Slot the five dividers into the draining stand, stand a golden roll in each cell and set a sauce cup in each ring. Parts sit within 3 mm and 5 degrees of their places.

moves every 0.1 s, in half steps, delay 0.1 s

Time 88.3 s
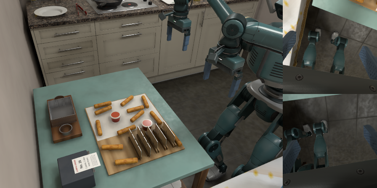C538 R541625497500600500449500586110e577572564 L566623411501600500449500586110e635579382

hold
R500496500 L500496500
R500484500e500484500 L500484500e500484500
R500468500e500468500 L500468500e500468500
R500454500e500456500 L500454500e500456500
R500446500e502454499 L500446500e500454502
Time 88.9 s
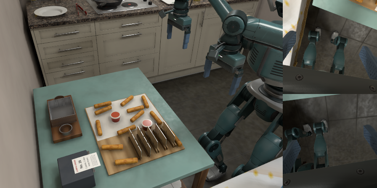C538 R541622497500600500449500586110e577569564 L566620411501600500449500586110e635576382

R500448500e502454499 L500448500e500454502
R500454500e500456500 L500454500e500456502
R500460500e500458500 L500460500e500458500
R500462500e500458500 L500462500e500458500
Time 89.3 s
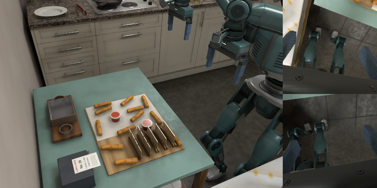C538 R541612497500600500449500586110e577560564 L566610411501600500449500586110e635566382

R500460500e500458500 L500460500e500458500
R500458500e500458500 L500458500e500458500
R500458500e500458500 L500458500e500458500
R500464500e498460501 L500464500e500460498
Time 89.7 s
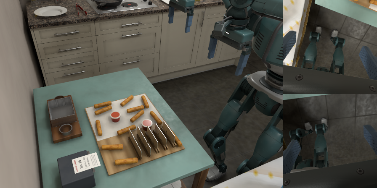C538 R541602497500600500449500586110e577551564 L566601411501600500449500586110e635557382

R500474500e498466501 L500474500e499466496
Le501482496
hold
hold
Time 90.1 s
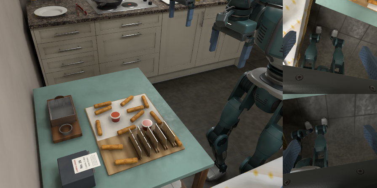C538 R541597497500600500449500586110e577544564 L566595411501600500449500586110e635551382

hold
hold
hold
B500497504
B500493510
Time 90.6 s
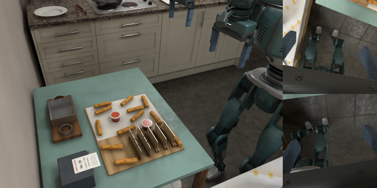C538 R541597497500600500449500586110e577544564 L566595411501600500449500586110e635551382

B499488518
B499483525
B499479532
B499475538
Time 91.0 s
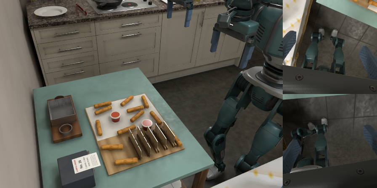C538 R538597496500600500445500584110e571544564 L567595410501600501446500584110e637551385

B499472543
B499468547
B499465551
B499463555
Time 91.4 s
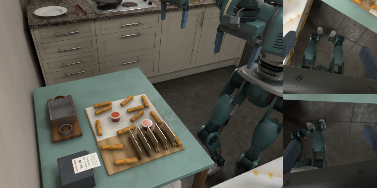C538 R532597490500600500436500577110e557544562 L571595409500600501436500577110e644551392

B500462557
B500462558
B500461558
B499462558
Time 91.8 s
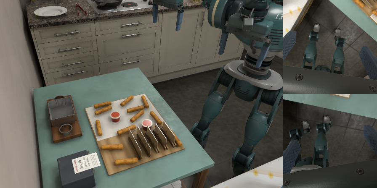C538 R524597482500600500424500565110e537544557 L576595409500600501424500565110e651551404

B499462557
B499464554
B499466551
B499469547
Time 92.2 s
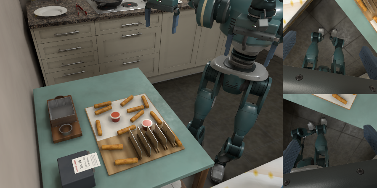C538 R519597474500600500415500553110e518544549 L581595409500600501415500553110e656551416

B500472543
B500475537
B499479531
B499484524
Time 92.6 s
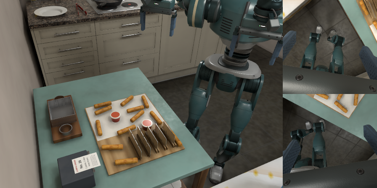C538 R515597466500600500409500541110e505544540 L585595410500600501409500541110e658551426

B499489517
B500494510
hold
B500499501
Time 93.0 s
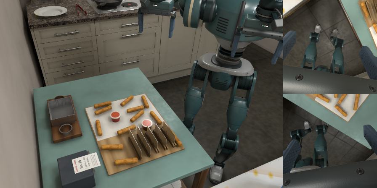C538 R513597462500600500406500535110e500544536 L587595410500600501406500535110e659551431

B499498502
B499497504
B500496505
B500496507
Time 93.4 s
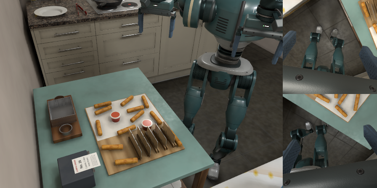C538 R513597462500600500406500535110e499544536 L588595411500600501406500535110e659551432

B500495508
B500494510
B500492511
B499492512
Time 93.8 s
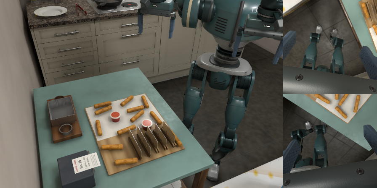C538 R513597460500600500405500533110e497544534 L588595411500600501405500533110e659551433

B499491512
B499491513
B500491514
B500490515
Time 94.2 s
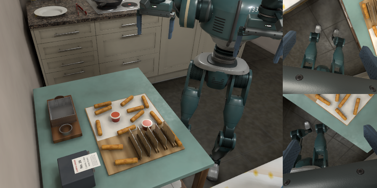C538 R512597458500600500404500529110e494544531 L589595411500600501404500529110e659551436

B499489516
B499489517
B499489517
B500489517
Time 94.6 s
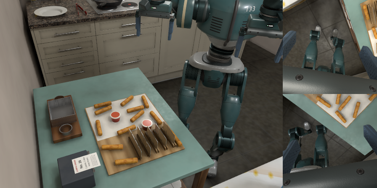C538 R511597455500600500403500525110e490544527 L591595412500600501403500525110e659551440

B500489516
B500489516
B499489517
B499489517
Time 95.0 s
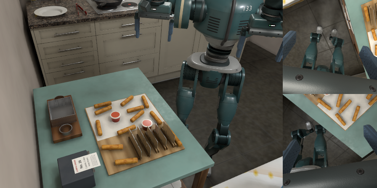C538 R511597451500600500402500520110e485544523 L592595412500600501402500520110e659551444

B499490516
B499490515
B499490514
B500490514
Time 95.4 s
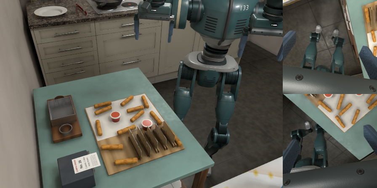C538 R510597448500600500401500515110e482544518 L593595413500600501401500515110e659551448

B500491513
B500492512
B499493511
B499494510
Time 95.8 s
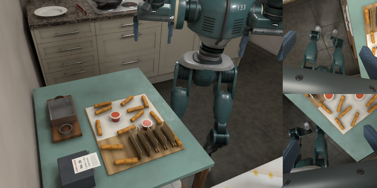C538 R510597446500600500401500512110e479544515 L594595414500600501401500512110e659551451

B500495509
B500495507
B500496506
B500497504
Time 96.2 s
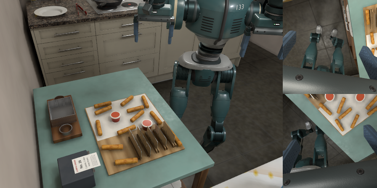C538 R510597444500600500400500509110e477544512 L595595414500600501400500509110e659551453

B500498503
hold
hold
hold
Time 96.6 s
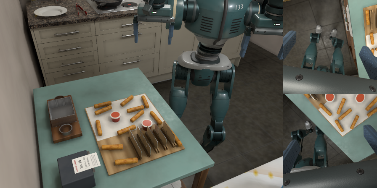C538 R510597443500600500400500508110e476544511 L595595414500600501400500508110e658551454

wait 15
E496500
E476502
E445506
E412509
E391511
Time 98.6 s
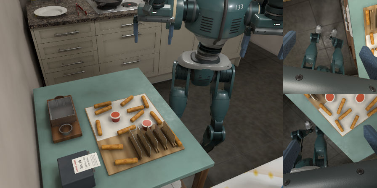C538 R510597443500600500400500508110e476544511 L595595414500600501400500508110e658551454

E390511
E409509
E443506
hold
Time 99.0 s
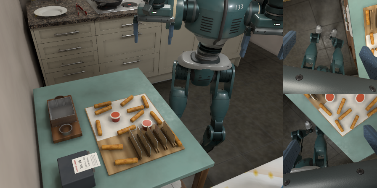C538 R510597443500600500400500508110e476544511 L595595414500600501400500508110e658551454

hold
hold
hold
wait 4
R504500498498502496500
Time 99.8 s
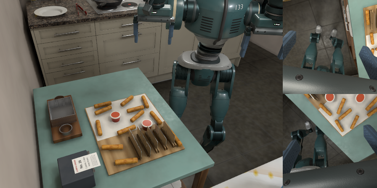C538 R510597443500600500400500508110e476544511 L595595414500600501400500508110e658551454

R508500498495506489500e498500511
R512498496493510486500e498498518
R515496495492514480500e497498522
R520494492489516476500e495498526
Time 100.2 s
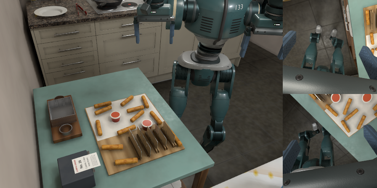C538 R511597443506600497401506512110e476544513 L595595414500600501400500508110e658551454

R522492488486520470500e492500531
R523486484484524466500e491502535
R522478481481528459500e491504539
R521470475479534455500e490506544
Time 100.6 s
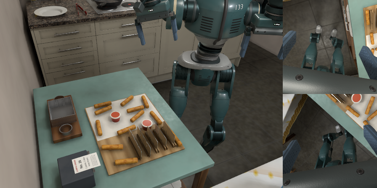C538 R516594440528595483409532526110e475544519 L595595414500600501400500508110e658551454

R517460470478538450500e491510547
R509450465477542447500e490514548
R498442460476548441500e489516550
R483434457475552436500e488520552
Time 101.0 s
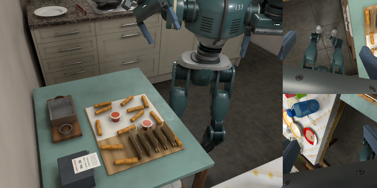C538 R519587434549578461432562539110e473546528 L595595414500600501400500508110e658551454

R465428458476556431500e488526552
R444424458478560428500e488530552
R420426462480564425500e489532550
R397436468482568421500e487538549
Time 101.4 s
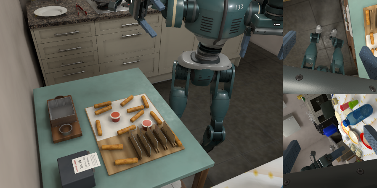C538 R510570425555537425496591542110e470551539 L595595414500600501400500508110e658551454

R376452478486570419500e486544546
R361476490490572417500e487546542
R349504501494572415500
R350538514501572415500e488550533
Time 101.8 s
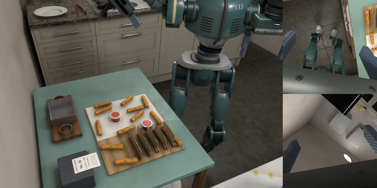C538 R483562421521505402565574517110e467560549 L595595414500600501400500508110e658551454

R354570526507570413500
R363604537514570413500e488552521
R379628550518570411500e489552517
R398650560523570407500e489550510
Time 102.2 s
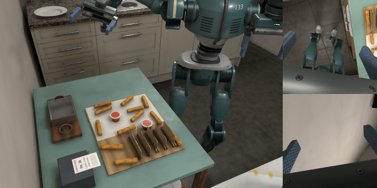C538 R453579428474512404595521477110e465571555 L595595414500600501400500508110e658551454

R411670563522572397500e487552498
R417676560515578390500e484548485
R428664555508580393500e485538476
R448650554505582401500e486534474
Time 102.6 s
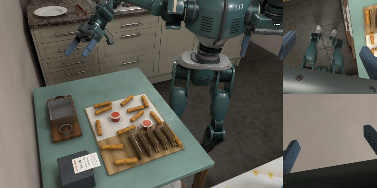C538 R435613441453552429562462431110e462581555 L595595414500600501400500508110e658551454

R468636556508580412500e487532472
R485624555510578423500e488526471
R498612554513576432500e489526473
R508598550515572441500e491520473
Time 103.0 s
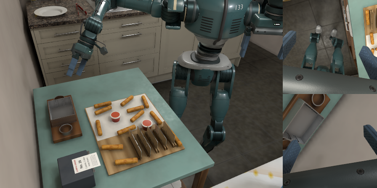C538 R429641452463583458485450415110e460587550 L595595414500600501400500508110e658551454

R514582548515568448500e492514476
R520572546517562456500e493516478
R521556538517556463500e494514480
R520548535518550469500e494512480
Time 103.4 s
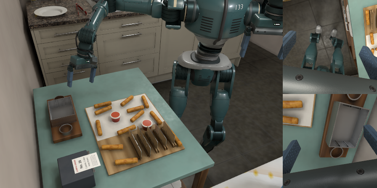C538 R431657461479595479437470428110e458591545 L595595414500600501400500508110e658551454

R520538532516542475500e494508484
R518528527513536480500e497506486
R516520520513530484500e498502489
R512514515510522488500e496502488
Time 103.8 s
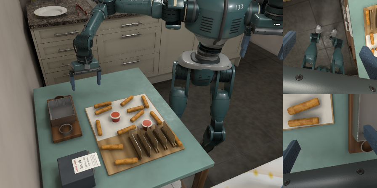C538 R436666468495600495412494453110e457593541 L595595414500600501400500508110e658551454

R508510510507514493500e497502493
R504506505502508497500e498502496
R501502503501504498500
hold
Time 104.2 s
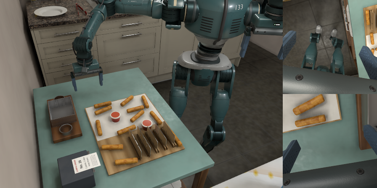C538 R438667470500600500408500462110e457594539 L595595414500600501400500508110e658551454

hold
R498500499500498500460
R497498498500498500460
R492498495500500500460
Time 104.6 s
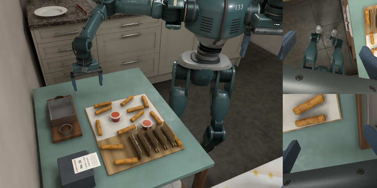C538 R437667470500600500408500461105e457594539 L595595414500600501400500508110e658551454

R480500487500500500460
R467502478500500500460
R455508470500500500460
R449518469499500502460
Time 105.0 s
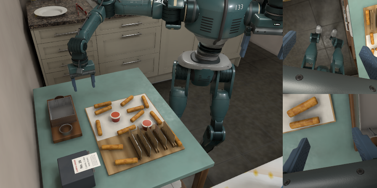C538 R432667466501600500408501461069e457594536 L595595414500600501400500508110e658551454

R447530468501500503466
R449538469
R452542471
R458542477
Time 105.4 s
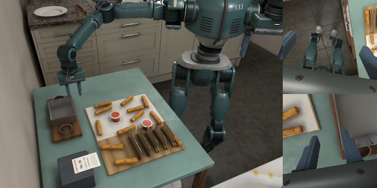C538 R421674460500600500408500462033e456596523 L595595414500600501400500508110e658551454

R470530483499498502500
R485518490
hold
R498502499
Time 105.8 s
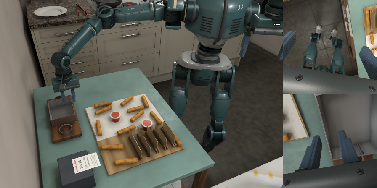C538 R416680457500600500408500461030e458600514 L595595414500600501400500508110e658551454

hold
hold
R505504503
R507512507500502500500
R508524510
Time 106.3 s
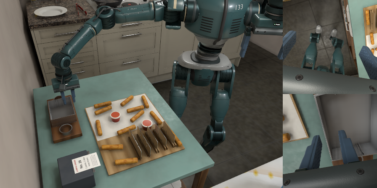C538 R416680457499600500408499461030e458600514 L595595414500600501400500508110e658551454

R506534509
R504540505
R502538501498500499470e502508482
R500528500
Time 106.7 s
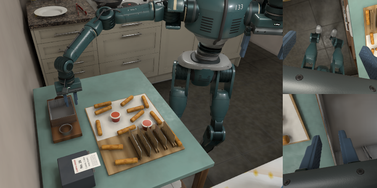C538 R418686458499600500408499462030e458601514 L595595414500600501400500508110e658551454

R501516498500500500500
hold
hold
R497502501500500500500
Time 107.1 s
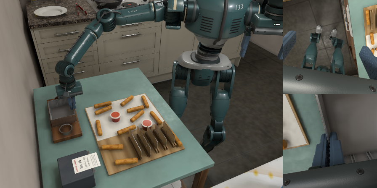C538 R418690458500600500408500462003e458602512 L595595414500600501400500508110e658551454

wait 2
R502502501
R505502503
R514502507
R526502512
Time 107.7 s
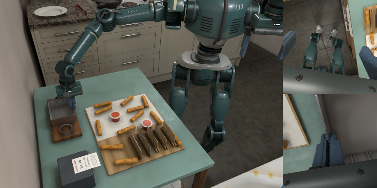C538 R418690458500600500407500462003e458602512 L595595414500600501400500508110e658551454

R537502517
R538502518
R535502516
R533502515
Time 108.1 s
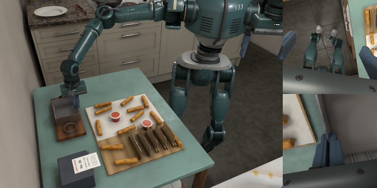C538 R423690461500600500407499462003e457600518 L595595414500600501400500508110e658551454

R527502510
R517502507
hold
R508502503
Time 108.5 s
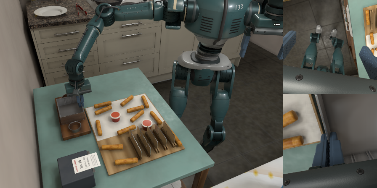C538 R427690463500600500408500462003e457599521 L595595414500600501400500508110e658551454

hold
hold
R500500500500500500500
hold
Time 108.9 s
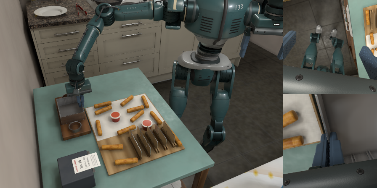C538 R427690463499600500408499462003e457599521 L595595414500600501400500508110e658551454

hold
hold
R500500500500500500500
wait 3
R500500500500500500511
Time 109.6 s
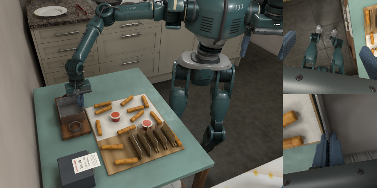C538 R427690463500600500408500462003e457599521 L595595414500600501400500508110e658551454

hold
hold
hold
R500498500
R504488501
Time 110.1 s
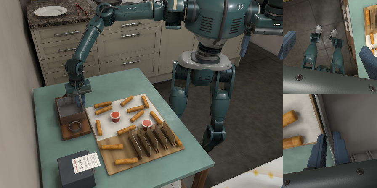C538 R427690463500600500408500462014e457599521 L595595414500600501400500508110e658551454

R509474501
R508454498
R513442492
R530440476
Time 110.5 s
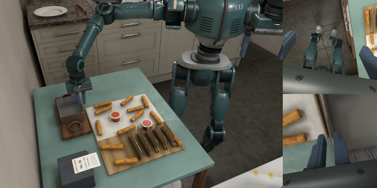C538 R428687463500600500408500462014e456598524 L595595414500600501400500508110e658551454

R551450459500498500516
R574470438
R594488423
R608498413
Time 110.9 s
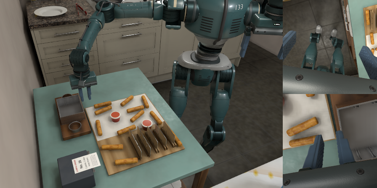C538 R436675457500600500408500461023e456596523 L595595414500600501400500508110e658551454

R611500410500498500500
R614500410e518506414
R614500410500498500500
R613498409500498500500
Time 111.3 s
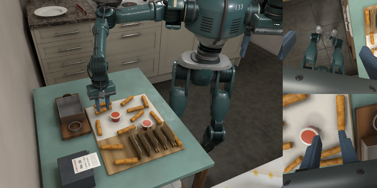C538 R461675436500600500408500460030e459599508 L595595414500600501400500508110e658551454

R610500412
R597500422
R579504437500498500500
R553516456
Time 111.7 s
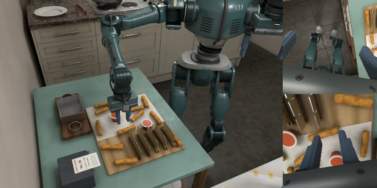C538 R483675418500600500408500460030e467601488 L595595414500600501400500508110e658551454

R532526473
R512526489
R504516498
hold
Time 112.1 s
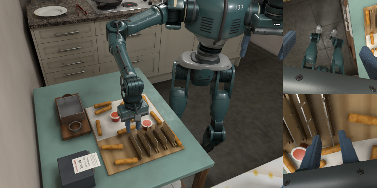C538 R492679412500600501409500459030e473604481 L595595414500600501400500508110e658551454

R500502500
hold
hold
R501506498
R502512494e506498494
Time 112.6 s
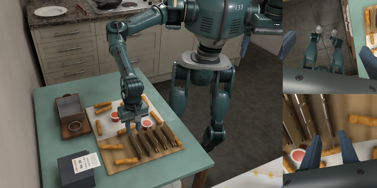C538 R491680412500600500409500459030e473604481 L595595414500600501400500508110e658551454

R503526488498502499500
R507536483499504497500
R508544484
R507540483500500500470
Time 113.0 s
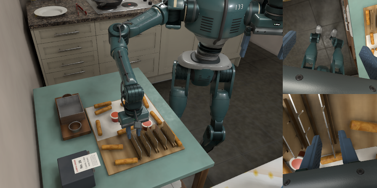C538 R492686409501600500408501460030e475606478 L595595414500600501400500508110e658551454

R506530487
R503518492
R502508497
hold
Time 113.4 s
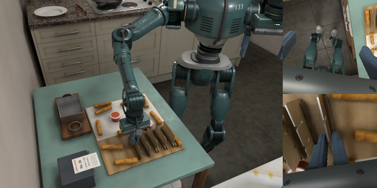C538 R493692407501600500408501460006e479610475 L595595414500600501400500508110e658551454

hold
hold
hold
R498490499
R498476499
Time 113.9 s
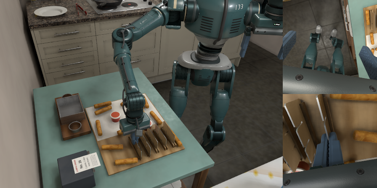C538 R493692407501600500408501460001e479610475 L595595414500600501400500508110e658551454

R497450501
R492430504
R477420513e472460520
R457424525e464458536
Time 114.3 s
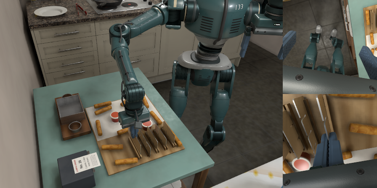C538 R492680407501600500408500460001e476606477 L595595414500600501400500508110e658551454

R433442540500502500500
R414462551
R396482563
R383494569
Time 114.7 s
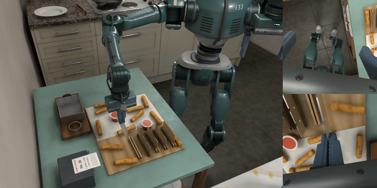C538 R477669416500600500408500461001e468599487 L595595414500600501400500508110e658551454

R378502573
R377502575
R377500575
R374500575502502501500e484488554
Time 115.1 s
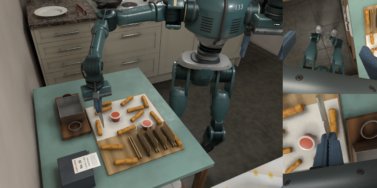C538 R452669432501600499408500461001e460599503 L595595414500600501400500508110e658551454

R374500575
R377500575
R388502568
R402500558
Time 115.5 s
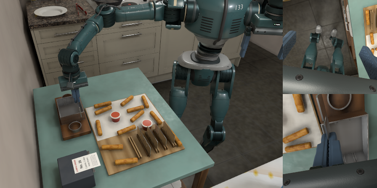C538 R426669447501600500408501462001e458597512 L595595414500600501400500508110e658551454

R427502543
R448506533
R470516516
R487522506
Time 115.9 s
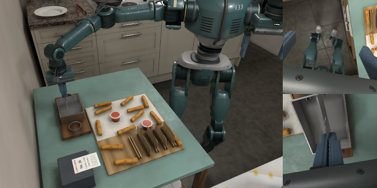C538 R412670456501600500408501462001e458598513 L595595414500600501400500508110e658551454

R497516501
R499506502
hold
hold
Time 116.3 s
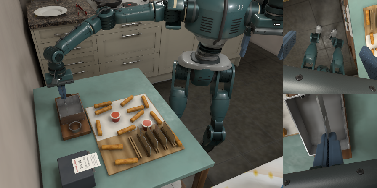C538 R411673456500600500408500462001e458600511 L595595414500600501400500508110e658551454

hold
R501502498
R501504498
R501508498500502500500
R502510501
R502512501
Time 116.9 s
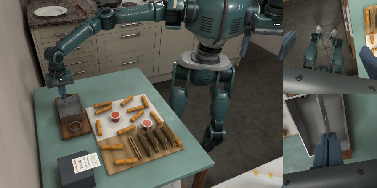C538 R411674456500600500408500462001e458600511 L595595414500600501400500508110e658551454

R500510500
R501510498
R501510498
R500512500
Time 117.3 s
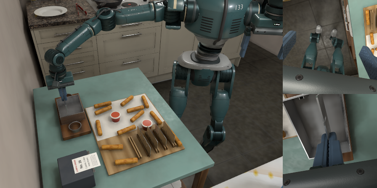C538 R411676456500600500407500463001e458601510 L595595414500600501400500508110e658551454

R499512502
R499512502
R499512502
R499512502
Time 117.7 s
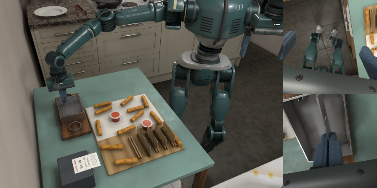C538 R411678456500600500407500462001e459602510 L595595414500600501400500508110e658551454

R500512500
R500510500
R500510500
R499510502
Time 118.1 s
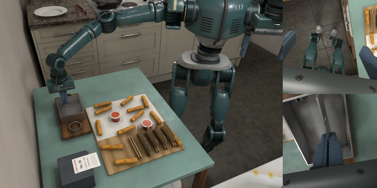C538 R411681456500600500407500463001e459603509 L595595414500600501400500508110e658551454

R499512502
R499512502
R500512500
R500512500
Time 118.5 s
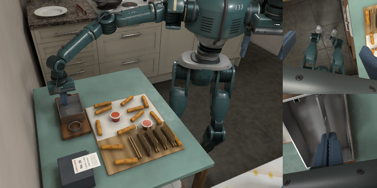C538 R411684456500600500407500462001e459604508 L595595414500600501400500508110e658551454

R500512500
R499510502
R499510502
R500508500
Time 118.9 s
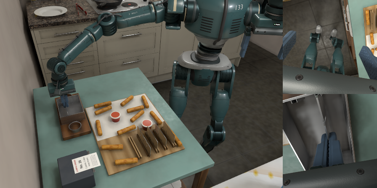C538 R411686456500600500407500463001e460605507 L595595414500600501400500508110e658551454

hold
hold
R499502502500500500511
hold
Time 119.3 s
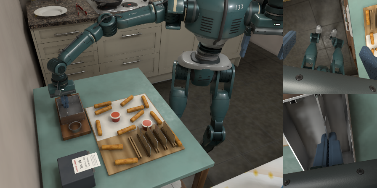C538 R411687456500600500407500463001e460606506 L595595414500600501400500508110e658551454

hold
hold
R501494498
R501482498
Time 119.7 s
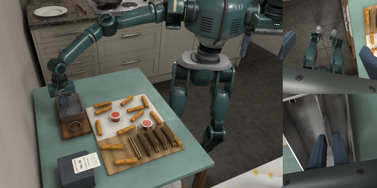C538 R411687456500600500407500463012e460606507 L595595414500600501400500508110e658551454

R503466499
R507452497
R520452492
R537462484e491476521
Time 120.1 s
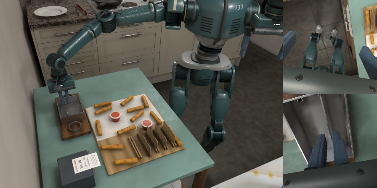C538 R412679456500600500407500463012e459603510 L595595414500600501400500508110e658551454

R561478473500500500518e494478520
R586490461
R607498450500498500500
R620500445
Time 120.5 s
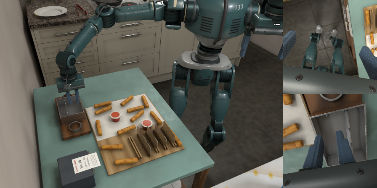C538 R424675451500600500407500462023e458598514 L595595414500600501400500508110e658551454

R627500442
R633500439
R633500439e512502453
R632502441501498498500e517500442
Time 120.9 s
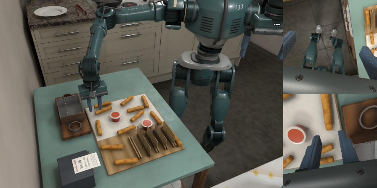C538 R450675438499600500408499462030e458599510 L595595414500600501400500508110e658551454

R633500439
R633500439
R626500444
R613500448
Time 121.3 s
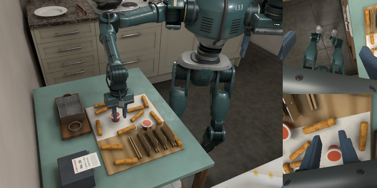C538 R481675424500600500408500461030e463600496 L595595414500600501400500508110e658551454

R593502456
R570506467e532502452
R545516479
R524524489
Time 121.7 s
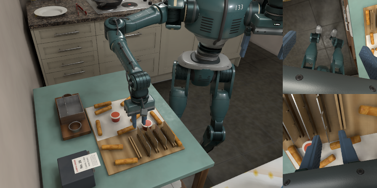C538 R499676416500600500408500461030e471602483 L595595414500600501400500508110e658551454

R509526497
R501514498
R500504500
hold
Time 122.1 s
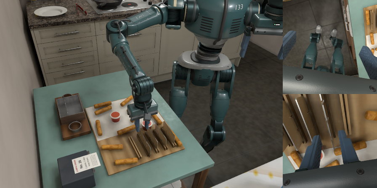C538 R501680415500600500408500461030e473603481 L595595414500600501400500508110e658551454

hold
hold
R499506497
R501512496
R505524492500498500500
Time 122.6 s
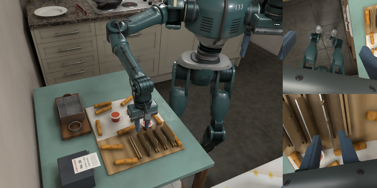C538 R501681415500600500408500461030e473603480 L595595414500600501400500508110e658551454

R508536488
R507542486
R505538484500500500470
R506528487
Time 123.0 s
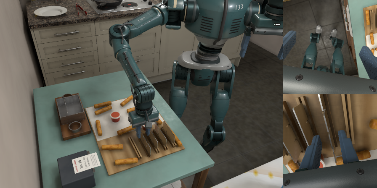C538 R502687413500600500408500460030e476607478 L595595414500600501400500508110e658551454

R504516491
R502508497
hold
hold
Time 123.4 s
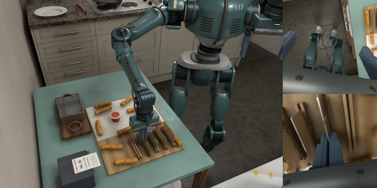C538 R503691411500600501408500460002e478609476 L595595414500600501400500508110e658551454

R500500500
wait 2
R500490500
R500476500
R497450501
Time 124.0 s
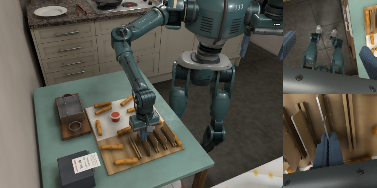C538 R503690411500600500408500460001e478609476 L595595414500600501400500508110e658551454

R491432506
R477420513e472458525
R459424523
R434440538
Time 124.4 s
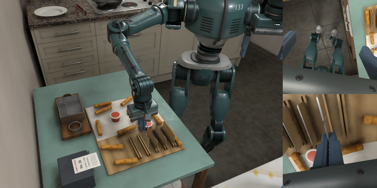C538 R499676412500600500408500460001e474603479 L595595414500600501400500508110e658551454

R411462552
R394484562
R382494566500502500500
R376500572
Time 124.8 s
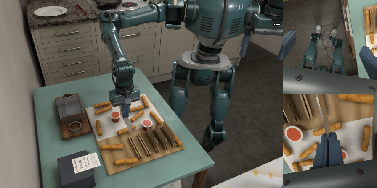C538 R483669422500600500408500460001e465599493 L595595414500600501400500508110e658551454

R375502574
R375502574
R373500572
R373500572
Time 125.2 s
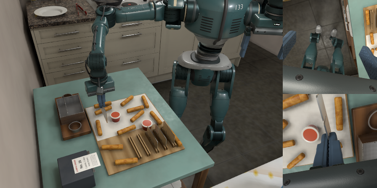C538 R458669437500600500408500461001e458598510 L595595414500600501400500508110e658551454

R376500572502502501500
R385500566
R399500558
R423502545
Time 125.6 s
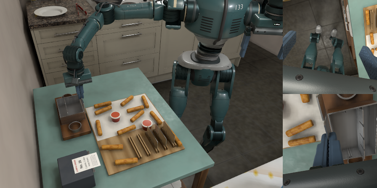C538 R429669453500600500408500462001e457597520 L595595414500600501400500508110e658551454

R446506531
R468516515
R486522507
R496518502
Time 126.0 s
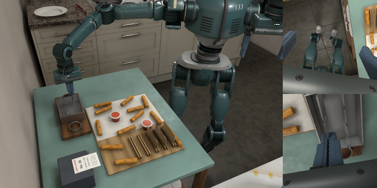C538 R419671459500600500408500462001e457597521 L595595414500600501400500508110e658551454

hold
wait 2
R500500500
R500504500
R500508500
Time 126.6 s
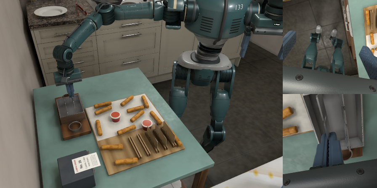C538 R419673459500600500408500462001e457598521 L595595414500600501400500508110e658551454

R500510500
R500510500
R502512501
R503512499
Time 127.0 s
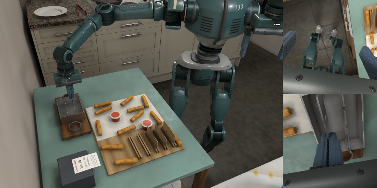C538 R419675459500600501408500462001e457598520 L595595414500600501400500508110e658551454

R501512498
R500510500
R500510500
R500510500
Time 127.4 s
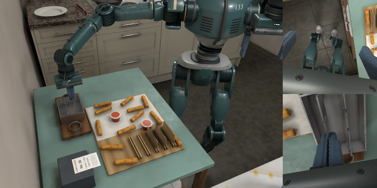C538 R419677459500600500408500462001e457599519 L595595414500600501400500508110e658551454

R500512500
R500512500
R500512500
R500510500
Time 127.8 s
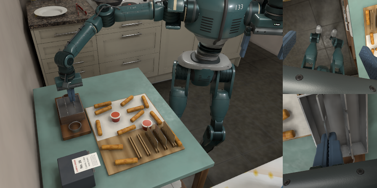C538 R419679459500600500408500462001e457599519 L595595414500600501400500508110e658551454

R500510500
R500510500
R500512500
R500512500
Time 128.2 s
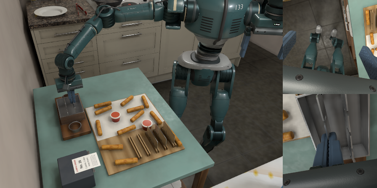C538 R419682459500600500408500462001e457600518 L595595414500600501400500508110e658551454

R500512500
R500510500
R500510500
R500510500
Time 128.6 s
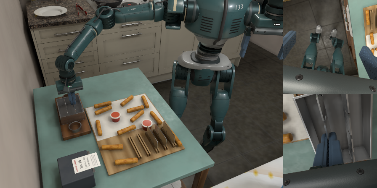C538 R419684459500600501408500462001e457601517 L595595414500600501400500508110e658551454

R500512500
R500510500
hold
R500500500
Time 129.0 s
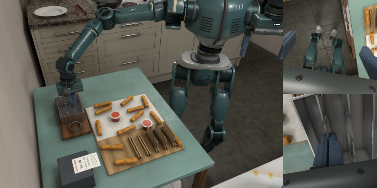C538 R419686459500600500408500462001e457602516 L595595414500600501400500508110e658551454

hold
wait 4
R500500500500500500511
hold
hold
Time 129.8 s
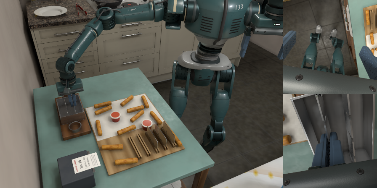C538 R419686459500600500408500462008e458602516 L595595414500600501400500508110e658551454

hold
R500496500
R500486500
R502472501
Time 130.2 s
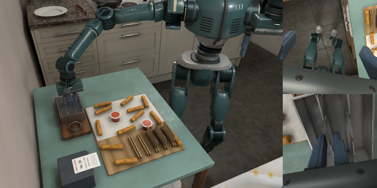C538 R419686459500600500408500462012e457602516 L595595414500600501400500508110e658551454

R506456499
R514450493
R532462485
R554476476500500500518
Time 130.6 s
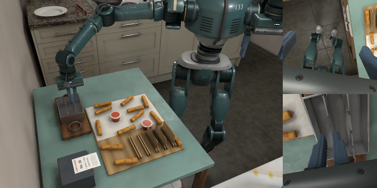C538 R421677458500600500408500462012e457599519 L595595414500600501400500508110e658551454

R580490466
R601496456
R618500448
R628500443
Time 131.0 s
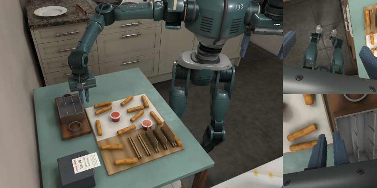C538 R439675451499600500408499462012e457598520 L595595414500600501400500508110e658551454

R633500444
R631500443e510508444
R634500442
R634500442
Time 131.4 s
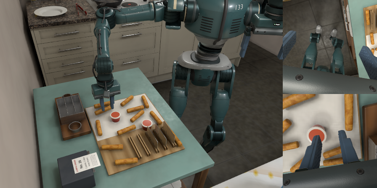C538 R466675439499600500408500462030e458600512 L595595414500600501400500508110e658551454

R634500442
R630500444499500497500
R621500448e540510417
R605502454
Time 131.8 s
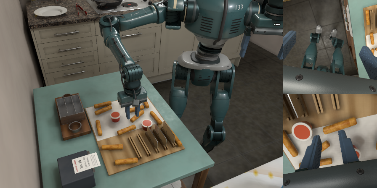C538 R494675427500600500408500462030e464604496 L595595414500600501400500508110e658551454

R581504465
R556510477
R530522486
R514528493
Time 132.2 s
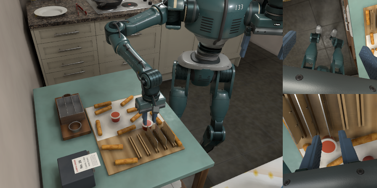C538 R509677420500600500408501462030e471606483 L595595414500600501400500508110e658551454

R506520499
hold
R500500500
R498500499
hold
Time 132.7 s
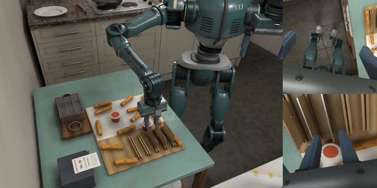C538 R510680419501600500408501462030e473607482 L595595414500600501400500508110e658551454

hold
R501506498
R501512496
R502526489
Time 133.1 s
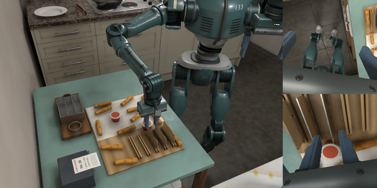C538 R510680419501600500408501462030e473608482 L595595414500600501400500508110e658551454

R505536484
R507542483
R507538483500500500470
R505528489
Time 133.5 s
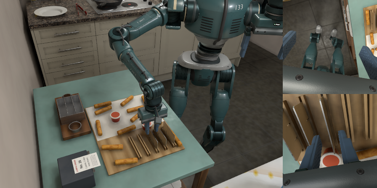C538 R511686417501600500408501462030e476611479 L595595414500600501400500508110e658551454

R503518492
R501508496
hold
hold
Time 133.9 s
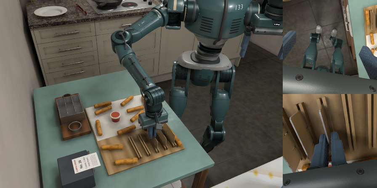C538 R511692415501600501408501462002e478613477 L595595414500600501400500508110e658551454

hold
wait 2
R500490500
R499476502
R497450501
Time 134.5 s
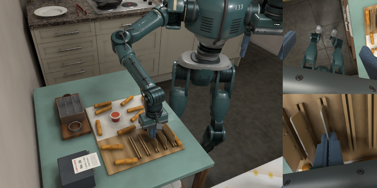C538 R512691415501600501408501462001e478613477 L595595414500600501400500508110e658551454

R493428503500504500500
R482414510500512500500e476456515
R467416517500520500500
R445430529500532500500
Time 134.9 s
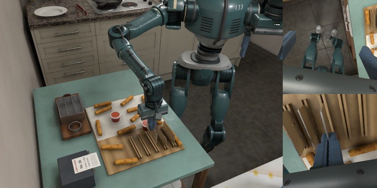C538 R510677415501600500406501465001e474607479 L595595414500600501400500508110e658551454

R424448539502542501500
R403472549502548501500
R389490556501552498500
R377500563501556498500
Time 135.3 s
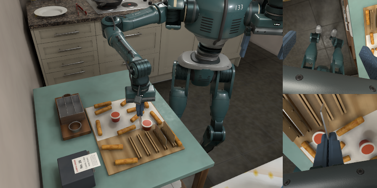C538 R495666423500600500400500492001e466601491 L595595414500600501400500508110e658551454

R375500564500556500500
R372500564502554501500
R372502564502554501500
R371500566500554500500
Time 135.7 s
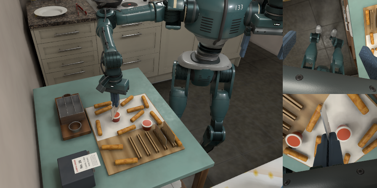C538 R469666436501600500405501532001e459599509 L595595414500600501400500508110e658551454

R370500567500554500500
R370500567500552500500
R372500564502550501500
R378500561502550501500
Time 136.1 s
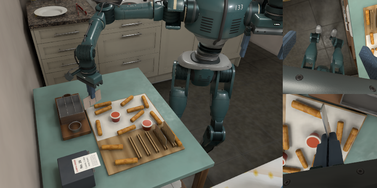C538 R442666450501600500424501566001e456597522 L595595414500600501400500508110e658551454

R389500556502548501500
R407500547499542502500
R431502536499534502500
R454508523502524501500
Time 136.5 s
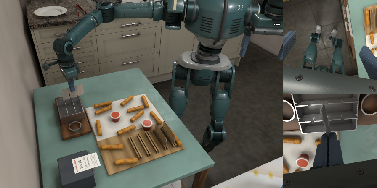C538 R421666461501600500448500585001e456596525 L595595414500600501400500508110e658551454

R473516511502514501500
R488518504
R495516504499502502500
hold
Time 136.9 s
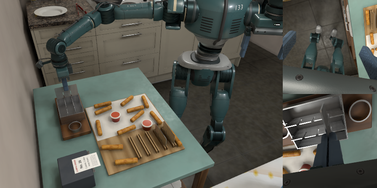C538 R412668466501600500462500592001e456597523 L595595414500600501400500508110e658551454

hold
R501500498
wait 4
R501502498
R501504498
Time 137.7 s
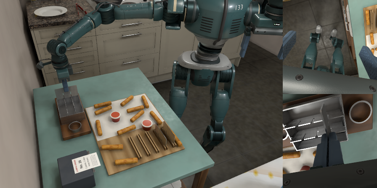C538 R412670466500600500462500593001e456598523 L595595414500600501400500508110e658551454

R500508500
R500510500
R500512500
R500512500
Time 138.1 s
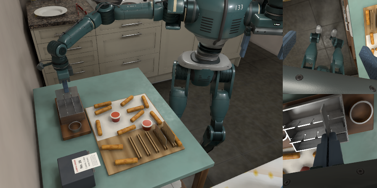C538 R412671466500600500462500593001e456598523 L595595414500600501400500508110e658551454

R500512500
R500510500
R500510500
R500510500
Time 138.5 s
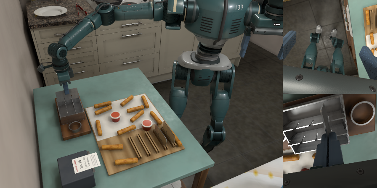C538 R412674466500600500462500593001e457599522 L595595414500600501400500508110e658551454

R500512500
R500512500
R500512500
R500510500
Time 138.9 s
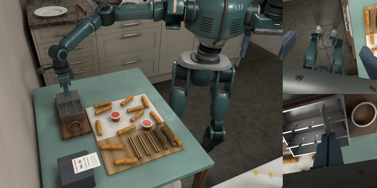C538 R412676466500600500462500593001e457599521 L595595414500600501400500508110e658551454

R500510500
R500512500
R500512500
R500512500
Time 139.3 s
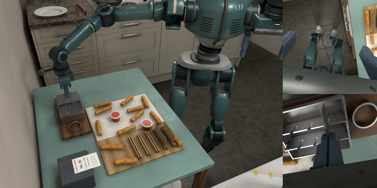C538 R412678466500600500462500593001e457600521 L595595414500600501400500508110e658551454

R500512500
R500512500
R500510500
R500510500
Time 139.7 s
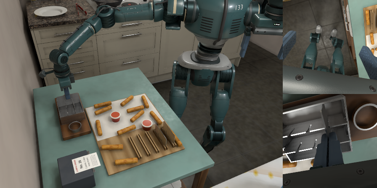C538 R412681465500600500462500593001e457601520 L595595414500600501400500508110e658551454

R500510500
R500512500
R500512500
R500512500
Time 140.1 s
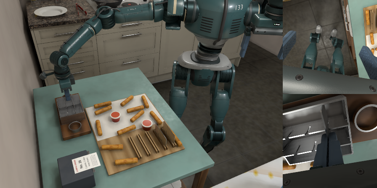C538 R412683466500600500462500593001e457602519 L595595414500600501400500508110e658551454

R500510500
R500510500
R500510500
R500510500
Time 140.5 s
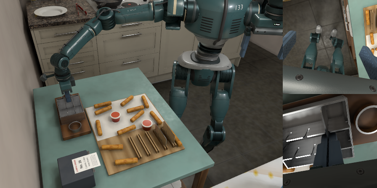C538 R412685466500600500462500593001e457603518 L595595414500600501400500508110e658551454

R500506500
hold
hold
R500500500
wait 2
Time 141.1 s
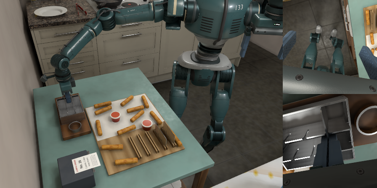C538 R412686466500600500462500593001e457603518 L595595414500600501400500508110e658551454

hold
R500502500500500500511
hold
hold
hold
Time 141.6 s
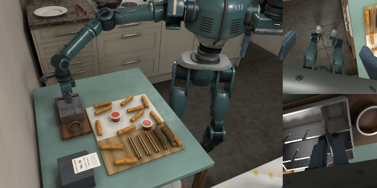C538 R412687466500600500462500593012e457603518 L595595414500600501400500508110e658551454

R500498500
R500492500
R500482500
R503464499501498498500
R507450497501496498500
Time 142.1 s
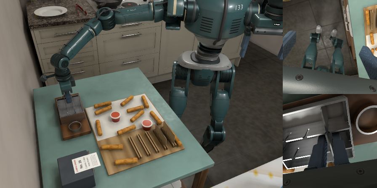C538 R412685465500600500462500593012e457602518 L595595414500600501400500508110e658551454

R520452492500490500500
R533464486500482500500
R556480477500470500500
R576494471500460500518
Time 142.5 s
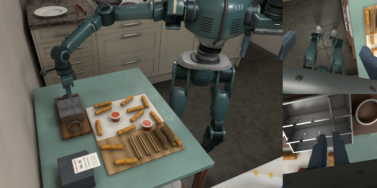C538 R416676464501600500456500590012e457599522 L595595414500600501400500508110e658551454

R599500462500452500500
R613500455500448500500
R627500449501446498500
R632500448501446498500
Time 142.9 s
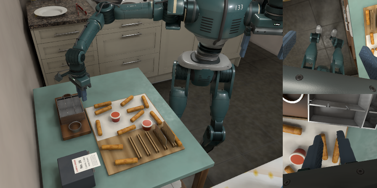C538 R435675456500600500429500570030e456598524 L595595414500600501400500508110e658551454

R635500447499446497500
R636500446498448499500
R638500447500448500500e511518440
R638500447500448500500e516516429
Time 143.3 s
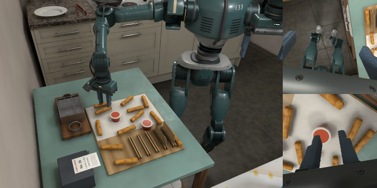C538 R463675445500600500408500538030e457601517 L595595414500600501400500508110e658551454

R636498446501448498500
R636500446501450498500
R629500449498450499500
R622500453498452499500
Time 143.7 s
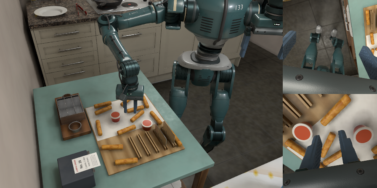C538 R491675434500600501400500502030e462606500 L595595414500600501400500508110e658551454

R603498460498456499500
R584500467500462500500
R559508476500472500500e532508454
R539518485500482500500e521504471
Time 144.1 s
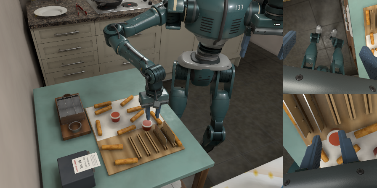C538 R513675425500600500405500470030e471610485 L595595414500600501400500508110e658551454

R519522493498492499500
R507522497498496499500
R503516499
R500508500500500500500
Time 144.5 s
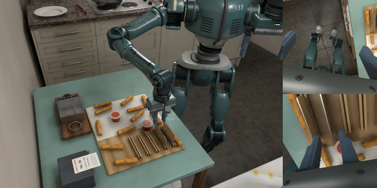C538 R519679423500600500408500461030e474611481 L595595414500600501400500508110e658551454

hold
hold
R501506498
R502512494
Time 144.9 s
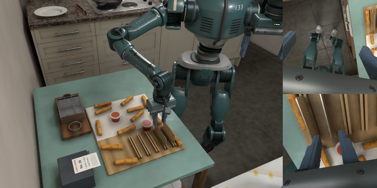C538 R519680423500600500408500461030e474612481 L595595414500600501400500508110e658551454

R504526491
R504536486
R507540486
R507538486500500500470
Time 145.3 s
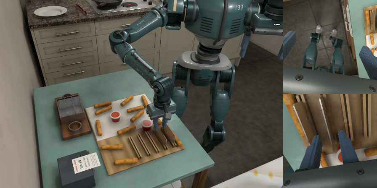C538 R520686421500600500408501461030e476614480 L595595414500600501400500508110e658551454

R506530487
R504518491
R502508497
hold
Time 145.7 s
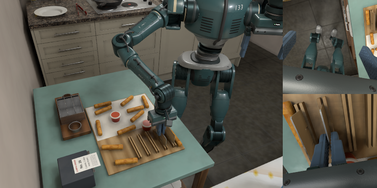C538 R521691418500600500408501461002e479617478 L595595414500600501400500508110e658551454

hold
R499492502
R499478502
R497450501500502500500
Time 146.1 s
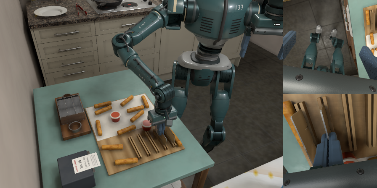C538 R521690419500600500408500461001e479617478 L595595414500600501400500508110e658551454

R493428500500504500500
R481414504500512500500
R465414513500520500500e469456522
R442426522500532500500
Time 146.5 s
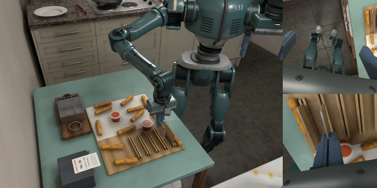C538 R518675419500600500406500467001e476612479 L595595414500600501400500508110e658551454

R421444529502542501500
R398470536503550499500
R382490542501552498500
R371500547500554500500
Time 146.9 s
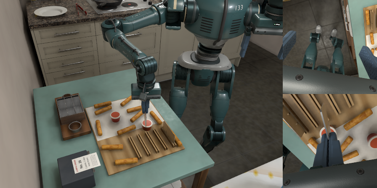C538 R503665425500600500400500493001e467605490 L595595414500600501400500508110e658551454

R367502549500554500500
R364500550500554500500
R364500550502554501500
R364500550502554501500
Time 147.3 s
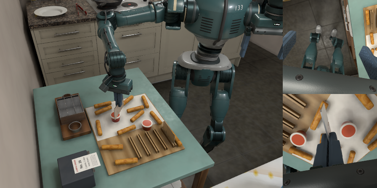C538 R472665436501600500407501536001e459602507 L595595414500600501400500508110e658551454

R364502550502554501500
R363500549499552502500
R363500549499552502500
R371500547500550500500
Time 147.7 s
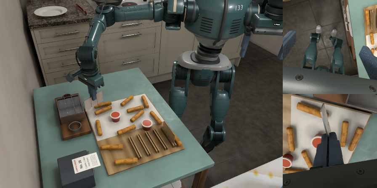C538 R444665447500600500427500569001e457599519 L595595414500600501400500508110e658551454

R380500544502548501500e499492502
R405500536502542501500
R426500525501534503500
R451510516501522503500
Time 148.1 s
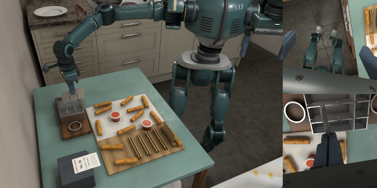C538 R421665456501600501454500589001e457598520 L595595414500600501400500508110e658551454

R470516509499514502500
R487518506
R496516502500502500500
hold
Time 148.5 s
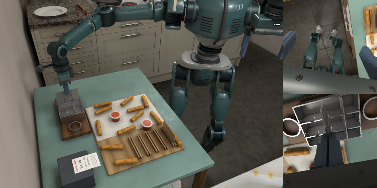C538 R415668458500600500462500592001e457599518 L595595414500600501400500508110e658551454

R501504498
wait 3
R499500502
R499502502
R499506502
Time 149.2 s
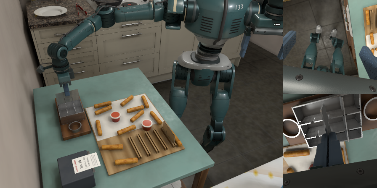C538 R415669457500600500462500592001e457600517 L595595414500600501400500508110e658551454

R499510502
R500512500
R500512500
R500512500
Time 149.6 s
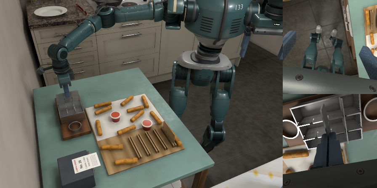C538 R415671458501600500462500592001e457600517 L595595414500600501400500508110e658551454

R500510500
R500510500
R500512500
R500512500
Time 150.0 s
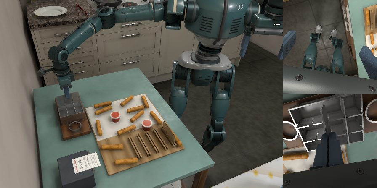C538 R415673458500600500462500592001e457601517 L595595414500600501400500508110e658551454

R500512500
R500510500
R500510500
R500510500
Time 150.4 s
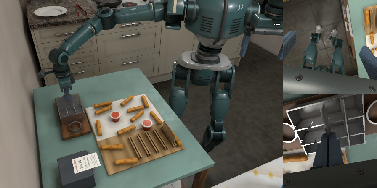C538 R415676458500600500462500592001e458602516 L595595414500600501400500508110e658551454

R500512500
R500512500
R500512500
R500510500
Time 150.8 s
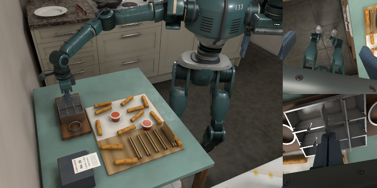C538 R415678458500600500462500592001e458602515 L595595414500600501400500508110e658551454

R500510500
R500510500
R500512500
R500512500
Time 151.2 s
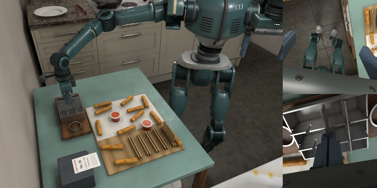C538 R415681458500600500462500592001e458603514 L595595414500600501400500508110e658551454

R500512500
R500510500
R500510500
R500510500
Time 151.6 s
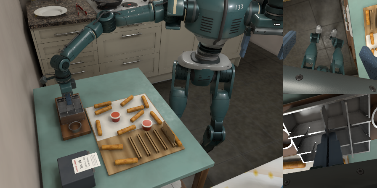C538 R415683458500600500462500592001e458604514 L595595414500600501400500508110e658551454

R500512500
R500512500
R500510500
R500508500
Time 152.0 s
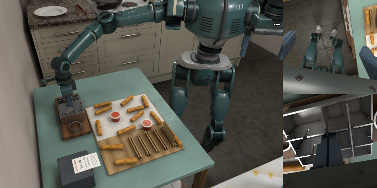C538 R415686458500600500462500592001e459605513 L595595414500600501400500508110e658551454

hold
hold
hold
R500502500
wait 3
R500500500
hold
hold
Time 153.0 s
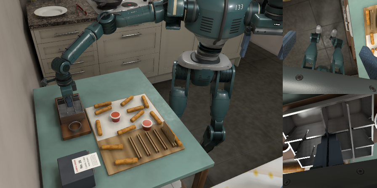C538 R415686458500600500462500592001e459606513 L595595414500600501400500508110e658551454

hold
R500500500500500500511
hold
hold
hold
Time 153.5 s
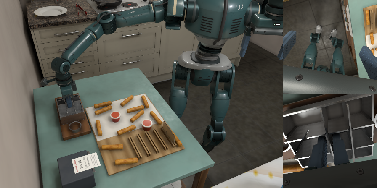C538 R415686458500600500462500592012e459606513 L595595414500600501400500508110e658551454

R500498500
R500490500
R503478499
R506460499
R508450498500496500500
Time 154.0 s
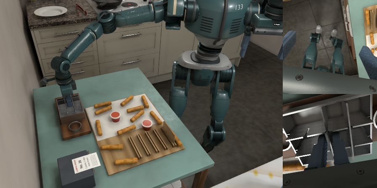C538 R415685458500600500462500592012e458605514 L595595414500600501400500508110e658551454

R522456495500486500500
R540470490500478500500
R564486482500468500500
R585494477500460500518
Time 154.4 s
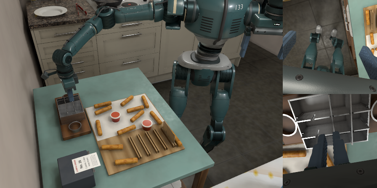C538 R420675457500600500454500589012e457601518 L595595414500600501400500508110e658551454

R605500471501452498500
R622500468501448498500
R633500465501448498500
R637500463500448500500
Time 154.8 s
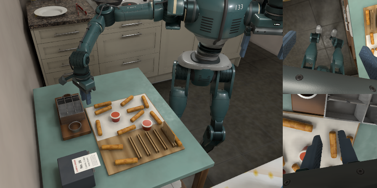C538 R441675451500600500428500569030e457600521 L595595414500600501400500508110e658551454

R640500462501448498500
R641500464499448497500e508514455
R642500462499448497500e512516446
R641500461500450500500e519522431
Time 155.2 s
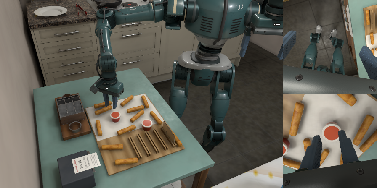C538 R470675443500600501407500537030e458602514 L595595414500600501400500508110e658551454

R642500462500450500500e526530424
R640500462500450500500e534530419
R634500464499450497500e540524417
R626500465499452497500
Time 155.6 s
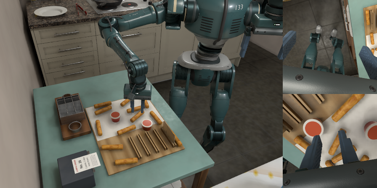C538 R499675435500600501400500501030e463608499 L595595414500600501400500508110e658551454

R607500472500458500500
R587500476500464500500
R563506484500472500500
R541514489498482499500
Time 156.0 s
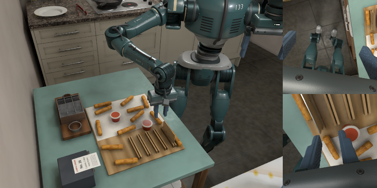C538 R522675429500600501404500470030e473612484 L595595414500600501400500508110e658551454

R520524494498490499500
R508526498
R503518499
hold
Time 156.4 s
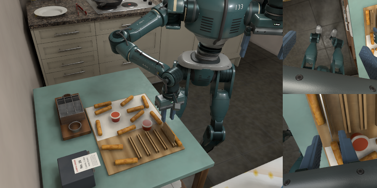C538 R528678427500600500408500462030e476614480 L595595414500600501400500508110e658551454

hold
hold
R501506498
R502512497
R504526491
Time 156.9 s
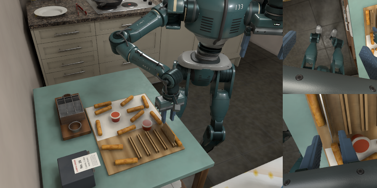C538 R528680427501600500408500462030e476615480 L595595414500600501400500508110e658551454

R507536486
R508542484
R507540483500500500470
R503530488e512506489
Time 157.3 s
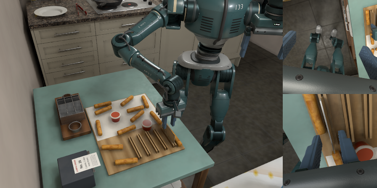C538 R529687424501600500408501462030e479618478 L595595414500600501400500508110e658551454

R503518492
R502508497
hold
R500502500
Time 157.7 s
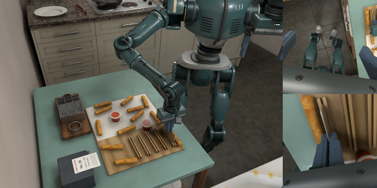C538 R530691422500600500408501462002e481619476 L595595414500600501400500508110e658551454

hold
R500500500
R500492500
R500478500
R497450501
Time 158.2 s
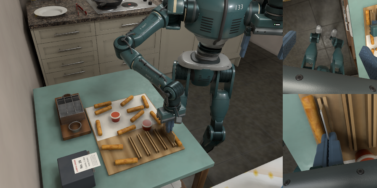C538 R530690422500600500408501462001e481619476 L595595414500600501400500508110e658551454

R493426503500504500500
R481414504500510500500
R464414507500518500500
R442428515502530501500
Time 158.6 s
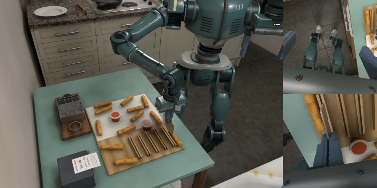C538 R528677423500600500406500465001e478614478 L595595414500600501400500508110e658551454

R422444520502540501500
R398470524500548500500
R380488526500552500500e449476577
R368500533503554499500e453476582
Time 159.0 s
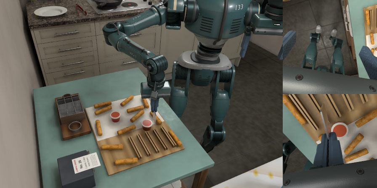C538 R513665427500600500400500491001e469608487 L595595414500600501400500508110e658551454

R363500534503554499500e461474577
R360502535500554500500
R359500532499552502500
R358500534500552500500
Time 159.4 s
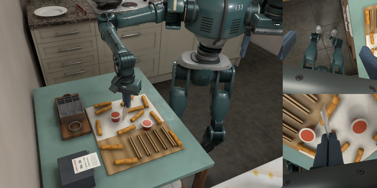C538 R484665434501600500404500530001e460603504 L595595414500600501400500508110e658551454

R358502534502552501500
R358500534502552501500
R358500534501550503500
R364500533499550502500
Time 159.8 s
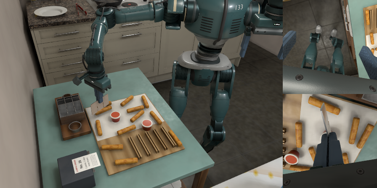C538 R451665442501600501425500567001e458600514 L595595414500600501400500508110e658551454

R373500529499548502500
R391500527500544500500
R415500521502536501500
R441506514501526503500
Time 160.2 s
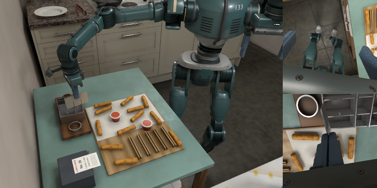C538 R426665448501600500452500588001e457600515 L595595414500600501400500508110e658551454

R461510508501518503500
R479516503
R491520499500504500500
R498514499
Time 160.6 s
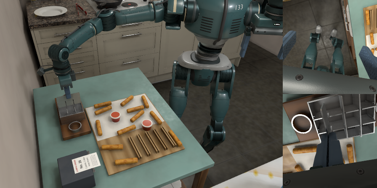C538 R419667450500600501462499592001e458602512 L595595414500600501400500508110e658551454

R500506500
hold
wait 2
R501502503499500502500
R501504503
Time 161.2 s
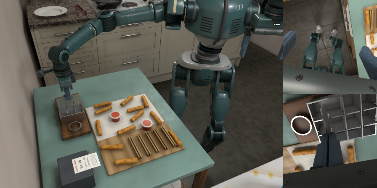C538 R419669450500600501462500593001e458603512 L595595414500600501400500508110e658551454

R499508502
R500510500
R500512500
R500512500
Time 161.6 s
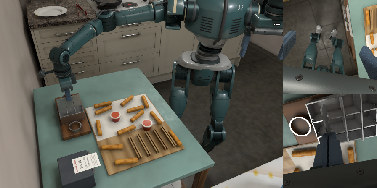C538 R418671450500600500462500593001e458603512 L595595414500600501400500508110e658551454

R500512500
R500512500e501496498
R500510500
R500510500
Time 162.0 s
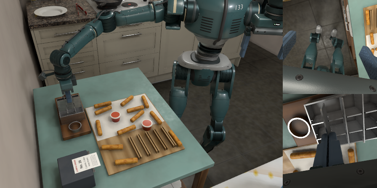C538 R419674450500600500462500593001e458603512 L595595414500600501400500508110e658551454

R503512499
R501512498
R500510500
R500510500
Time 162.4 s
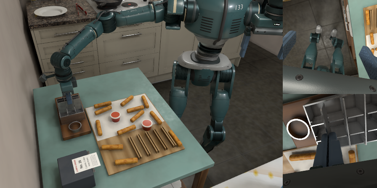C538 R419676450500600500462500593001e459603511 L595595414500600501400500508110e658551454

R500510500
R500512500
R500512500
R500512500
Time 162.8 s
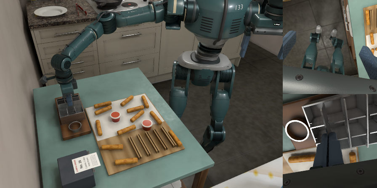C538 R419678450500600500462500593001e459604510 L595595414500600501400500508110e658551454

R500510500
R500510500
R500512500
R500512500
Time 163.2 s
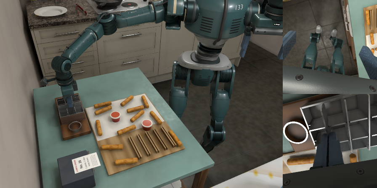C538 R419680450500600500462500593001e459605510 L595595414500600501400500508110e658551454

R500510500
R500510500
R500512500
R500512500
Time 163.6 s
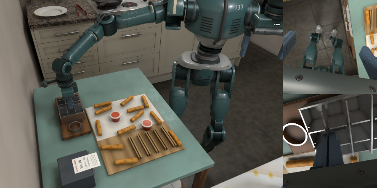C538 R419683450500600500462500593001e460606509 L595595414500600501400500508110e658551454

R500510500
R500510500
R500512500
R500510500
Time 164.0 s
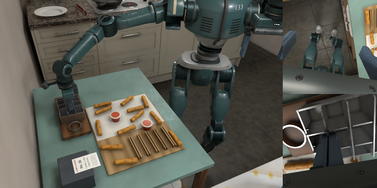C538 R418685450500600500462500593001e460607508 L595595414500600501400500508110e658551454

R500510500500498500500
R500500500500500500500
R500500500500500500500
hold
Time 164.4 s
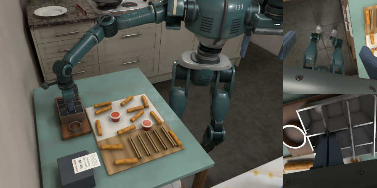C538 R419685450500600500462500593001e460608508 L595595414500600501400500508110e658551454

hold
hold
hold
R500500500500500500511
hold
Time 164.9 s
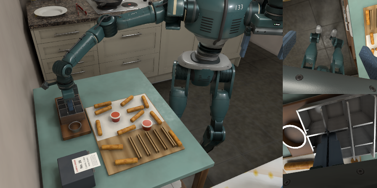C538 R418685450500600500462500593001e460607508 L595595414500600501400500508110e658551454

hold
hold
R500496500
R500486500
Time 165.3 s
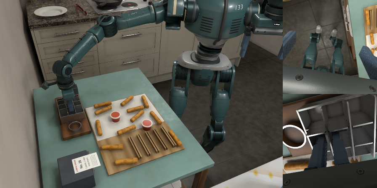C538 R418685450500600500462500593012e460607508 L595595414500600501400500508110e658551454

R502474501
R504466501
R517468497498498503500
R538482494495496508500
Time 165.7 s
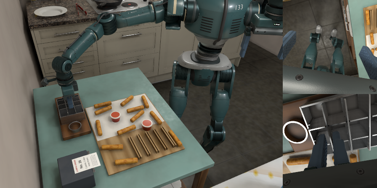C538 R419680450499600500462500593012e459605510 L595595414500600501400500508110e658551454

R568496492493496514525
R599502488490494519500
R622500485487492520500
R638500483486492522500
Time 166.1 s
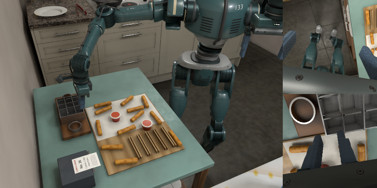C538 R435678448487599493458501591031e457601520 L595595414500600501400500508110e658551454

R646500481488494521500
R647500480488494521500
R647500480490494519500
R642500481490494519500e513534437
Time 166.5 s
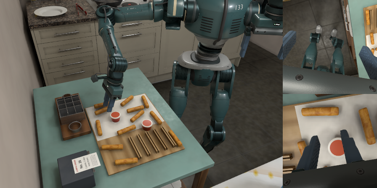C538 R465678444472595484454502589037e457601521 L595595414500600501400500508110e658551454

R634502482491494521500
R619506483491494518500
R593520487494496513500
R555540489496498509500
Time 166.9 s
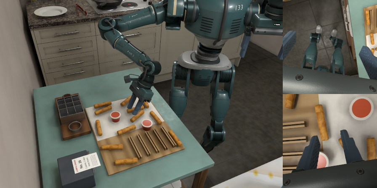C538 R491679440460589476450501586037e461610506 L595595414500600501400500508110e658551454

R525550490498498506500
R507538493
R499520494
hold
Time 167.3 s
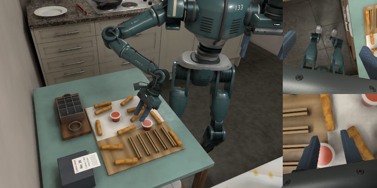C538 R496687438457587475449500586037e466617499 L595595414500600501400500508110e658551454

R498502499500500500500
hold
hold
R498504499500502500497
R492512497
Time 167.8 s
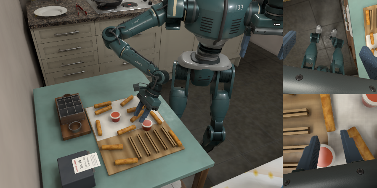C538 R496688438457587475449500586037e466618498 L595595414500600501400500508110e658551454

R486524493500502500496
R478534490500504500500
R476540489500502500497
R478540490
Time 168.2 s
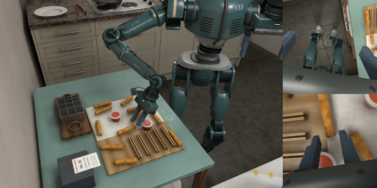C538 R493693436456587476451499587029e466619498 L595595414500600501400500508110e658551454

R484530492500500500497
R492520495
R498508496498500499497
hold
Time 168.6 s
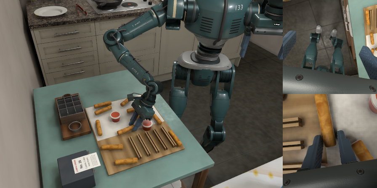C538 R490699435456587476451499587023e467621498 L595595414500600501400500508110e658551454

R498500499500500500497
R500500500
Re501494496
R500500500500500500497
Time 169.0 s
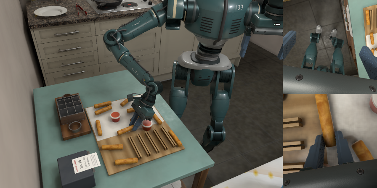C538 R490699435457587476451500587021e467621498 L595595414500600501400500508110e658551454

hold
hold
hold
R499498502
R499492502
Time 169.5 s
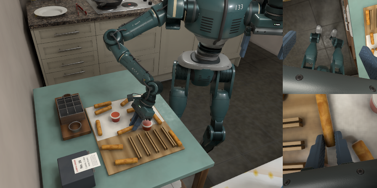C538 R490699435457587476451500587018e467620498 L595595414500600501400500508110e658551454

R500478500
R497450501502498501500
R491422503507492504500
R470402509517480514500
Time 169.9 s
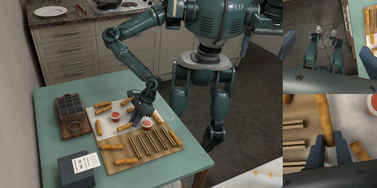C538 R489692435456587476450499587018e466618499 L595595414500600501400500508110e658551454

R450394518532464521500
R423392526548450529500
R399396534563438535500
R382416542573432534500
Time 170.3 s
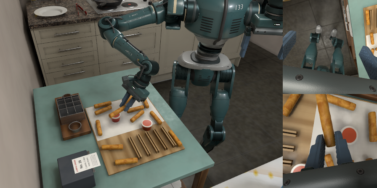C538 R477670439448584485431469565018e461608504 L595595414500600501400500508110e658551454

R372440545578432530500
R367470546583434526500
R367488546586436523500
R367498546589440518500
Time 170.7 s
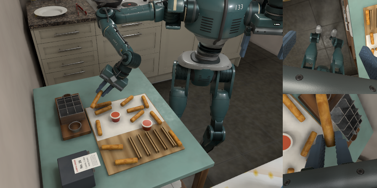C538 R454659447437577500423437508018e458601513 L595595414500600501400500508110e658551454

R367500546591444514500
R372502545593446508500
R378500544593450504500e499496502
R392500537585458501500e501498491
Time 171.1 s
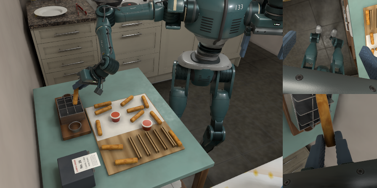C538 R427659457426565519440449439018e457600517 L595595414500600501400500508110e658551454

R412500528577466500500e503500485
R440500518558476500500e504508483
R463500512537484498500e502504487
R482500505518492498500e501502491
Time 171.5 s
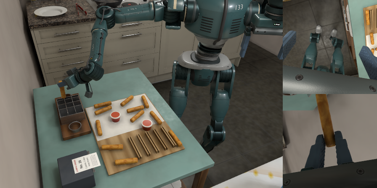C538 R407659465420551533460495409018e458600515 L595595414500600501400500508110e658551454

hold
R501500498502498501500
hold
R500500500500500500500
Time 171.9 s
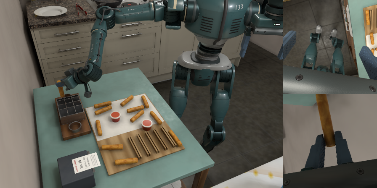C538 R406659465420549533462501407018e458600514 L595595414500600501400500508110e658551454

hold
hold
R494500501
R489504505
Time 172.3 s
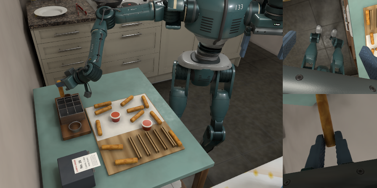C538 R406659465420549533462500408018e458600514 L595595414500600501400500508110e658551454

R483514508
R483528508498502499500
R488544504
R496556499
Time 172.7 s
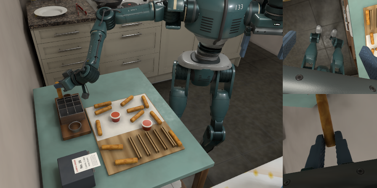C538 R402663467420550534461500408018e458601513 L595595414500600501400500508110e658551454

R500564500
R502560501
R500544500
R500526500500500500511
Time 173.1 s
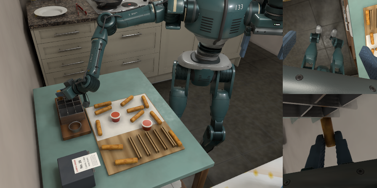C538 R402674467420550534461500408018e459605509 L595595414500600501400500508110e658551454

R500512500
hold
hold
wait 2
R509494497
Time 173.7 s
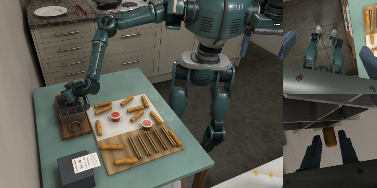C538 R402678467420550534461500408029e460607507 L595595414500600501400500508110e658551454

R520488492
R529482488
R535482487502498494500
R544486491507496478500
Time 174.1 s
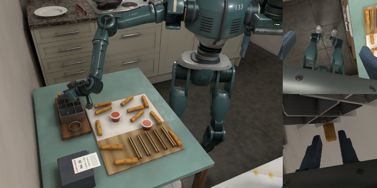C538 R406675465420550534461500408029e460606507 L595595414500600501400500508110e658551454

R555494496514496461508
R583500497519492438500
R612502497519486419500
R631500497513478411500
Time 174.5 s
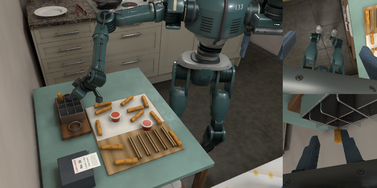C538 R421674463440571536470522407037e459603510 L595595414500600501400500508110e658551454

R641500497508476407500
R646502496502474406500
R646504496495472406500
R642518495485472406500
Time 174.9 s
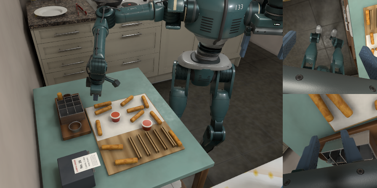C538 R450674462489594533507534406037e458600515 L595595414500600501400500508110e658551454

R634534497479474412500e497500515
R608552499478480428500e500506500
R581560501480488446500
R550552504488494468500
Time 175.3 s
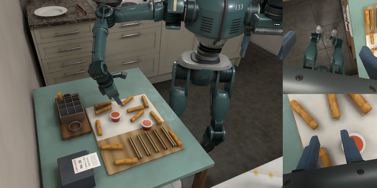C538 R475682462537590522536507407037e457600518 L595595414500600501400500508110e658551454

R526532505494498487500
R509514504
hold
R500502500
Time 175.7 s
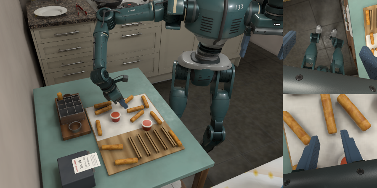C538 R480688462546587519538500408037e457603517 L595595414500600501400500508110e658551454

hold
R500502500500500500497
R502506501501500498496
R506514499
R512526500500498500497
R518536502
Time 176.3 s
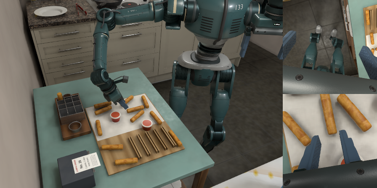C538 R481689462546587519538500408033e458603516 L595595414500600501400500508110e658551454

R520540506500498500497
R519540508
R516528505500500500497
R509518504
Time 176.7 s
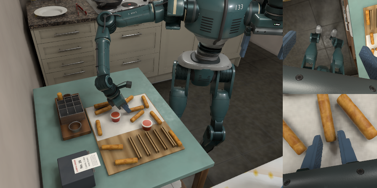C538 R484696463546586520540500408027e459606513 L595595414500600501400500508110e658551454

R504508501499500502497
hold
R500500500500500500497
hold
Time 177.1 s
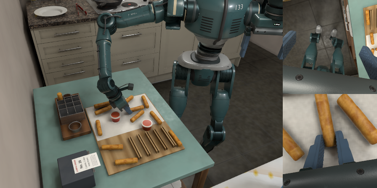C538 R486699464545587520540500408021e459607513 L595595414500600501400500508110e658551454

hold
hold
R500490500
R500478500
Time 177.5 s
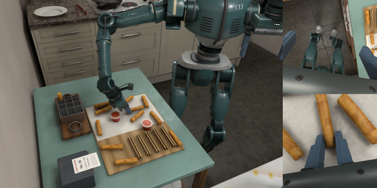C538 R486699464546587520539500408019e459607513 L595595414500600501400500508110e658551454

R494448498501502503500
R483422501504506508500
R456402502511514519500
R426394504520522532500
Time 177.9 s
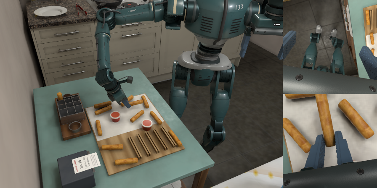C538 R484689464544588520538502407019e458603517 L595595414500600501400500508110e658551454

R393392506523528549500
R370396508523532563500
R359416508521534574500
R354440507517532580500
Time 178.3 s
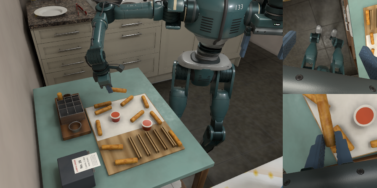C538 R464667465518595527515524404019e456597523 L595595414500600501400500508110e658551454

R353468509510528590500
R356488508505524599500
R366500508498516604500
R379500506492510603500
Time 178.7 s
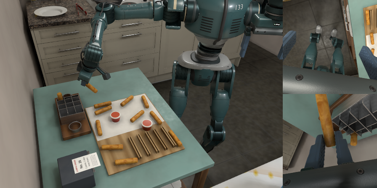C538 R430659468459584537472527408019e457597521 L595595414500600501400500508110e658551454

R410500503492502585500e501510484
R441500502493498562500
R469500499495496537500
R488502500
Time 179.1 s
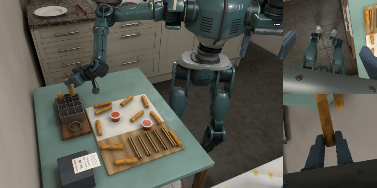C538 R414658468424555535461504408019e457599518 L595595414500600501400500508110e658551454

R498502499
hold
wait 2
R493500503
R489502505499500502500
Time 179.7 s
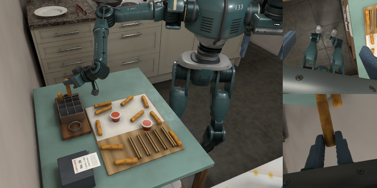C538 R413659468420550534462501408019e457600518 L595595414500600501400500508110e658551454

R486514507
R484528506
R488544504
R496558502
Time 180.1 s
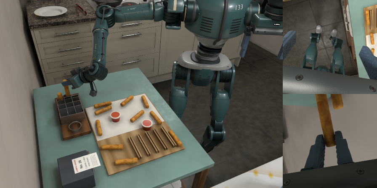C538 R411661470420549533462500408019e457600518 L595595414500600501400500508110e658551454

R500564500
R500560500498500499500
R500544500
R502528501500500500510
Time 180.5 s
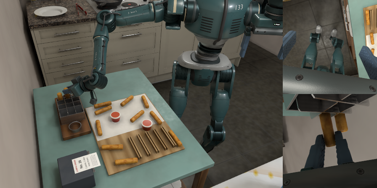C538 R409672470420549533462500408019e458605513 L595595414500600501400500508110e658551454

R503512499500500500500
hold
hold
hold
hold
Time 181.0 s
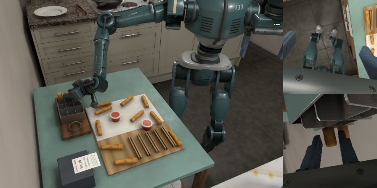C538 R410678470420550533462500408029e459606512 L595595414500600501400500508110e658551454

R508494496
R517486492
R528474490
R531464489497502501500
R528452494486506500500
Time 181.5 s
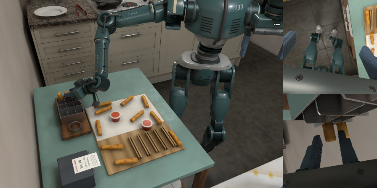C538 R413675469420550533462500408029e459605512 L595595414500600501400500508110e658551454

R523442501468512501500
R529436510447522501500
R542438513426532499508
R556452517413544498500
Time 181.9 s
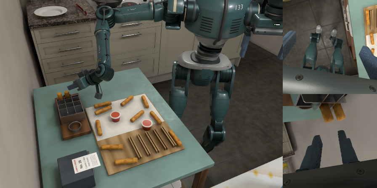C538 R419663468422556528454480413029e457600520 L595595414500600501400500508110e658551454

R564468518405552495500
R572486518406558491500
R575496521410564488500e506484564 Le500500500
R575502521416566486500
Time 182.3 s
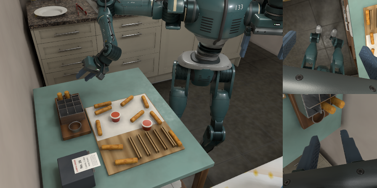C538 R432656472431571511431438463037e457593535 L595595414500600501400500508110e658551454

R575506521421568482500
R572516521425570479500
R572530521431570478500
R571556520436570477500
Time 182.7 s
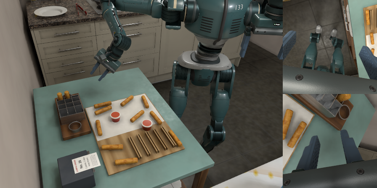C538 R447657476441581497424446536037e459591546 L595595414500600501400500508110e658551454

R566578520440570478500e500510507
R554590516448566480500
R543590511457556481500
R524582506471540486500
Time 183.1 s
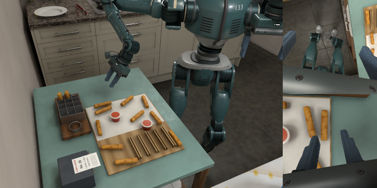C538 R461671480449585488450482585037e459592548 L595595414500600501400500508110e658551454

R508572503482526491500
R498550499491514496500
R494528498
hold
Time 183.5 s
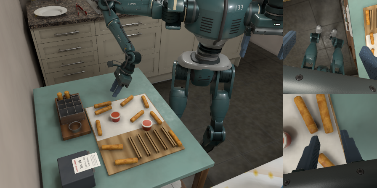C538 R464685481452587485468499595037e457595540 L595595414500600501400500508110e658551454

R500502500
hold
hold
R498504499498498499497
R497508498
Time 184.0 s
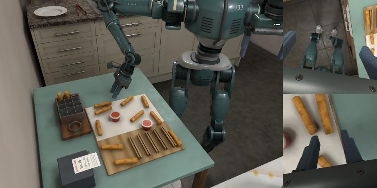C538 R463687481452586485469499595037e457595539 L595595414500600501400500508110e658551454

R492518497500496500497
R490526493500494500500
R487532494500492500497
R486532493500494500500
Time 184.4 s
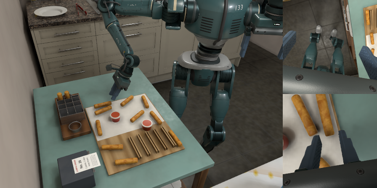C538 R462691480453587483466500594031e457595538 L595595414500600501400500508110e658551454

R484532495
R484528495500498500497
R491520496
R494510498500500500497
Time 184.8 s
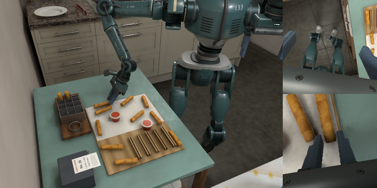C538 R459697478453587481463500593025e457597534 L595595414500600501400500508110e658551454

R498504499
R500502500500500500497
hold
R500500500
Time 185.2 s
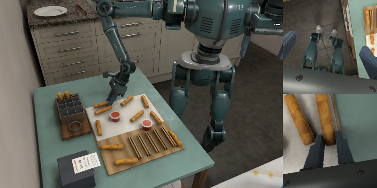C538 R458699478453586481463500593020e456597533 L595595414500600501400500508110e658551454

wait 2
R500492500
R500478500
R498450499503498502500
R496422499507494504500
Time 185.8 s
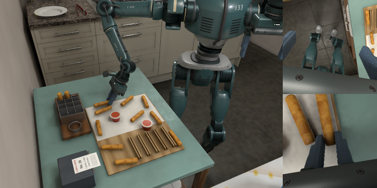C538 R458697478454587481463500593019e457597534 L595595414500600501400500508110e658551454

R489402498519482510500
R479392496533468519500
R468392494552454527500
R458396491568442531500
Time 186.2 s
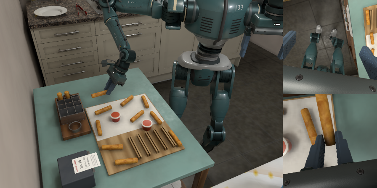C538 R456678478449585487452485586019e458593544 L595595414500600501400500508110e658551454

R452418490580436528500
R447442489584436524500
R444468490586438518500
R443488489587440514500
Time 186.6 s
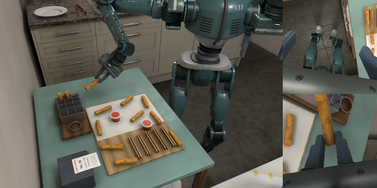C538 R446660476436576505431439538019e457593539 L595595414500600501400500508110e658551454

R443498489588440508500
R444500490592444503500
R444498490589446499500
R446500491588448493500
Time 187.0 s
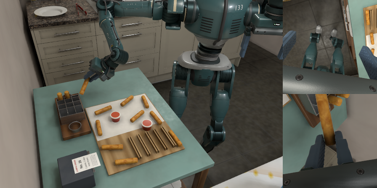C538 R434659474426564521433434465019e456596530 L595595414500600501400500508110e658551454

R451500491586452489500e500506464
R458500491580458488500e499502466
R468498491564466490500
R477500495547474490500
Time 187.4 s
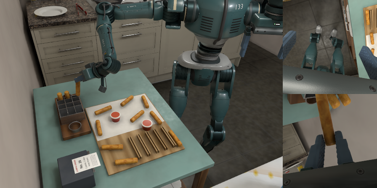C538 R424659472422554531451477416019e457598522 L595595414500600501400500508110e658551454

R488500500528484494500
R494500501514492497500
hold
hold
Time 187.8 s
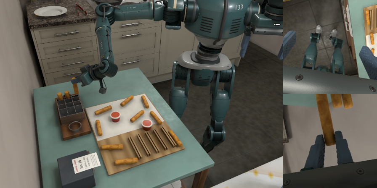C538 R421659472420550534461500408019e457598520 L595595414500600501400500508110e658551454

hold
R494500501
R491502503
R484512506
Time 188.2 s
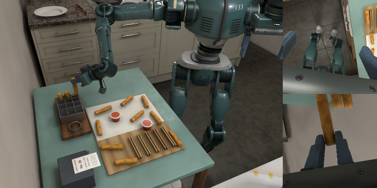C538 R420659472420550534462501408019e457598520 L595595414500600501400500508110e658551454

R483526508498500499500
R488544507
R496558502
R500564500
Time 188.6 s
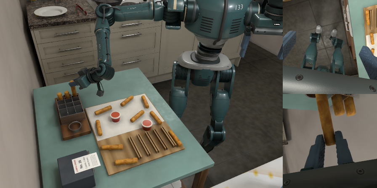C538 R417666473420550533462500408019e457599520 L595595414500600501400500508110e658551454

R500560500
R500544500
R500528500500500500510
R502512501
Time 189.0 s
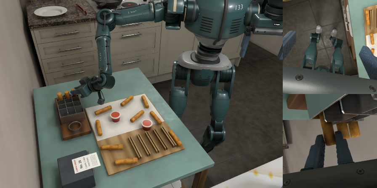C538 R417677473420550533462500408020e458603514 L595595414500600501400500508110e658551454

hold
R500500500
hold
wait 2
R509494497
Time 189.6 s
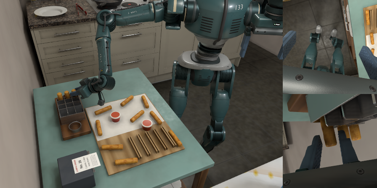C538 R417678473420550533461500408029e458604514 L595595414500600501400500508110e658551454

R520488492
R527482489
R530480486496500499500
R529484493484506502500
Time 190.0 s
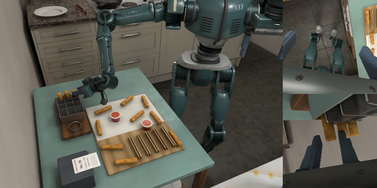C538 R422675472420550533462500408029e458604513 L595595414500600501400500508110e658551454

R526492498470512502500
R529498503448520502500
R541498503429528499508
R554498505416538497500
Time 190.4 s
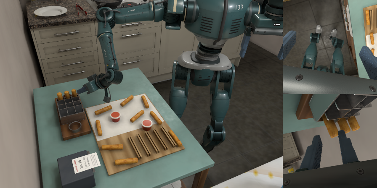C538 R428673471423558526452474416029e457602517 L595595414500600501400500508110e658551454

R562500505411546494500
R567502503408552490500
R570500503410556484500
R569500505413558479500
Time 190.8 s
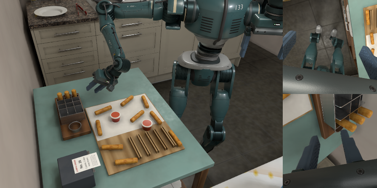C538 R441673472431572508430437467037e456597528 L595595414500600501400500508110e658551454

R569500505416562476500
R570502503419566471500e505486547 Le498500499
R569504505422568466500
R563518503429568463500
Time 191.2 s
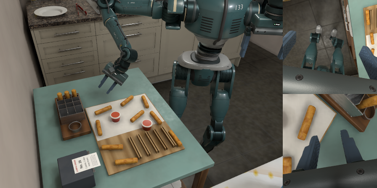C538 R456673472445582488421452538037e457593537 L595595414500600501400500508110e658551454

R553536504439564462500
R534554499454550468500
R519560496469534477500
R506552494484520487500
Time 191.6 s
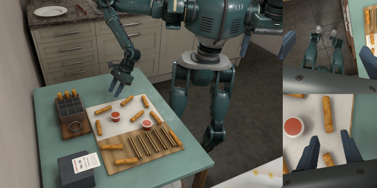C538 R465681472457586474439493579037e458593541 L595595414500600501400500508110e658551454

R496534495493508493500
R495518497
R496506499500500500500
R498500499
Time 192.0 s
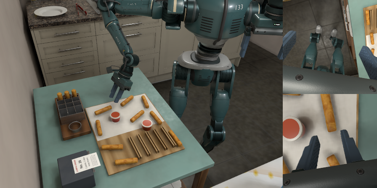C538 R465688472459587472443500582037e457594538 L595595414500600501400500508110e658551454

hold
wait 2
R498504499500500500497
R492512497500500500496
R486526496
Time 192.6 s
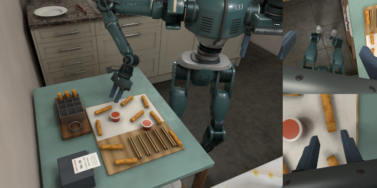C538 R465688471459587472443500582037e457594537 L595595414500600501400500508110e658551454

R481534492500498500497
R481540490
R481538490500500500497
R485528490
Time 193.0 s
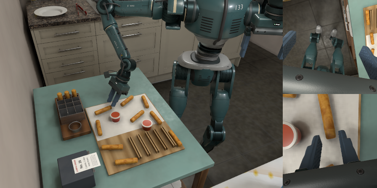C538 R462693470459587472443500582030e456596533 L595595414500600501400500508110e658551454

R492518495500500500497
R497508498
R500502500500500500497
R500500500
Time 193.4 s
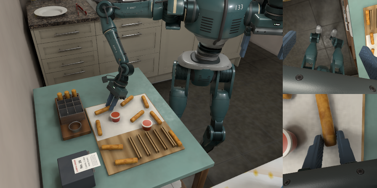C538 R459699468459587472443500582024e456598530 L595595414500600501400500508110e658551454

R500500500500500500497
hold
hold
R500492500
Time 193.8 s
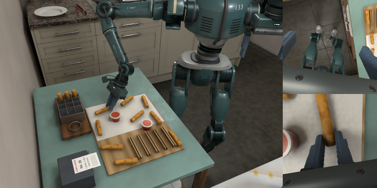C538 R459699468459587472443500582019e456598530 L595595414500600501400500508110e658551454

R498478499
R497450498503498502500
R494422498507492507500
R483402496519480515500
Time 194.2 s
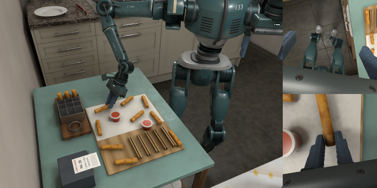C538 R459694468459587472443499582019e457596533 L595595414500600501400500508110e658551454

R468394494532466524500
R450392489550450533500
R435396486564440537500
R426416482574436537500
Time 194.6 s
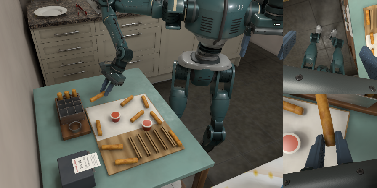C538 R453672467451585481428472563019e457592540 L595595414500600501400500508110e658551454

R419440481579436533500
R418470479584438529500
R417488481587440524500
R419498481591442519500
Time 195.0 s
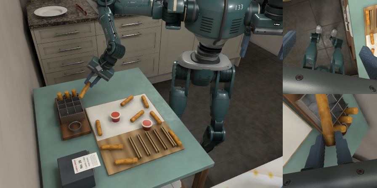C538 R437659464436577501423436500019e456594533 L595595414500600501400500508110e658551454

R418500482591444514500e501520433
R421502482593448508500e505516434
R426498482590454504500e509516432
R438500485585462501500e512516438
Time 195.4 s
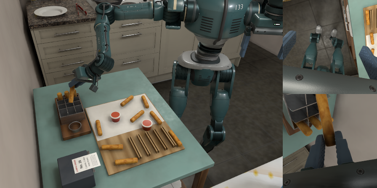C538 R422659460427566518439448440019e457598519 L595595414500600501400500508110e658551454

R451500487572470500500e512512448
R468500491549480499500
R482498495529488500500
R493500500514494500500
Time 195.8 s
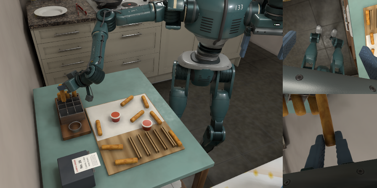C538 R409659458421551533459495409019e459601508 L595595414500600501400500508110e658551454

R497500501
hold
hold
R496500499
R491502503
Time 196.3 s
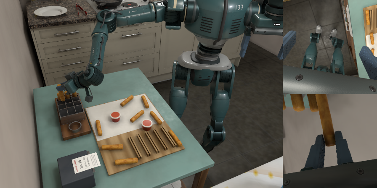C538 R408659458420549534461501408019e459602507 L595595414500600501400500508110e658551454

R487514506497498501500
R486528507
R489546505
R496558502
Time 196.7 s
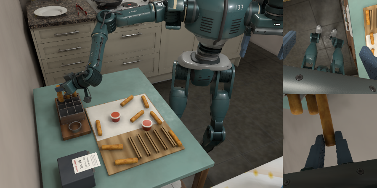C538 R406662459420549533462500408019e459602507 L595595414500600501400500508110e658551454

R500564500
R500562500
R503546499
R502528501499500497510
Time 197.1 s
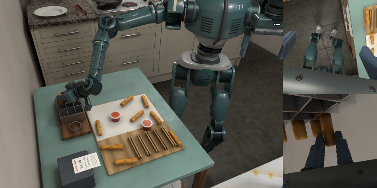C538 R405673459420549533462500408019e461607503 L595595414500600501400500508110e658551454

hold
R500502500500500500500
hold
hold
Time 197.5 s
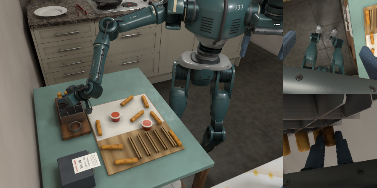C538 R405678459420550533462500408019e462609502 L595595414500600501400500508110e658551454

hold
hold
hold
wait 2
R508494496
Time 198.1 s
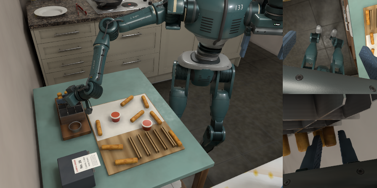C538 R405678459420550533462500408029e462609502 L595595414500600501400500508110e658551454

R517488492
R527482489
R532480488497502501500
R527480489488506500500
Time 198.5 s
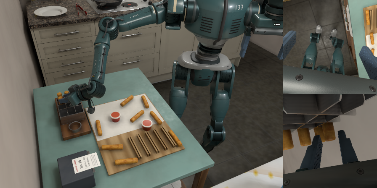C538 R409675457420550533462500408029e462608502 L595595414500600501400500508110e658551454

R521484490477510499500
R524486485460518500500
R537488476442526500508
R552490467428538500500e495488511
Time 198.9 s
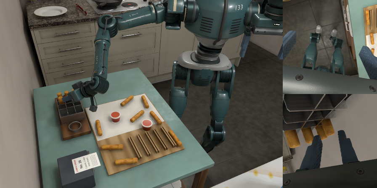C538 R415671454423557529453480414029e461606504 L595595414500600501400500508110e658551454

R567494460420546498500e497488505
R579496449416554497500
R589498444417560496500
R597500439418566494500
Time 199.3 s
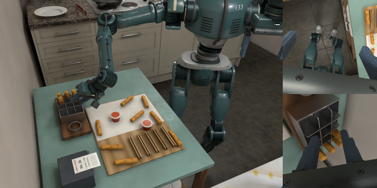C538 R430670445431571517430441459037e460604505 L595595414500600501400500508110e658551454

R603500434421570493500
R608500430424574491500
R615500427424578491500
R622500424427582491500e536524438
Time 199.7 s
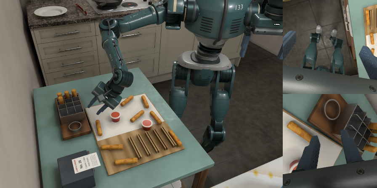C538 R452670431441580506425442532037e463608498 L595595414500600501400500508110e658551454

R622504424430582490500
R616518425434582490500
R605538435440580489500
R580556447452566490500
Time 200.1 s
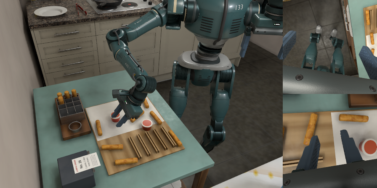C538 R476673415447585499460476589037e473615485 L595595414500600501400500508110e658551454

R556564462464550493500
R524562478479530496500
R503552488489516498500e517516492
R493530496
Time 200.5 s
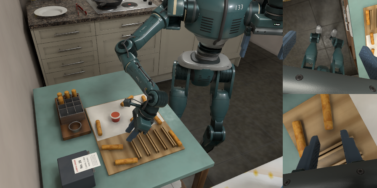C538 R486685408450587496491499600037e483624477 L595595414500600501400500508110e658551454

R497510498
hold
hold
R496506499500502500497
R491512499500504500496
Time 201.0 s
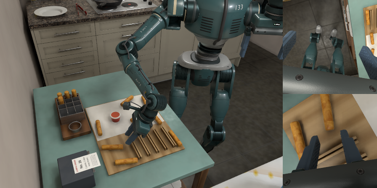C538 R485688408450587496492500600037e484625477 L595595414500600501400500508110e658551454

R483524496500504500500
R477536495500504500497
R474542495
R478540497500500500497
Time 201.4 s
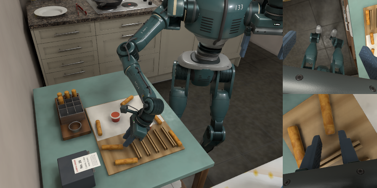C538 R482693407450587498495499600030e485626476 L595595414500600501400500508110e658551454

R484530499
R488518500498500499497
hold
R497502501500500500497
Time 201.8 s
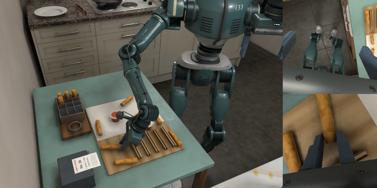C538 R478699406450587498495500600024e487628476 L595595414500600501400500508110e658551454

hold
R500500500500500500497
R500500500
hold
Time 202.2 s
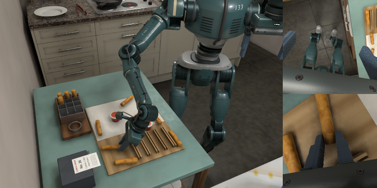C538 R478699407450587498495500600020e487629476 L595595414500600501400500508110e658551454

hold
R500492500
R500480500
R496450502502498501500
R493420507503494502500
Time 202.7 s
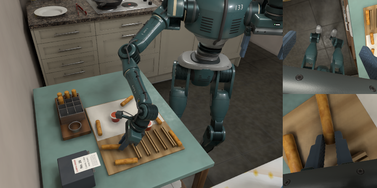C538 R478698407451587498495500600019e486628477 L595595414500600501400500508110e658551454

R479398517512484503500e456452519
R465394532521470504500e449446526
R444392549534454506500e441436538
R427398564545440508500
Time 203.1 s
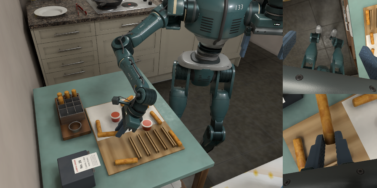C538 R474678410449586498483492598019e477619481 L595595414500600501400500508110e658551454

R409416577557430508500
R401440586563426510500
R401468586568426509500
R405490583571426508500
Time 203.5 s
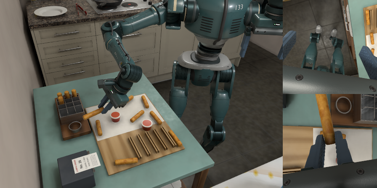C538 R457660425444582504443458570019e465607494 L595595414500600501400500508110e658551454

R410500579574426508500
R413500574578428506500
R418500570583430504500
R423500567587432502500
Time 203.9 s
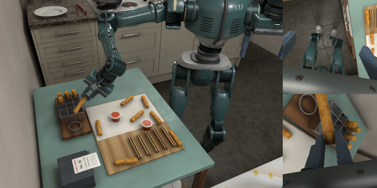C538 R438659442435575513425434503019e460603506 L595595414500600501400500508110e658551454

R432500560593434501500
R439500553594438499500
R450500544590446497500
R460500536582456496500
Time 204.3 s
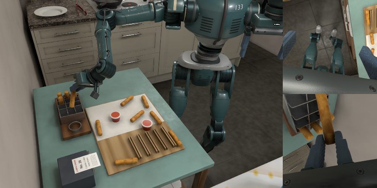C538 R425659453427564524437451439019e458602512 L595595414500600501400500508110e658551454

R474500521563468496500
R484500513543480497500
R493498507524490499500e501496491
hold
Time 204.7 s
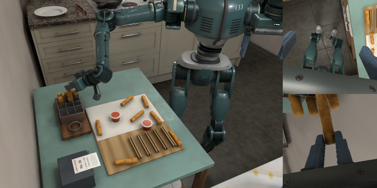C538 R417659460420551533460497408019e458602511 L595595414500600501400500508110e658551454

hold
R500502500500500500500
hold
R500500500
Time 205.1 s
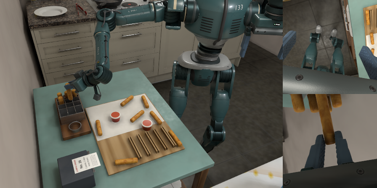C538 R416659461420549534461501408019e459602510 L595595414500600501400500508110e658551454

hold
R494500501
R488502504
R484512506498500499500
R484526506
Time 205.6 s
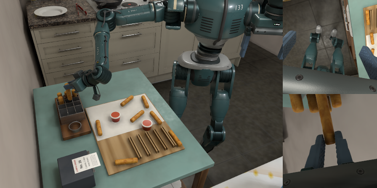C538 R415659461420549534461501408019e459602510 L595595414500600501400500508110e658551454

R489546502
R497558501
R500562500
R500560500
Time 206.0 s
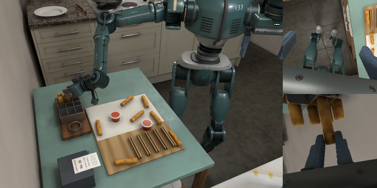C538 R413668462420550534461500408019e459604509 L595595414500600501400500508110e658551454

R500546500
R502528501500500500511
hold
R500506500
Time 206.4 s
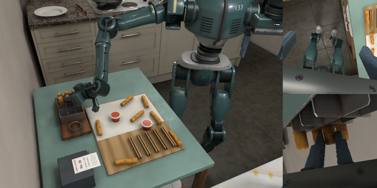C538 R413677462420550534461500408019e461608505 L595595414500600501400500508110e658551454

R500504500
hold
hold
hold
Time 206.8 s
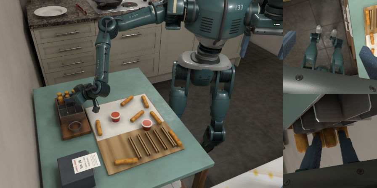C538 R413678462420550534461500408030e461608505 L595595414500600501400500508110e658551454

hold
hold
R508494496
R517488492
R528482490498500499500
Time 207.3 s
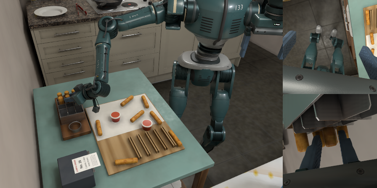C538 R413678462420550534461500408030e461608505 L595595414500600501400500508110e658551454

R534482489497500498500
R536486493490500493500
R537494498483500486500
R556500506469500475500
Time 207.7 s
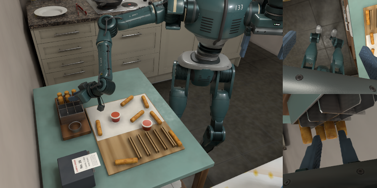C538 R420674459421553532461498408030e460607506 L595595414500600501400500508110e658551454

R579502507459502464507
R606502510452504457500
R624502512448508452500
R635500512449512447500
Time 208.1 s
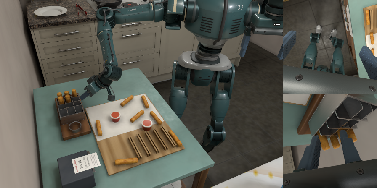C538 R433674460433572518459485410034e457601519 L595595414500600501400500508110e658551454

R643500512452516445500
R647502513455518444500
R649502514456520443500
R650500512462522441500e506482552 Le500498500
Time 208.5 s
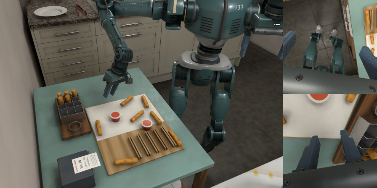C538 R461674463464593492444471423037e456594534 L595595414500600501400500508110e658551454

R652502513466522439500e507490540
R641512511470522440500e505496525
R622528511477520444500e500502507
R595546505485516454500
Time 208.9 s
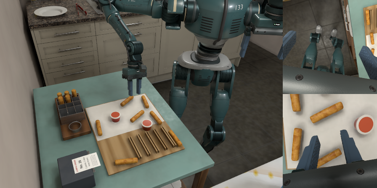C538 R495675465504594466420482442037e458591542 L595595414500600501400500508110e658551454

R570558498490512465500
R544554495494506480500
R523540494498502492500
R509522494499500497500
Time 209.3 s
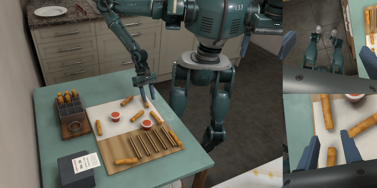C538 R510684465522587457413498451037e457595536 L595595414500600501400500508110e658551454

hold
hold
hold
R501506498500502500497
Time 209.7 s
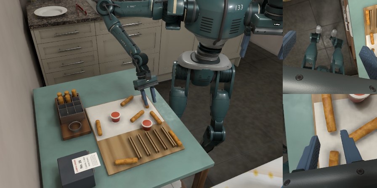C538 R511688464524587456413500451037e456597533 L595595414500600501400500508110e658551454

R502512494
R504524486500502500497
R506536480500504500500
R509540479500504500497
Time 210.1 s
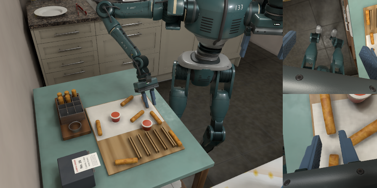C538 R512691463524587456412500452031e456598530 L595595414500600501400500508110e658551454

R510540481
R507528486500500500497
R504518491
R501508496500500500497
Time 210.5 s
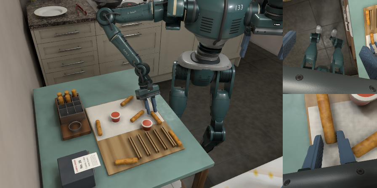C538 R514699459523587456411500454025e457603522 L595595414500600501400500508110e658551454

hold
R500500500500500500497
hold
hold
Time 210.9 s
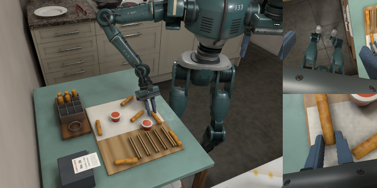C538 R514699459523587456411500454020e457604521 L595595414500600501400500508110e658551454

hold
R500490500
R500478500
R496450499501500503500
R487422498503500509500
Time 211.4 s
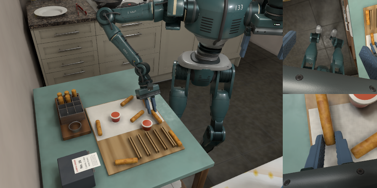C538 R514696459523587456411500454019e457603522 L595595414500600501400500508110e658551454

R467400500509498523500
R446394503518496538500
R416392504527492554500
R390398507533488562500
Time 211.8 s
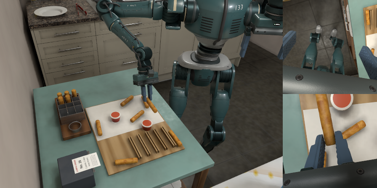C538 R505675459506593464414487451019e456597530 L595595414500600501400500508110e658551454

R369416507541486565500
R357438507544486565500
R352466506547484560500
R351488508549482556500
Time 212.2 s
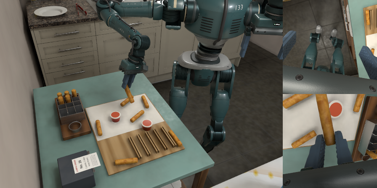C538 R482660461470595487428469438019e456595528 L595595414500600501400500508110e658551454

R350498507553482554500e500506460
R351500508554484550500e501506458
R357500507555484543500e503506459
R364500506555484536500
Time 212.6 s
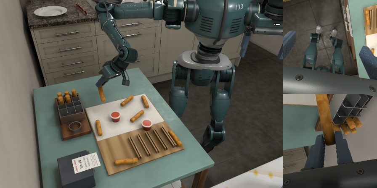C538 R452659462438578513448473419019e457596521 L595595414500600501400500508110e658551454

R385498504550486530500
R411500504542490523500
R444500501530494517500
R469500499517496511500
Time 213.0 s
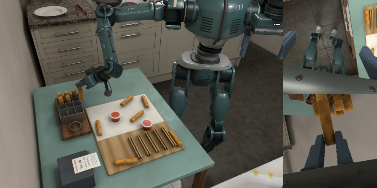C538 R428659464423555531460495409019e458598514 L595595414500600501400500508110e658551454

R487500498
R494500501502498501500
hold
R500500500
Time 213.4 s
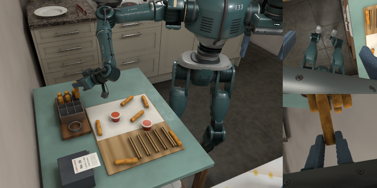C538 R424659464420550534462501408019e458599512 L595595414500600501400500508110e658551454

hold
R494500501
R491502503
R486514507498500499500
R484528506
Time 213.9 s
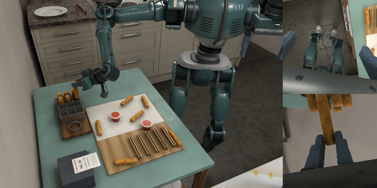C538 R423659464420550533462501408019e458599513 L595595414500600501400500508110e658551454

R487546506
R494558501
R500564500
R503560499
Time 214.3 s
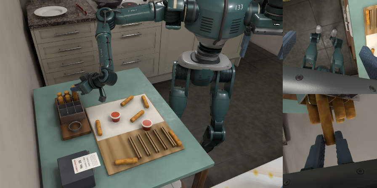C538 R421668465420550533462500408019e458601511 L595595414500600501400500508110e658551454

R502544501
R500528500498500499510
hold
hold
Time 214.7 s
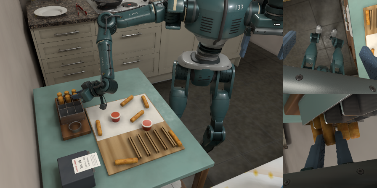C538 R421677465420550533462500408021e460605507 L595595414500600501400500508110e658551454

hold
R500500500
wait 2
R509494497
R519488493
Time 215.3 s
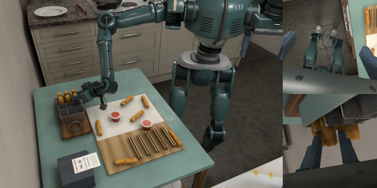C538 R421677465420551533462500408029e460605507 L595595414500600501400500508110e658551454

R528482487
R532482485495502497500
R532488485474506488500
R529494485450512477508
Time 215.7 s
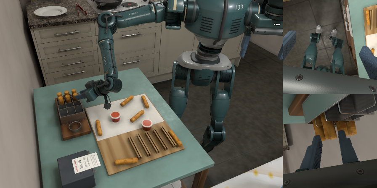C538 R426675463421552532461499408029e460604506 L595595414500600501400500508110e658551454

R532500480432520465500
R542500473421528453500
R548500467420536443500
R551502466423540435500
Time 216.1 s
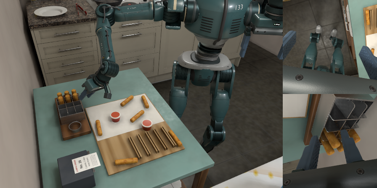C538 R435674458444582508442467426037e457599519 L595595414500600501400500508110e658551454

R551512466432542429500
R550524468441542423500
R542542468453538426500
R533556471464530435500
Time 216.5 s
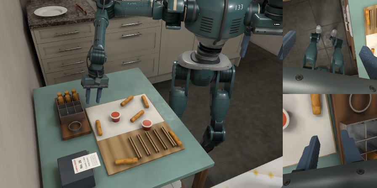C538 R444676452483596479413475458037e456595532 L595595414500600501400500508110e658551454

R519554479479518460500
R507540486489510481500
R503522492
hold
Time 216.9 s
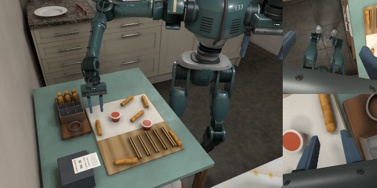C538 R448686446509592462403499476037e456596530 L595595414500600501400500508110e658551454

hold
hold
R501506498501498498497
R502514494501496498496
R502528489500496500500
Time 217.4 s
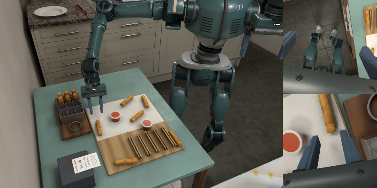C538 R449688446510592462403500475033e456597529 L595595414500600501400500508110e658551454

R500538486500496500497
R502544482500496500500
R505542482500498500497
R503532488
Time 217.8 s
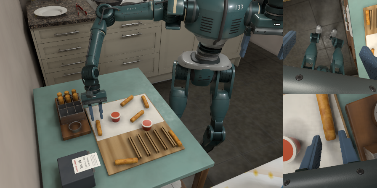C538 R449696443511592463404500472027e457600523 L595595414500600501400500508110e658551454

R503520492500500500497
hold
R501502498499500502497
hold
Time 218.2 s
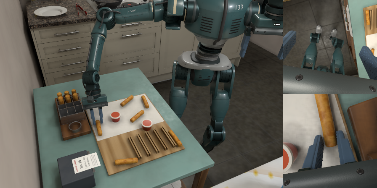C538 R450699441511592463404500472021e457603519 L595595414500600501400500508110e658551454

R500500500500500500497
hold
hold
R500492500
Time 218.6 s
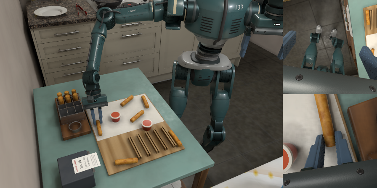C538 R450699441511592462404500472019e457603520 L595595414500600501400500508110e658551454

R499478502502500501500
R494448501503496507500
R489422502508492517500
R473404504517482540500
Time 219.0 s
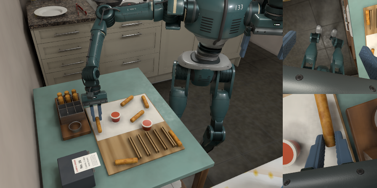C538 R449692442508593464405497470019e457601522 L595595414500600501400500508110e658551454

R454400508530474560500
R433394511543468573500
R419394514554464581500
R415412516565462579500
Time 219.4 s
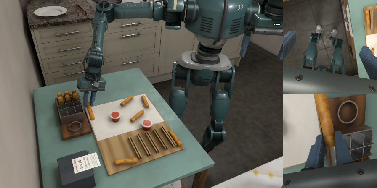C538 R440674444478596482417472452019e456597524 L595595414500600501400500508110e658551454

R414436518574466573500
R415464516581472565500e516512414
R421486515586476559500
R435496512578484549500
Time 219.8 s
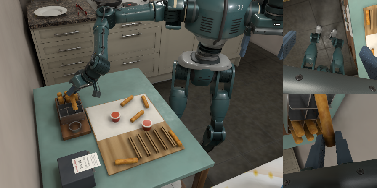C538 R423660447433573515449470419019e458599511 L595595414500600501400500508110e658551454

R452502511565490536500
R472502506542494523500
R489500502521498512500
R497500501
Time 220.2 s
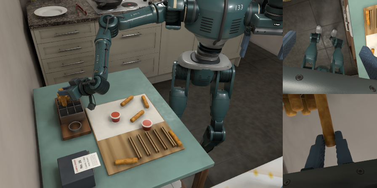C538 R412659449415540535462499408019e463603497 L595595414500600501400500508110e658551454

hold
hold
R493502503
R489504505
R484514506
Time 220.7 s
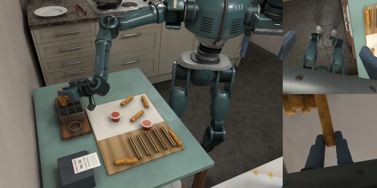C538 R412659449415539536461500408019e463604496 L595595414500600501400500508110e658551454

R484528506
R489546505
R496558502
R500564500
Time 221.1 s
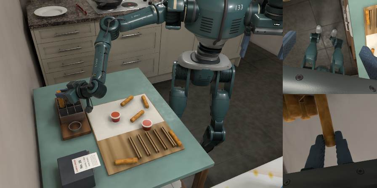C538 R408664451415539536461500408019e464606496 L595595414500600501400500508110e658551454

R500560500
R501544498
R501526498498500499510
R502512501
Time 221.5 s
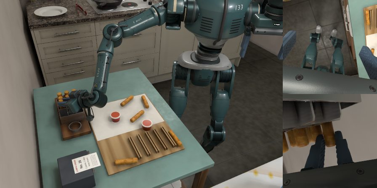C538 R408676451415538536461500408019e468613492 L595595414500600501400500508110e658551454

hold
hold
hold
hold
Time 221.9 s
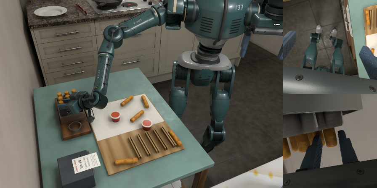C538 R408678451415539536461500408029e468613491 L595595414500600501400500508110e658551454

R509494494
R520490492
R529486488
R533486486497500501500e500488493
R533490483487504501500
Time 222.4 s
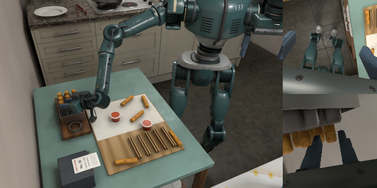C538 R412676450415539536461500408029e468613491 L595595414500600501400500508110e658551454

R531496482473508501500
R544500474450516500500
R561500461428522500508
R586500446415532499500
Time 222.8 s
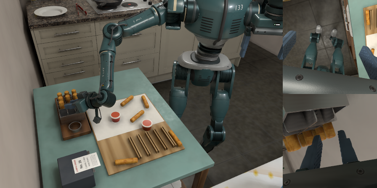C538 R420675445417545532456481412029e467611491 L595595414500600501400500508110e658551454

R601500437407542496500
R614500429403550494500e514506478
R619500425405554492500e520508470
R624500421410558488500
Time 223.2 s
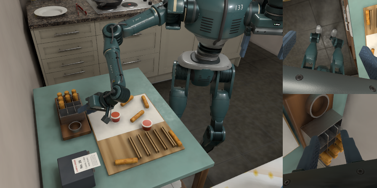C538 R440675433425563519436437456037e468611490 L595595414500600501400500508110e658551454

R623502423413562486500
R623500423417566484500
R623500423423568483500
R623500423427570481500e558526447
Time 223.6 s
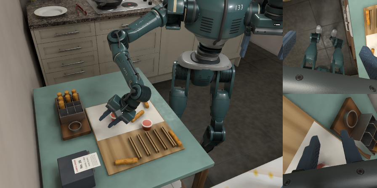C538 R462675418434575506427435520037e475616482 L595595414500600501400500508110e658551454

R620502423431570481500e565526449
R607506432438568481500e564524454
R591516442446564481500
R565534456458550484500
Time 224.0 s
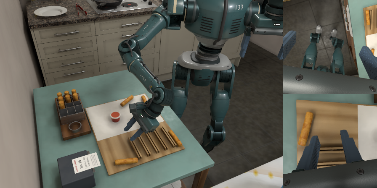C538 R490675400446584495452475584037e488622471 L595595414500600501400500508110e658551454

R540552469472536489500
R515554481483522493500
R498544489492510497500
R493526496
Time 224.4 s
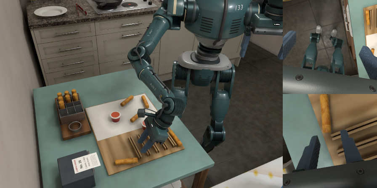C538 R499683393451587490476497597037e498627467 L595595414500600501400500508110e658551454

hold
hold
hold
R498502499500502500497
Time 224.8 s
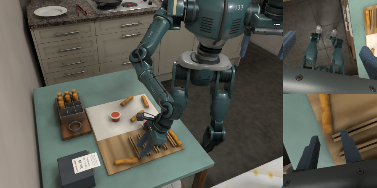C538 R499688393451587490479499598037e499628467 L595595414500600501400500508110e658551454

R498508496500504500496
R496518492498506499500
R492526490500506500497
R488532490500508500500
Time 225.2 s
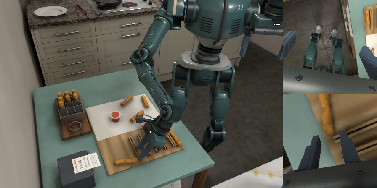C538 R498690392451587491482500598030e501629466 L595595414500600501400500508110e658551454

R486532488500508500497
R484532492
R486528496500502500497
R489520498
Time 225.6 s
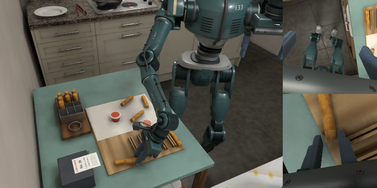C538 R495696390451587494486499599027e507630464 L595595414500600501400500508110e658551454

R494512498500500500497
hold
R500502500500500500497
hold
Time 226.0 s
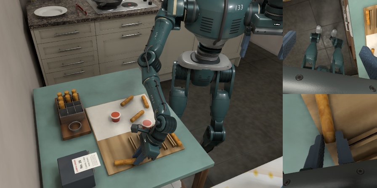C538 R494699389451587494486499599020e508630464 L595595414500600501400500508110e658551454

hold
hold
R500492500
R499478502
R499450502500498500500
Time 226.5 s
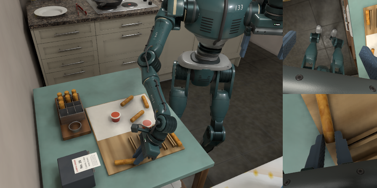C538 R494698390451587494486499599019e508630464 L595595414500600501400500508110e658551454

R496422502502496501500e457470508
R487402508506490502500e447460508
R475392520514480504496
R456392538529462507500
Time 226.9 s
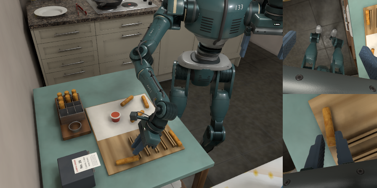C538 R492681391450587493481497598018e500625465 L595595414500600501400500508110e658551454

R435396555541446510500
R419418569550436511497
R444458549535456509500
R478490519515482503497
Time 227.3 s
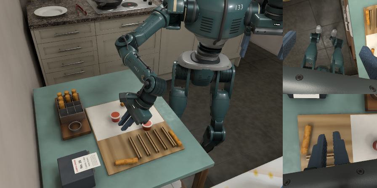C538 R481663401447585497451473583013e484616472 L595595414500600501400500508110e658551454

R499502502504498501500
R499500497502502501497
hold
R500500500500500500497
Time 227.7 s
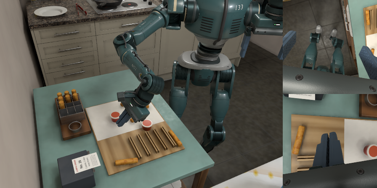C538 R478662403446584498446466577002e482615474 L595595414500600501400500508110e658551454

hold
hold
R500500500500500500537
hold
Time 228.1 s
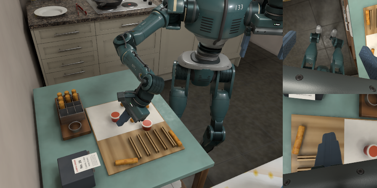C538 R478662403446584498445466577000e482615474 L595595414500600501400500508110e658551454

hold
hold
hold
hold
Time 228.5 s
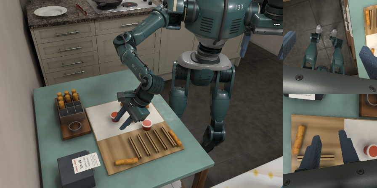C538 R478662403446584498446466577035e482615474 L595595414500600501400500508110e658551454

hold
R500492500
R503484499498502499500
R517496489492512495500
R535518480482524491500
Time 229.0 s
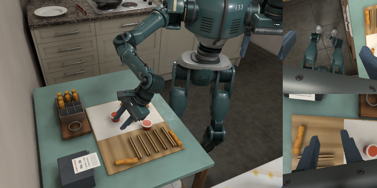C538 R478660403446584498446467577037e482614474 L595595414500600501400500508110e658551454

R556550470475534486500
R569572461473538482500
R570590460474540481500
R561594461476538482500
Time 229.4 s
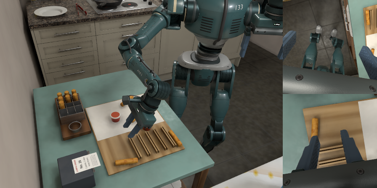C538 R487667398452588497459481589037e489620469 L595595414500600501400500508110e658551454

R540580471482528488500
R518558483488516492500
R503530492
hold
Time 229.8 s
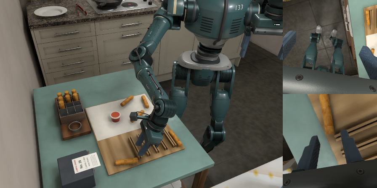C538 R497685391461592494482499598037e500627466 L595595414500600501400500508110e658551454

hold
R500500500500500500500
hold
R500500500500500500497
R498502499500500500496
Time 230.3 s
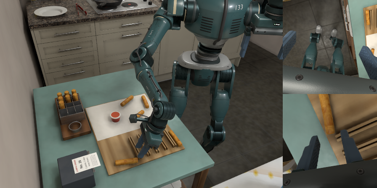C538 R497687391462592493482500598037e500627466 L595595414500600501400500508110e658551454

R496506499
R494516498500502500497
R492526497
R489534498500502500497
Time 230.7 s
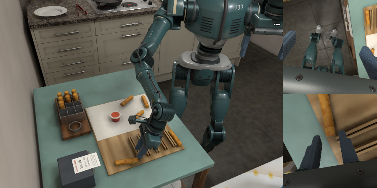C538 R496689390462592494483500599030e501628466 L595595414500600501400500508110e658551454

R485536497
R485536497500502500500
R488532497500502500497
R492524497
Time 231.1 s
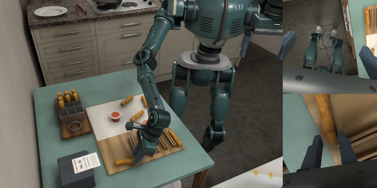C538 R494696390461592494484499599027e504629465 L595595414500600501400500508110e658551454

R496514499498500499497
hold
R498502499500500500497
hold
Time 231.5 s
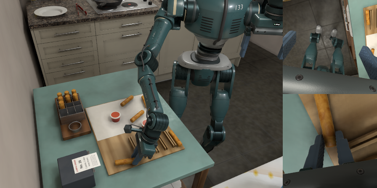C538 R493699390462592494485500599020e505630465 L595595414500600501400500508110e658551454

hold
hold
R500492500
R499478502e481490504
R496448502502496501500e467480507
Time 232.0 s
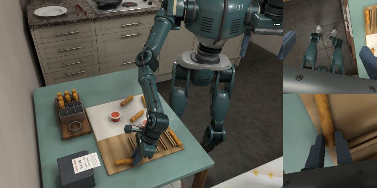C538 R493699390462592494485500599019e506630465 L595595414500600501400500508110e658551454

R493422507503492502500e457474508
R483402515511480505500
R467396529521464509500
R447394544534446513500
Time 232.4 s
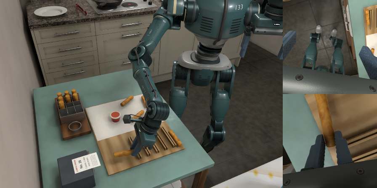C538 R491684391460592494478496597019e497625467 L595595414500600501400500508110e658551454

R429398561544432517500
R413418574554422519500
R402444584563420520500e430456552
R397472588569422519500e437460556
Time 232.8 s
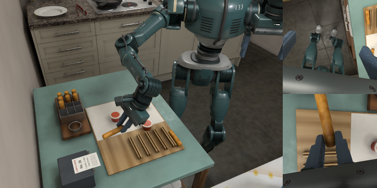C538 R477664403452588500439467572019e482616474 L595595414500600501400500508110e658551454

R394490588572424518500
R395500591576426516500
R396500589579430514500
R397500588585436513500
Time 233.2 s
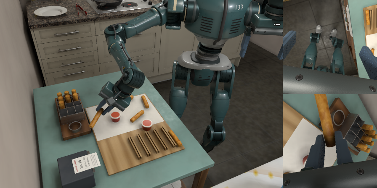C538 R456660421438578511423437506019e470609487 L595595414500600501400500508110e658551454

R399500584588440512500
R402500584590446509500
R407500580593452508500
R422500568587460507500
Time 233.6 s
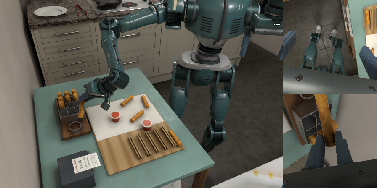C538 R435660439425561524440451437019e464606497 L595595414500600501400500508110e658551454

R439500553576470504500
R459500537555480503500e498494499
R474500521537488503500e501496496
R487498508519494500500
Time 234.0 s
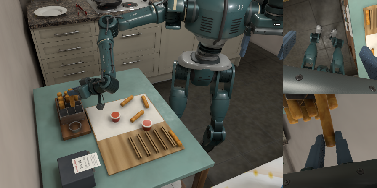C538 R421660451416542534459492409019e462605500 L595595414500600501400500508110e658551454

R497500505
R499500502502500501500
R500500500
hold
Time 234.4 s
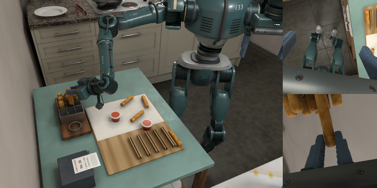C538 R420660453415539536461500408019e462605500 L595595414500600501400500508110e658551454

hold
R496500502
R491502503498500499500
R485512505
R485526505498500499500
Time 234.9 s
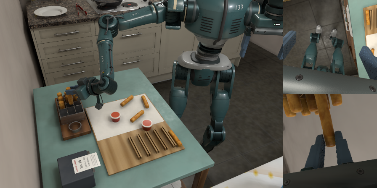C538 R419660453415539536461500408019e462605500 L595595414500600501400500508110e658551454

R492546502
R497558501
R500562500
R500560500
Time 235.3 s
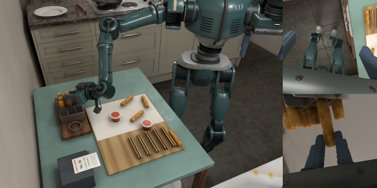C538 R417668454415539535461499408019e463608498 L595595414500600501400500508110e658551454

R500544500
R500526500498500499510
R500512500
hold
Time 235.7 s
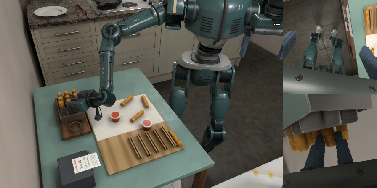C538 R416678454415540535461499408024e466613495 L595595414500600501400500508110e658551454

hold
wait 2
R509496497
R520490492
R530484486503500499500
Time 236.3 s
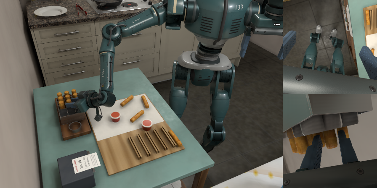C538 R417678454415540535461499408029e466613495 L595595414500600501400500508110e658551454

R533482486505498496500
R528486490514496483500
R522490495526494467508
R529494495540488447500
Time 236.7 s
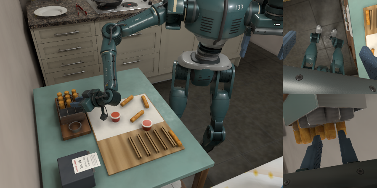C538 R423675451417543536463505407029e466612494 L595595414500600501400500508110e658551454

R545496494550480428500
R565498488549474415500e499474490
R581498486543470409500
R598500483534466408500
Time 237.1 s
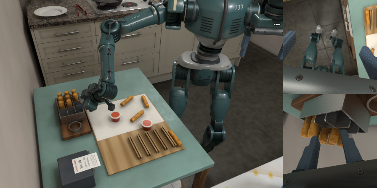C538 R433674449439566544488547412037e465607494 L595595414500600501400500508110e658551454

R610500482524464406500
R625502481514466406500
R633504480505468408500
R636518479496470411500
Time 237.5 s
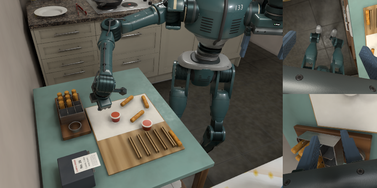C538 R455674445480586547544551426037e466606492 L595595414500600501400500508110e658551454

R627534481489474419500e508524496
R605552490486482434500e506526502
R576562497489490455500
R543552504494496477500
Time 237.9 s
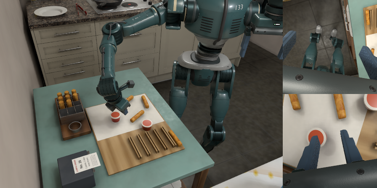C538 R481680442522588541576511436037e468610490 L595595414500600501400500508110e658551454

R522534507497500491500
hold
R501506503
R500502500500500500500
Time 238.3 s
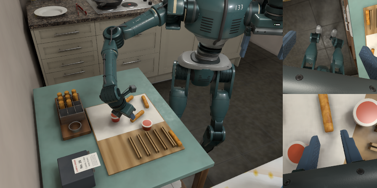C538 R487688442531587539578500438037e468614491 L595595414500600501400500508110e658551454

hold
R499500502500500500497
R499506504500500500496
R503512507500502500500
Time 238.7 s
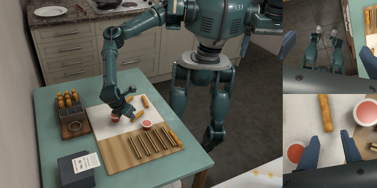C538 R487688442531587539578500438037e468614491 L595595414500600501400500508110e658551454

R507524512500502500497
R511536517500502500500
R513542520500502500497
R514540519
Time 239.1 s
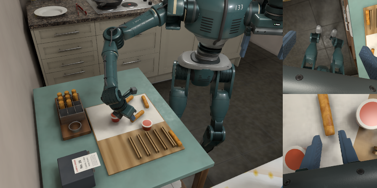C538 R488692445532587539577500437030e468616492 L595595414500600501400500508110e658551454

R510528514500500500497
R507518507
R502508504500500500497
hold
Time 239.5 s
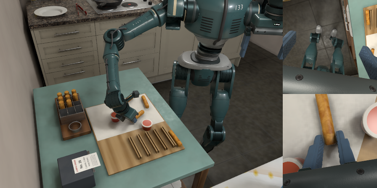C538 R490699448532587539577500436024e469618493 L595595414500600501400500508110e658551454

R500500500500500500497
hold
hold
hold
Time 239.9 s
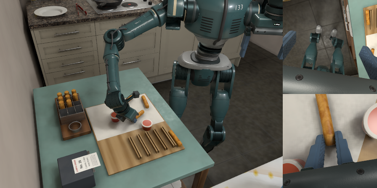C538 R491699448532586539577500436019e469619494 L595595414500600501400500508110e658551454

R500492500
R497478501
R492450502501504503500
R482422502503508509500
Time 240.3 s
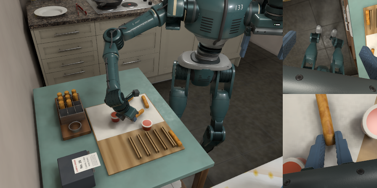C538 R490697448532587539577500436019e468618494 L595595414500600501400500508110e658551454

R453400505509520523500
R422394509515532539500e478444519
R391392512516544556500
R373398515515550568500
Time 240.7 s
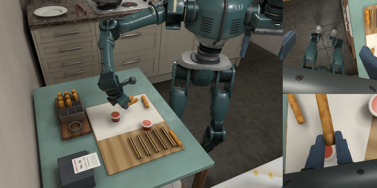C538 R481678449523589540566516427019e463609499 L595595414500600501400500508110e658551454

R365416516509552578500
R369442517504548584500
R378468515497544589500
R389488513489538593500
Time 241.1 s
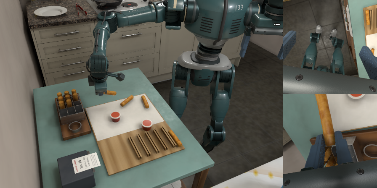C538 R451660453485588544512546412019e461601503 L595595414500600501400500508110e658551454

R402500510480530597500
R418502508472524597500
R439502505470514590500e498504506
R459502504472506575500e501508503
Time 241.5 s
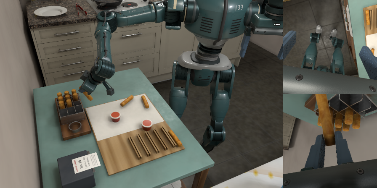C538 R432659455439568540466523409019e460602505 L595595414500600501400500508110e658551454

R478500500480502549500
R490502501489500524500
R496502499496498509500
hold
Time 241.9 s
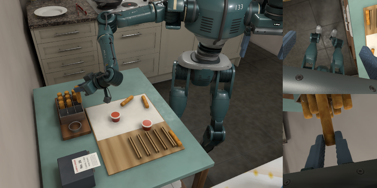C538 R428659456420550533461500408019e460603505 L595595414500600501400500508110e658551454

R500500500500500500500
R500500500
hold
R495500504
R489502505
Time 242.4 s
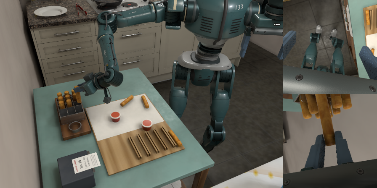C538 R428659456420550533462500408019e460603505 L595595414500600501400500508110e658551454

R484514506
R484528506
R489546505
R496558502
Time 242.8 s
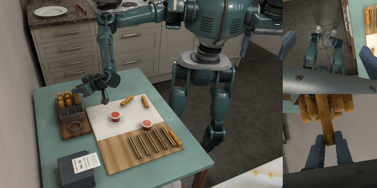C538 R424663457420550533462500408019e460604506 L595595414500600501400500508110e658551454

R500564500
R501560498498500499500
R500544500
R500526500500500500511
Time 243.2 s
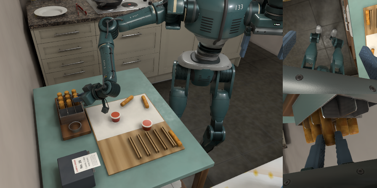C538 R424674457420550533461500408019e462608503 L595595414500600501400500508110e658551454

R500512500500500500500
hold
hold
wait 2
R509494497
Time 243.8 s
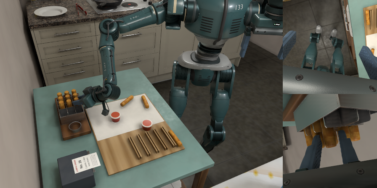C538 R424678457420550533461500408030e463610502 L595595414500600501400500508110e658551454

R520488492
R528482487
R532482488498500499500
R531488489493500496500
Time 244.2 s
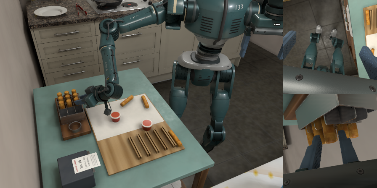C538 R427676456420550533461500408030e463610501 L595595414500600501400500508110e658551454

R530496494487500491500
R545498494476500482500
R567500489465502472507
R593500487457504467500e486478532
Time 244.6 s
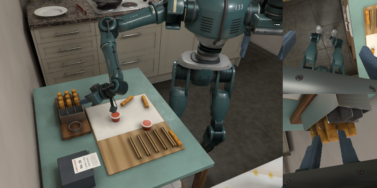C538 R434674454423556529461495408030e462608503 L595595414500600501400500508110e658551454

R612502483453506462500e487478534
R624500479451510458500e490484529
R634500478452512457500e493486522
R641502475456514454500e496494514
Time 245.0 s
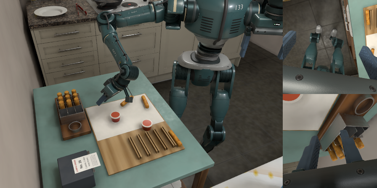C538 R457674450443582506453474415037e459604510 L595595414500600501400500508110e658551454

R644502475457516453500
R645502476461520450500
R648500475462520449500
R649500473466522449500
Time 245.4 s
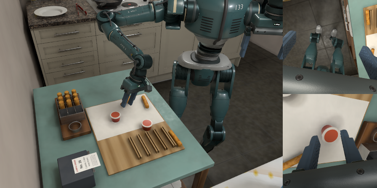C538 R483674445467593486437467429037e459604512 L595595414500600501400500508110e658551454

R649502473470522447500
R638506476475522447500e510522473
R623514480478522450500
R598530483484518459500
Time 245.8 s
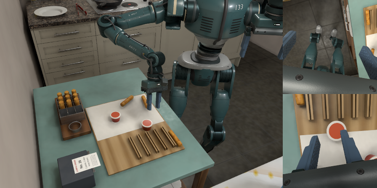C538 R513674440498594466418479447037e460608507 L595595414500600501400500508110e658551454

R572548485488512468500
R544558484492508480500
R525556483496504488500
R513536487
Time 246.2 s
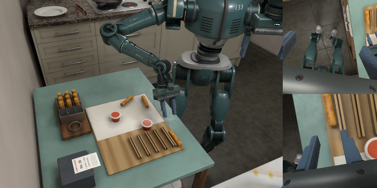C538 R532683436518587455409498460037e464616503 L595595414500600501400500508110e658551454

R504516493
hold
hold
hold
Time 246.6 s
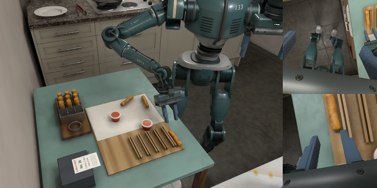C538 R534688434520586454408500460037e465619502 L595595414500600501400500508110e658551454

R498504496500500500497
R494506491500500500496
R492514483500498500500
R494522477500498500497
R498526474
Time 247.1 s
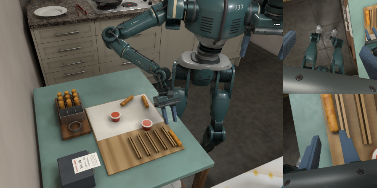C538 R533689433520586454408500460033e465619501 L595595414500600501400500508110e658551454

R504526476500498500497
R506524480
R507520486500500500497
R505510492
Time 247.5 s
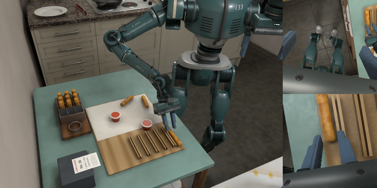C538 R533695427521587455409500458027e468622498 L595595414500600501400500508110e658551454

R505502496
R506500499
R509500501
R511500505
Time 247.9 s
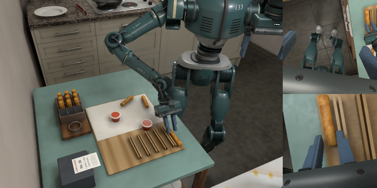C538 R534696426521587454409500459024e469624497 L595595414500600501400500508110e658551454

R511500505
R508500503
R504500501
R503500499
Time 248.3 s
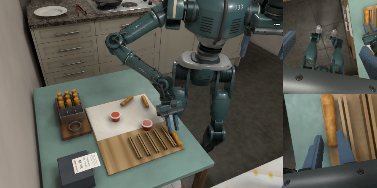C538 R536696427521587454409500459024e470625496 L595595414500600501400500508110e658551454

hold
hold
hold
R500504500500504500500
R500508500500508500500
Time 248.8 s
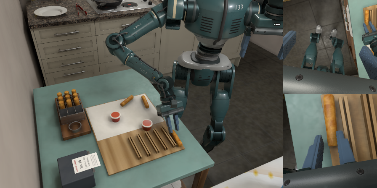C538 R537696427521587454409500459024e470625496 L595595414500600501400500508110e658551454

R500512500500512500500
R500514500500514500497
R500514500500510500496
R500512500
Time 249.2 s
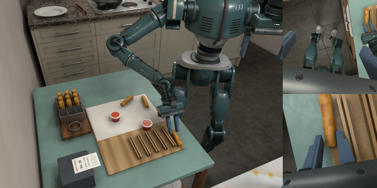C538 R537698427517587453406500466021e471627496 L595595414500600501400500508110e658551454

hold
hold
hold
hold
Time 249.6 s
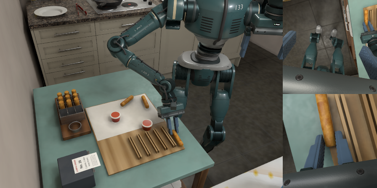C538 R537700427516586452405500468020e472628496 L595595414500600501400500508110e658551454

hold
R500500500500502500497
R500500500500502500496
R500492500500500500509e497490493
R498478499500500500497
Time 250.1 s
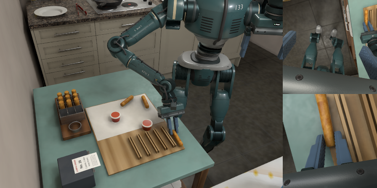C538 R537700427516586452405500468018e472628496 L595595414500600501400500508110e658551454

R496450499501500503500
R493422500502498504500
R482402502503496509496
R466392504506494516509
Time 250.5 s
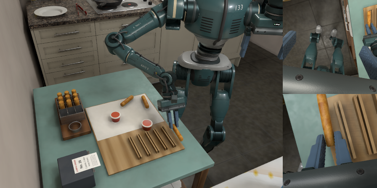C538 R535687427515587453405499467017e469623496 L595595414500600501400500508110e658551454

R443390506510492525497
R421396508514488533509
R398416510520486539500
R380440512524484544500
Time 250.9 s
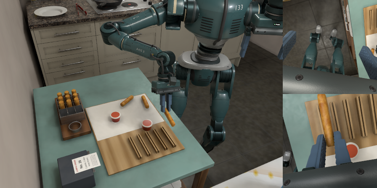C538 R523665429501592461410484460016e465611497 L595595414500600501400500508110e658551454

R364468514527482546500
R358490517530482546500e488472521
R352500518532482545500e491474518
R352500518534482544500
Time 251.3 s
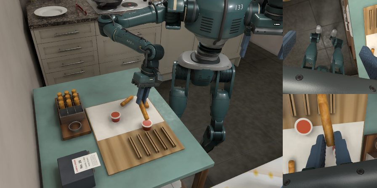C538 R495659432475594478424467444016e462604501 L595595414500600501400500508110e658551454

R353500516537482541500
R353500516539484540500
R353500516540484538500
R352500518542486537500
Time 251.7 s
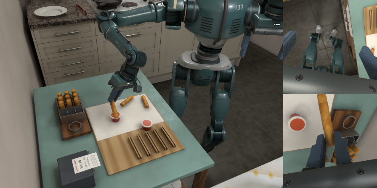C538 R465659435451587498442465426016e460601504 L595595414500600501400500508110e658551454

R355500517545488534500
R359500515546488532500
R371500514546490532500
R386500514543492529500e514504464
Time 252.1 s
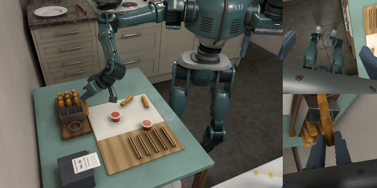C538 R435659439432571518456480413016e461602501 L595595414500600501400500508110e658551454

R408500509538494522500
R427498505531496518500
R455500504522496514500
R472500503513496509500
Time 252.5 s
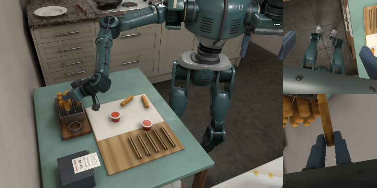C538 R418659441422554532460497408016e464604494 L595595414500600501400500508110e658551454

hold
R496500499502500501500
hold
hold
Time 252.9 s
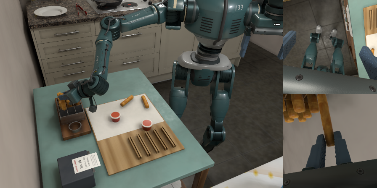C538 R415659442420550533461500408016e465604493 L595595414500600501400500508110e658551454

hold
R496500502
R491504503
R484514506
R485528505
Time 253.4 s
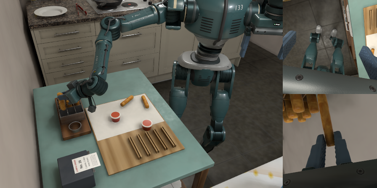C538 R414660442420550534461500408016e465605493 L595595414500600501400500508110e658551454

R491546503
R497560501
R499566502
R500562500
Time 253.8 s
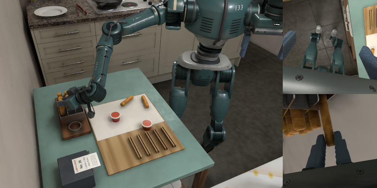C538 R412670443420550534461500408016e467609491 L595595414500600501400500508110e658551454

R500546500
R501528498498500499513
hold
hold
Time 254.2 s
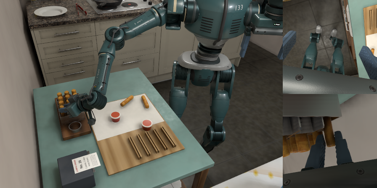C538 R412678443420550534461500408022e470614488 L595595414500600501400500508110e658551454

R500500500
hold
hold
hold
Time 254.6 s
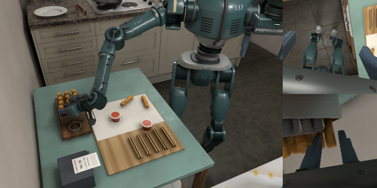C538 R412679443420550533461500408029e470614488 L595595414500600501400500508110e658551454

hold
hold
R499500502500500500497
R496500502500500500496
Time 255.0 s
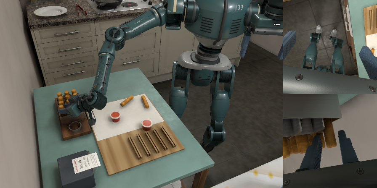C538 R412678443420550533461500408029e470614488 L595595414500600501400500508110e658551454

R493498503
R491496503500500500497
R488496504
R492498502500500500497
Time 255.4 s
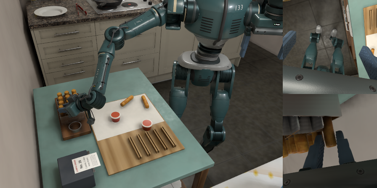C538 R410678443420551533461500408022e470614488 L595595414500600501400500508110e658551454

hold
R500500500500500500497
hold
hold
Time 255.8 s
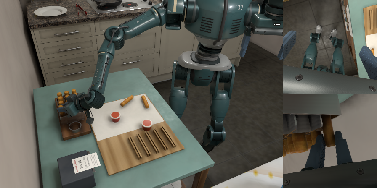C538 R410678443420551533461500408018e470614488 L595595414500600501400500508110e658551454

hold
R500498500
R500494500
R504494501
R508496498
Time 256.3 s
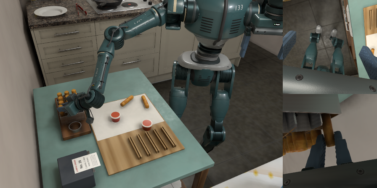C538 R410677443420551533461500408017e469613489 L595595414500600501400500508110e658551454

R508500498
R507502497
R504504498
R503506499500500500512
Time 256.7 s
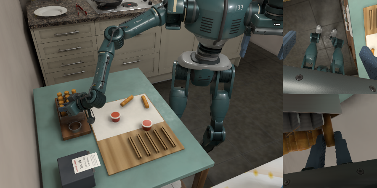C538 R411677443420551533461500408017e469613489 L595595414500600501400500508110e658551454

hold
hold
hold
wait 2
R508494496
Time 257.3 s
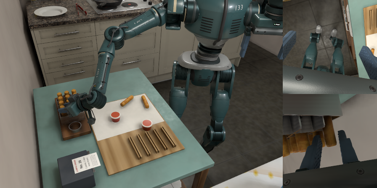C538 R411678443420551533461500408029e470614489 L595595414500600501400500508110e658551454

R517488492
R527482489
R533480490504498498500
R534486496513494492500
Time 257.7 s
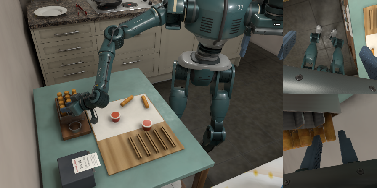C538 R415675441420551533461500408029e469613489 L595595414500600501400500508110e658551454

R533492505523488484500
R549496513539476470500e488478511
R569498522552466457508e485472516
R596500529561456447500
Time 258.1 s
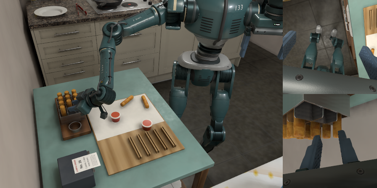C538 R425673443425556534476525406029e468609490 L595595414500600501400500508110e658551454

R614500534564450439500
R626500537563446434500
R634500540558444433500
R638500541553440434500
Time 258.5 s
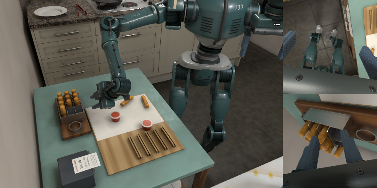C538 R449673450440571537528562427037e464605495 L595595414500600501400500508110e658551454

R642500543547438433500
R645502542541438431500
R646502543536438430500e499498502
R643504541529438430500e501494496
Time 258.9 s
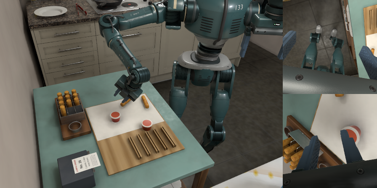C538 R474673457457582538576556466037e463604498 L595595414500600501400500508110e658551454

R632510539521440432500e502502497
R610528534514448442500
R585546527507458452500
R553560521505474467500
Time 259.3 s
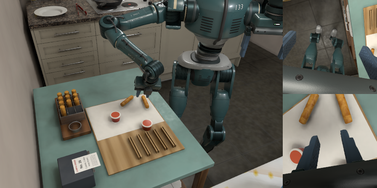C538 R503677466483591538598513515037e463605497 L595595414500600501400500508110e658551454

R528558519502486479500
R511540512
R503518507499498497500
hold
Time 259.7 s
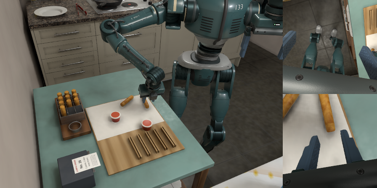C538 R509687469490592538597500524037e464609497 L595595414500600501400500508110e658551454

hold
hold
R499506502500500500497
R498514506500500500496
R497526512
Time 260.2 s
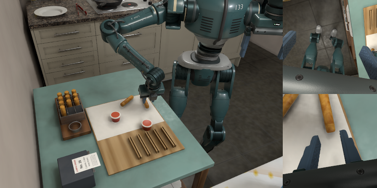C538 R508688469490592538597500525033e464609497 L595595414500600501400500508110e658551454

R496536517500498500497
R495542518
R496542517500500500497
R497532512
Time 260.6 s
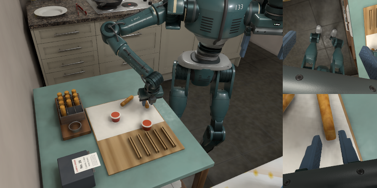C538 R508695473490592538597500526027e464612498 L595595414500600501400500508110e658551454

R499520509500500500497
R499508504
R500502500498500499497
hold
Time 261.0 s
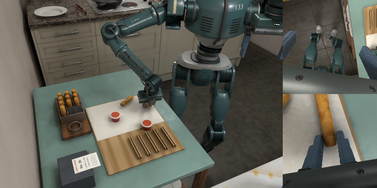C538 R507699474490592538597500525021e465613498 L595595414500600501400500508110e658551454

R500500500500500500497
hold
hold
R500492500
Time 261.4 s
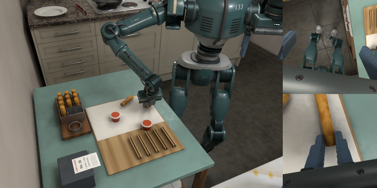C538 R507699474490592538597500525019e465613498 L595595414500600501400500508110e658551454

R500480500
R497450498499502502500
R491422496499504504500
R475400491499512509500
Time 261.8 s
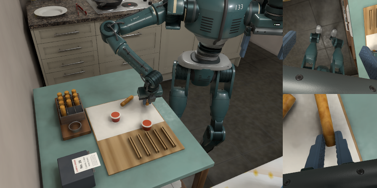C538 R507694474490592538597500525019e464611500 L595595414500600501400500508110e658551454

R455392485498522513500
R428392474496536524500e483450530
R402396467495548533500
R380416457494558542500
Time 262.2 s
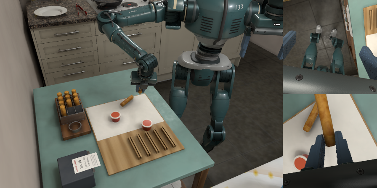C538 R496670470485591538599514505019e460602506 L595595414500600501400500508110e658551454

R366442453490562548500
R363470450486562553500
R366488453484562557500
R374498455479560561500
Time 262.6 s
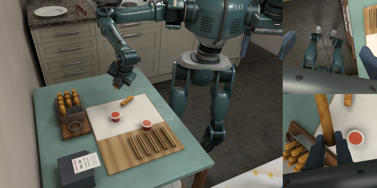C538 R468659460472587540581544462019e459598508 L595595414500600501400500508110e658551454

R382500458474558565500
R389502461470556567500
R397502464467552569500
R409502467462548573500e513508470
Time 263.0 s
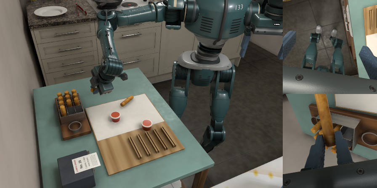C538 R445659452452577541533560427019e461600502 L595595414500600501400500508110e658551454

R419500471456544574500e513510470
R431500474452540574500e513514473
R445502478450534572500
R461502484454524566500
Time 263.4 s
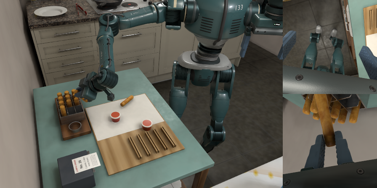C538 R429659447429558540479537409019e463602496 L595595414500600501400500508110e658551454

R472502489460516553500
R483500493471510536500
R491500496483504522500
hold
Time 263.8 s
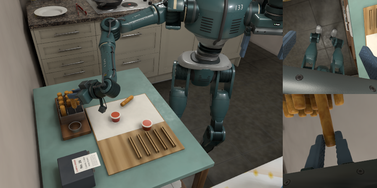C538 R424659445417542536462505408019e465606493 L595595414500600501400500508110e658551454

R498500499498500503500
hold
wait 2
R496502502
R489504505
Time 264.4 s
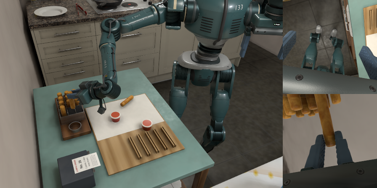C538 R423659445415539535462500408019e465606493 L595595414500600501400500508110e658551454

R484514506
R484526506
R491544503
R494558501
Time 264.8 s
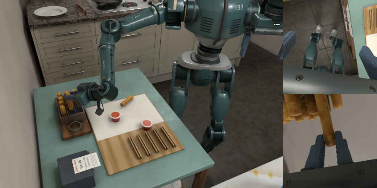C538 R420662446415539536461500408019e466607493 L595595414500600501400500508110e658551454

R500564500
R501562498
R501546498
R500526500498500499510
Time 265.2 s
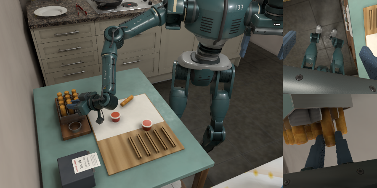C538 R420674446415539536461500408019e469614490 L595595414500600501400500508110e658551454

R502510501
hold
R500502500
hold
hold
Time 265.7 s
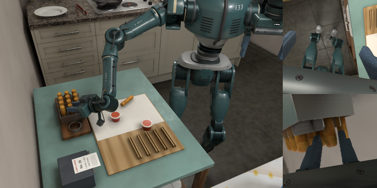C538 R420678446415539535461500408029e470615489 L595595414500600501400500508110e658551454

hold
R509494497
R520488492
R529480488
R534474489504500498500
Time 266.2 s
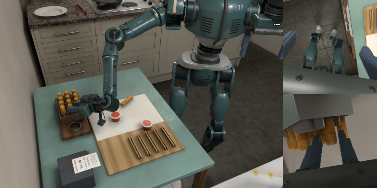C538 R422677445415539535461500408029e470615489 L595595414500600501400500508110e658551454

R533468498515498484500e493474500
R532466509526494467508e483464511
R543468526541488445500
R558474536550482428500
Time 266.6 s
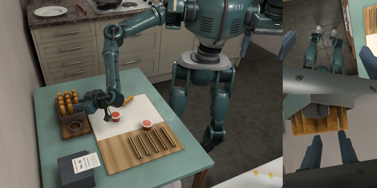C538 R429671444419546538464513408032e468610489 L595595414500600501400500508110e658551454

R572484543552476414500
R579494547546470408500
R585500549537466404500
R585502549527466405500
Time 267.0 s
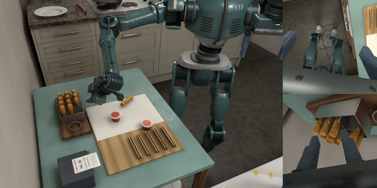C538 R443667453447571546501555417037e463604498 L595595414500600501400500508110e658551454

R585514549515466404500
R582528547507466406500
R576548545497468410500
R567564539490472417500
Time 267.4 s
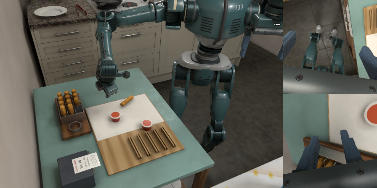C538 R460670463489587548558544432037e459602508 L595595414500600501400500508110e658551454

R555572533486480434500
R540572526489486452500
R523554520493494474500e500506500
R513534513498498489500
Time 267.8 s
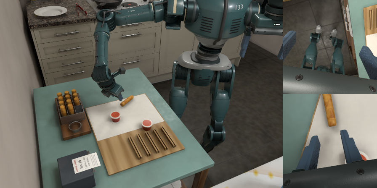C538 R472683470525587542581505441037e458604514 L595595414500600501400500508110e658551454

R506514506
hold
hold
hold
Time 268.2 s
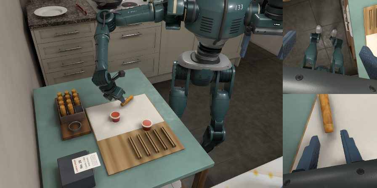C538 R474688471529586541582500442037e458604514 L595595414500600501400500508110e658551454

R501506503500502500497
R503512507500502500496
R506524513500504500500
R510534518498504499497
R512540522500504500500
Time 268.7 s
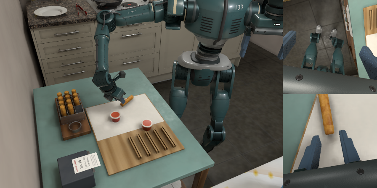C538 R474690473530586541581500441033e458605515 L595595414500600501400500508110e658551454

R512538518500502500497
R510530514
R506518509499500502497
R502508504
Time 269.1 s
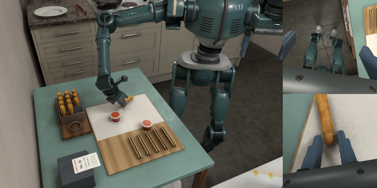C538 R477697476531586540580500440027e458606515 L595595414500600501400500508110e658551454

R500502500500500500497
hold
R500500500500500500497
hold
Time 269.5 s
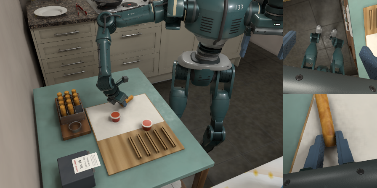C538 R477699477530587540580500440021e458607515 L595595414500600501400500508110e658551454

hold
R500492500
R500478500
R495450497501504503500
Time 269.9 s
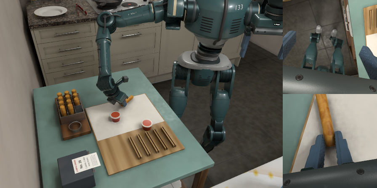C538 R477699477530587540580500440019e458606515 L595595414500600501400500508110e658551454

R485422490503510509500
R463402476510522525500
R440394460514536540500
R416392445516546559500
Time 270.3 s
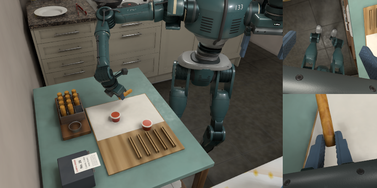C538 R473684475526588540574509434019e457602519 L595595414500600501400500508110e658551454

R399396436515554572500
R398418433508554582500
R401442435501550587500e513494437
R411468442493544591500
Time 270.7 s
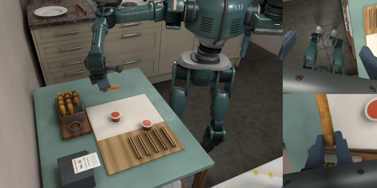C538 R454663463498590544533542416019e458600512 L595595414500600501400500508110e658551454

R419486449485540596500
R430498457477532597500
R443500463471522596500
R459502471469512587500
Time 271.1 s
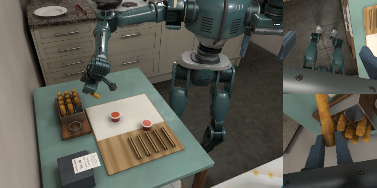C538 R439659453460580544484541410019e461601502 L595595414500600501400500508110e658551454

R474502481472506572500
R486502488479502546500
R494500494489500524500
R498502499496498509500
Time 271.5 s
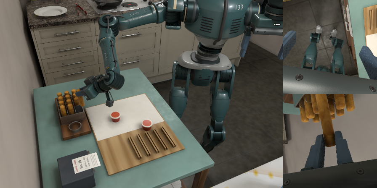C538 R431659448424554535461505408019e463604498 L595595414500600501400500508110e658551454

hold
hold
hold
R493500503
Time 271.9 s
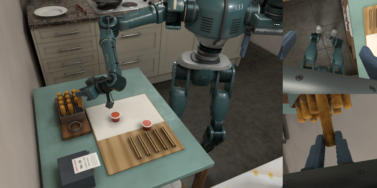C538 R431659448420550533462500408019e463605498 L595595414500600501400500508110e658551454

R488502504
R484512506
R486526507
R489546505
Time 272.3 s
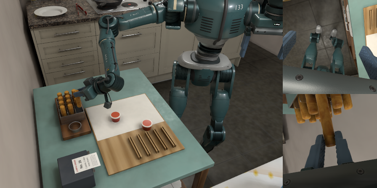C538 R428661449420550533462500408019e463605499 L595595414500600501400500508110e658551454

R496560502e510518481
R500564500
R501560498499500502500
R503546499
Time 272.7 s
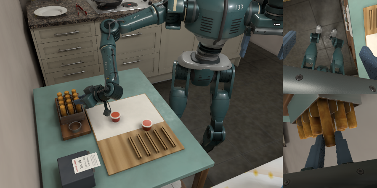C538 R427673449420550533461500408019e464608496 L595595414500600501400500508110e658551454

R502528501500500500511
R500510500
hold
hold
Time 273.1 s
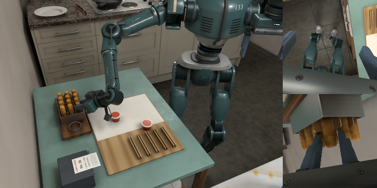C538 R428678449420549534461500408030e466612494 L595595414500600501400500508110e658551454

R500500500
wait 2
R509494497
R520488492
R529482488498500499500
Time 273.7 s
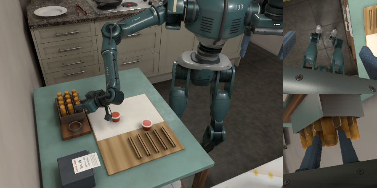C538 R429677449420550534461500408030e466612494 L595595414500600501400500508110e658551454

R537482488494502494537
R548488496481508478500
R561496502466514461500
R578500508456520447500
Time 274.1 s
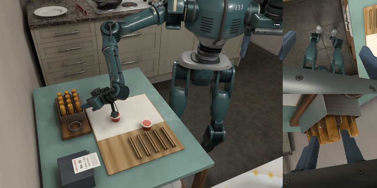C538 R438674447427561531458495409044e465610495 L595595414500600501400500508110e658551454

R596502510452524438500
R605508511454528432500
R603518510458530429500
R590534509465530434500
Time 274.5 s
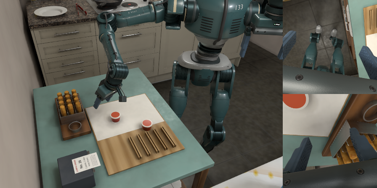C538 R454675449459590517442489419067e459604509 L595595414500600501400500508110e658551454

R570544506472526444500
R541542503484516463500
R518532502492506483500
R504518501497502493500
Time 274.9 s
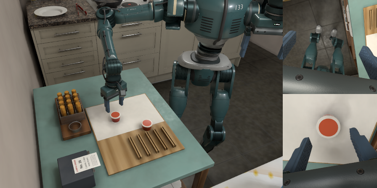C538 R469683450499600501426499433067e457602518 L595595414500600501400500508110e658551454

hold
R500502500
hold
R500502500500500500497
R500506500500500500496
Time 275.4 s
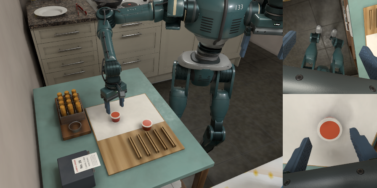C538 R470684450500600500426500433067e457602519 L595595414500600501400500508110e658551454

R499512502
R498522503500500500497
R498532503
R498538503500500500497
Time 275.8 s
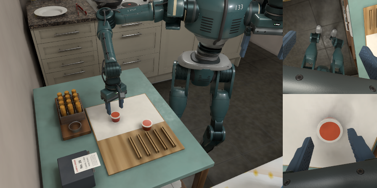C538 R469687450500600500426500433060e457603518 L595595414500600501400500508110e658551454

R499538502
R500528500500500500497e502506489
R502518501e501500491
R500506500499500502497
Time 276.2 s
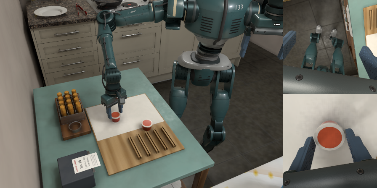C538 R469694451500600500426500433054e458605516 L595595414500600501400500508110e658551454

R500502500
hold
hold
R500490500
R498476499
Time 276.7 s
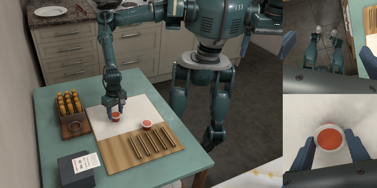C538 R469695451500600500426500433052e458605516 L595595414500600501400500508110e658551454

R491454496
R479438491
R454432479
R427438466
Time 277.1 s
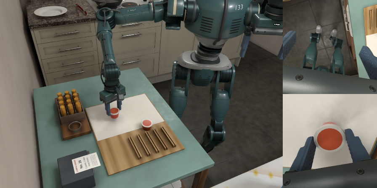C538 R467687450500600500426500433052e457602518 L595595414500600501400500508110e658551454

R406460457
R397484454
R391496450
R391500450
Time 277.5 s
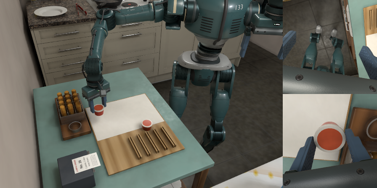C538 R449678442500600500426500433052e458603513 L595595414500600501400500508110e658551454

R401504454
R419508463
R449516476
R476522489
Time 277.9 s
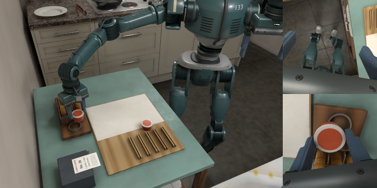C538 R431678434501600500426501433052e464608497 L595595414500600501400500508110e658551454

R491516496
hold
hold
hold
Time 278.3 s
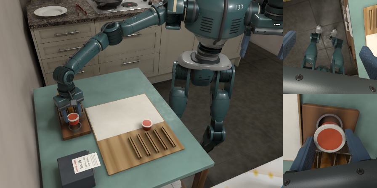C538 R426681432501600500426500433052e467610492 L595595414500600501400500508110e658551454

R500506500
R502512501502498501500
R503522499
R500532500
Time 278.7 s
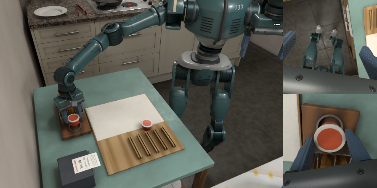C538 R426683432500600500426500432052e467610492 L595595414500600501400500508110e658551454

R500536500
R501536498
R500526500
R501516498
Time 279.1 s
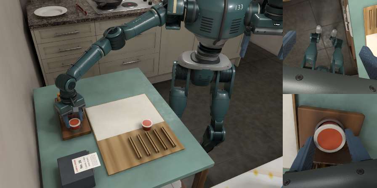C538 R426690432500600500426500432052e470614489 L595595414500600501400500508110e658551454

hold
R500502500
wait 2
R500502500500500500510
hold
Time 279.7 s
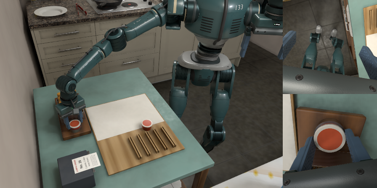C538 R426692431500600500426500432052e471615487 L595595414500600501400500508110e658551454

hold
hold
R500498500
R500488500
R500476500
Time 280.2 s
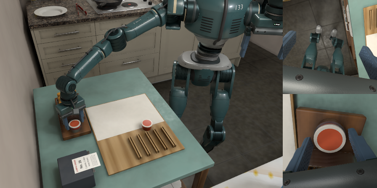C538 R426692431500600500426500432062e471615488 L595595414500600501400500508110e658551454

R506458502500498500500e475470527
R516448501500494500500
R541454503500486500500
R569468505500480500506
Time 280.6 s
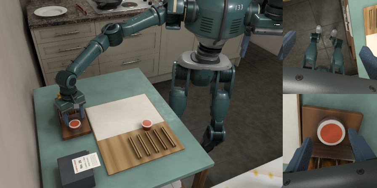C538 R427684432500600500428500431062e466610493 L595595414500600501400500508110e658551454

R600484508501472498500
R622494511499468497500
R637500511499466497500
R644500511501468498500
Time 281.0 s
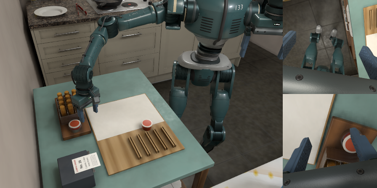C538 R446680433499600500442500419068e461606504 L595595414500600501400500508110e658551454

R647502510501468498500e499494502
R649502510500466500500
R648500508498466499500
R640500508501468498500
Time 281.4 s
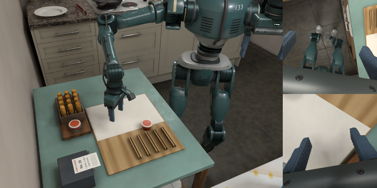C538 R477679435499600500463500407068e460605505 L595595414500600501400500508110e658551454

R622502508501472498500
R599506505501476498500
R566518505501484498500
R537528503501490498500
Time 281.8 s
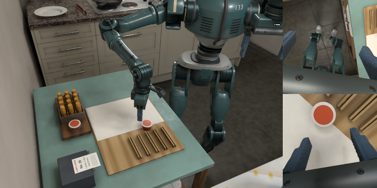C538 R500680436499600500481500402068e464609498 L595595414500600501400500508110e658551454

R515524503
R504514501
hold
hold
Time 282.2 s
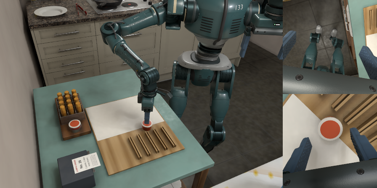C538 R507684437500600500487500401068e465611496 L595595414500600501400500508110e658551454

hold
R498504499500500500497
R497512501500500500496
R497524501
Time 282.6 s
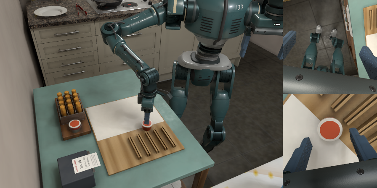C538 R507685437500600500487500401063e465612496 L595595414500600501400500508110e658551454

R497534501500500500497
R497540501
R497538501499500502497
R500530500
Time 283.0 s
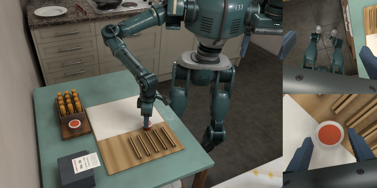C538 R506692437500600500487500401057e466614496 L595595414500600501400500508110e658551454

R500518500500500500497
R500508500e499496497
R500502500498500499497
hold
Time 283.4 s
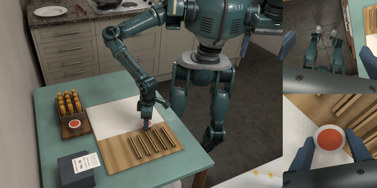C538 R506696437500600500487500401055e467615495 L595595414500600501400500508110e658551454

R500500500500500500497
hold
hold
R500490500500500500496
R500478500500500500509
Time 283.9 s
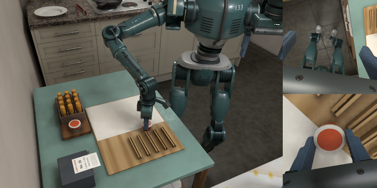C538 R506696437500600500487500401051e467615495 L595595414500600501400500508110e658551454

R497448501
R491422503500502500500
R477398509500504500500
R463390516502508501500
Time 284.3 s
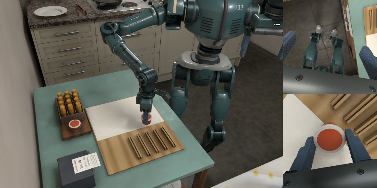C538 R505683437500600499486499401051e465611497 L595595414500600501400500508110e658551454

R440388525502514501500
R421394537501518498500
R398412546501520498500
R381432553500522500500
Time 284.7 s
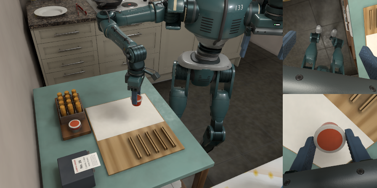C538 R492660444500600499476500403051e459602508 L595595414500600501400500508110e658551454

R374462556500524500500
R371486559502524501500
R368500559502524501500
R365500560500524500500
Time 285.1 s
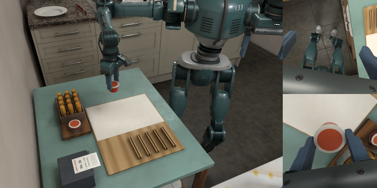C538 R469653454500600500462500408051e456595528 L595595414500600501400500508110e658551454

R367500561500524500500
R368500559500524500500
R368502559502524501500e502496526
R371506559501524503500e501502513
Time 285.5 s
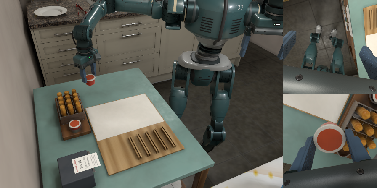C538 R441653467501600500446500416051e457591539 L595595414500600501400500508110e658551454

R378524554501524503500
R391546550501522503500
R410570539502518501500
R431584529500516500500
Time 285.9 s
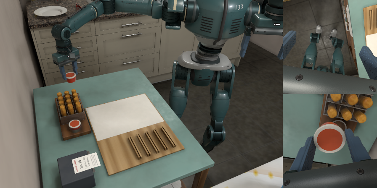C538 R415658479501600500433500426051e457591539 L595595414500600501400500508110e658551454

R456592516499510502500
R475588510501506503500
R491570503
R497546501
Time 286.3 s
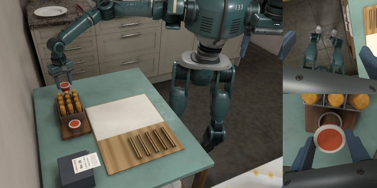C538 R404678484500600500427500432051e456595531 L595595414500600501400500508110e658551454

R500522500
hold
hold
hold
R501504498
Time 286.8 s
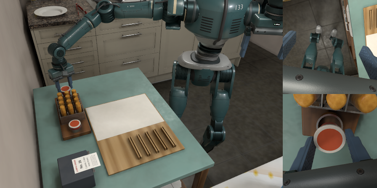C538 R404682484500600500427500432051e456597528 L595595414500600501400500508110e658551454

R503510499498502499500
R503520499
R503528499
R501532498
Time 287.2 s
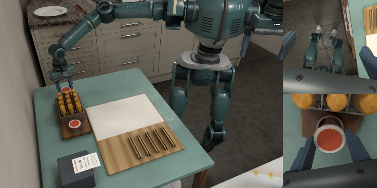C538 R404684484500600500426500433051e456598527 L595595414500600501400500508110e658551454

R499530502
R500524500
R500514500
R500506500
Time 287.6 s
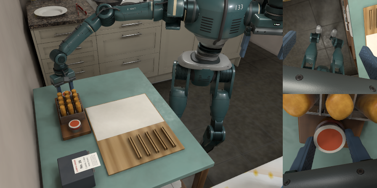C538 R404690484501600500426500433051e457601524 L595595414500600501400500508110e658551454

hold
hold
hold
R500500500500500500510
hold
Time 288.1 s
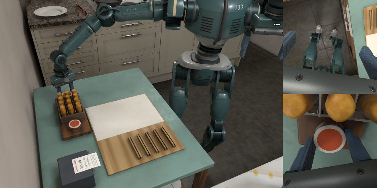C538 R404691484500600500426500433051e457601524 L595595414500600501400500508110e658551454

hold
hold
R500496500
R500486500
R500464500
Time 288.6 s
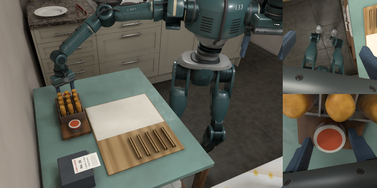C538 R404691484500600500426500433061e457601524 L595595414500600501400500508110e658551454

R501436498
R500412500
R500400500
R496400502497500498500
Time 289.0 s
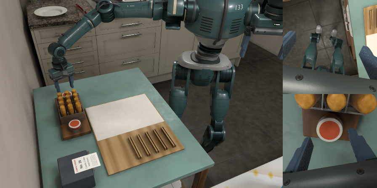C538 R404679483500600499426500433061e456596530 L595595414500600501400500508110e658551454

R491404503494500494500
R485422505490500489500
R481450507487500487500
R477474509485500486500
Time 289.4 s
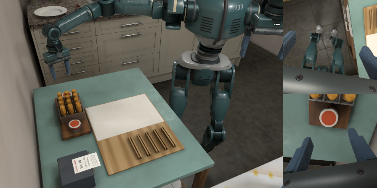C538 R403659484504600495426500433061e457593535 L595595414500600501400500508110e658551454

R477490509484500487500
R482498505488500490500
R489502505493500493500
hold
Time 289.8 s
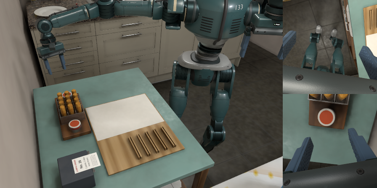C538 R399656486512598486426500433061e456594531 L595595414500600501400500508110e658551454

hold
R500500500
hold
hold
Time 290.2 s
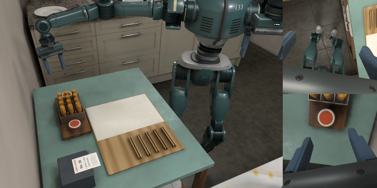C538 R398656486514598484426500433061e456595529 L595595414500600501400500508110e658551454

hold
hold
hold
hold
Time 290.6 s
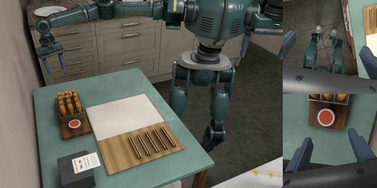C538 R398656486514598484426500433061e456595529 L595595414500600501400500508110e658551454

hold
hold
hold
hold
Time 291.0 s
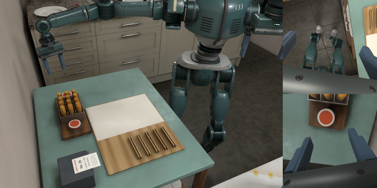C538 R398656486514598484426500433061e456595529 L595595414500600501400500508110e658551454

done
